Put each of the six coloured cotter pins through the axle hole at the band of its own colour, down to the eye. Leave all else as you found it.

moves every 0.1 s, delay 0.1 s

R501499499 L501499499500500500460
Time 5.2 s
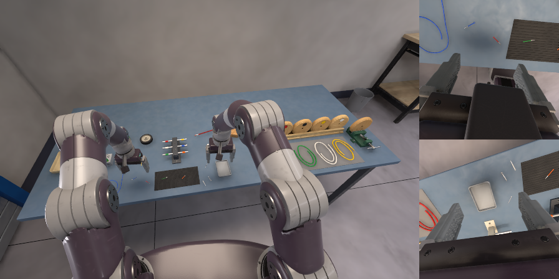C548 R516673374500600499400500495094e531568325 L421683367500600500600500504094e434573323

L499499504501500500460
L497500511502499500460
L492503524504498501460
L488508538507497501466
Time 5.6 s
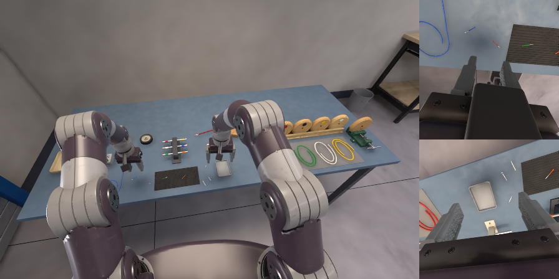C548 R516673374500600499400500495094e530568325 L420683371500600501600500505028e433574324

L485515545509497501500
L485522546510496502500
L487529542511496502500
L489537534511496502500
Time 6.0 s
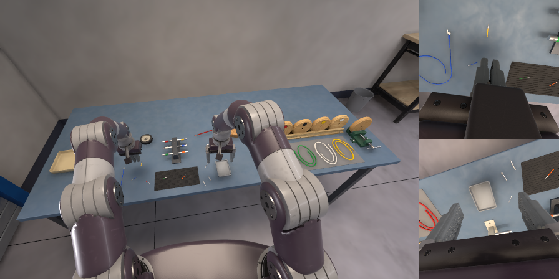C548 R516673374500600499400500495094e531568325 L414691390498599513599501511007e431587330

L492537523509497501500
L496531514508498501500
L498519507506498501500
L500508501
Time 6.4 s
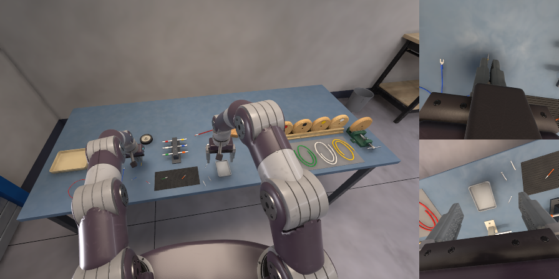C548 R516673373501600499400500495094e531568324 L411706399497597524599500515007e429605333

hold
hold
hold
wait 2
R502499498 L501498499
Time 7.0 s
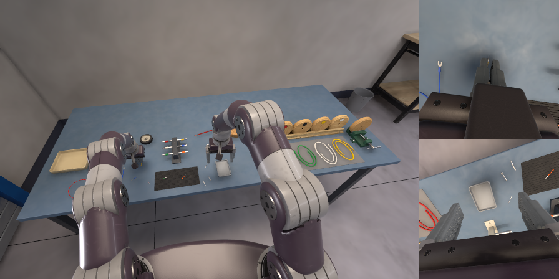C548 R516673374501600499400500495094e531568325 L411707400496597525599500515007e429607333

hold
hold
hold
L501501500
L500504502
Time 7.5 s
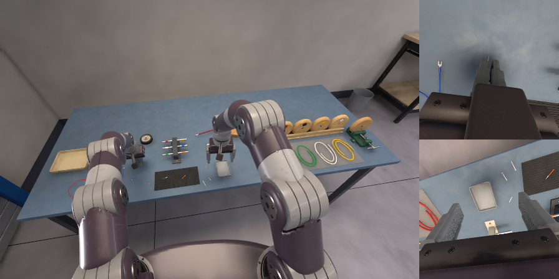C548 R516673373500600499400500495094e531568325 L411707400496597525599500515007e429607333

L499508503
L499511502
L500510501
L501506500
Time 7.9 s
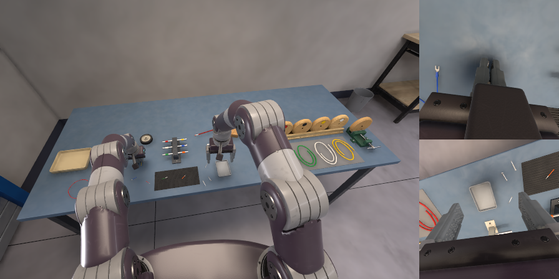C548 R516673373500600499400500495094e531568324 L410711401496597525599500515007e429612334

L501503499
L501501499
hold
R500499499
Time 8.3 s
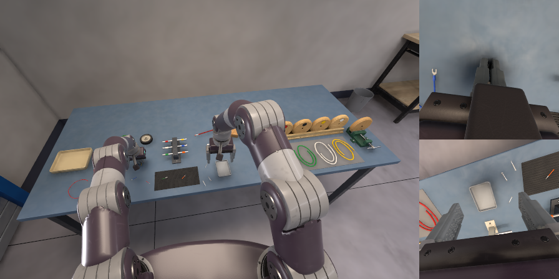C548 R516673373500600499400500495094e531568325 L410713402496597525599500515007e429615334

L501501499500501500497
hold
L501501498500500500497
hold
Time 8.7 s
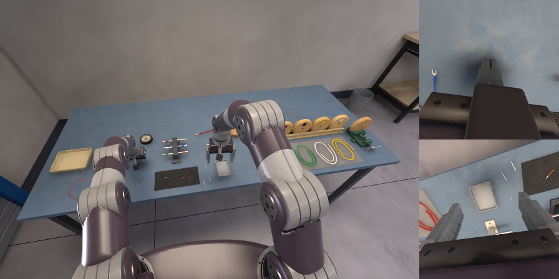C548 R516673373500600499400500495094e530568325 L410713402496597526599500515001e429615334

R501499499
hold
hold
L505496497
L512491495
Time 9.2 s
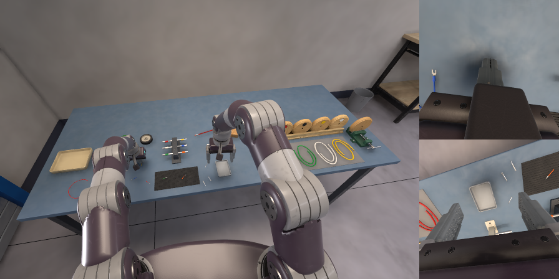C548 R516673373500600499400500495094e531568325 L411713402496597526599500515001e429615334

L525485492500502500500
L537483488500504500500
L544485486500506500500
L548489485499507500500
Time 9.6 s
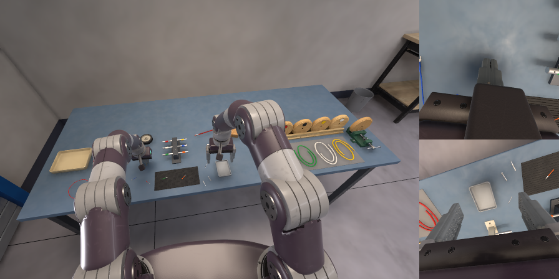C548 R516673373501600499400501495094e531568324 L422708398497596526599500511001e434604334

L550492485499508500500
L551495485499508500500
L551497485499508499500
L550498485499508499500
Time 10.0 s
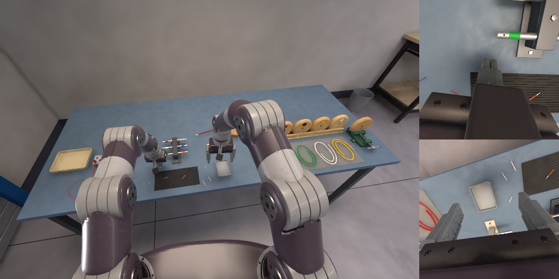C548 R516673373501600499400500495094e531568324 L443705391499597526600501500001e445594333

L551499485500509499500
L551501485500509499500
L550503485500508500500
L549505485500508500500
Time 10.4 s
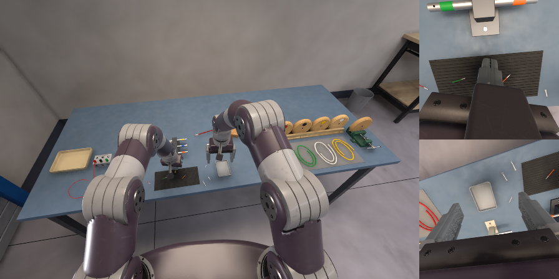C548 R516673373501600499400500495094e530568325 L464705385503597525599500487001e457591332

L545509486500508499500
L539512489500506499500
L526512492500504500500
L514509495500503500500
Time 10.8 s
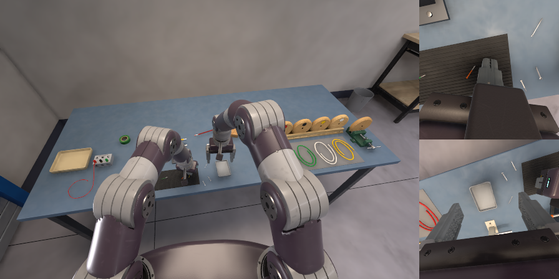C548 R516673373500600499400500495094e530568325 L482710380505597525597500477001e469593331

hold
R499499499500500500460 L501501499500500499510
R499499499500502501460 L500499499500500499508
R499499499501506501460
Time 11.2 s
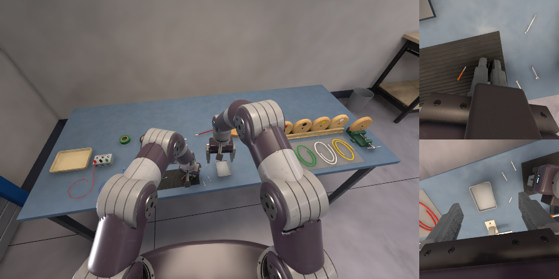C548 R516673373500600499400500495079e530568325 L484712379506597525597500476009e471595331

R498500499501517504460 L500497499
R495500500501529508461 L500495499500499500500
R493499501499540511500 L497490499499493499500
R491499501497547513500 L492485498498484497500
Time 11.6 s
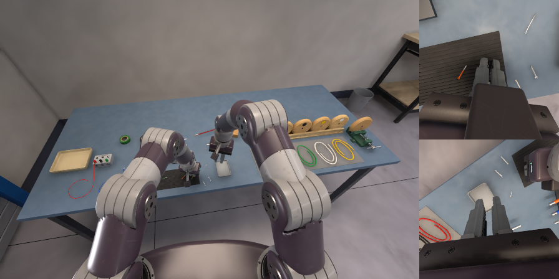C548 R514673374492600501404492527015e532567324 L484710379506597524597499477007e471594331

R491499501495550514500 L482484496495470494500
R491499501493551515500 L474486494493457491500
R490500501491550516500 L467490493492450491500
R490500501488549517500 L464494493491448492500
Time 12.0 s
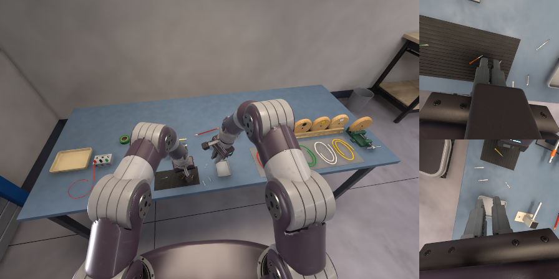C548 R510673375474596505452482586015e535567324 L475704378505598519595490528007e466588330

R491499502486548517500 L463497492492447493500
R492499501483547518500 L462499492492446495500
R491498501481546519500 L462499492492446496500
R491498501479545519500 L463500492493447497500
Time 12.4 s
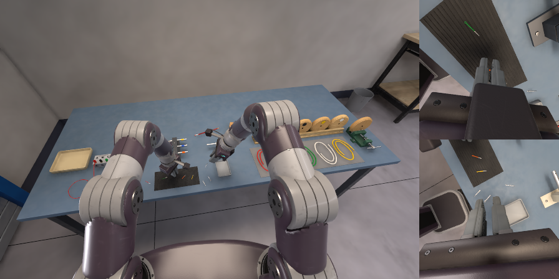C548 R506673376456589509524502597015e539568325 L459703375502600509544490589007e457587331

R491499501476543519500 L465501492494449499500
R491499500474541519500 L468500493494453500500
R492498501474538519500 L477500496496466501500
R493498500475533517500 L487500497498480501500
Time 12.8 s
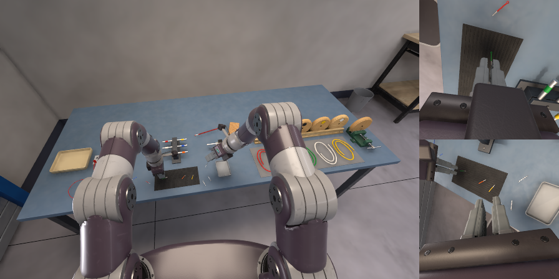C548 R502673376440579512570545556015e542571328 L444704372501600501474499596007e448588332

R496498500481524513500 L494499498499490501500
R498498499489514508500
R499499499495506504500
hold
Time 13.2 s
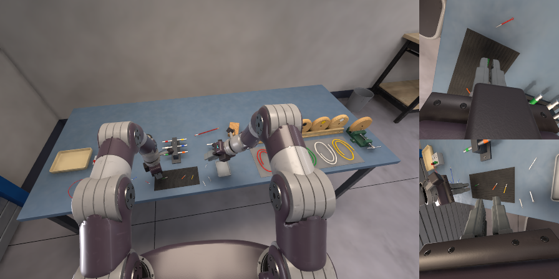C548 R500672377431571515573566520015e544573330 L442704372500600500461500592007e445589332

hold
R500499499
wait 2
L501503499
L501508499
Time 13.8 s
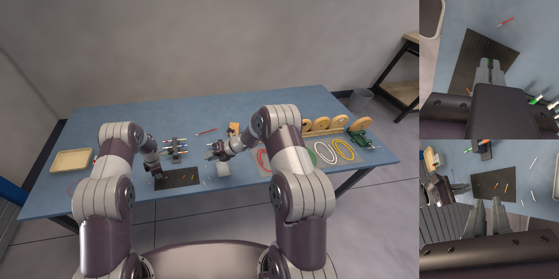C548 R500673377431571514572566519015e544574330 L442704372500600500461500592007e446589332

L501514500
L501518500
L501516500
L501510499
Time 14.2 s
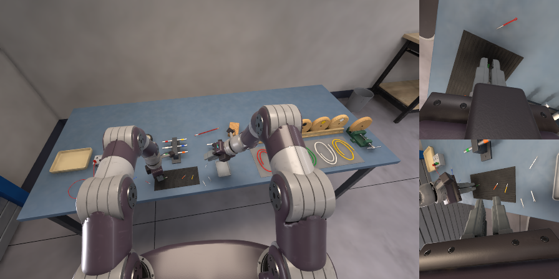C548 R500673377431571514572566519015e544574330 L442711372500600499461501592007e446594333

L501505499
hold
hold
L500501498500500500497
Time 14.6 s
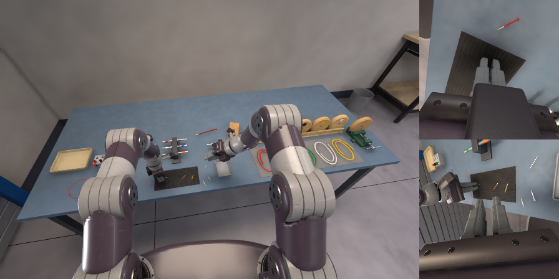C548 R500672377431571514572566519015e544574330 L442713373500600500461500592007e446597334

hold
L500501499
hold
hold
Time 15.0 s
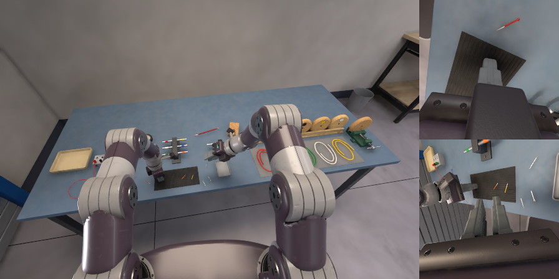C548 R500673377431571514572566519015e544574330 L442713372500600500461500592000e446597334

hold
hold
hold
L500498499
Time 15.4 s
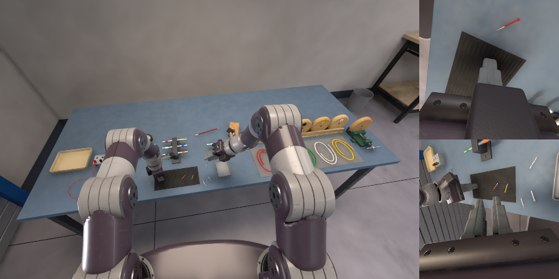C548 R500673377431571514572566519015e544574330 L442713373500600500461500592000e446597334

L500494499
L500487499
L500482498
L500484498
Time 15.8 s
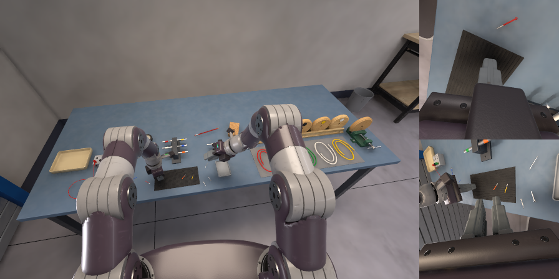C548 R500673377431571514572566519015e544574330 L442709372500600500461500592000e446594333

L501489499
L500494500
hold
hold
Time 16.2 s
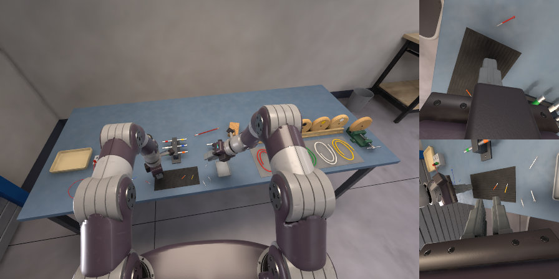C548 R500673377431571514572566519015e544574330 L442706372500600500461500592000e446590332

hold
hold
L501499499
hold
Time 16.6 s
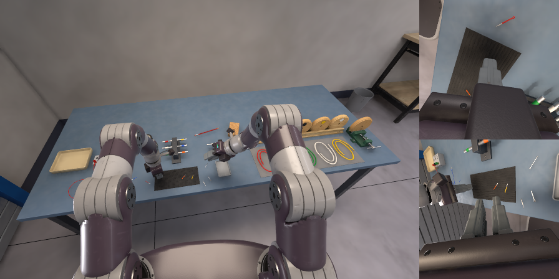C548 R500672377431571514572566519015e544574330 L442706372500600500461500592000e446590332

hold
hold
hold
hold
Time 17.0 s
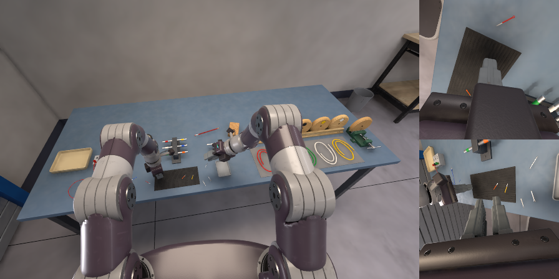C548 R500673377431571514572566519015e544574330 L442706372500600500461500592000e446590332

hold
hold
hold
hold
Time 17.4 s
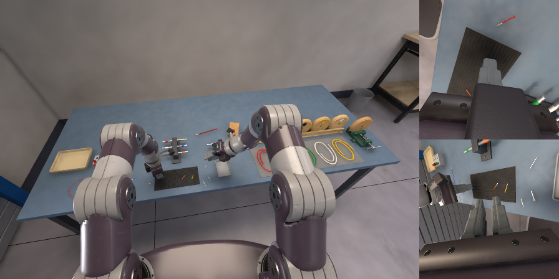C548 R500673377431571514572566519015e544574330 L442706372500600500461500592000e446590332

hold
hold
hold
hold
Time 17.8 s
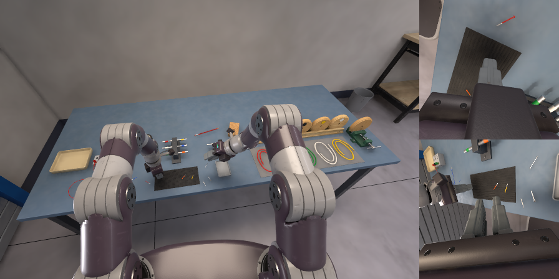C548 R500673377431571514572566519015e544574330 L442706372500600500461500592000e446590332

hold
hold
hold
hold
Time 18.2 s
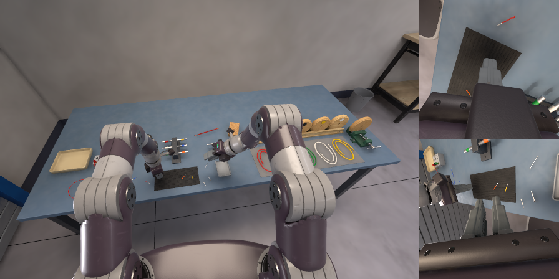C548 R500673377431571514572566519015e544574330 L442706372500600500461500592000e446590332

hold
hold
hold
hold
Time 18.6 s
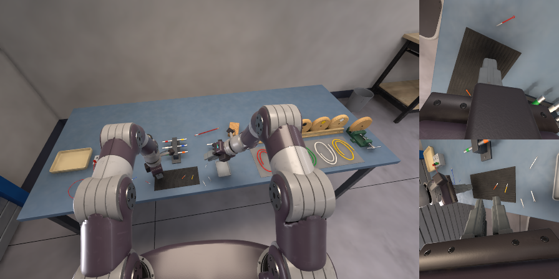C548 R500673377431571514572566519015e544574330 L442706372500600500461500592000e446590332

hold
hold
hold
hold
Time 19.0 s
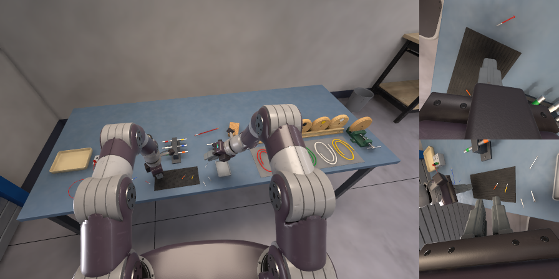C548 R500673377431571514572566519015e544574330 L442706372500600500461500592000e446590332

hold
hold
hold
hold
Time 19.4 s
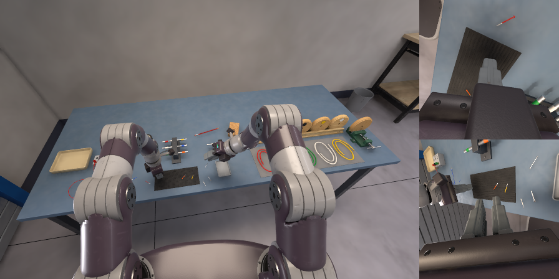C548 R500673377431571514572566519015e544574330 L442706372500600500461500592000e446590332

hold
hold
hold
hold
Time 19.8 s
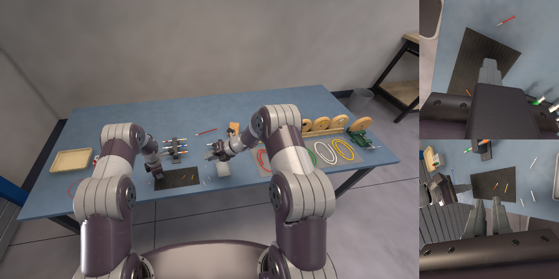C548 R500673377431571514572566519015e544574330 L442706372500600500461500592000e446590332

hold
hold
hold
hold
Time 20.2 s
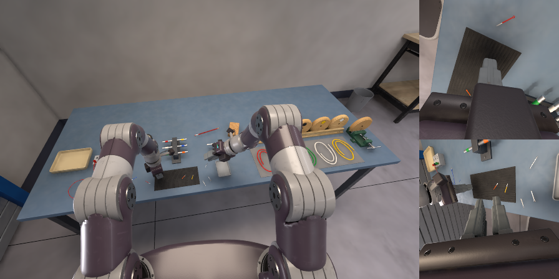C548 R500673377431571514572566519015e544574330 L442706372500600500461500592000e446590332

hold
hold
hold
hold
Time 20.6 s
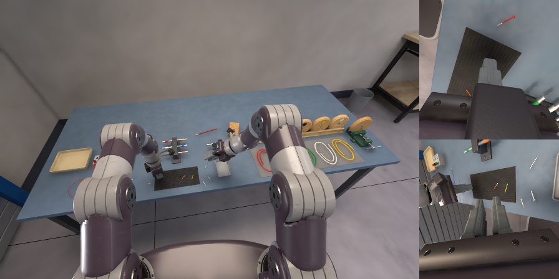C548 R500673377431571514572566519015e544574330 L442706372500600500461500592000e446590332

hold
hold
hold
hold
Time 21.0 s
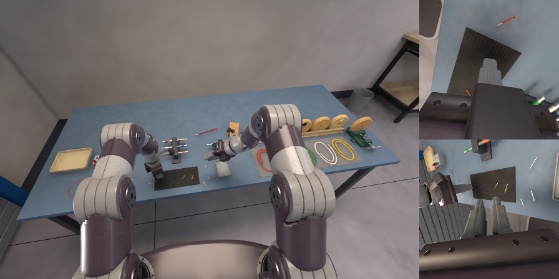C548 R500673377431571514572566519015e544574330 L442706372500600500461500592000e446590332

hold
hold
hold
hold
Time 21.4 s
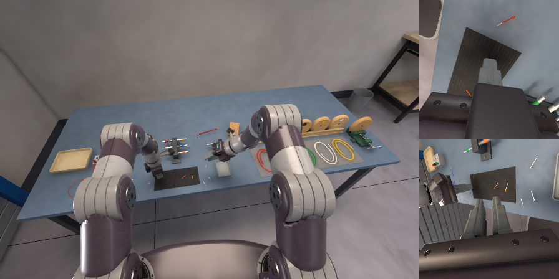C548 R500673377431571514572566519015e544574330 L442706372500600500461500592000e446590332

hold
hold
hold
hold
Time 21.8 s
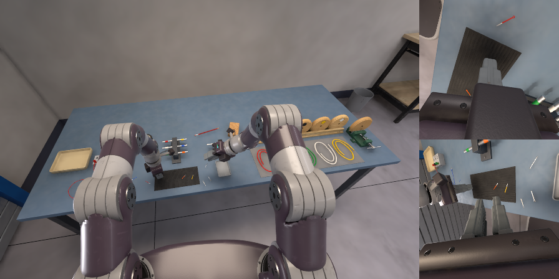C548 R500673377431571514572566519015e544574330 L442706372500600500461500592000e446590332

hold
hold
hold
hold
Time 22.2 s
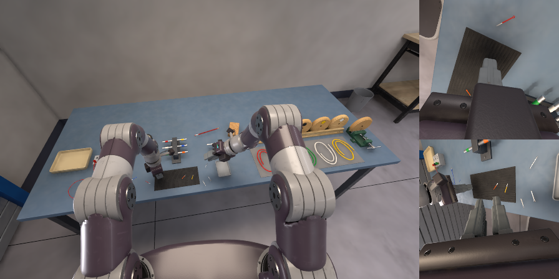C548 R500673377431571514572566519015e544574330 L442706372500600500461500592000e446590332

hold
hold
hold
hold
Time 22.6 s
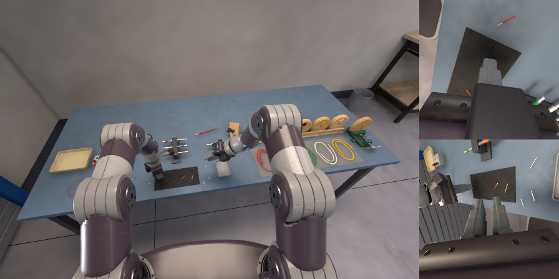C548 R500673377431571514572566519015e544574330 L442706372500600500461500592000e446590332

hold
hold
hold
hold
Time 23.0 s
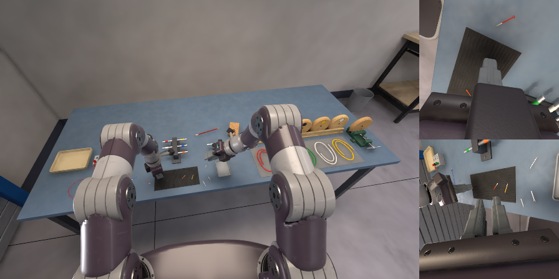C548 R500673377431571514572566519015e544574330 L442706372500600500461500592000e446590332

hold
hold
hold
hold
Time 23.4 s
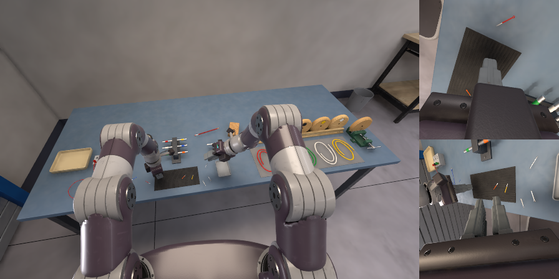C548 R500673377431571514572566519015e544574330 L442706372500600500461500592000e446590332

hold
hold
hold
hold
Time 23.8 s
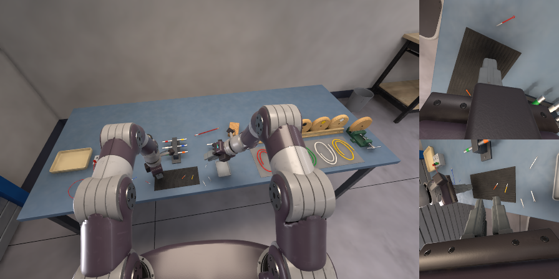C548 R500673377431571514572566519015e544574330 L442706372500600500461500592000e446590332

hold
hold
hold
hold
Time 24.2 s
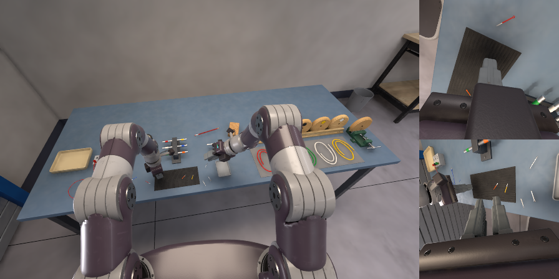C548 R500673377431571514572566519015e544574330 L442706372500600500461500592000e446590332

hold
hold
hold
hold
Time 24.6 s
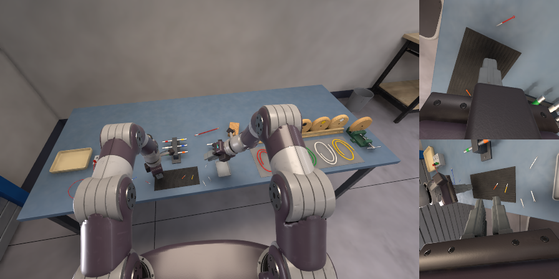C548 R500673377431571514572566519015e544574330 L442706372500600500461500592000e446590332

hold
hold
hold
hold
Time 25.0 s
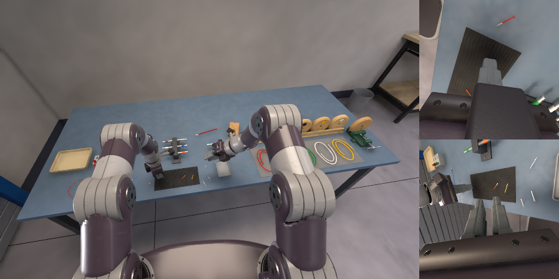C548 R500673377431571514572566519015e544574330 L442706372500600500461500592000e446590332

hold
hold
hold
hold
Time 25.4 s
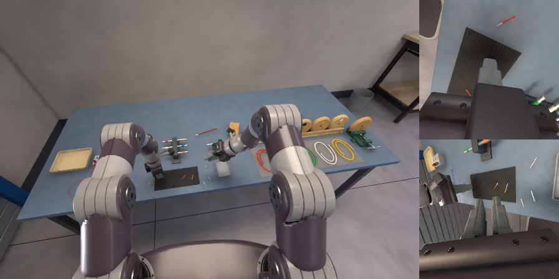C548 R500673377431571514572566519015e544574330 L442706372500600500461500592000e446590332

hold
hold
hold
hold
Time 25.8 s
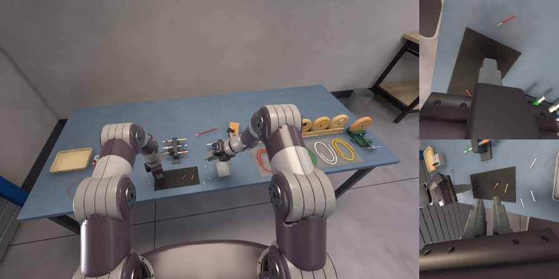C548 R500673377431571514572566519015e544574330 L442706372500600500461500592000e446590332

hold
hold
hold
hold
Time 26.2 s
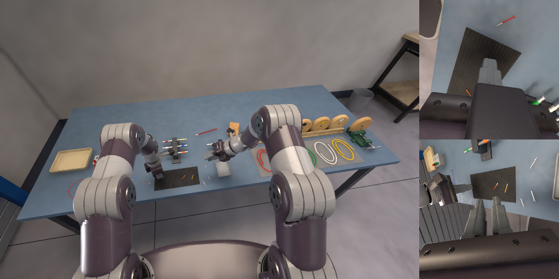C548 R500673377431571514572566519015e544574330 L442706372500600500461500592000e446590332

hold
hold
hold
hold
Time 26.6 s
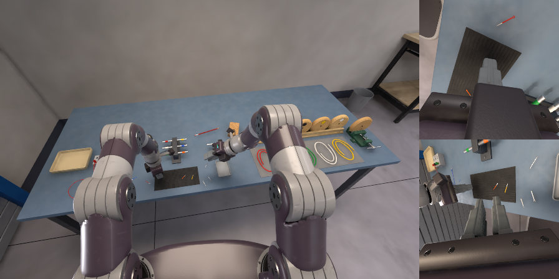C548 R500673377431571514572566519015e544574330 L442706372500600500461500592000e446590332

hold
hold
hold
hold
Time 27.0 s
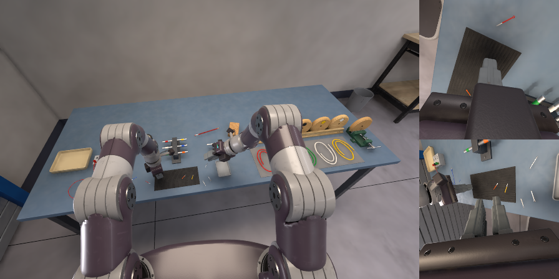C548 R500673377431571514572566519015e544574330 L442706372500600500461500592000e446590332

hold
hold
hold
hold
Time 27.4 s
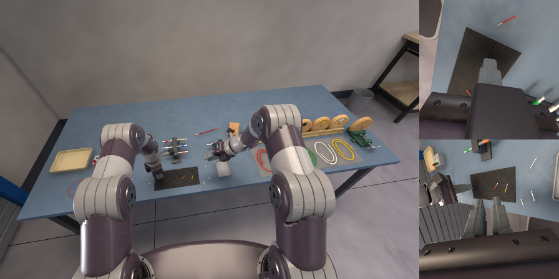C548 R500673377431571514572566519015e544574330 L442706372500600500461500592000e446590332

hold
hold
hold
hold
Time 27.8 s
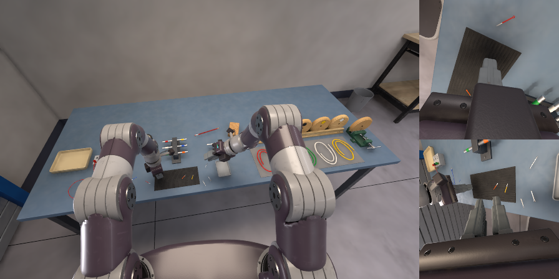C548 R500673377431571514572566519015e544574330 L442706372500600500461500592000e446590332

hold
hold
hold
hold
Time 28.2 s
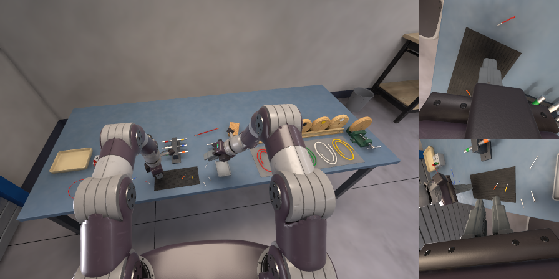C548 R500673377431571514572566519015e544574330 L442706372500600500461500592000e446590332

hold
hold
hold
hold
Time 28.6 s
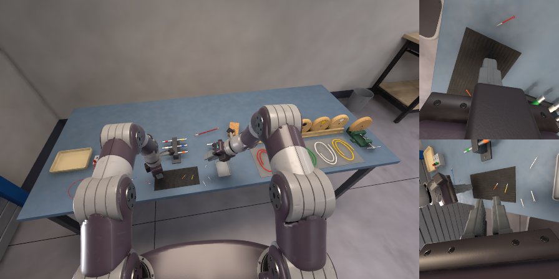C548 R500673377431571514572566519015e544574330 L442706372500600500461500592000e446590332

hold
hold
hold
hold
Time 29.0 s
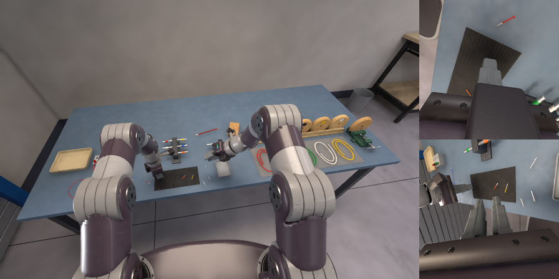C548 R500673377431571514572566519015e544574330 L442706372500600500461500592000e446590332

hold
hold
hold
hold
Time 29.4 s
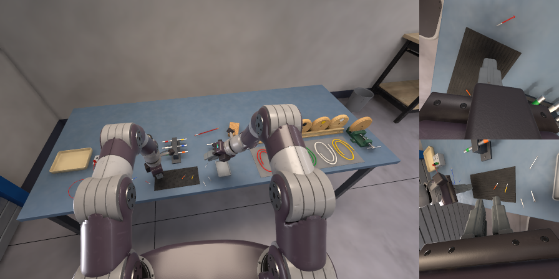C548 R500673377431571514572566519015e544574330 L442706372500600500461500592000e446590332

hold
hold
hold
hold
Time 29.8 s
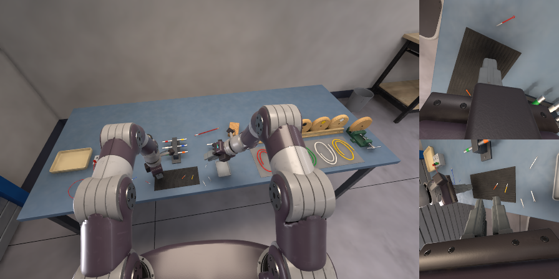C548 R500673377431571514572566519015e544574330 L442706372500600500461500592000e446590332

hold
hold
hold
hold
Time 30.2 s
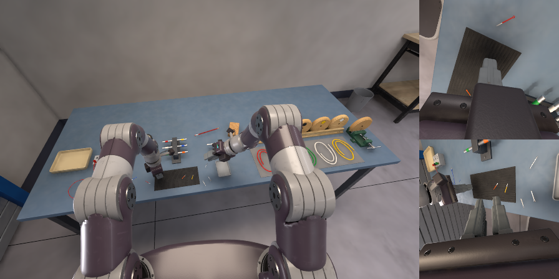C548 R500673377431571514572566519015e544574330 L442706372500600500461500592000e446590332

hold
hold
hold
hold
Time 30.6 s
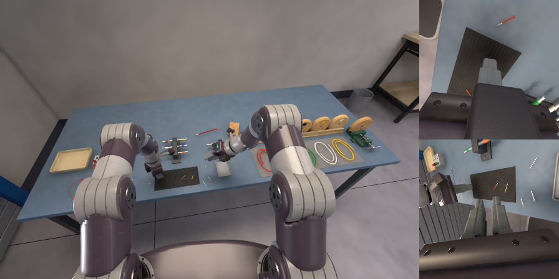C548 R500673377431571514572566519015e544574330 L442706372500600500461500592000e446590332

hold
hold
hold
hold
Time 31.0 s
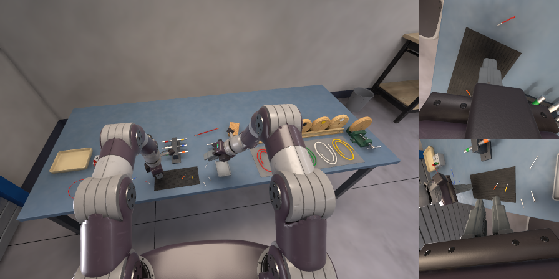C548 R500673377431571514572566519015e544574330 L442706372500600500461500592000e446590332

hold
hold
hold
hold
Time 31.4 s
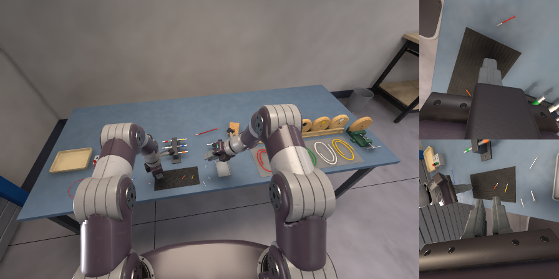C548 R500673377431571514572566519015e544574330 L442706372500600500461500592000e446590332

hold
hold
hold
hold
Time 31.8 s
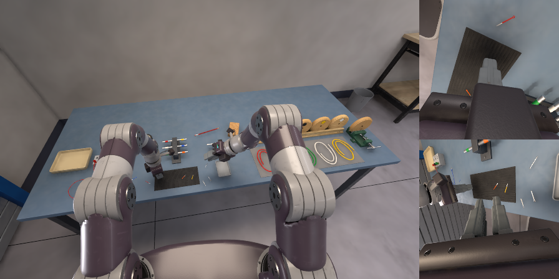C548 R500673377431571514572566519015e544574330 L442706372500600500461500592000e446590332

hold
hold
hold
hold
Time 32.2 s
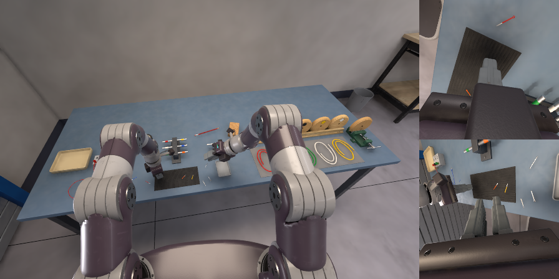C548 R500673377431571514572566519015e544574330 L442706372500600500461500592000e446590332

hold
hold
hold
hold
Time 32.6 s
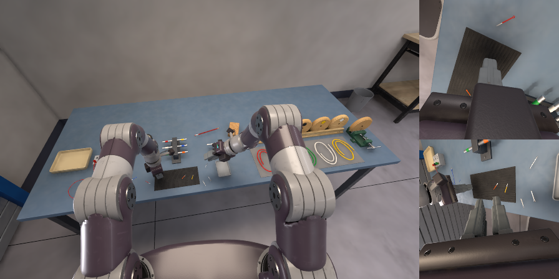C548 R500673377431571514572566519015e544574330 L442706372500600500461500592000e446590332

hold
hold
hold
hold
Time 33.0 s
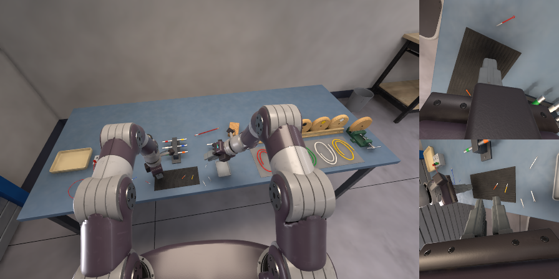C548 R500673377431571514572566519015e544574330 L442706372500600500461500592000e446590332

hold
hold
hold
hold
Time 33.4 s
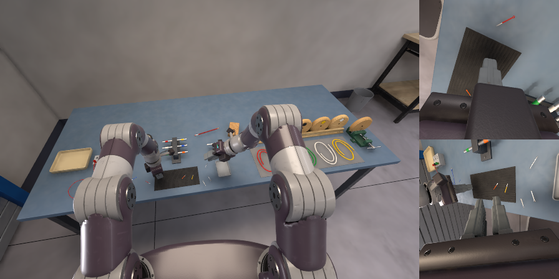C548 R500673377431571514572566519015e544574330 L442706372500600500461500592000e446590332

hold
hold
hold
hold
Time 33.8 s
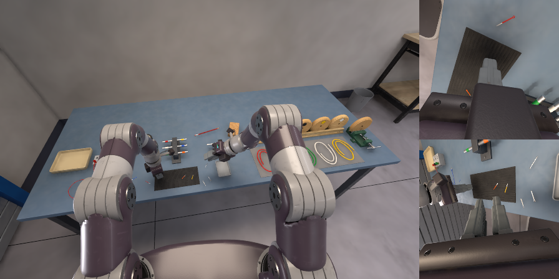C548 R500673377431571514572566519015e544574330 L442706372500600500461500592000e446590332

hold
hold
hold
hold
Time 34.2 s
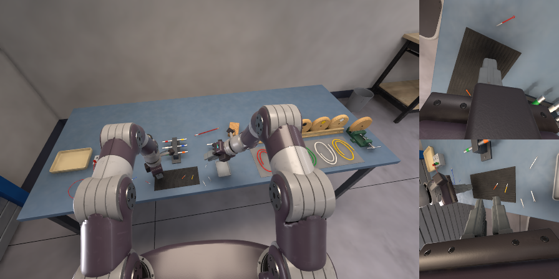C548 R500673377431571514572566519015e544574330 L442706372500600500461500592000e446590332

hold
hold
hold
hold
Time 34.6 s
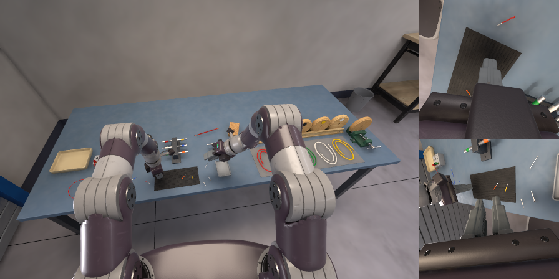C548 R500673377431571514572566519015e544574330 L442706372500600500461500592000e446590332

hold
hold
hold
hold
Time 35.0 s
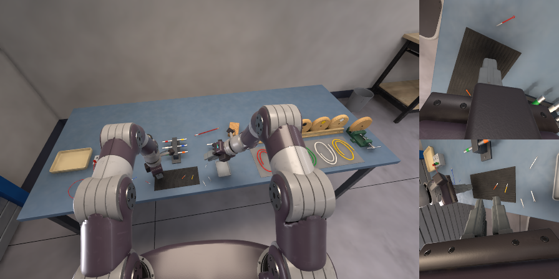C548 R500673377431571514572566519015e544574330 L442706372500600500461500592000e446590332

hold
hold
hold
hold
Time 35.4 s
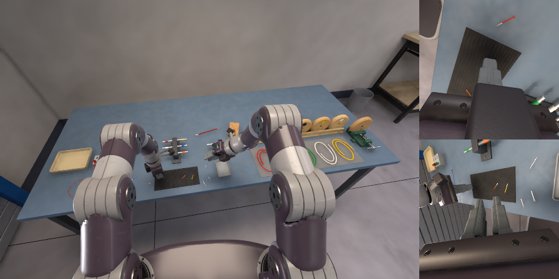C548 R500673377431571514572566519015e544574330 L442706372500600500461500592000e446590332

hold
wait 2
L498492499500507500508
L493484498500515500500
L482477498500525500500
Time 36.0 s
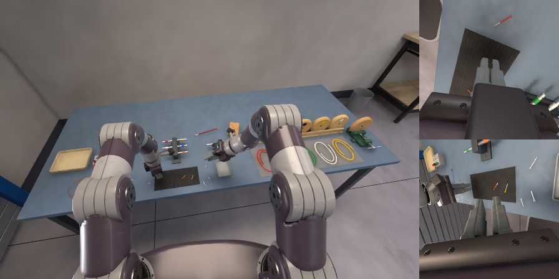C548 R500673377431571514572566519015e544574330 L442704372500600500468500595006e446589332

L471477498500535500500
L463490497500541500500
L460507497500542500500
L468518498500536500500
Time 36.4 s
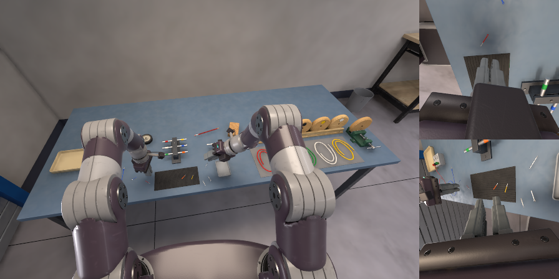C548 R500672377431571514572566519015e544574330 L428698372500600500520500598006e439584330

L481520499500526501500
L492513500500515501500
L498504499
hold
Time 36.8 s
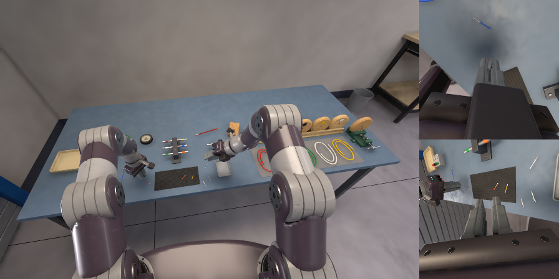C548 R500673377431571514572566519015e544574330 L421705372500600500551500586006e433592330

L501499499
hold
hold
L501503499
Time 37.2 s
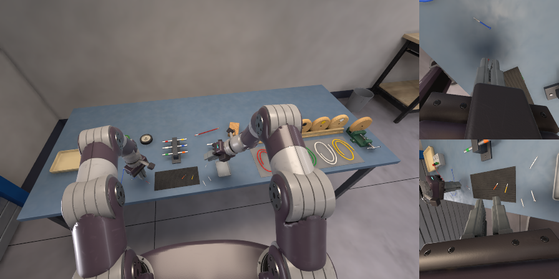C548 R500673377431571514572566519015e544574330 L421705372500600500551500586006e433592330

L501508498
L502514498
L502518498
L502516498
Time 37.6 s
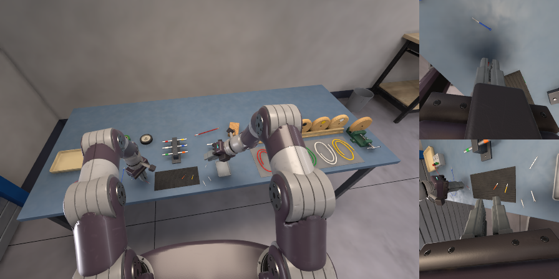C548 R500672377431571514572566519015e544574330 L422710371500600500551500586006e432595331

L501511499501501500500
L500505499
hold
L500502499500500500497
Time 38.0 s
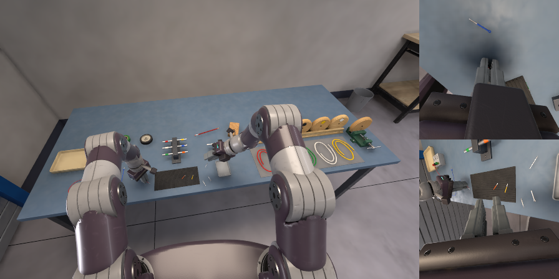C548 R500672377431571514572566519015e544574330 L422714372500600500552500586006e432599332

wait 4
L501502499500500500504
hold
hold
hold
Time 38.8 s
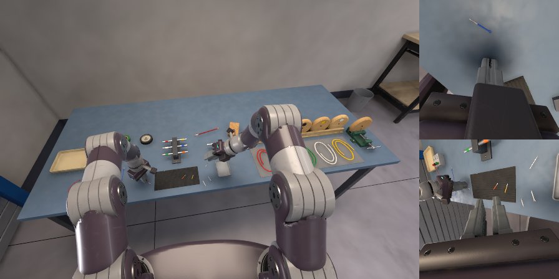C548 R500673377431571514572566519015e544574330 L422714372500600500552500586002e432599332

hold
R494500501501500501500 L501494499
R485501504501500502500 L503484500501501499500
R473502507501500504500 L507468503502507496500
R464503509502500507500 L512456505504514493500
R458503510502501508500 L520452509507521489500
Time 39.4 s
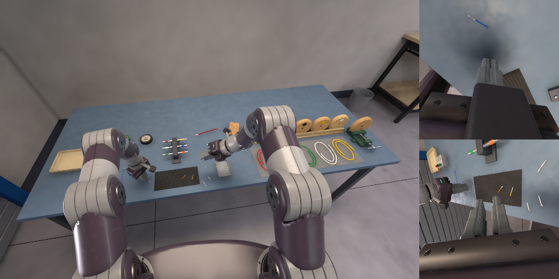C548 R494673379429569515570568520015e540576331 L423707372502600502555498583002e433593330

R456503511502501508500 L528452513510527485500
R460503511502500507500 L536458518512531484500
R469503509502500506500 L542465522514531485500
R481501505 L548472525517530485500
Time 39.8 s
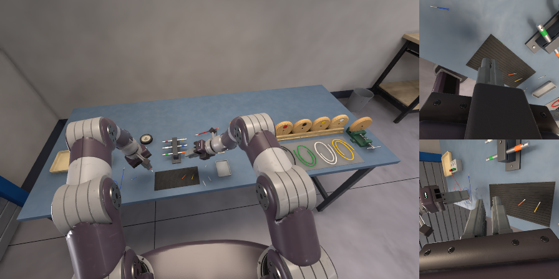C548 R476675384422561516563575522015e532585334 L434688378522597510579476556002e434580326

R492499502501501502500 L551477526519529486500
L552483526520528487500
L550487525520526488500
L539492519517519490500
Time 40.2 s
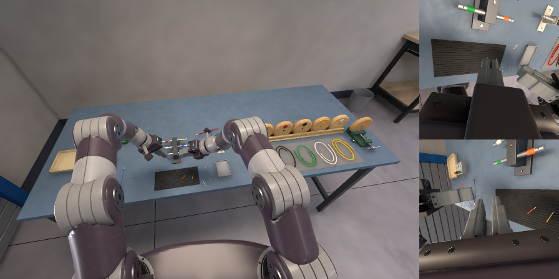C548 R470676386420558517560577522015e529588334 L455679388547586518587451510002e438581327

L526495512513512493500
L513497506507506496500
hold
hold
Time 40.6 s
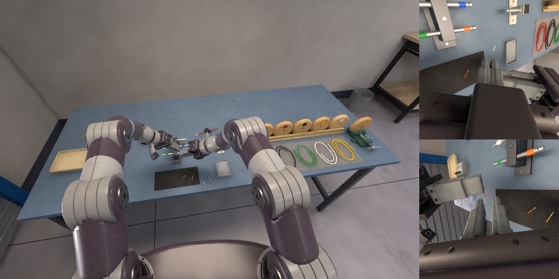C548 R470676386420558517560577522015e529588334 L467677394560577522580443483002e441586329

hold
R499500499
R496501499
R493502499 L501499499
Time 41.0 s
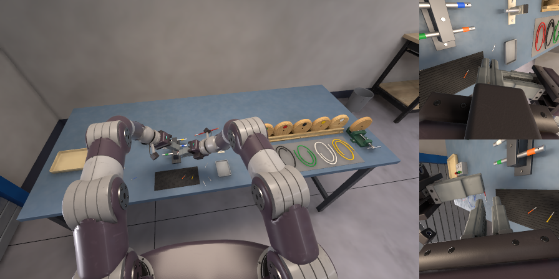C548 R470676386420558517560577522015e529588334 L467677395560577522580442483002e441586329

R491503500
R490503500
R491503499
R495502499
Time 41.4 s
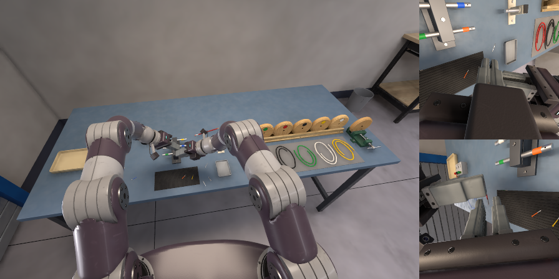C548 R466678386420558517560577522015e526590334 L467677395560577522580442483002e441586329

hold
R500500499
hold
R501499499500500501495
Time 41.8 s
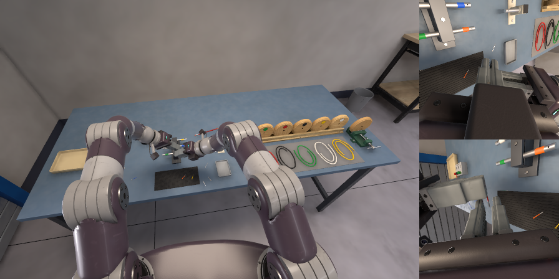C548 R464679386420558517560577522015e525592334 L467677395560577522580442483002e441586329

hold
R501499499500500500497
R501499499500500500497
R500499498500500500497
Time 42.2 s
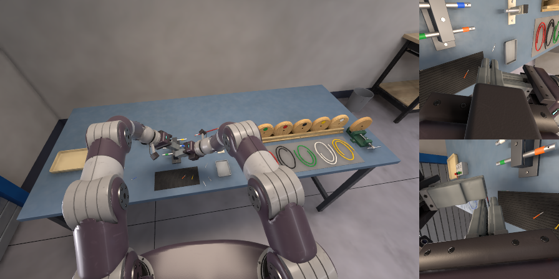C548 R465679386420557517560577522004e526592334 L467677395560577522580442483002e441586329

hold
hold
R501499499
R501499499500500500497
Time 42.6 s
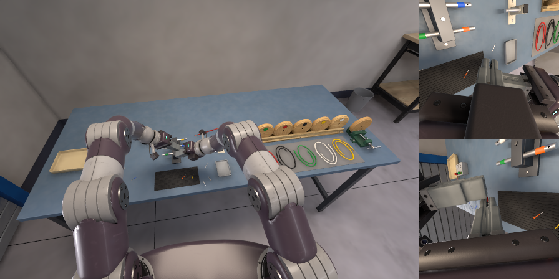C548 R464679386420557518560577522001e526592334 L467677395560577522580442483002e441586329

hold
hold
L501499499501500500510
L501499499501500500506
hold
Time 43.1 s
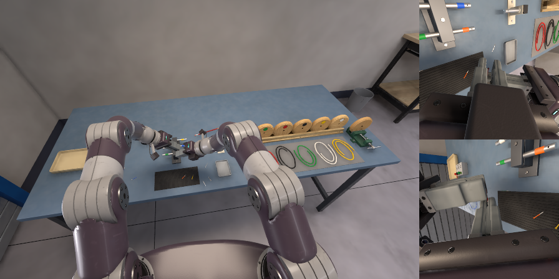C548 R465679386420557517560577522001e526592334 L467677395560577523580443483012e441586329

hold
R501500499504497499500
R502501499510493498500
R504503501519486496500
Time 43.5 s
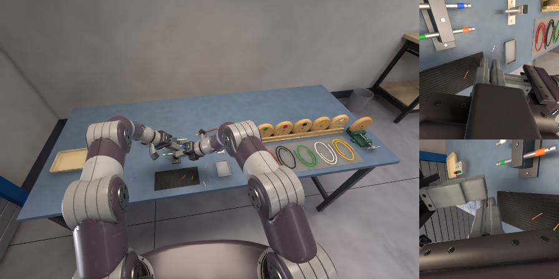C548 R465679386420558517560575527001e526592334 L467677395560577523580443483007e441586329

R506504503531478494500
R507506504538473492500
R507505505539472492500
R505503504532477493500
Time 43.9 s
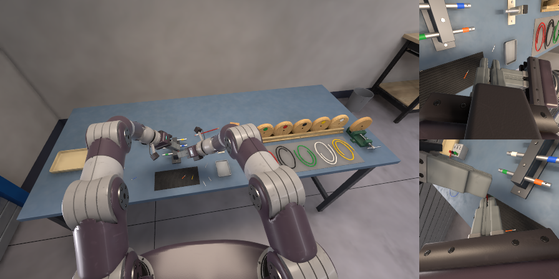C548 R467682388420557517548546575001e527595335 L467677395560577523580443483007e441586329

R503500503521486495500
R502499501511493498500 L501499498500500500497
hold
R501499499
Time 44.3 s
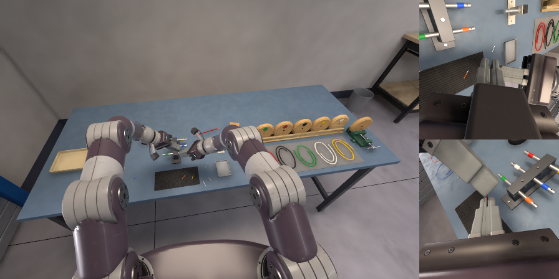C548 R468682389420557517534520592001e528597335 L467677395560577523580442483003e441586329

hold
hold
L500498499500500500497
hold
hold
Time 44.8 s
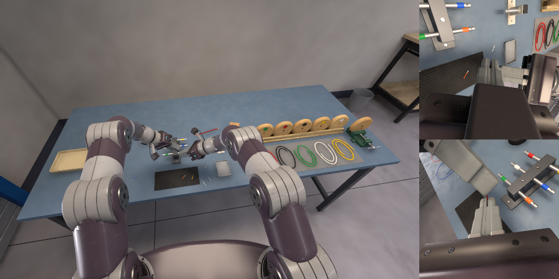C548 R468682389420557517534520592001e528597335 L467677395560577522580442483002e441586329

L501499499500500500504
R501499499500500500510
R501499499500500500507
hold
hold
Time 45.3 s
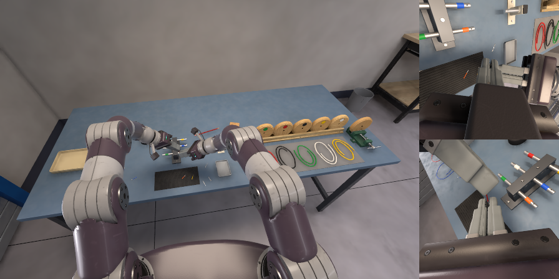C548 R468682390420557517534520592005e528597335 L467677395560577522580442483002e441586329

R502498498 L499498499
R505496498 L497498500
R507495495504497496500 L491497505501499502500
R507497490508493490500 L481495513502497506500
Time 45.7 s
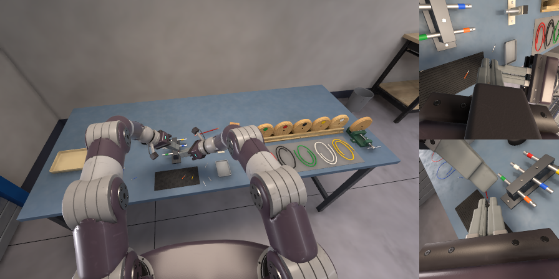C548 R469681389420558517534519592005e529597335 L466676395560577522580443483002e440586329

R504503486513487482500 L472495524504494511500
R500511484517481475500 L468499534506491516500
R498517484518475471500 L468504541508489519500
R499520485517472470500 L470509544509488520500
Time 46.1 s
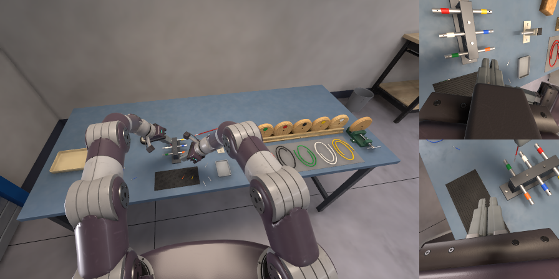C548 R470686383439578514508488599005e523589331 L452676410540585535592462489002e440589332

R501522488514469471500 L472514544510487521500
R502524490511467471500 L475519541511487522500
R503524492508466472500 L481522533510488520500
R505524494504465473500 L487524523509490516500
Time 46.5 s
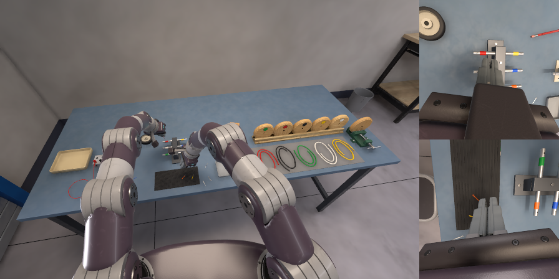C548 R470695379467594508460479589005e515591330 L442683426510587549599488501002e443598335

R506521495501468476500 L493519513507493511500
R506517496500474480500 L499512505
R504510497499483487500 L501505500
R502505498499492494500
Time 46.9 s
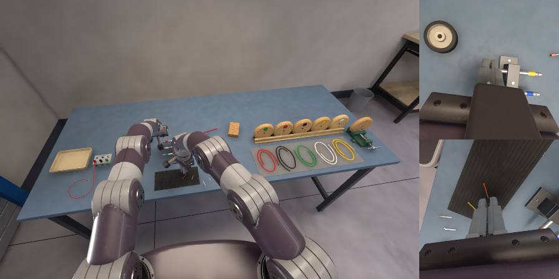C548 R473703378497600501422497563005e506603330 L440691431496583555600500508002e447608337

hold
hold
hold
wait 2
L501498497
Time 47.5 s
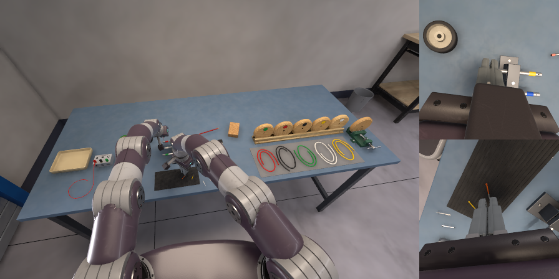C548 R473704378500600500420500560005e505607330 L440691431496583556600500508002e447609337

hold
hold
hold
R502503499 L501500499500500501500
R502508499500499500500 L501501499
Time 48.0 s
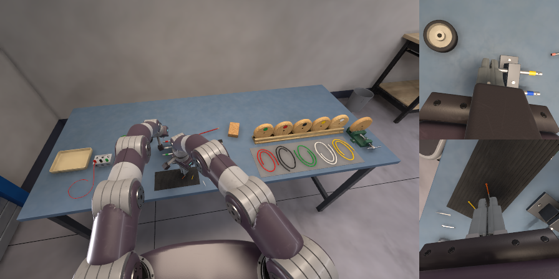C548 R472704378500600500420500560005e505607330 L440691431496583556600500508002e447608337

R501514500 L502502499501500502500
R501518500 L502503499
R502516499 L502505499500499502500
R502511499501499500500 L501504499
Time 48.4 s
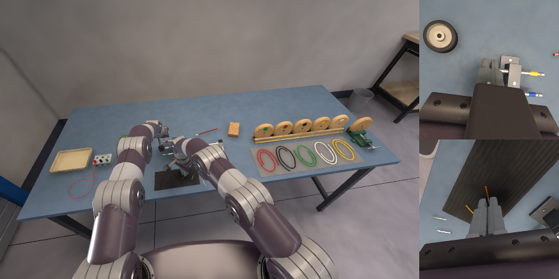C548 R473710378500600499419500559005e505614330 L440692431494583556600502508002e448610338

R501505499 L501503498
hold
R501502498
L501500499
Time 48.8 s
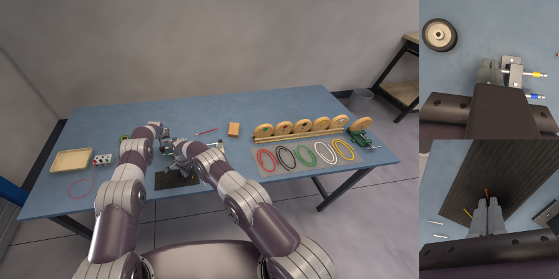C548 R473713378500600500419500558005e505616330 L440694431493583556600503509002e448612338

R501502498500500500497
hold
hold
hold
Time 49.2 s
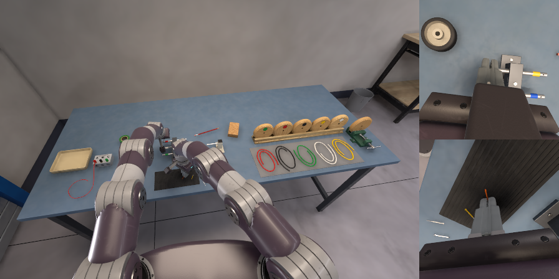C548 R473713378500600500419500558001e505617330 L440694431493583556600503509002e448612338

hold
hold
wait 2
L499499500
hold
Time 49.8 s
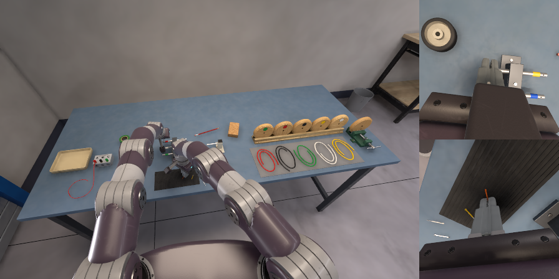C548 R473713378500600500419500558001e505617330 L440694431493583556600503509002e448612338

hold
hold
L500498499
L500496499
L500494499
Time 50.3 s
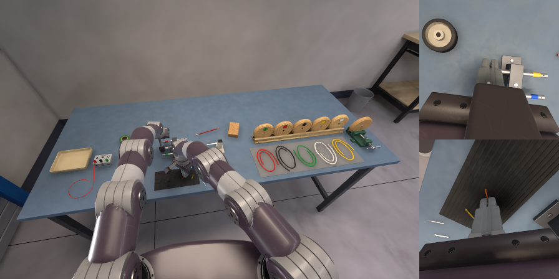C548 R473713378500600500419501558001e505617330 L440694431493583556600503509002e448612338

L501494499
L501496499
hold
L500498499
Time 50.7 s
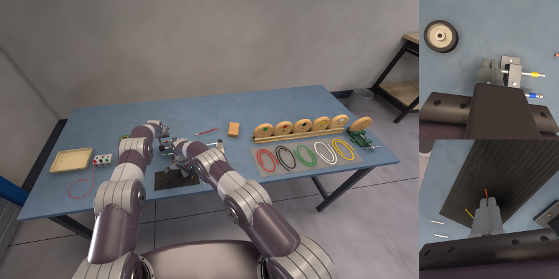C548 R473713378500600500419500558001e505617330 L440692431493583556600503509002e448611338

hold
hold
hold
L500500499502500501500
L500501499503500502500
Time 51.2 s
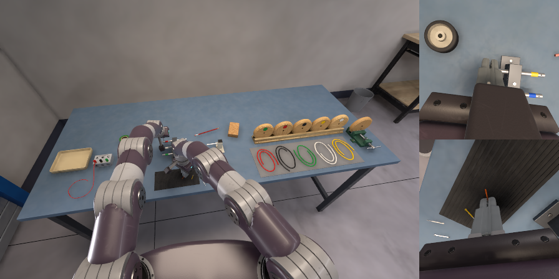C548 R473713378500600500419501558001e505617330 L440692431492582556600503509002e448610338

L500502500504500502500
L500503499504500502500
L500503499503501501500
L501502499
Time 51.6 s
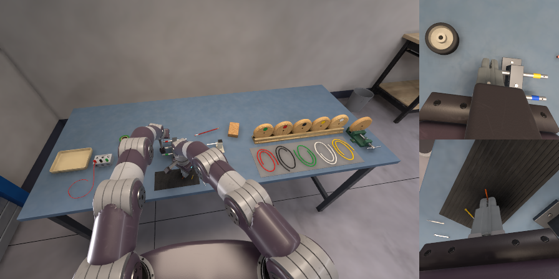C548 R473713378500600500419501558001e505617330 L440694431490579561599505509002e448610338

L500502499
hold
hold
L500499499
L501498499
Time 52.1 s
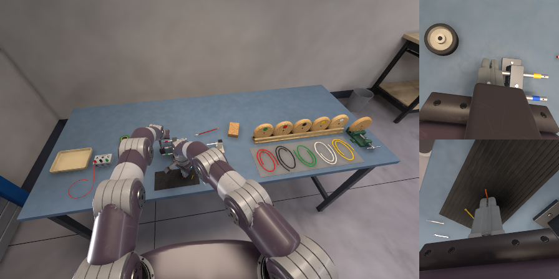C548 R473713379500600500419500558001e505617330 L440694432491578561600505508002e448610338

L501495499
L500494499
L500495499
hold
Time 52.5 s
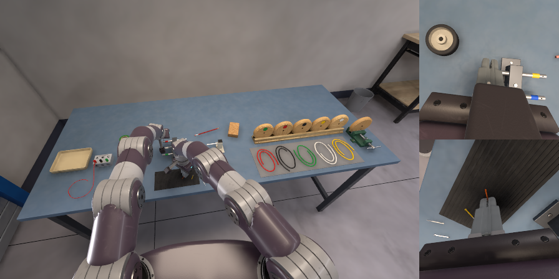C548 R473713378500600500419500558001e505617330 L440692431491579561600505508002e448609338

hold
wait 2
L500501499501499501500
L500503500
L501504500
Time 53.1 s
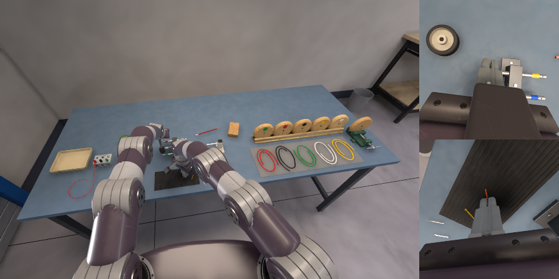C548 R473713378500600500419500558001e505617330 L440693431490578562599506509002e448610337

L501504499
L500503499
hold
hold
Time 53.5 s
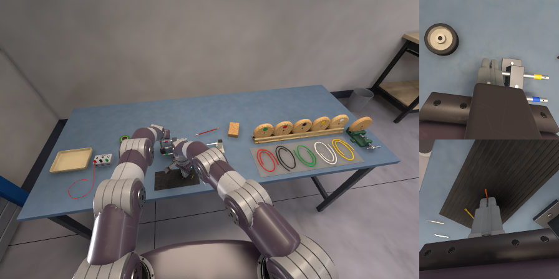C548 R473713378500600500419501558001e505617330 L440694432490578562599506509002e449611337

hold
R499499499500501501500 L500501499
R499494500500502502500 L500504499
R499486500501506506500 L501508499
R499479500502512511500 L501511498
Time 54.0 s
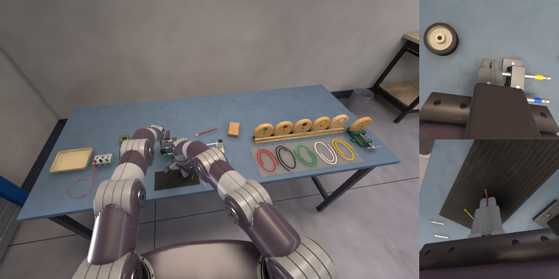C548 R473712378499600500420500559001e505615330 L440696431490578561599506509002e449612337

R497475501501518518500 L501512497
R497475504499523523500 L500509500500500500510
R498474506497525525500 L500503499500500500507
R500474507495525527500 L500500499
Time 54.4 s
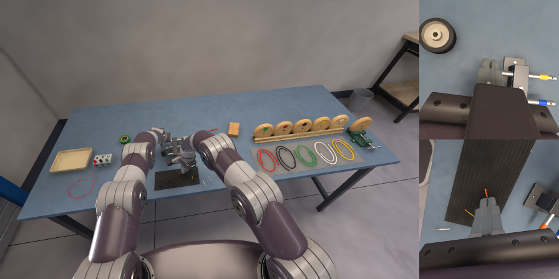C548 R471703379476597504439481577001e511600331 L440700432490578561599505509004e449616337

R501475509493524528500 L501498498
R502476513491523528500 L501496498
R503479516490521528500 L502488498
R504482517489519528500 L503480494500501499500
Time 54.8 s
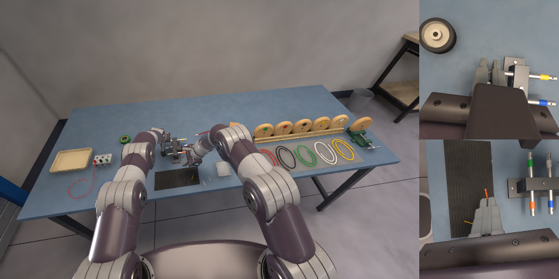C548 R471692383443581511481474595001e522594333 L440699431490578561599505509009e449616337

R504487515490515524500 L508470488497503495500
R504491511493511518500 L513467479494506491500
R503494506496506511500 L519467471492509486500
R501498501 L524471465490510482500
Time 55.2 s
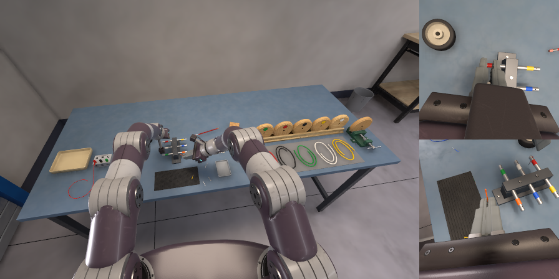C548 R472687390422561517511487599001e530599335 L442689426498581558600499505009e447600336

R500498500500500502500 L529475460489512480500
L532480456489513479500
L534486455489513478500
L536492456489512479500
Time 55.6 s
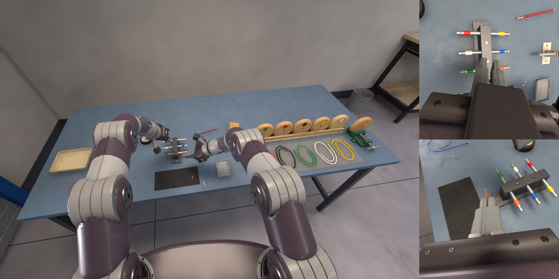C548 R473686391420557517513489599001e531601336 L453679410528585544596473492009e444586330

L534498464491511481500
L529503473492509484500
L519504484494506489500
L510502493
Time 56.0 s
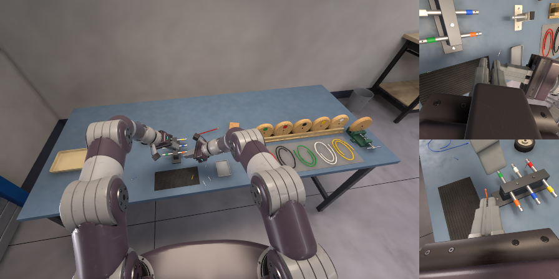C548 R473686391420557517513489599001e531601336 L466678395555579526583447484009e442585328

L504500497499502498500
L502499498500501499500
hold
hold
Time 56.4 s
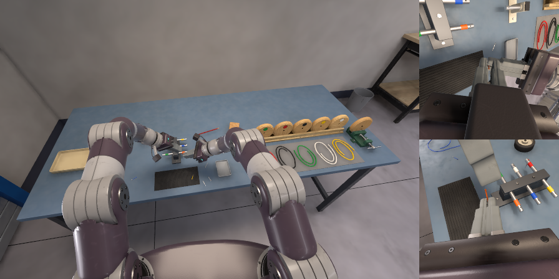C548 R473687391420557517513489599001e531601336 L469678393560577522580443483009e442587329

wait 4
L502499498
hold
L501499499
hold
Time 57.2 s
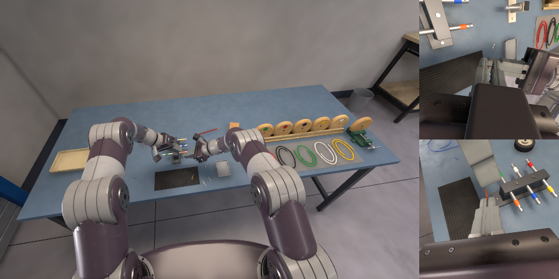C548 R473687391420557517513489599001e531601336 L469678393560577522580443483009e442587329

hold
L502501499
L504503498
L505504498
L505504498
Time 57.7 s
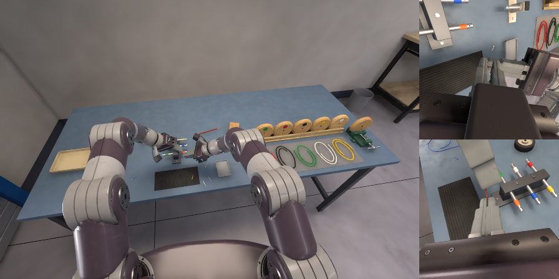C548 R473687391420557517513489599001e531601336 L470679393560577522580443483009e442587329

L503503499
L502501499
hold
hold
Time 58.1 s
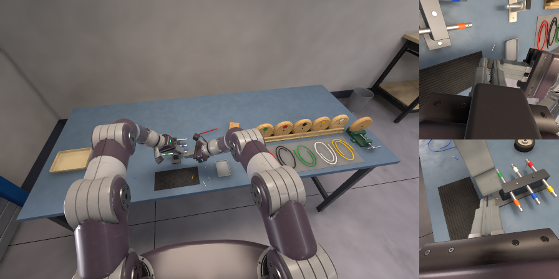C548 R473687391420557517513489599001e531601336 L471681393560577522580443483009e443588330

L500499499500500500497
hold
L501499499500500500497
hold
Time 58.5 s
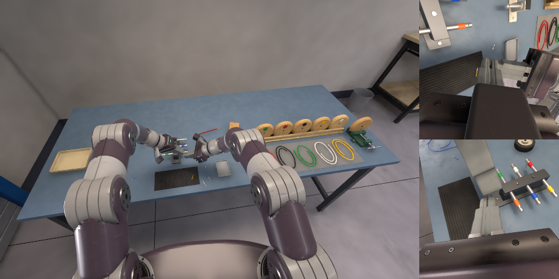C548 R473687391420557517513489599001e531601336 L471681393560577522580443483001e443588330

hold
hold
R500499499500500500507
L500499498500500500504
hold
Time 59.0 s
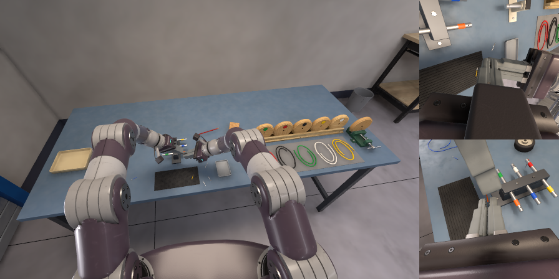C548 R473687391420557517513489599006e531601336 L471681393560577522580443483001e443588330

hold
R502498498
R505497498 L499497500
R509495495498501498500 L498495504501501502500
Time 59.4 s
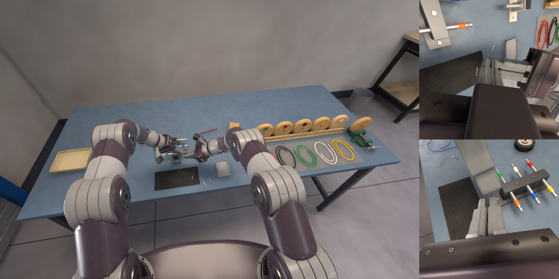C548 R473686390420557517513489599006e531601336 L471681393560577522580443483001e443588330

R515495488493504494500 L497493512502502507500
R521497481488507489500 L500495519503505513500
R524501475484511484500 L506501526504509520500
R525506470481515480500 L510509530504511526500
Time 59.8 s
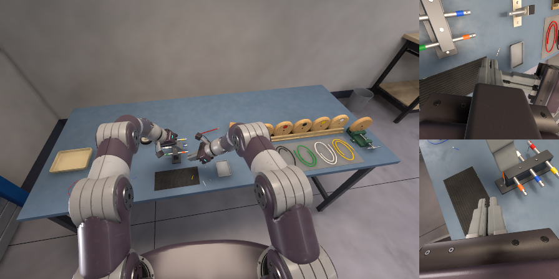C548 R480685385428568515520499598006e532593335 L470679400550584521586454477001e445588331

R525510469481517478500 L511517529503512529500
R525513469482518477500 L510523523502512527500
R524517470484519476500 L506525514502510522500
R522521474486521476500 L502522507501507515500
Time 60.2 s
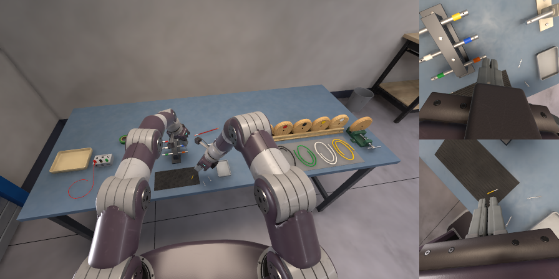C548 R490690372457590508547515587006e528581331 L474688411519596518591490459001e457600337

R518525478489521476500 L501513502500503508500
R514526483492520477500 L500506499500501503500
R510523489495516481500 L500502498
R507517494497512486500
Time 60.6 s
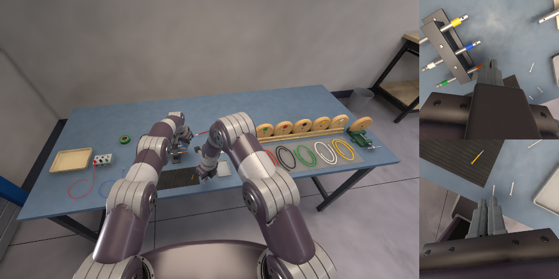C548 R498701364490599501573507568006e519582331 L475693412510598518589499454001e462609338

R504509498499507492500
R502503499
hold
hold
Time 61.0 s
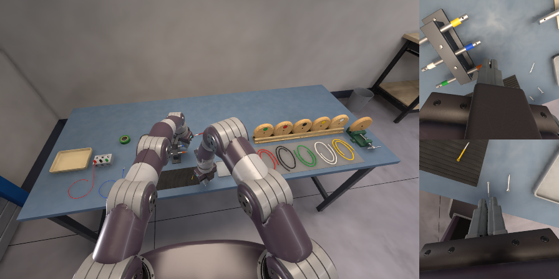C548 R499705363500600500579500561006e515587331 L475693412510598518589500454001e462609338

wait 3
L500499498
hold
hold
R500504499500500500507 L500499497
R500508500 L500501497
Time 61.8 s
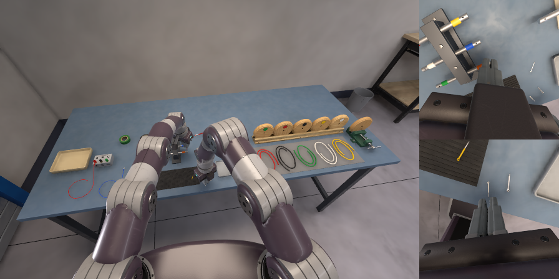C548 R499705363500600500579500561010e515587331 L475693412510598518589500454001e462609338

R500514500 L500503498
R500517500 L500503498
R500515499 L500503498
R500509500 L500503498
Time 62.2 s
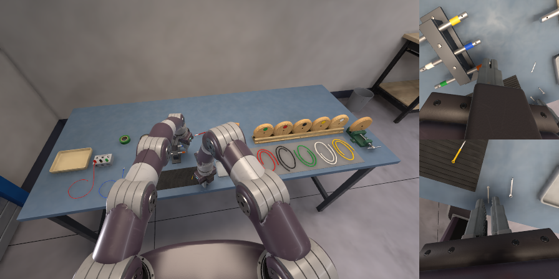C548 R499711363500600500579500561013e514592332 L475695412510598518589499454001e462610338

R500504499
L500500498
R500500499500500500496
hold
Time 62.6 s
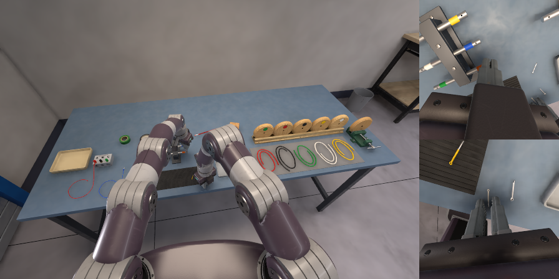C548 R499713364500600500579500561013e514595333 L475696412510598518589500454001e462611338

R500500499500500500497
hold
R501500499501500500497
hold
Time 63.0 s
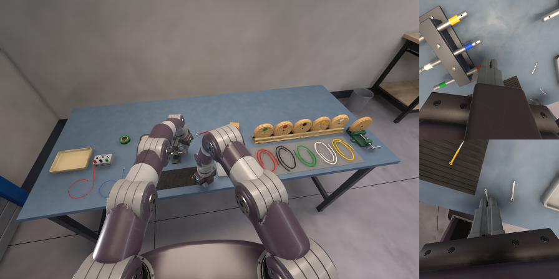C548 R499713364500600500579500561001e514595333 L475696412510598518589500454001e462611338

hold
R500495500 L500501499
R500488500500499502500 L500504499
R496478503501496506500 L500508498
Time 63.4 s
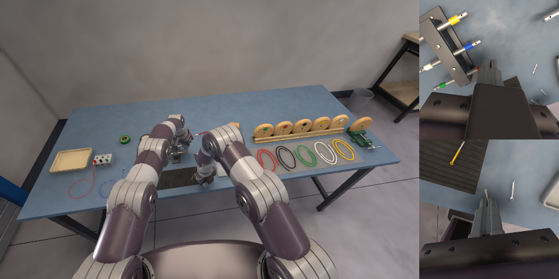C548 R499712364500600500579500561001e514594333 L475696412510598518589499454001e462611338

R493471505503491510500 L500511498
R488468510505486516500 L501510498501500501500
R484469514507483521500 L501507498501500501510
R479472520510481524500 L501503498501500500508
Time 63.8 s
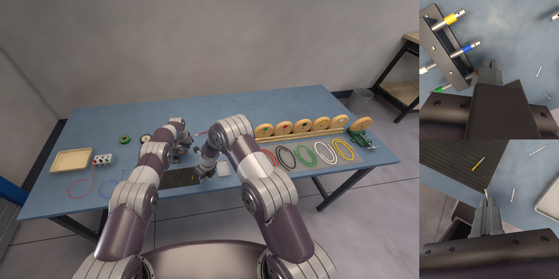C548 R495700367481598504568510573001e519585332 L475701412509598518589500454002e462615338

R476476524512481524500 L500500499
R474480527514482524500 L500498499
R473483528516483524500 L500496498
R473486528517484524500 L500488497500500499500
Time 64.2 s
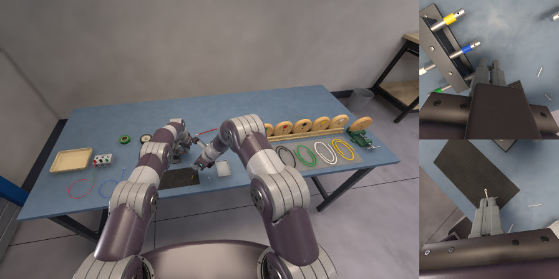C548 R484691378447584511541514590001e526584332 L474701412509598519589500454008e462616338

R474488527518486523500 L499479496500499498500
R479491522516490519500 L497469491500496492500
R485494515512493514500 L495461485500493485500
R491496507507496508500 L491459478499489478500
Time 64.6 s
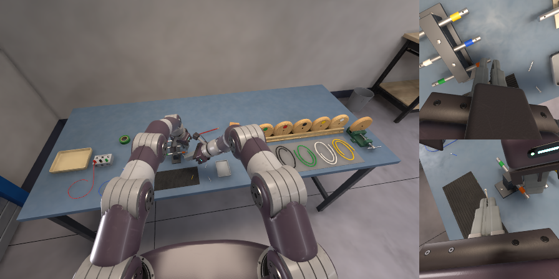C548 R474687388423562516521501598001e530596335 L474691409517597520591493458008e460605337

R496498502 L488464472498487474500
R499499500501500501500 L489474468497488472500
L492484468495490473500
L496494477495493479500
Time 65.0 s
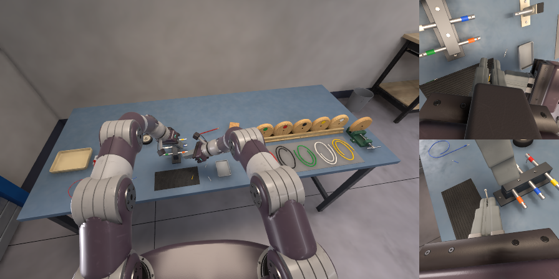C548 R472687390420558517519497598001e530600337 L469678398547585522588458475008e448586331

L501500487497495486500
R501499499 L503501494498498493500
hold
L501499498
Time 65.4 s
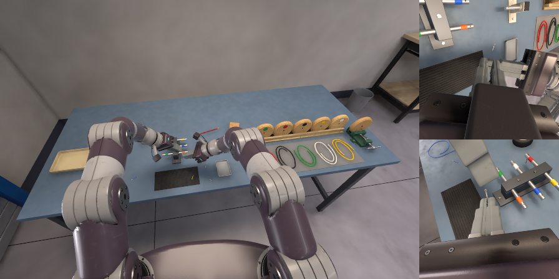C548 R472687390420558517519497598001e531600336 L469678393560577522580443483008e442586329

hold
hold
L502501499
L503503499
L505504498
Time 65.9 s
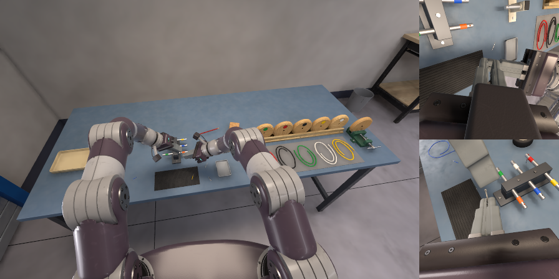C548 R472687390420558517519497598001e531600337 L469679393560577522580443483008e442587329

L506505498
L504504499
L502502499
hold
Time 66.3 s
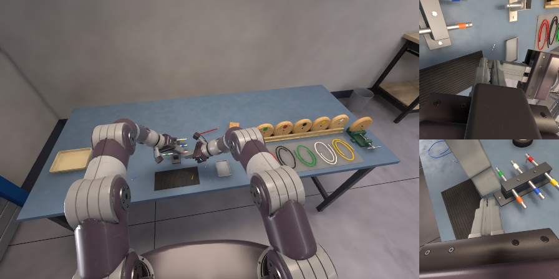C548 R472687390420558517519497598001e530600336 L471681393560577521580443483008e443588330

hold
hold
L501499499500500500497
hold
L501499499501500500497
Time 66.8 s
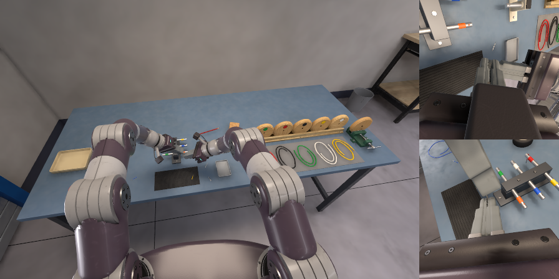C548 R472687390420558517519497598001e530600337 L471681393560577521580443483002e443588330

hold
hold
L500499499500500500504
hold
hold
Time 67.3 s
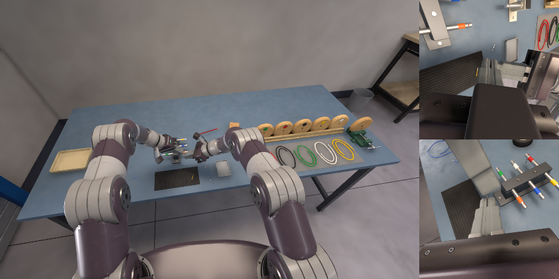C548 R472687390420558517519497598001e530600337 L471681393560577522580443482001e443588330

hold
hold
R501499499500500501510
R501499499500500501507
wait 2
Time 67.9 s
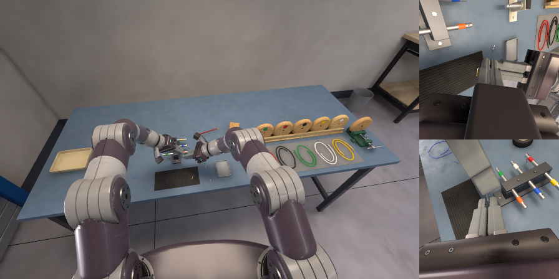C548 R472687390420557517519498598005e531601337 L471681393560577522580443482001e443588330

R502498498 L500498499
R505496497501500499500 L498497499
R508495495504497496500 L490496503500499502500
R510496490508492490500 L478494510500497506500
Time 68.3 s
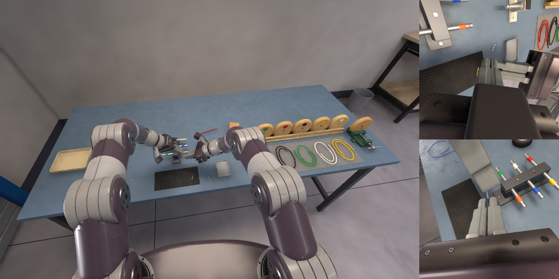C548 R474686389421559517517495598005e531598336 L469680394559578522581444483001e442588330

R509500486513485482500 L469494518500495512500
R507507483518478475500 L464497526499493518500
R506513483520471471500 L462502533499491522500
R505517486518468470500 L463508537500490524500
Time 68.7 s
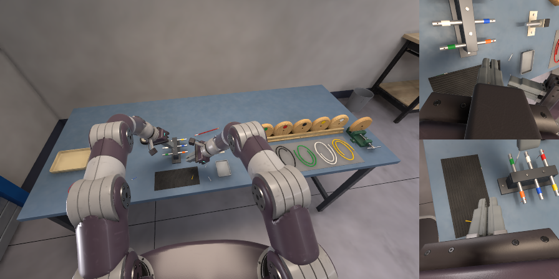C548 R478689383439579512481471594005e527590333 L454680405537589526593464491001e441590332

R506519489515466471500 L468516534501489524500
R506520491512464471500 L474523528501490522500
R506520492509462472500 L483525520502492518500
R506520494506461473500 L490521511502494513500
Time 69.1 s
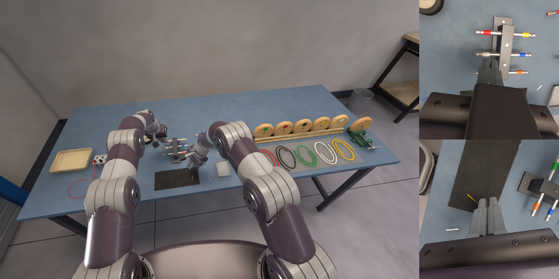C548 R480696379468594505432473568005e520591332 L443687417508595529600491503001e444600336

R506517496503466476500 L496513504501497508500
R506513497501473481500 L499506500
R504508498500482488500
R503504499500492494500 L502499498
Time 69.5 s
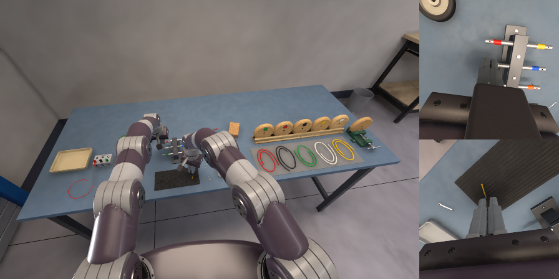C548 R482703378497600500404497528005e511600332 L441693419498595530600500507001e447609338

hold
hold
R501499498
hold
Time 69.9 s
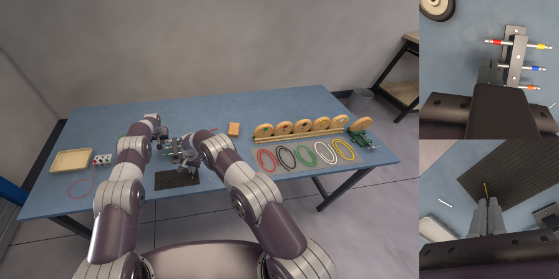C548 R482704379500600500403500524005e510602332 L442693419498595531600500507001e447609338

hold
R501503499500499500500 L501500498
R502508499 L501501498
R503514499 L501502499
R503517500 L501503499
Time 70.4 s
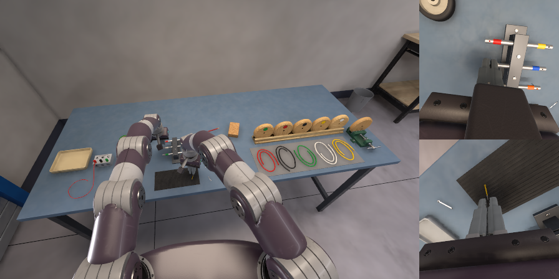C548 R482706378500600500403500524005e510604332 L442693419498595531600500507001e447609338

R502516499 L501504498
R501510499 L501503498
R501505499
hold
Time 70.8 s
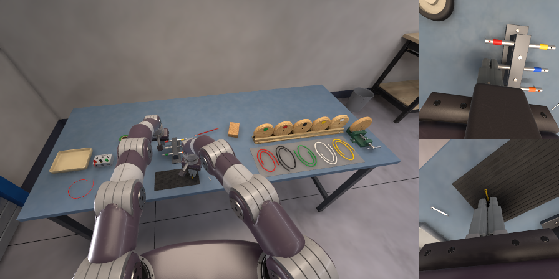C548 R483712378500600499403500524005e510610332 L442695419498595530600500507001e447611338

R501501499
hold
R501501499501500500497
hold
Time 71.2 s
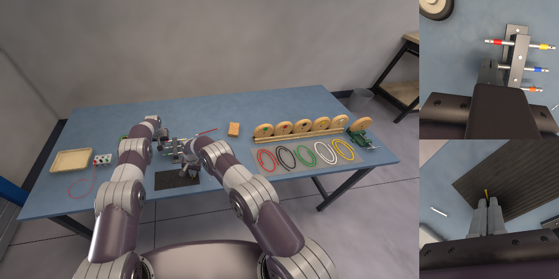C548 R483713379500600500403500524005e510610332 L442695419498595531600500507001e447611338

hold
hold
R501498499 L500501499
R500495499500502501500 L500504499
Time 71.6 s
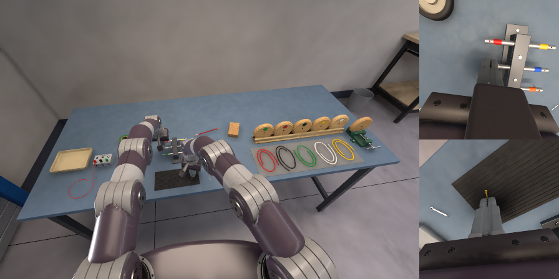C548 R483713379500600500403500524001e510610332 L442695419498595531600500507001e447611338

R499488500501510505500 L501508498
R498482500502519510500 L501511498
R497478501501530517500 L501509498
R496478501498539522500 L501506498501500500510
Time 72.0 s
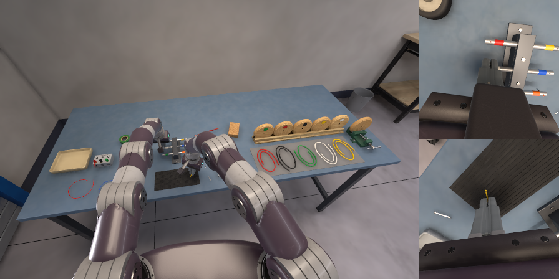C548 R482707379490599503410489543001e511604332 L442700419498595530600500507001e447615338

R495477502494542525500 L501502499501500500508
R494477504491543526500
R494477505487541527500 L501498498
R493477506484539528500 L501495498
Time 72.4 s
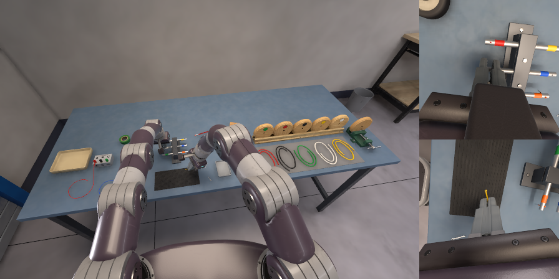C548 R479698380459591510461472588001e519593332 L442701419498595531600500507008e447617338

R491478508481537529500 L502487497500500500500
R489479510478534530500 L504479495500501498500
R489482511476529529500 L509468489500503493500
R490486511477524526500 L515462481499505488500
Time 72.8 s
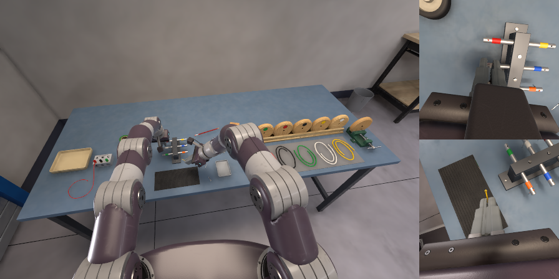C548 R475690384432572516520497598001e527593333 L443695418501595531600497505008e447611338

R492490508483516519500 L523462473499507483500
R495494504490509511500 L531467467499509478500
R498497501496504506500 L537474463499511476500
L539482463500511476500
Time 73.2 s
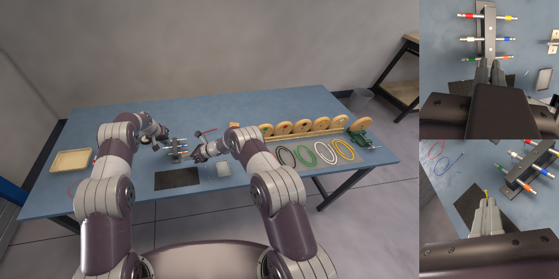C548 R472686388420558517537525589001e530598336 L453680407528591529596472495008e444590333

L538492470500509477500
L534499478500508481500
L522503487500506487500
L511502494500503493500
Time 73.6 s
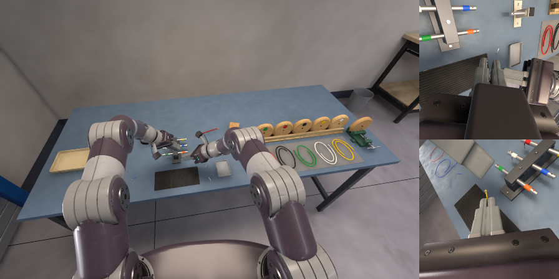C548 R472687388420557517537526589001e530599336 L468678395556579523583446484008e442586329

L504501497
hold
hold
L501499499
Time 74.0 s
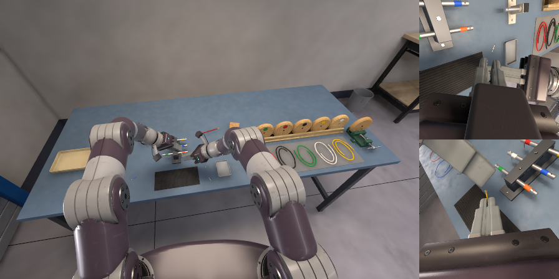C548 R472687388420557517537525589001e530599336 L469678394560577522580443483008e442587330

hold
hold
L501499499
hold
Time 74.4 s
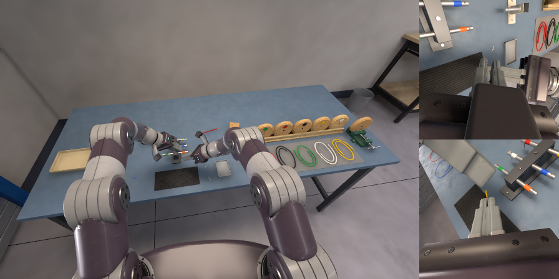C548 R472687388420557517537525589001e530599336 L469679394560577522580443483008e442588330

L501499499
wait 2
L502500498
L503502497
L504504496
L505506495
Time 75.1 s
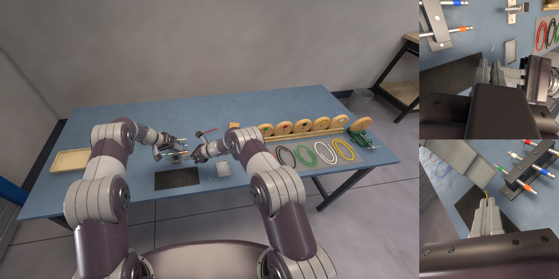C548 R472687388420557517537525589001e530599336 L470679394560577522580443483008e442588330

L504504496
L502502497
hold
L501500499
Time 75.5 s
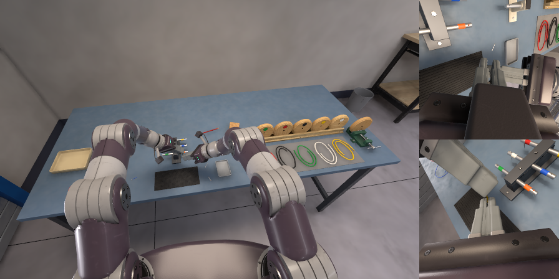C548 R472687388420557517537525589001e530599336 L471681393560577522580443483008e443589330

L501499499
L501499499500500500497
hold
L500499499500500500497
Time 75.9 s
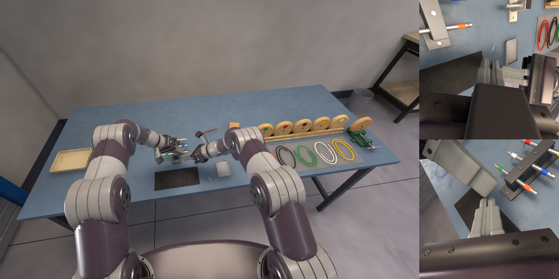C548 R472687388420557517537525589001e530599336 L471682393560577522580443483002e443589330

hold
hold
hold
R501499499500500500509 L501499499500500500504
hold
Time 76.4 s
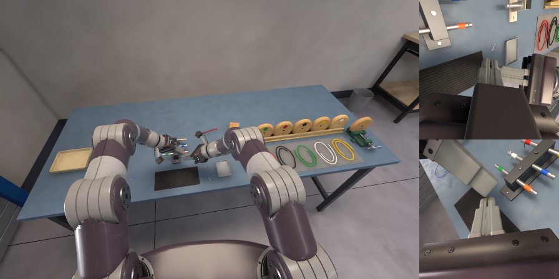C548 R472687388420557517537525589001e530599336 L471682393560577522580442483001e443589330

hold
hold
R502497498 L500498499
R505495497 L498497501
R511492496494504500500 L495495509502499502500
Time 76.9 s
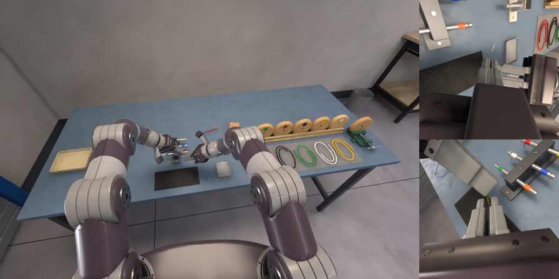C548 R472686388420557517537526589010e530599336 L471681393560577522580442483001e443589330

R519488494484511501500 L492493521504498505500
R525485491473520501500 L493493535507496510500
R529484488462529502500 L497496546511494516500
R528485488461530502500 L500501552513492519500
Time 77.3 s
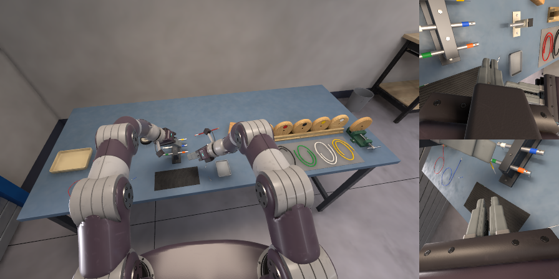C548 R481681385423561517554549568010e534591335 L468679405551581530586453482001e444590331

R523488490468526501500 L502506554514491521500
R514493493478517501500 L504512551515492521500
R506496496489508500500 L504519545515492521500
L503522534513493517500
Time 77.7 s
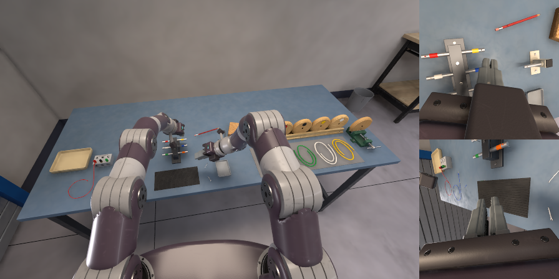C548 R489677382427566516568570522010e538581333 L469684427522584551598484486001e453599336

L502520521510495512500
R500498499500500500500 L501514509506496507500
L501506502
L500502498
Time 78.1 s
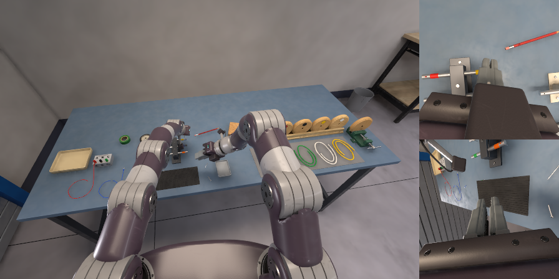C548 R489677381427567516569570520010e538581333 L470692435506579560600500491001e460614338

hold
hold
L500499499
hold
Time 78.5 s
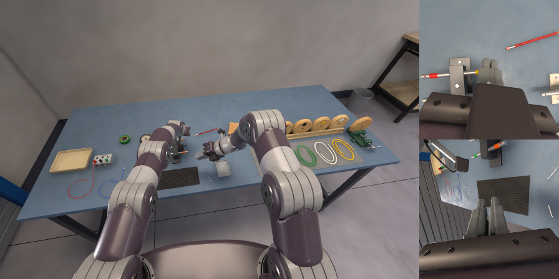C548 R489677381427567516569570520010e538581333 L470692436505579561600500491001e460615338

hold
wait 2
R499499498 L499498497
hold
hold
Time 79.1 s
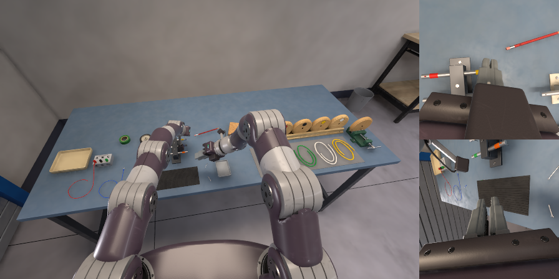C548 R489677381427567516569570520010e538581333 L470692435505579561600500491001e460614338

hold
L500500498
L500501498
L501502498
L501503498
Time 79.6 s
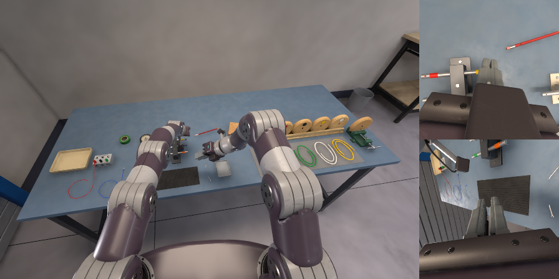C548 R489677381427567516569570520010e538581333 L470693435505579561600500491001e460615338

L501503498
L500503499
hold
hold
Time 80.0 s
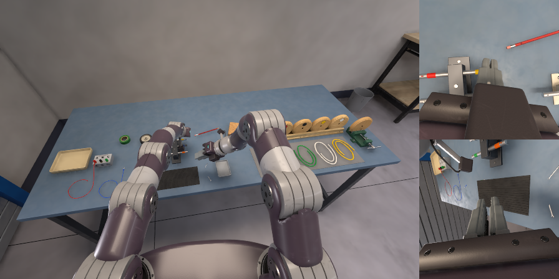C548 R489677381427567516569570520010e538581333 L470694436505579561600500491001e461617338

hold
L500500497
L500498497
L500495498
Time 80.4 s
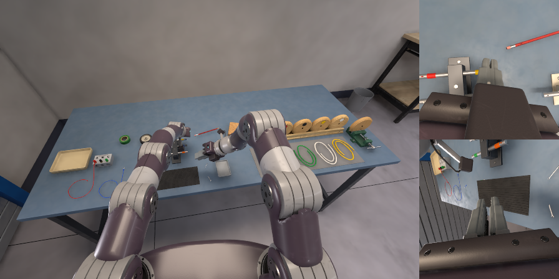C548 R489677381427567516569570520010e538581333 L470694435505579561600500491001e461617338

L500493498
L500495498
L500497498
hold
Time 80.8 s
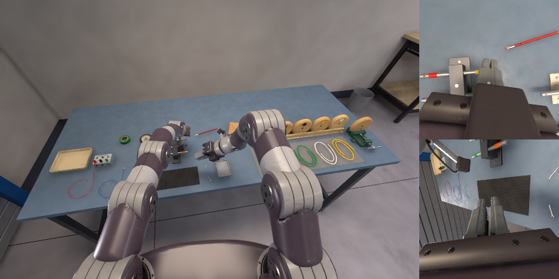C548 R489677381427567516569570520010e538581333 L470693435505579561600500491001e461615338

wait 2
L500499498
L500500499
L500502499
L500504499
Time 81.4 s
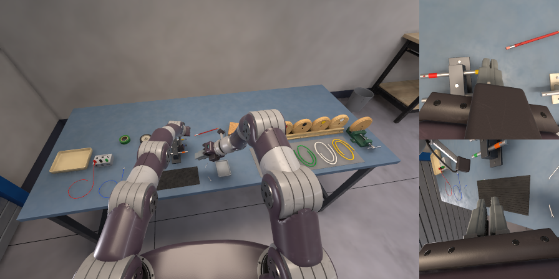C548 R489677381427567516569570520010e538581333 L470693435505579561600500491001e461615338

L500503498
L500502498
hold
hold
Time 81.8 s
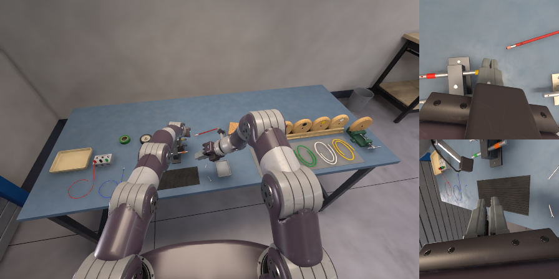C548 R489677381427567516569570520010e538581333 L470695436505579561600500491001e461618338

hold
L500501498
L500504498
L500508498
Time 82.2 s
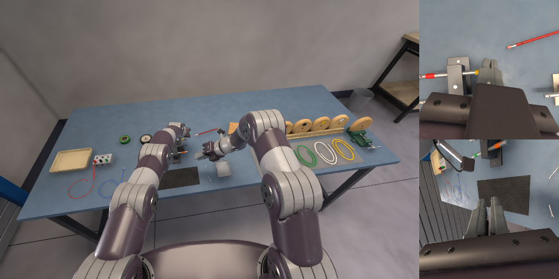C548 R489677381427567516569570520010e538581333 L470696436505579561600500491001e461618338

L500510498
L500509498
L500504498500501500510
L500501498501501500507
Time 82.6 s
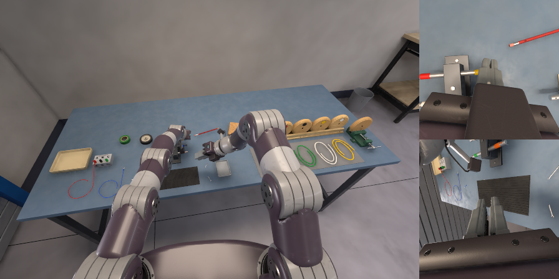C548 R489677381427567516569570520010e538581333 L470700436505579561600500491001e461623337

hold
hold
hold
L500498498
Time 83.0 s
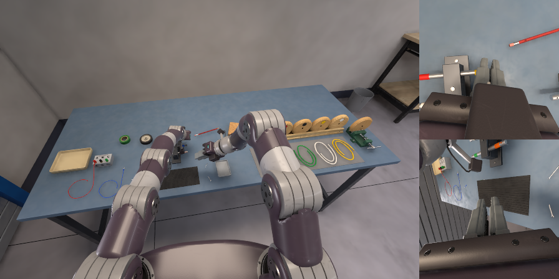C548 R489677381427567516569570520010e538581333 L470700436506579561600500491006e460624337

L499496498
L496490495498501501500
L491484489497503503500
L481484478494506505500
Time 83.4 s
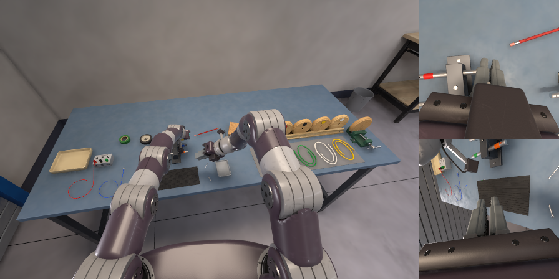C548 R489677381427567516569570520010e538581333 L469698435506580560599501489006e460621338

L471486469491509507500
L463490462488511508500
L460495459487513508500
L459499457487514508500
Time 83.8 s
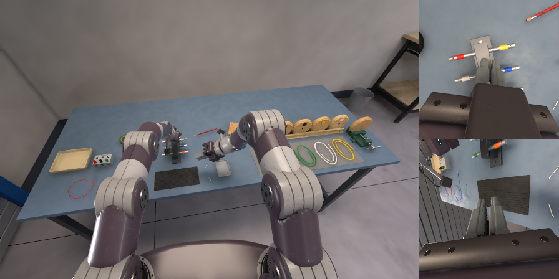C548 R489677381427567515569570520010e538581333 L456693422504587549596509475006e454603337

L459501458487514507500
L459502457487514507500
L459504457486514506500
L459506457486514506500
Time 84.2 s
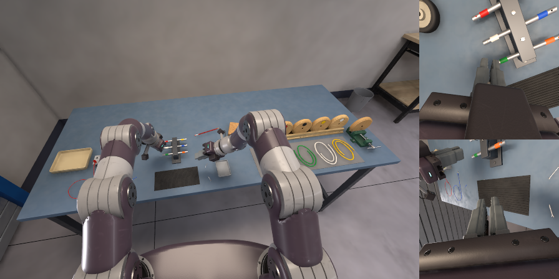C548 R489677381427567515569570520010e538581333 L438694405503595532588513453006e444594334

L459508458487514505500
L460510459487514504500
L462514460487514503500
L467518465488514503500
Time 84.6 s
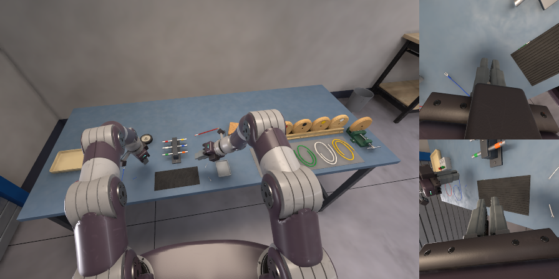C548 R489677381427567516569570520010e538581333 L418699386502599511573506432006e432593331

L474518473490511502500
L485514483493507502500
L494507492
L499502496499501501500
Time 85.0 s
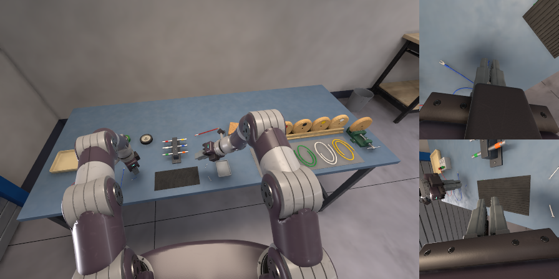C548 R489677381427567516569570520010e538581333 L411705378500600501565500424006e428598330

hold
hold
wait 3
R502499499 L501499500
L501499501
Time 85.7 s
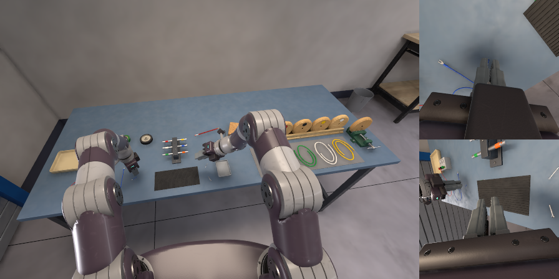C548 R489677381427567516569570520010e538581333 L411705378500600500564500423006e427598331

hold
L501499499
hold
hold
L500502498
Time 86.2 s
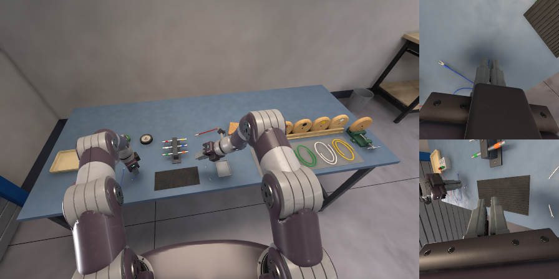C548 R489677381427567516569570520010e538581333 L411705378500600500564500423006e427599331

L500507497500501500500
L500514497
L499517497500501500500
L500515497
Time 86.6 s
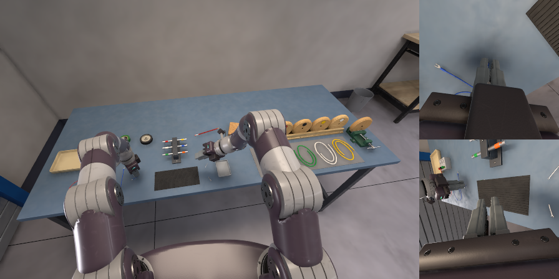C548 R489677381427567516569570520010e538581333 L410710378500600500564500423006e427601331

L500509498
L501504499
L501501499
hold
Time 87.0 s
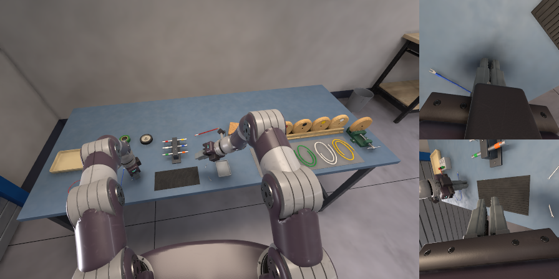C548 R489677381427567516569570520010e538581333 L410714377500600500563500423006e426606331

hold
L501500499500500500497
hold
hold
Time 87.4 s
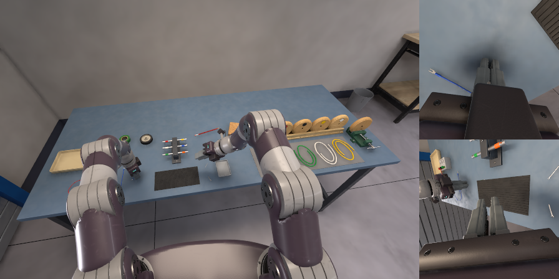C548 R489677381427567516569570520010e538581334 L410714378500600500563500423002e426606332

hold
hold
hold
L501500499500500500497
hold
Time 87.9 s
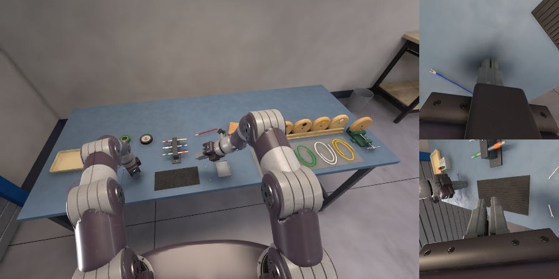C548 R489677381427567516569570520010e538581333 L410714378500600500563500423001e426606331

hold
L501500499500500500504
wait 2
R496500500500500501500 L502493499
R491501501500500502500 L504483499500499499500
R483501502501500503500 L509468502502496497500
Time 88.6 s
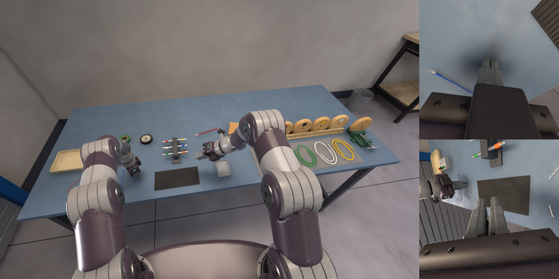C548 R488677382427567516568570520010e538581333 L410713377500600500563500423001e427605331

R476501502502500504500 L516457503503492493500
R471501503501500505500 L526454506503487488500
R470502504501500506500 L535456510503483485500
R474502503501500505500 L544463512503481483500
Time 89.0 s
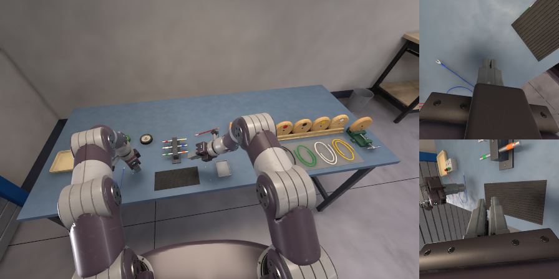C548 R478678383424562516564573521010e533585334 L417697379509599504572496431001e428591329

R480501502501500504500 L550469514502481482500
R488500501501501503500 L554475515501482481500
R495500500 L556480515500482480500
L558485515499483479500
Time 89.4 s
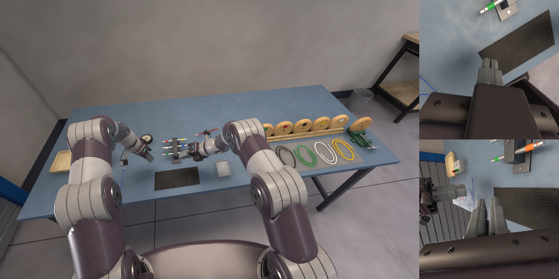C548 R469679385420558517560577522010e528590335 L437684385531594512585478452001e433583327

L556488516498484479500
L552491515497485481500
L546493513497487483500
L532495508498492488500
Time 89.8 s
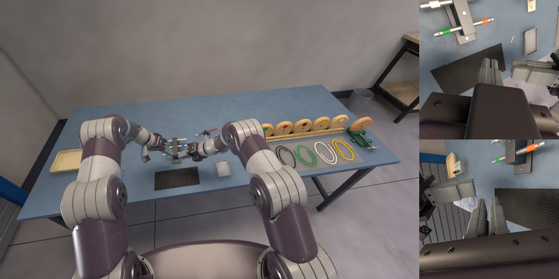C548 R469679385420557517560577522010e528590335 L460679391552583519585453475001e439584329

L517497503500496493500
L507498500500498497500
L502499500
R500499499
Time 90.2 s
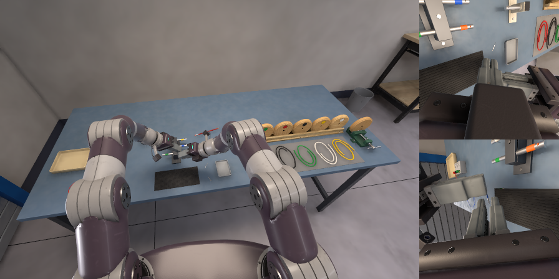C548 R469679385420557517560577522010e528590335 L469678394559577522580443483001e442585330

hold
hold
R499500499
R498501500
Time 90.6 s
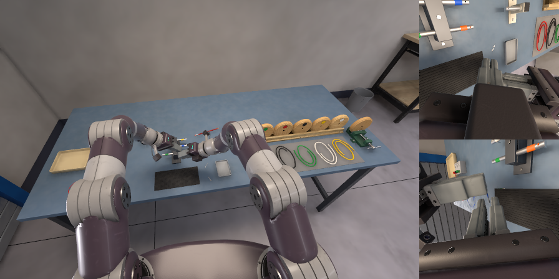C548 R468679385420557517560577522010e528591335 L469678394560577522580443483001e442586331

R496502500
R496502500
R497501500
hold
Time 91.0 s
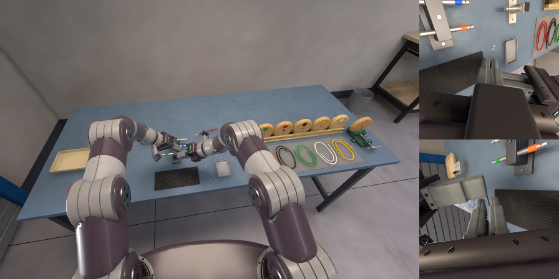C548 R467680385420557517560577522010e527592335 L469678394560577522580443483001e442586331

hold
R501499499500500500497
hold
R501499499501500500497
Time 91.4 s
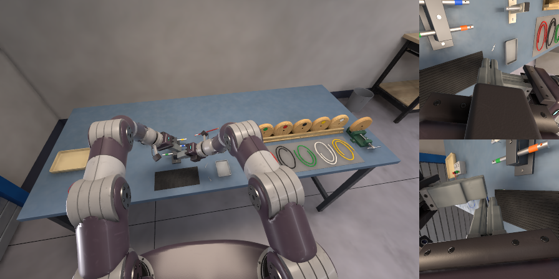C548 R467681386420558517560577522003e527592335 L469678394560577522580443483001e442586331

hold
hold
hold
L501499498500500500510
L501499498500500500508
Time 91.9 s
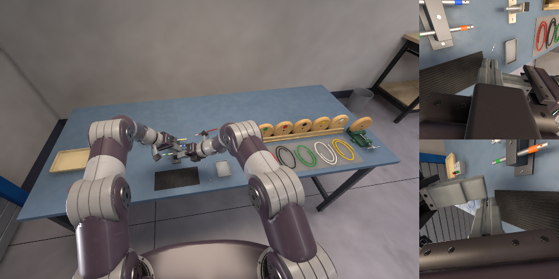C548 R467681386420557517560577522001e526592335 L469678394560577522580443483001e442586331

hold
hold
R501500499503498500500
R502501499508494499500
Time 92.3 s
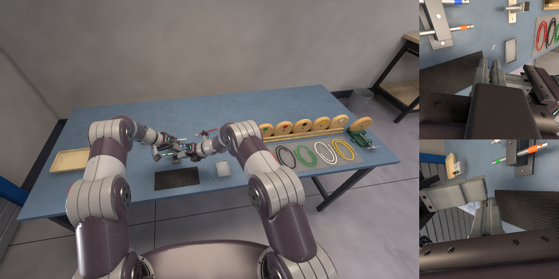C548 R467680386420557518560577523001e527592335 L469678394560577522580443483008e442586331

R504503500517487496500
R506505502528480494500
R506506504536475492500
R506505506539472492500
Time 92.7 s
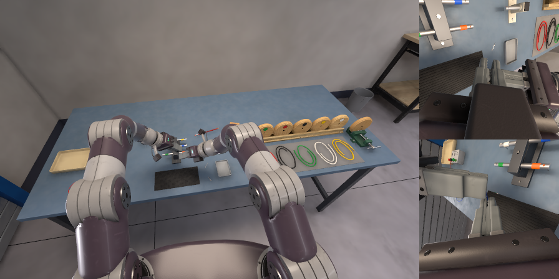C548 R468683387420557517555560559001e528594335 L469678394560577522580443483008e442586331

R506503506537473492500 L500499499
R505502506533477493500
R503500505524484495500
R501499502513491498500
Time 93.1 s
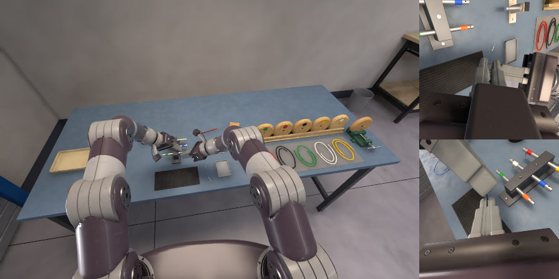C548 R470684390420557517530513595001e529598336 L469678394560577522580443483008e442586330

R501498500505496499500 L501499499500500500497
hold
L501499499500500500497
hold
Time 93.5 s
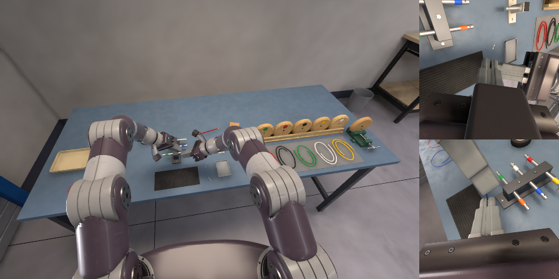C548 R470684390420558517524506597001e530599336 L469678394560577522580443483001e442586331

hold
L500499499501500500504
hold
hold
hold
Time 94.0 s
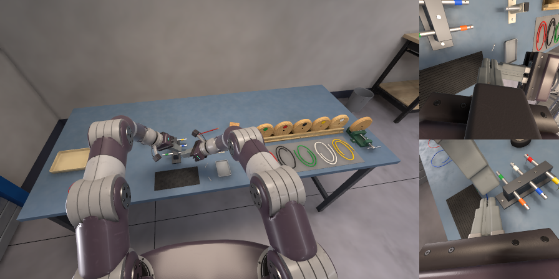C548 R470684390420558517525506597001e530599336 L469678394560577522580443483001e442586330

hold
hold
R501499499500500500510
R501499499500500500509
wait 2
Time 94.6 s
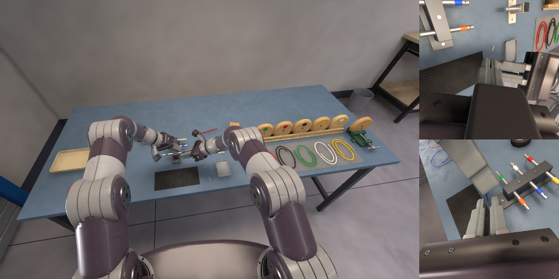C548 R470684390420558517525506597009e530599336 L469678394560577522580443483001e442586330

R502497498 L500498499
R505495497 L499497500
R511493495495504501500 L498496507500499502500
R519491492486510501500 L496495518502499506500
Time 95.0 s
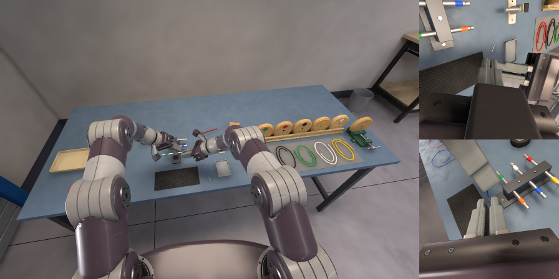C548 R472683390420558517525507597009e530598336 L468678395560577522580443483001e441586330

R526490489476517501500 L498497529503498512500
R529490486467525502500 L503502538505496519500
R531490485461530502500 L509510542506495523500
R532491484460532502500 L511516541507494525500
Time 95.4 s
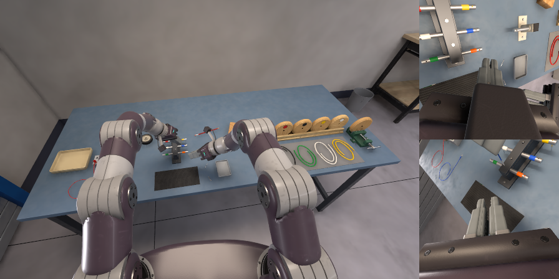C548 R483679385424562517551542575009e535589334 L469679408542586528591462484001e446589333

R528492485465529501500 L509521536507494524500
R521494488473523501500 L507526527507495522500
R512496492483514500500 L504524516506496516500
R505498496492506500500 L501516507504498509500
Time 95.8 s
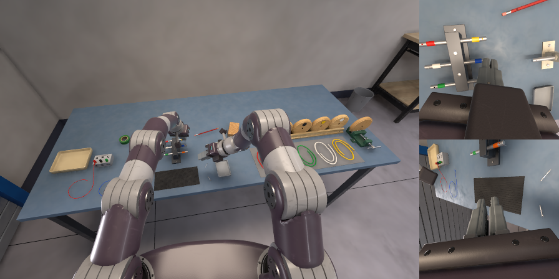C548 R493676380428568516569568525009e539579332 L472689422510592538599494488001e459602338

L500508502502499504500
hold
L500500498
hold
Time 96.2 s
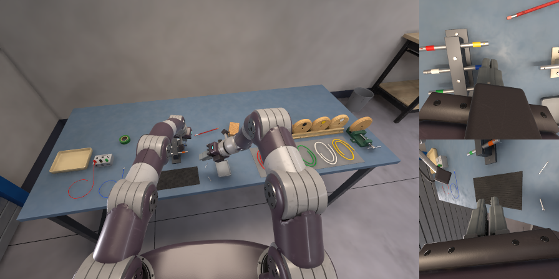C548 R494676379429569515570568520009e540578332 L472692424505591540599500489001e462608338

hold
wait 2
R499499498 L499499498
hold
L499499498
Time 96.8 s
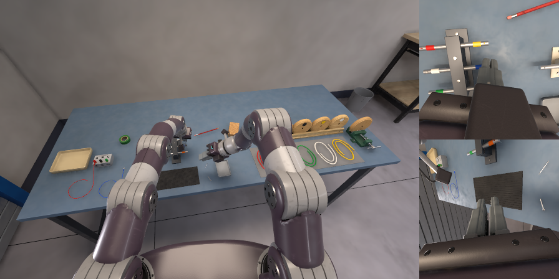C548 R493676379429569515570568520009e540578332 L472692423505591540599500489001e462608338

hold
hold
L500500498
L499501498
L499502498
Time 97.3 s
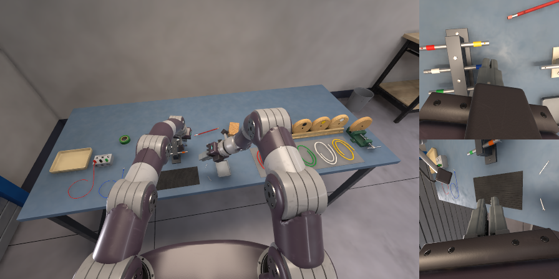C548 R493676379429569515570568520009e540578332 L472693423505591540599500489001e462608338

L499503499
L500504499
L500503498
L500502498
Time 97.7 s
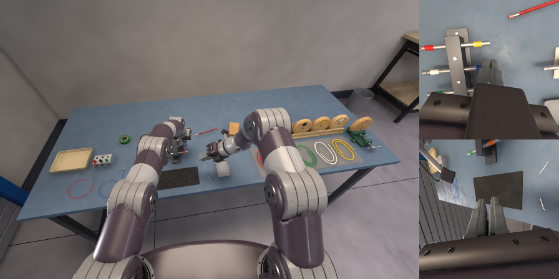C548 R493676379429569515570568520009e540578332 L472695423505591540599500489001e462610338

R500499499
hold
hold
L500501498
L500504498
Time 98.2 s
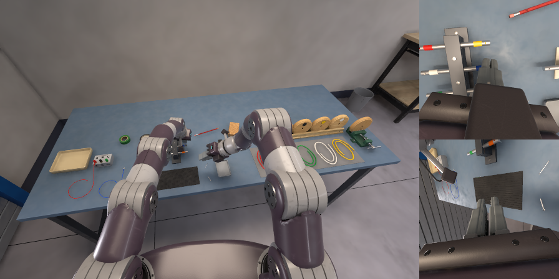C548 R493676379429569515570568520009e540578332 L472695423505591540599500489001e462611338

L500508499
L500511499
L500511498
L500506499500500501510
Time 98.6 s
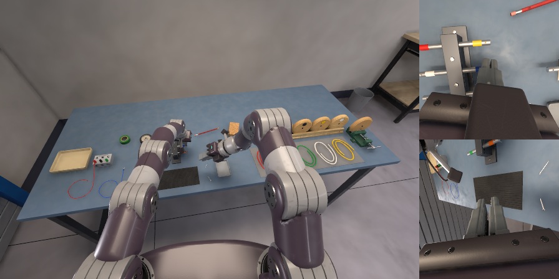C548 R493676379429569515570568520009e540578332 L472699423505592540599500489001e462615338

L500502499500500501508
L500500498
L500499498
L500496498500501500500
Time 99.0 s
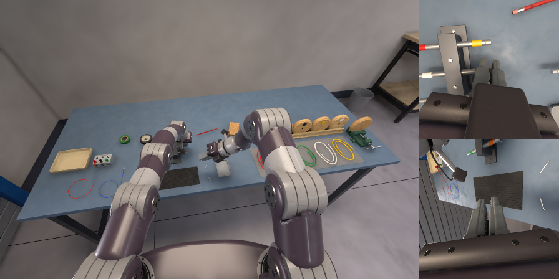C548 R493676379429569515570568520009e540578332 L472701424504592540599501489008e462617338

L498490496500506502500
L495484493499512505500
L489481486497525511500
L482482478495538516500
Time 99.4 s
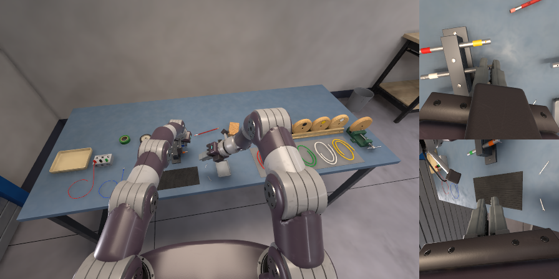C548 R493676379429569515570568520009e540578332 L471697423504592539598504480008e461612338

L476486473494546518500
L472492469493550519540
L470498467492552518540
L471502467492553516535
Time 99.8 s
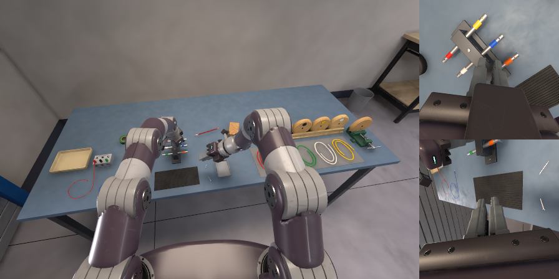C548 R493676379429569515570568520009e540579332 L460692411502596529554523419044e455596336

L471505467492553514500
L471508468491553513500
L473513469491553511500
L474517471491553509500
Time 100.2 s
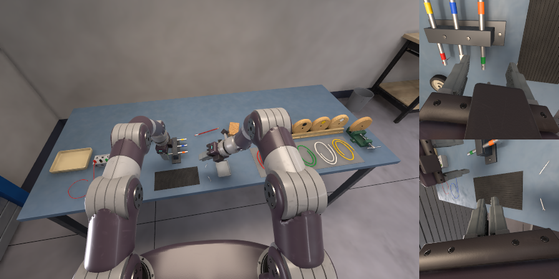C548 R493676379429569515570568520009e540579332 L449694399501598518486518403064e450593335

L477522474491553508500
L482525478492551506500
L488522485494540504500
L493516491495528502500
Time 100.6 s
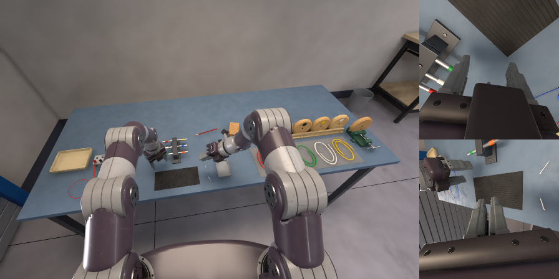C548 R494676379429569515570568520009e540579332 L439704389498600505419502441064e445597335

L497508496497515501500
L500502498
hold
hold
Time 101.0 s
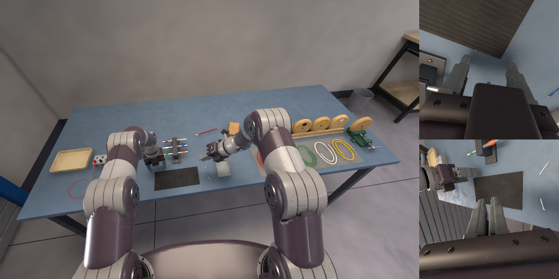C548 R494676379429569515570568520009e540578332 L437709387497600501407498465064e444602336

hold
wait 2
L501499500
hold
hold
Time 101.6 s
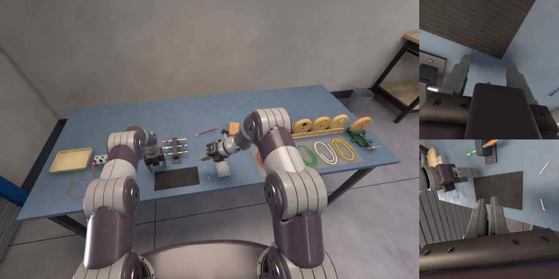C548 R494676379429569515570568520009e540579332 L437708387497600501407498464064e444602336

hold
L500500499
L500503498
L500507498
L500509498
L500508498
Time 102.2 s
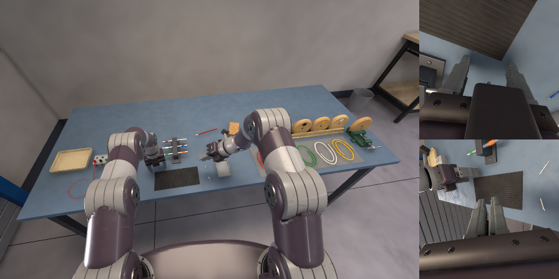C548 R493676379429569515570568520009e540578332 L437710387497600501407498464064e444604336

L500506498
L501503498
Re500501500 L501500498e500499503
L500499498
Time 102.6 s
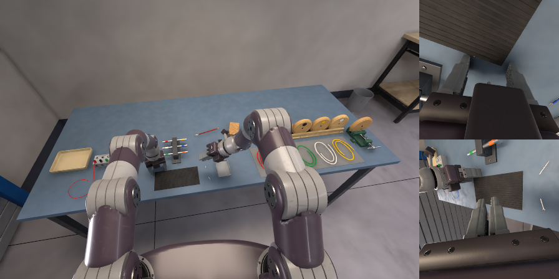C548 R494676379429569515570568520009e540578332 L437713386497600501407498464064e444606336

L499499498
L498500498
L498499498
L498499498
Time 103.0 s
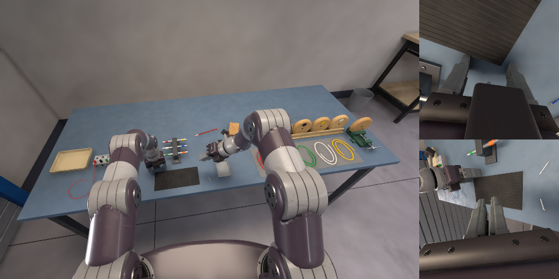C548 R493677379429569515570568520009e540579332 L436714386497600501407498464064e443606337

hold
L499499498
hold
hold
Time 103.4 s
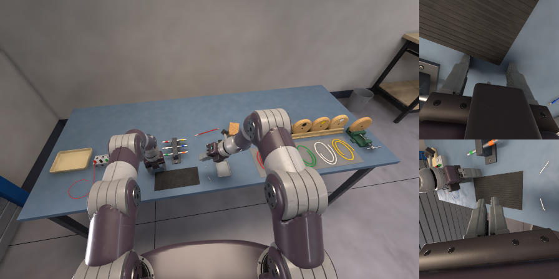C548 R493677379429569515570568520009e540579332 L436714386498600501407498464064e443606337

hold
hold
hold
hold
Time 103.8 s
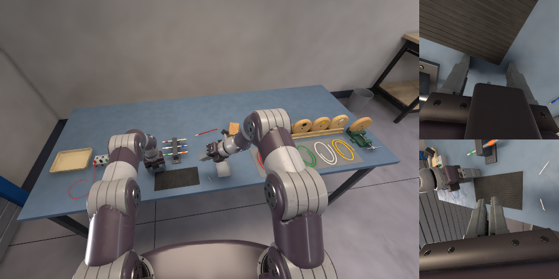C548 R493677379429569515570568520009e540579332 L436714386498600501407498464064e443605337

hold
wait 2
L500500498
hold
L499501498
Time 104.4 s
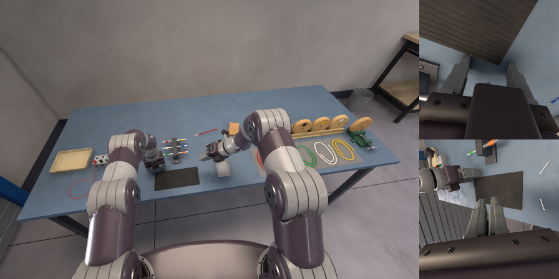C548 R493677379429569515570568520009e540579332 L436714386498600502407498464064e443605337

hold
L498501498
hold
hold
hold
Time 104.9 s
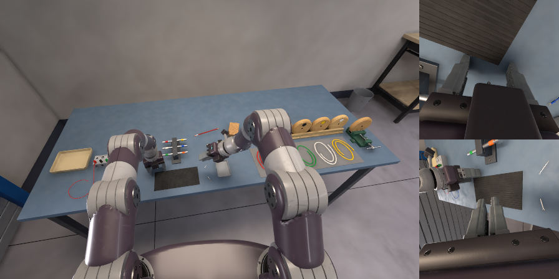C548 R493677379429569515570568520009e540579332 L435714386498600501407499464064e442606337

hold
hold
hold
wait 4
L500502498
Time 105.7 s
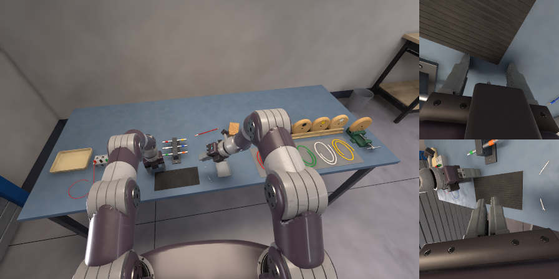C548 R493677379429569515570568520009e540579332 L435714386498600501407499464064e442606337

hold
L500503499
L501504499
L501504499
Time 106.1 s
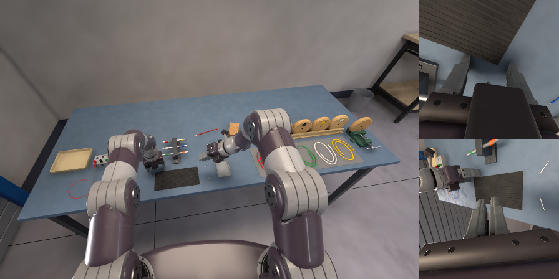C548 R493677379429569515570568520009e540579332 L435714386498600502407499464064e442606337

L500504500
L500503501
L500503501
L499503502
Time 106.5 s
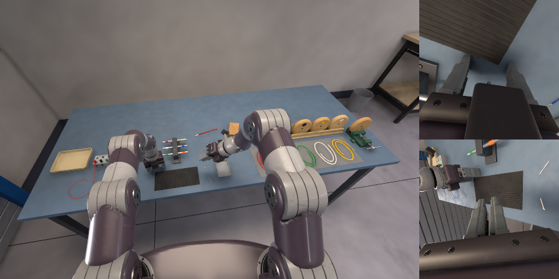C548 R493677380429569515570568520009e540579333 L435714387499600501407499464064e442607338

L499503503
hold
hold
L499503503
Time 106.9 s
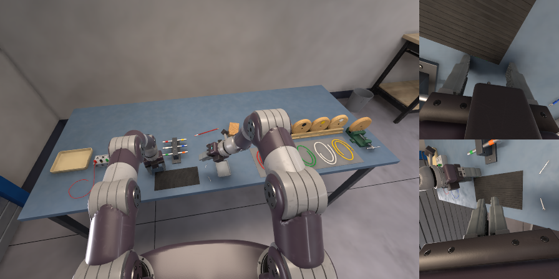C548 R493676380429569515570568520009e540579333 L435714387499600500406499465064e442608338

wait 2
L499502502
L499501502502499502500
L499499501
L499497500503499502500
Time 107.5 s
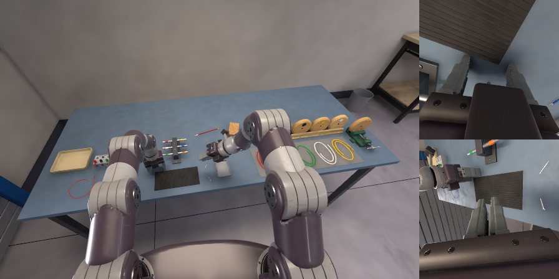C548 R493677380429569515570568520009e540579333 L435714387499600501406499465064e442607338

L495495499506500504500
L490494497509500505500
L487494496512501506500
L486495495513501507500
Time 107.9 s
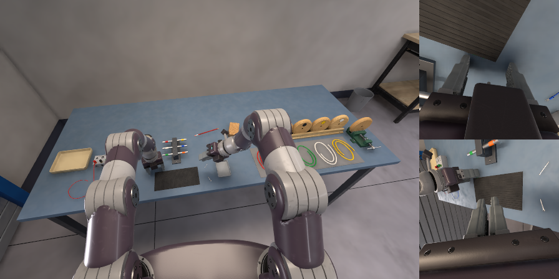C548 R493677379429569515570568520009e540579332 L433713386495599509406498465064e442602336

L490497496509501505500
L495500497505501502500
L498502499502500501500
L500501499501500501500
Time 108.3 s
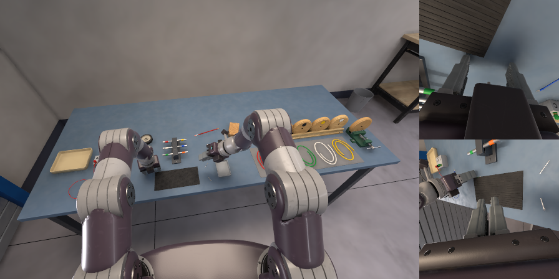C548 R493676379429569515570568520009e540579332 L429712385489597522406497466064e441598334

L501501499
hold
hold
L500501499
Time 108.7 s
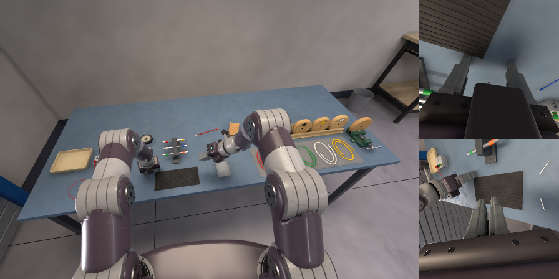C548 R493677380429569515570568520009e540579332 L429712385488596524406497466064e441598334

L500500499
L500499500
L500498500
hold
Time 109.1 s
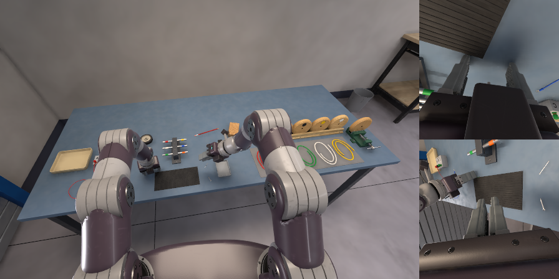C548 R493677379429569515570568520009e540579332 L429712385488597523406497466064e441597334

hold
hold
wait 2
L501500499
L501501498
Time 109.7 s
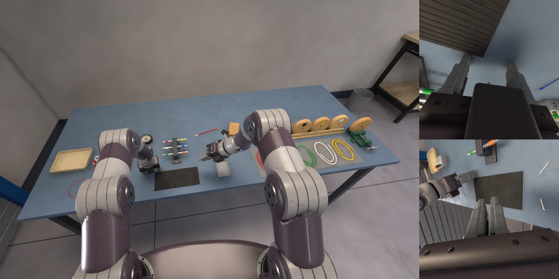C548 R494677379429569515570568520009e540579332 L428712385488597523406497466064e441598334

hold
L500500499
hold
hold
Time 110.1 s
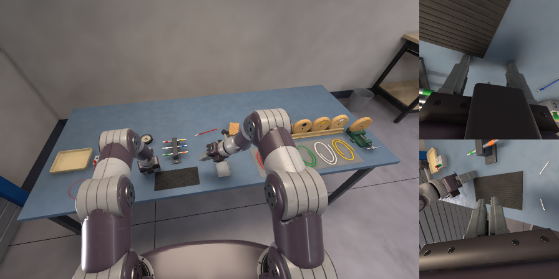C548 R493677379429569515570568520009e540579332 L429713385488597523406497466064e441598334

hold
hold
hold
hold
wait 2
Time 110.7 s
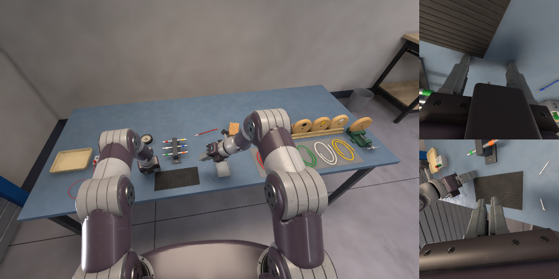C548 R493677379429569515570568520009e540579332 L429713385488597523406497466064e441598334

L500500499
L500501499
L500502499
L500503499
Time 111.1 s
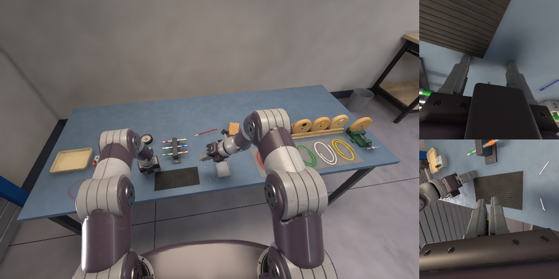C548 R493677379429569515570568520009e540579332 L428713385488597523406497466064e441598334

L500503500
L500503500
L500504501
L500504503
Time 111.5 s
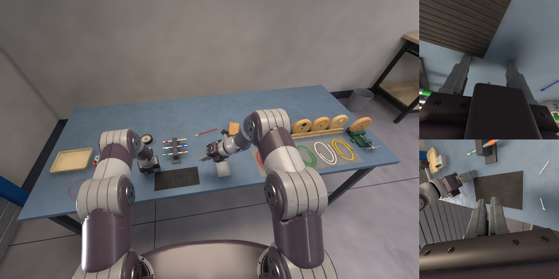C548 R493677380429569515570568520009e540579333 L428713386489597524406497466064e441599335

L499503504
L499503505
L499503506
L499503506501499501500
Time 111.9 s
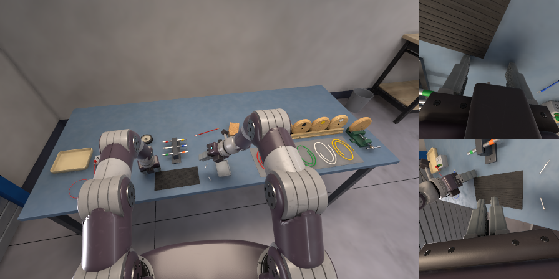C548 R493676380429569515570568520009e540579333 L428713387489597523406497467063e440599336

hold
hold
L498503504
hold
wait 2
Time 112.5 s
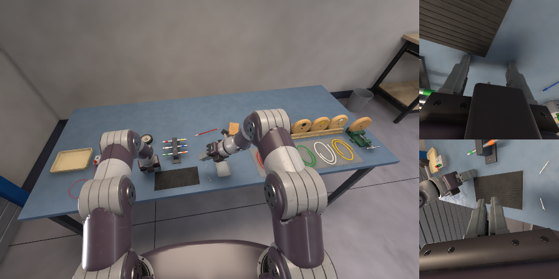C548 R493676380429569515570568520009e540579333 L429713388489597523406498467064e440600336

hold
L499501502
L499499501
L501497499
L504496499499501501500
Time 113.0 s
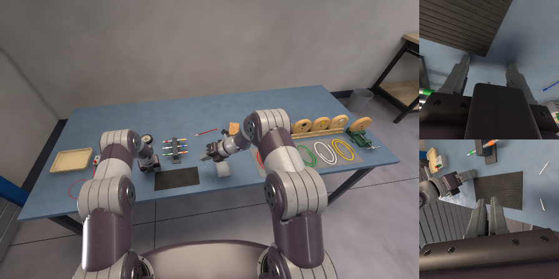C548 R493677380429569515570568520009e540579332 L429713387489597523406497466064e441599335

L509496500497503500500
L513497500496505499500
L515499502495506498500
L514500501495505498500
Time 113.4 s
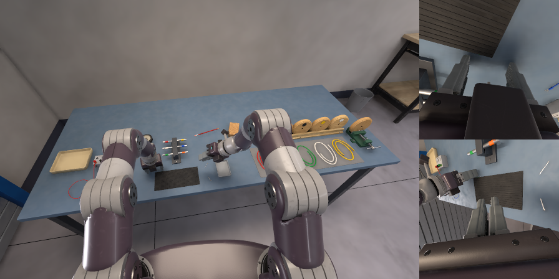C548 R493676379429569515570568520009e540579332 L433712387491598519404496472064e443598335

L510500501497504498500
L505500500
L502499499499501499500
hold
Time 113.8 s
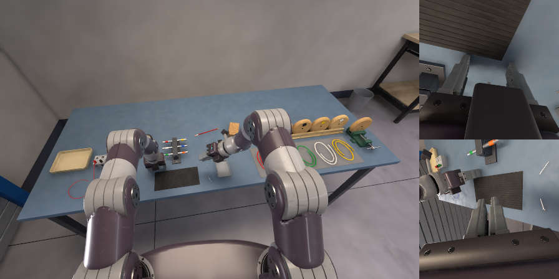C548 R493677379429569515570568520009e540579332 L436713387494599515403497476064e444600336

hold
hold
L499500499
L498500499
L497500498501500501500
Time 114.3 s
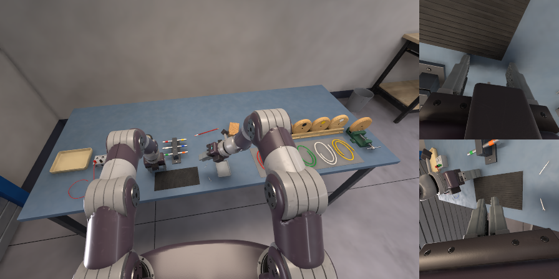C548 R493677379429569515570568520009e540579332 L436713388494599514403497477064e444600336

L498500498
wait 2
L500500498
hold
L500500498
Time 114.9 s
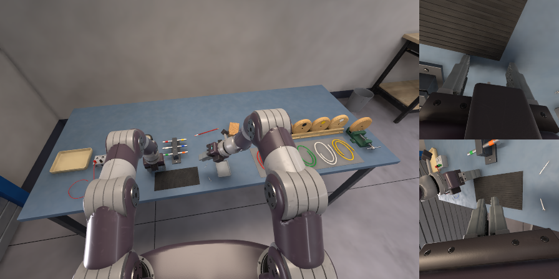C548 R493677379429569515570568520009e540579332 L435713387493599515403497477064e444600336

hold
L501501499
hold
hold
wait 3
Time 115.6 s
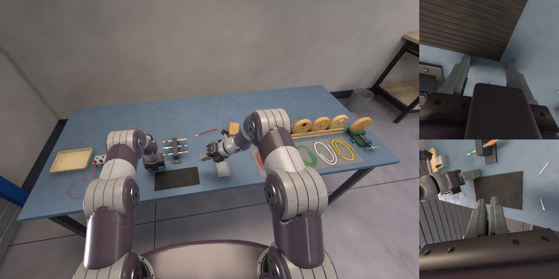C548 R493677379429569515570568520009e540579332 L435713387494599515403497477064e444601336

hold
hold
hold
hold
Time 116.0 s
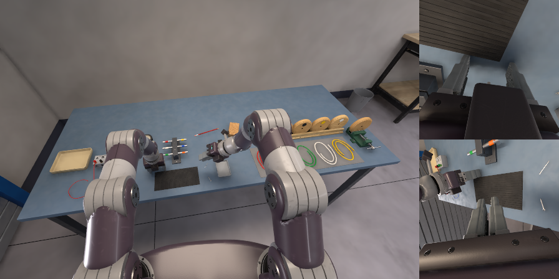C548 R493677379429569515570568520009e540579332 L435713387494599515403497477064e444601336

hold
L500501498
hold
L500503499
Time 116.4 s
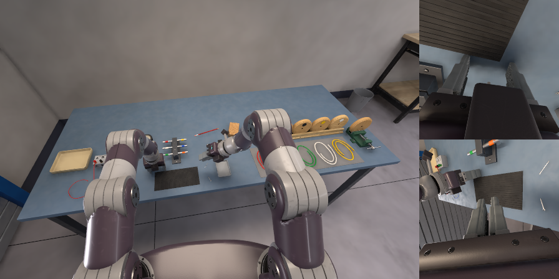C548 R493677379429569515570568520009e540579332 L435713387494599515403497477064e444601336

L499503500
L499504500
L499504501
hold
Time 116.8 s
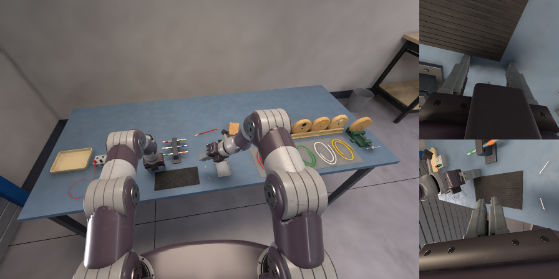C548 R493677380429569515570568520009e540579333 L435714388494599515403498477064e443602337

L499504501
hold
hold
L499503500
L499502500500499501500
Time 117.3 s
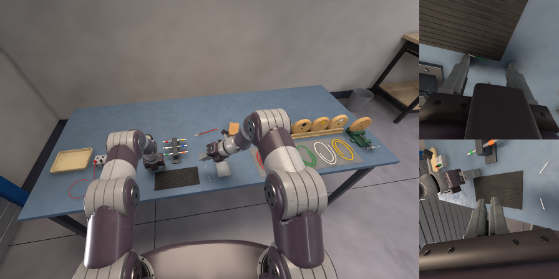C548 R493677380429569515570568520009e540579333 L435714389495599515403498477064e443602337

L500500500499499501500
L502498500498498500500
L503498499495496499500
L504497498492495498500
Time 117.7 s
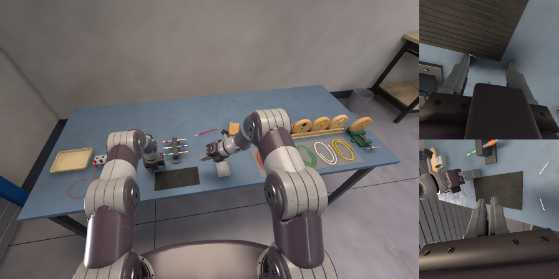C548 R494677380429569515570568520009e540579332 L436714388495599512403498476064e444602336

L504498497492495497500
L503499497494496498500
L501500496
L500499496
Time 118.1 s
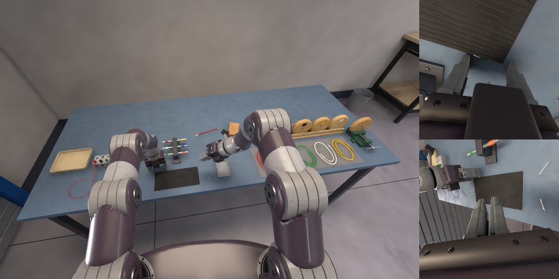C548 R493676379429569515570568520009e540579332 L437713387498600501405498469064e444606337

L499499497
L498500497
L497500498
L497499499
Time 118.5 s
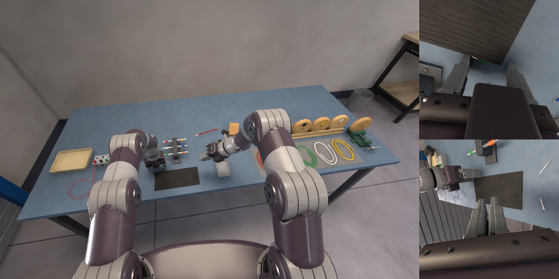C548 R493677379429569515570568520009e540579332 L437713386498600501405498469064e443605337

L497499500
L498499501
L498499500
L499499500
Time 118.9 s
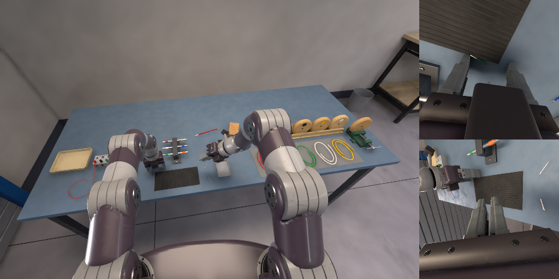C548 R493677379429569515570568520009e540579332 L435714386498600500405498469064e443606337

hold
hold
L500499499
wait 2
L502498499
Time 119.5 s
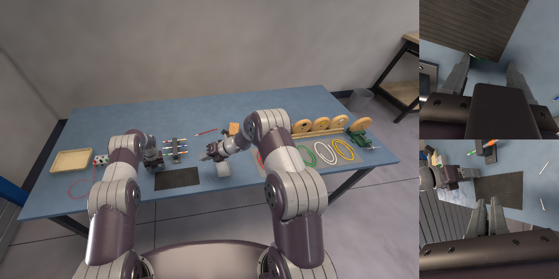C548 R493677379429569515570568520009e540579332 L435714387498600501405498469064e442606337

hold
L503498499
L504498499
L503499498
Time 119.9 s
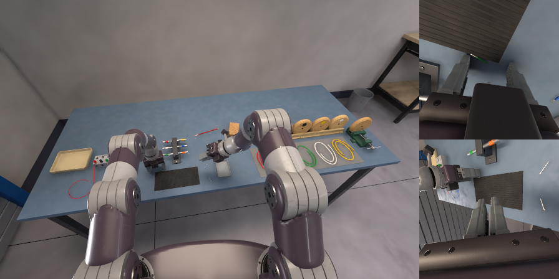C548 R494677379429569515570568520009e540579332 L435713387498600501405498469064e443606337

L501499496
L499499496
L498499496
L496500497
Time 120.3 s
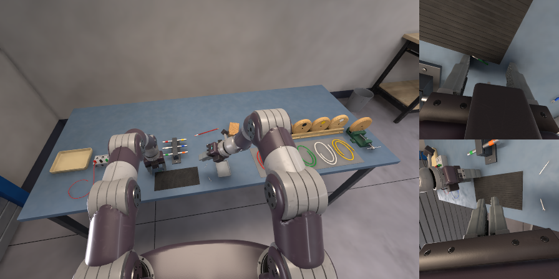C548 R493677379429569515570568520009e540579332 L436713386498600501405498469064e443605337

L495499498500499499500
L495499498
L495499498
L495499497
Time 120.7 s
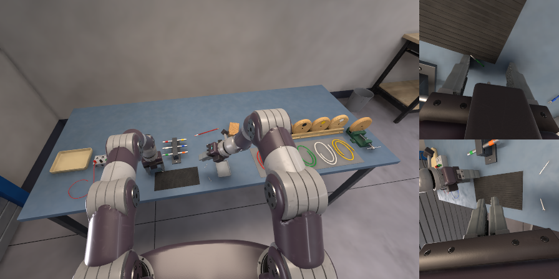C548 R494677379429569515570568520009e540579332 L434713385499600500405499468064e441605337

L496499498500499501500
hold
L500499499
hold
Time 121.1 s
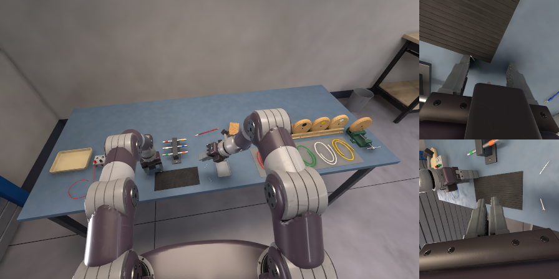C548 R494677379429569515570568520009e540579332 L432713385498600500405498467064e441605337

hold
L499499498
L498499498
L497499499
L497498499
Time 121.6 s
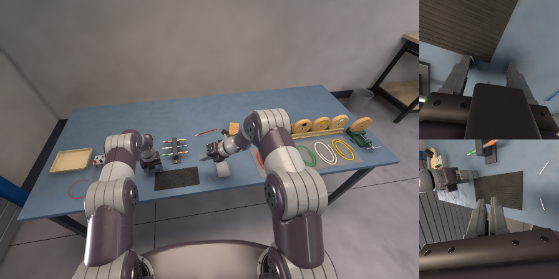C548 R493677379429569515570568520009e540579332 L432713385498600500405498467064e440605336

L498497499
L500496499500499500460
L502494501500495500460
L502491502500488500460
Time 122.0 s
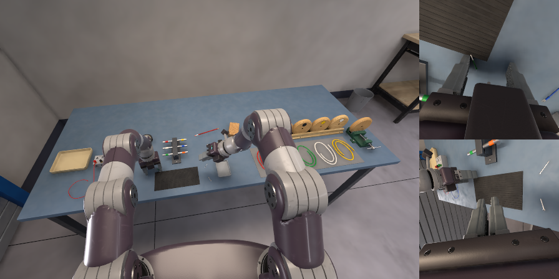C548 R494677379429569515570568520009e540579332 L431713385498600500406498467056e440605336

L502490502501473499483
L501492500501460499500
L501494500501451500500
L501494500501447500500
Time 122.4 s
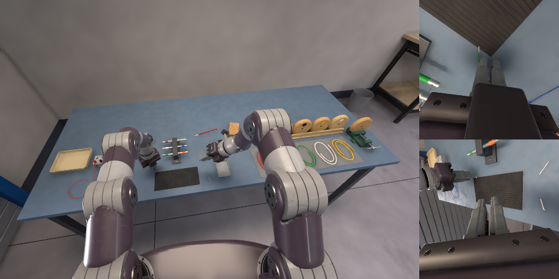C548 R493677379429569515570568520009e540579332 L431710386499600500424499434007e440603336

L501494501501446499500
L501495501500446499500
L501495502500445499500
L502495502500445500500
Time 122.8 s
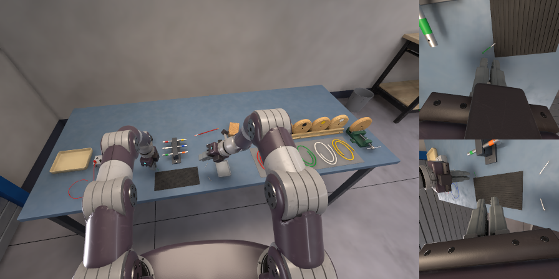C548 R493677379429569515570568520009e540579332 L431708387499600501495500400007e440602336

L502496502500445500500
L502497502501445499500
L501497503501445499500
L501497503500445500500
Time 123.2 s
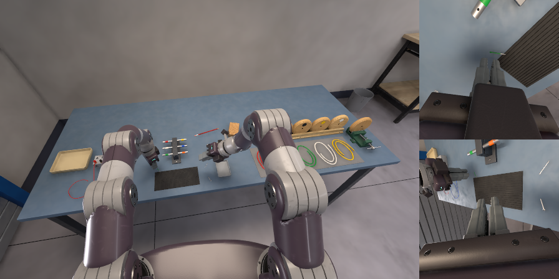C548 R493677379429569515570568520009e540579332 L432706388499600500570501429007e440602336

L502498503500446500500
L502498504501446499500
L502498504500446499500
L501498503500449500500
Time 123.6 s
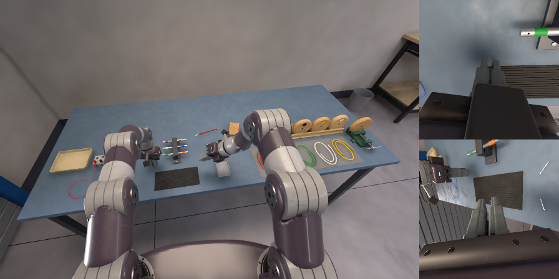C548 R493677379429569515570568520009e540579332 L433706390499600500600501502007e441603336

L501498502500460500500
L501499501501472500500
L501499500501485500500
hold
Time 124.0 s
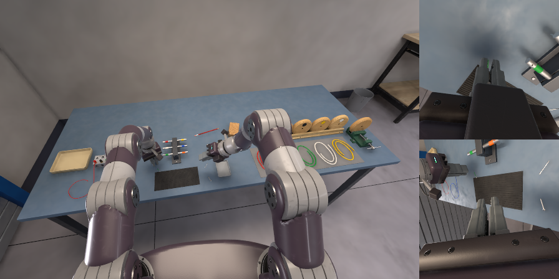C548 R494677379429569515570568520009e540579332 L433706392499600500580501559007e441605337

hold
hold
L501503498500499500500
L501508497500498499500
L501514496500497499500
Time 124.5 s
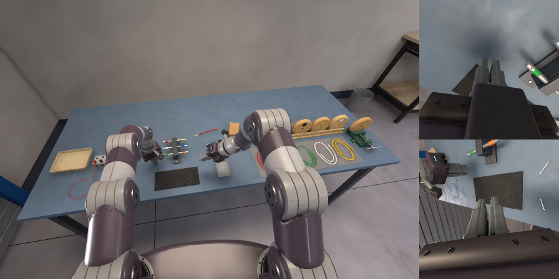C548 R494677379429569515570568520009e540579332 L433706392499600500578500563007e441605337

L501517496500496500500
L501515496500497500500
L501510498
L501505499
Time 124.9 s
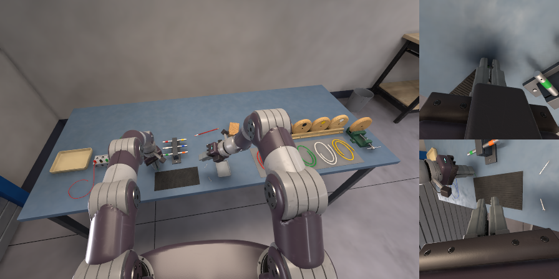C548 R494677379429569515570568520009e540579332 L433713390500600500574500567007e441611337

hold
L500500499500500500500
L500500499500500500497
hold
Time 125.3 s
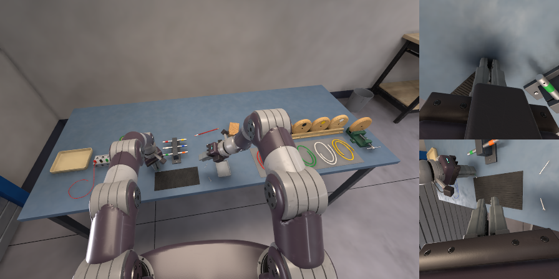C548 R493677379429569515570568520009e540579332 L433714391500600500574500567008e441612337

hold
L501500499500500500497
hold
hold
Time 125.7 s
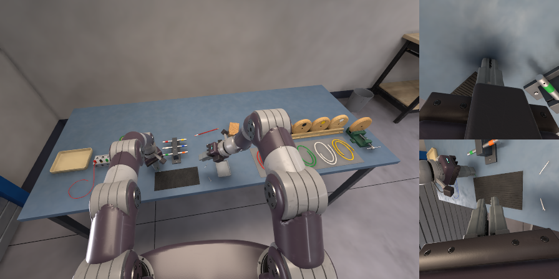C548 R493677380429569515570568520009e540579332 L433714391500600500574500567002e441612337

L501500498500500500504
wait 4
R495500500 L501493498
R488500501501500502500 L502483499501502498500
R478501502501500504500 L506467500503507494500
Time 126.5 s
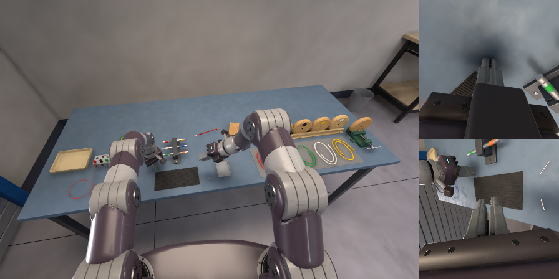C548 R493677379429569515570568520009e540579332 L434714390500600500574500567002e441611337

R469502503501500505500 L512454500505513490500
R463503505502500506500 L521449500508521485500
R463503505502501507500 L530451502512527481500
R467502504501501506500 L540457503516529480500
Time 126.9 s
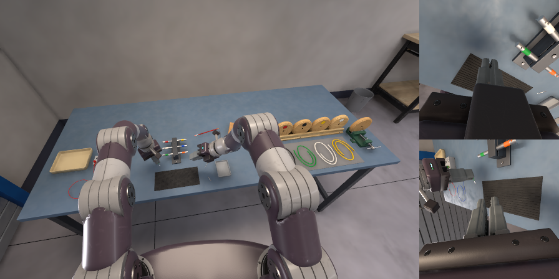C548 R478678382424563516565573521009e532586334 L440694391518598508586481546002e439590333

R473502503501500505500 L547463503519529480500
R484501502501500504500 L552472503521527481500
R494499501 L551481503520524483500
R499498500 L538488502516517487500
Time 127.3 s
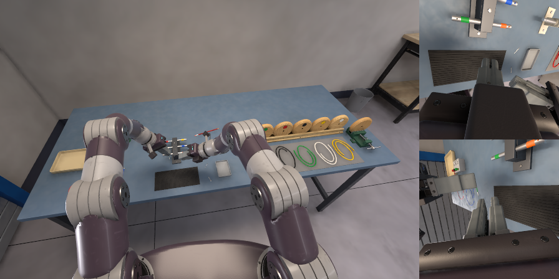C548 R469680384420558516560577522009e528590334 L458682392546587518588453506002e440584330

L523493501510510492500
L511497500505505496500
hold
Le500498503
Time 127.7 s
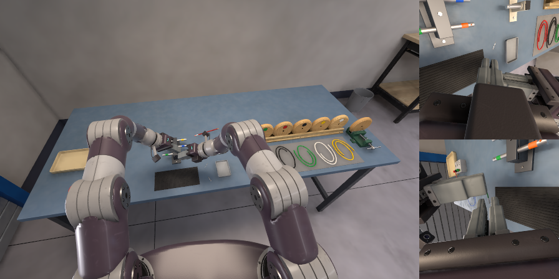C548 R468679384420557517560577522009e527591334 L469679393560577521580443483002e441585330

hold
hold
hold
hold
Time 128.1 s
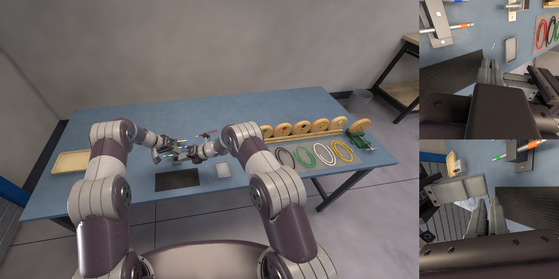C548 R468682384420557517560577522009e527593335 L469682393560577521580442483002e441588331

R501498499
hold
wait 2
R500500499
R498501499
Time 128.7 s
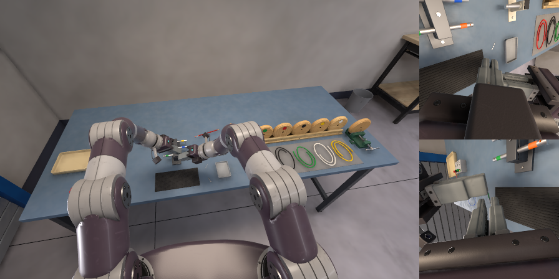C548 R468682384420557517560577522009e528593335 L469681393560577521580442483002e441587331

R496502500
R496503500
R498502499
R500500499
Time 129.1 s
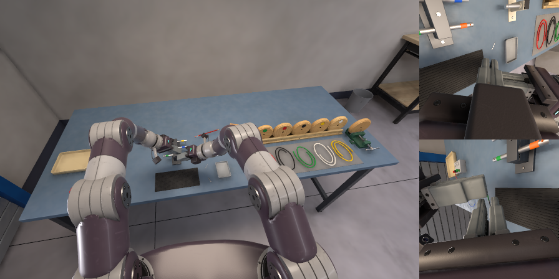C548 R467683384420557517560577522009e527594335 L469681393560577521580442483002e441587331

hold
R501499499501500500497
hold
R500499499500500500497
hold
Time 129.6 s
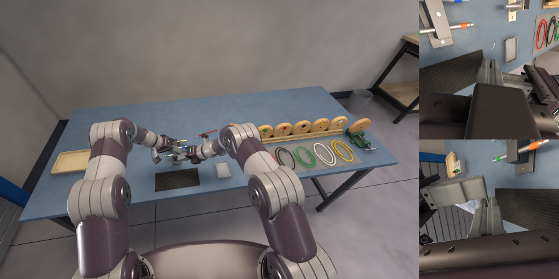C548 R467683384420557517560577522003e526594335 L469681393560577521580442483002e441587331

hold
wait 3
R500500499
hold
hold
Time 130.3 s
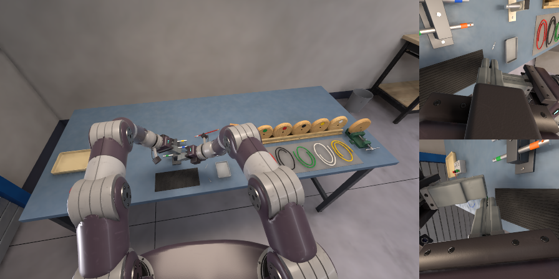C548 R466683384420557517560577522001e526594335 L469681393560577521580442483002e441587331

hold
L501499498500500500510
L501499498500500500508
hold
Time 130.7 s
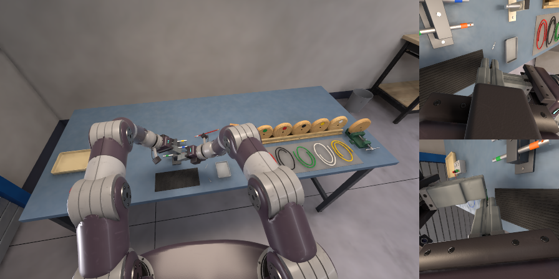C548 R466684384420557517560577522001e526595335 L469681393560577521580442482011e441587331

hold
R502500499503498500500
R503501499508495498500
R503502500516489496500
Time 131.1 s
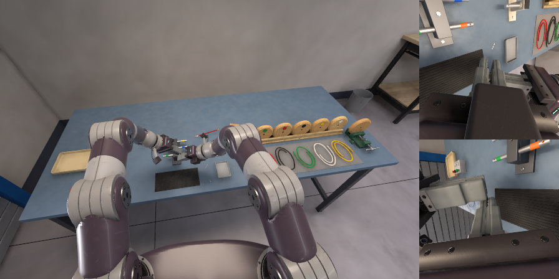C548 R467684384420557517560577524001e526595335 L469681393560577521580442483008e441587331

R504503501525482495500
R506505503531477494500
R507505505535475493500
R506504506536475492500
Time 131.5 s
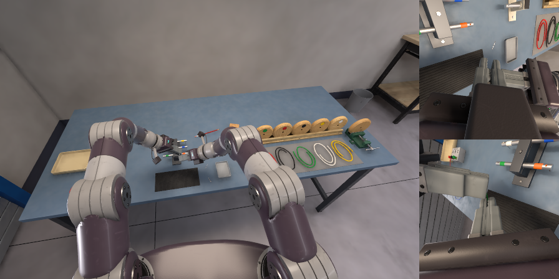C548 R468685386420557517554558561001e528597335 L469681393560577521580442483008e441587331

R504502507536475492500
R503501507534476493500
R503499507532478494500
R502498506525483495500
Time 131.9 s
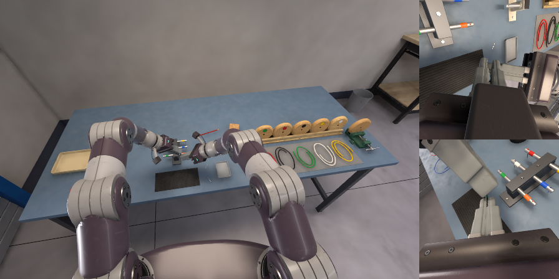C548 R470687389420557517527509596001e529601335 L469681392560577521580442483008e441587331

R501498503515489496500
R501499500507495498500 L501498499500500500497
hold
hold
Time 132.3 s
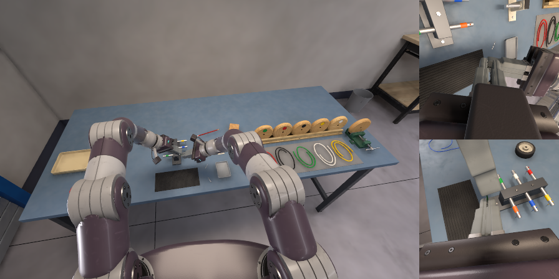C548 R470687391420558517509483598001e530603335 L469681392560577521580442483007e441587331

L500499499500500500497
hold
hold
L501499499501500500504
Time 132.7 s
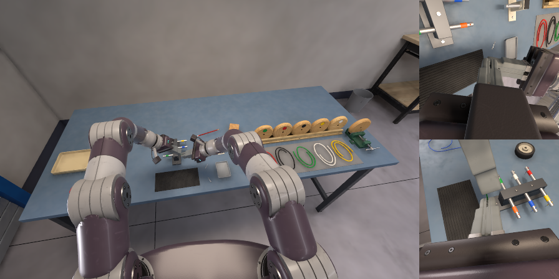C548 R470687391420557517509483598001e530603335 L469681393560577521580442483001e441587331

hold
hold
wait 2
R500498499500500500509
hold
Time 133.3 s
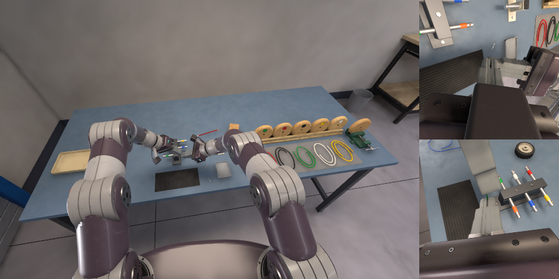C548 R470687391420557517509483598001e530603335 L469681393560577522580442482001e441587331

hold
hold
R503498498500500500530 L500499499
R506496498 L498498499
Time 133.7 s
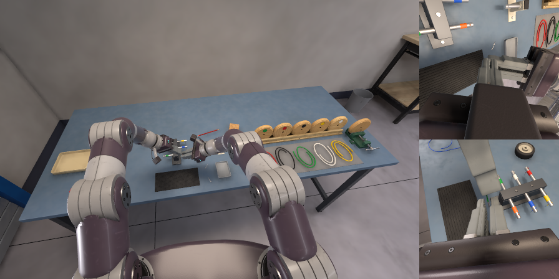C548 R470687391420558517509483598010e530603335 L469681393560577522580442482001e441587331

R515496496500500499500 L491496501499499502500
R527497494499499497500 L481494504498498506500
R537498493499499495500 L473497509496496512500
R544502491498500493500 L468501515494494518500
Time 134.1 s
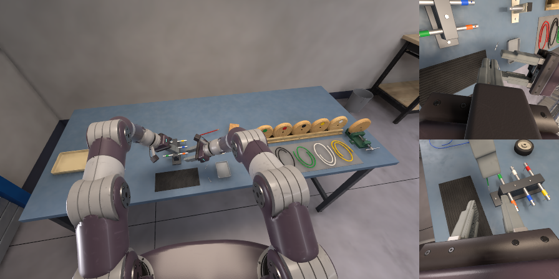C548 R476686390421559517508483598040e533599335 L464680394557579521582445484001e440586331

R539504492498500493500 L467507519494493522500
R525504495499500495500 L469514521494492524500
R513503497 L473521520494492524500
L478527516495492523500
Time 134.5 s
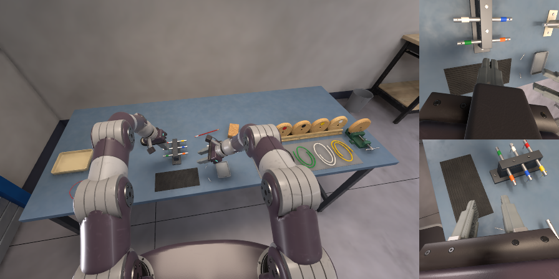C548 R491687387426566516507484598040e540595335 L450683402530594518596471496001e441590334

R501499498 L485526510497493519500
L492520504498496513500
L497513500499498508500
L500506499
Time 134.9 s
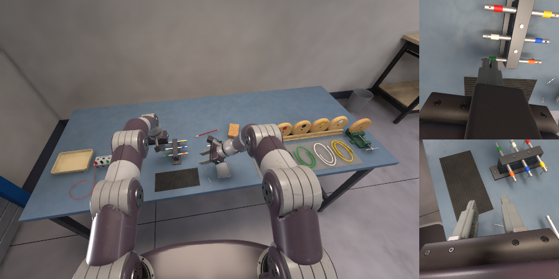C548 R493687387427566516507484599040e541594334 L443695407501599513600498506001e447605338

hold
hold
hold
L500500498
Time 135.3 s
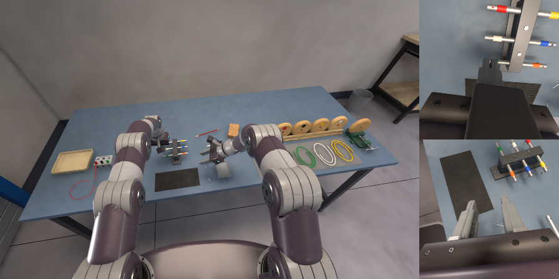C548 R492687387427566516507484599040e541594334 L443696407499599514600500507001e448605338

L500501498
L500503498
L500504499
L500504499
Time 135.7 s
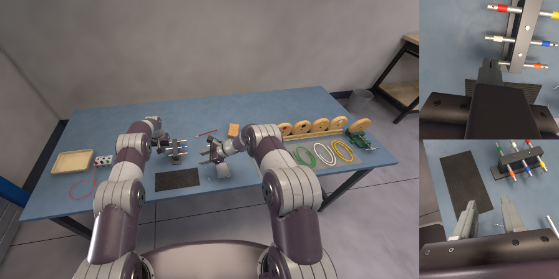C548 R492687387427566516507484599040e541594334 L443697407499599514600500507001e447606338

L500503499
hold
L500500498
hold
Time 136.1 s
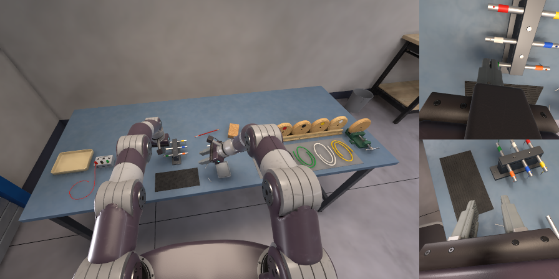C548 R492687387427566516507484599040e541594334 L443699407499599514600500507001e447608338

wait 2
L501501498
L501504498
L500509499
L500511499
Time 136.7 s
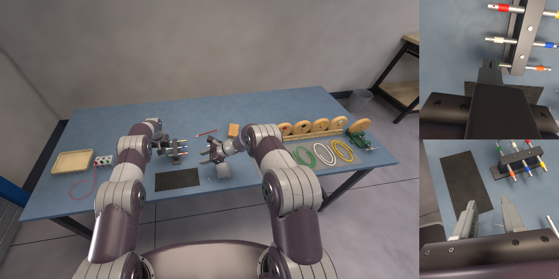C548 R492687387427566516507484599040e541594334 L443700407499599514600500507001e447609338

L500511498
L500507499500500500510
L501503498500500500508
hold
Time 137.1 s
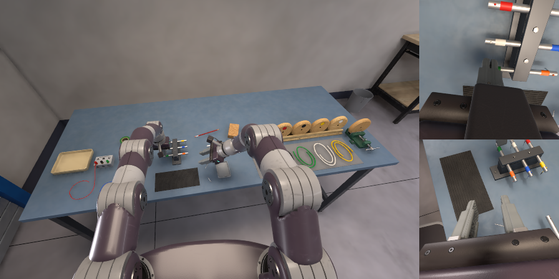C548 R492687387427566516507484599040e541594334 L443705407499599513600500507011e447614338

hold
L500499499
L500498499
L500495499500500500531
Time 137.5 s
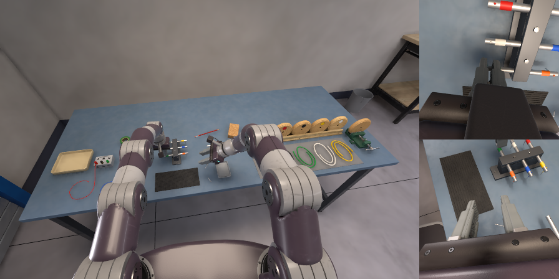C548 R492687387427566516507484599040e541594335 L443705407499599513600500507009e447614338

L500487497
L501478494
L502468487
L502461479
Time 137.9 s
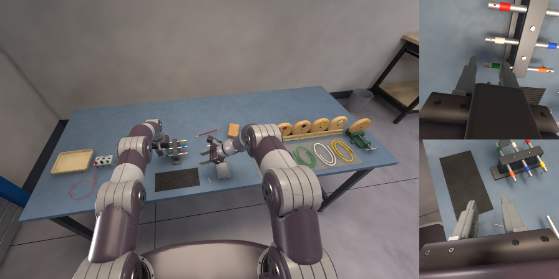C548 R493687387427566516507484599040e541594334 L443700406499599513600500507040e447608338

L503462470500500500500
L503469467
L502481474
L501491485
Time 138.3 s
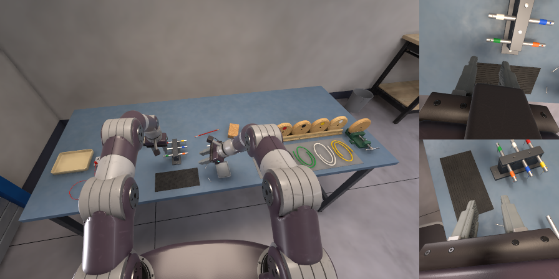C548 R492687387427566516507484599040e541594335 L444685396499599515600500507040e448585332

L501497493
hold
hold
hold
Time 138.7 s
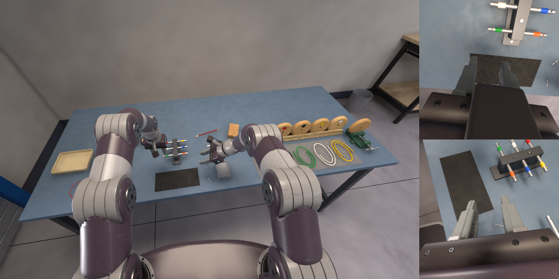C548 R492687387427566516507484599040e541594334 L444683392499599514600500507040e448581331

hold
hold
hold
hold
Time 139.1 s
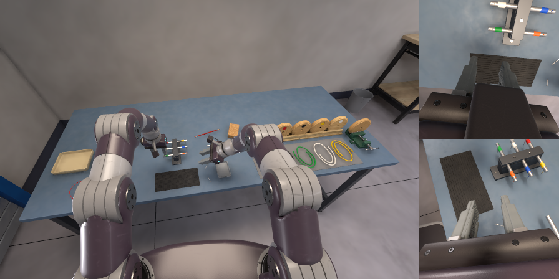C548 R492687387427566516507484599040e541594335 L444683392499599514600500507040e448581331

hold
hold
hold
hold
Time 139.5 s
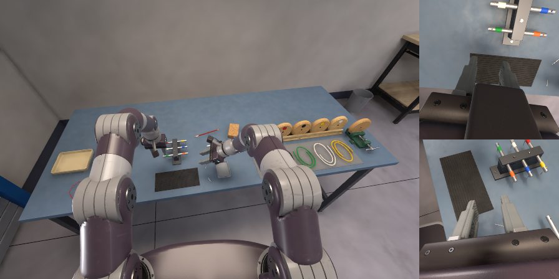C548 R492687387427566516507484599040e541594334 L444683392499599514600500507040e448581331

hold
hold
hold
hold
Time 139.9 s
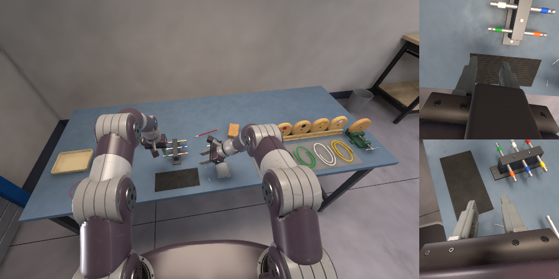C548 R492687387427566516507484599040e541594335 L444683392499599514600500507040e448581331

done
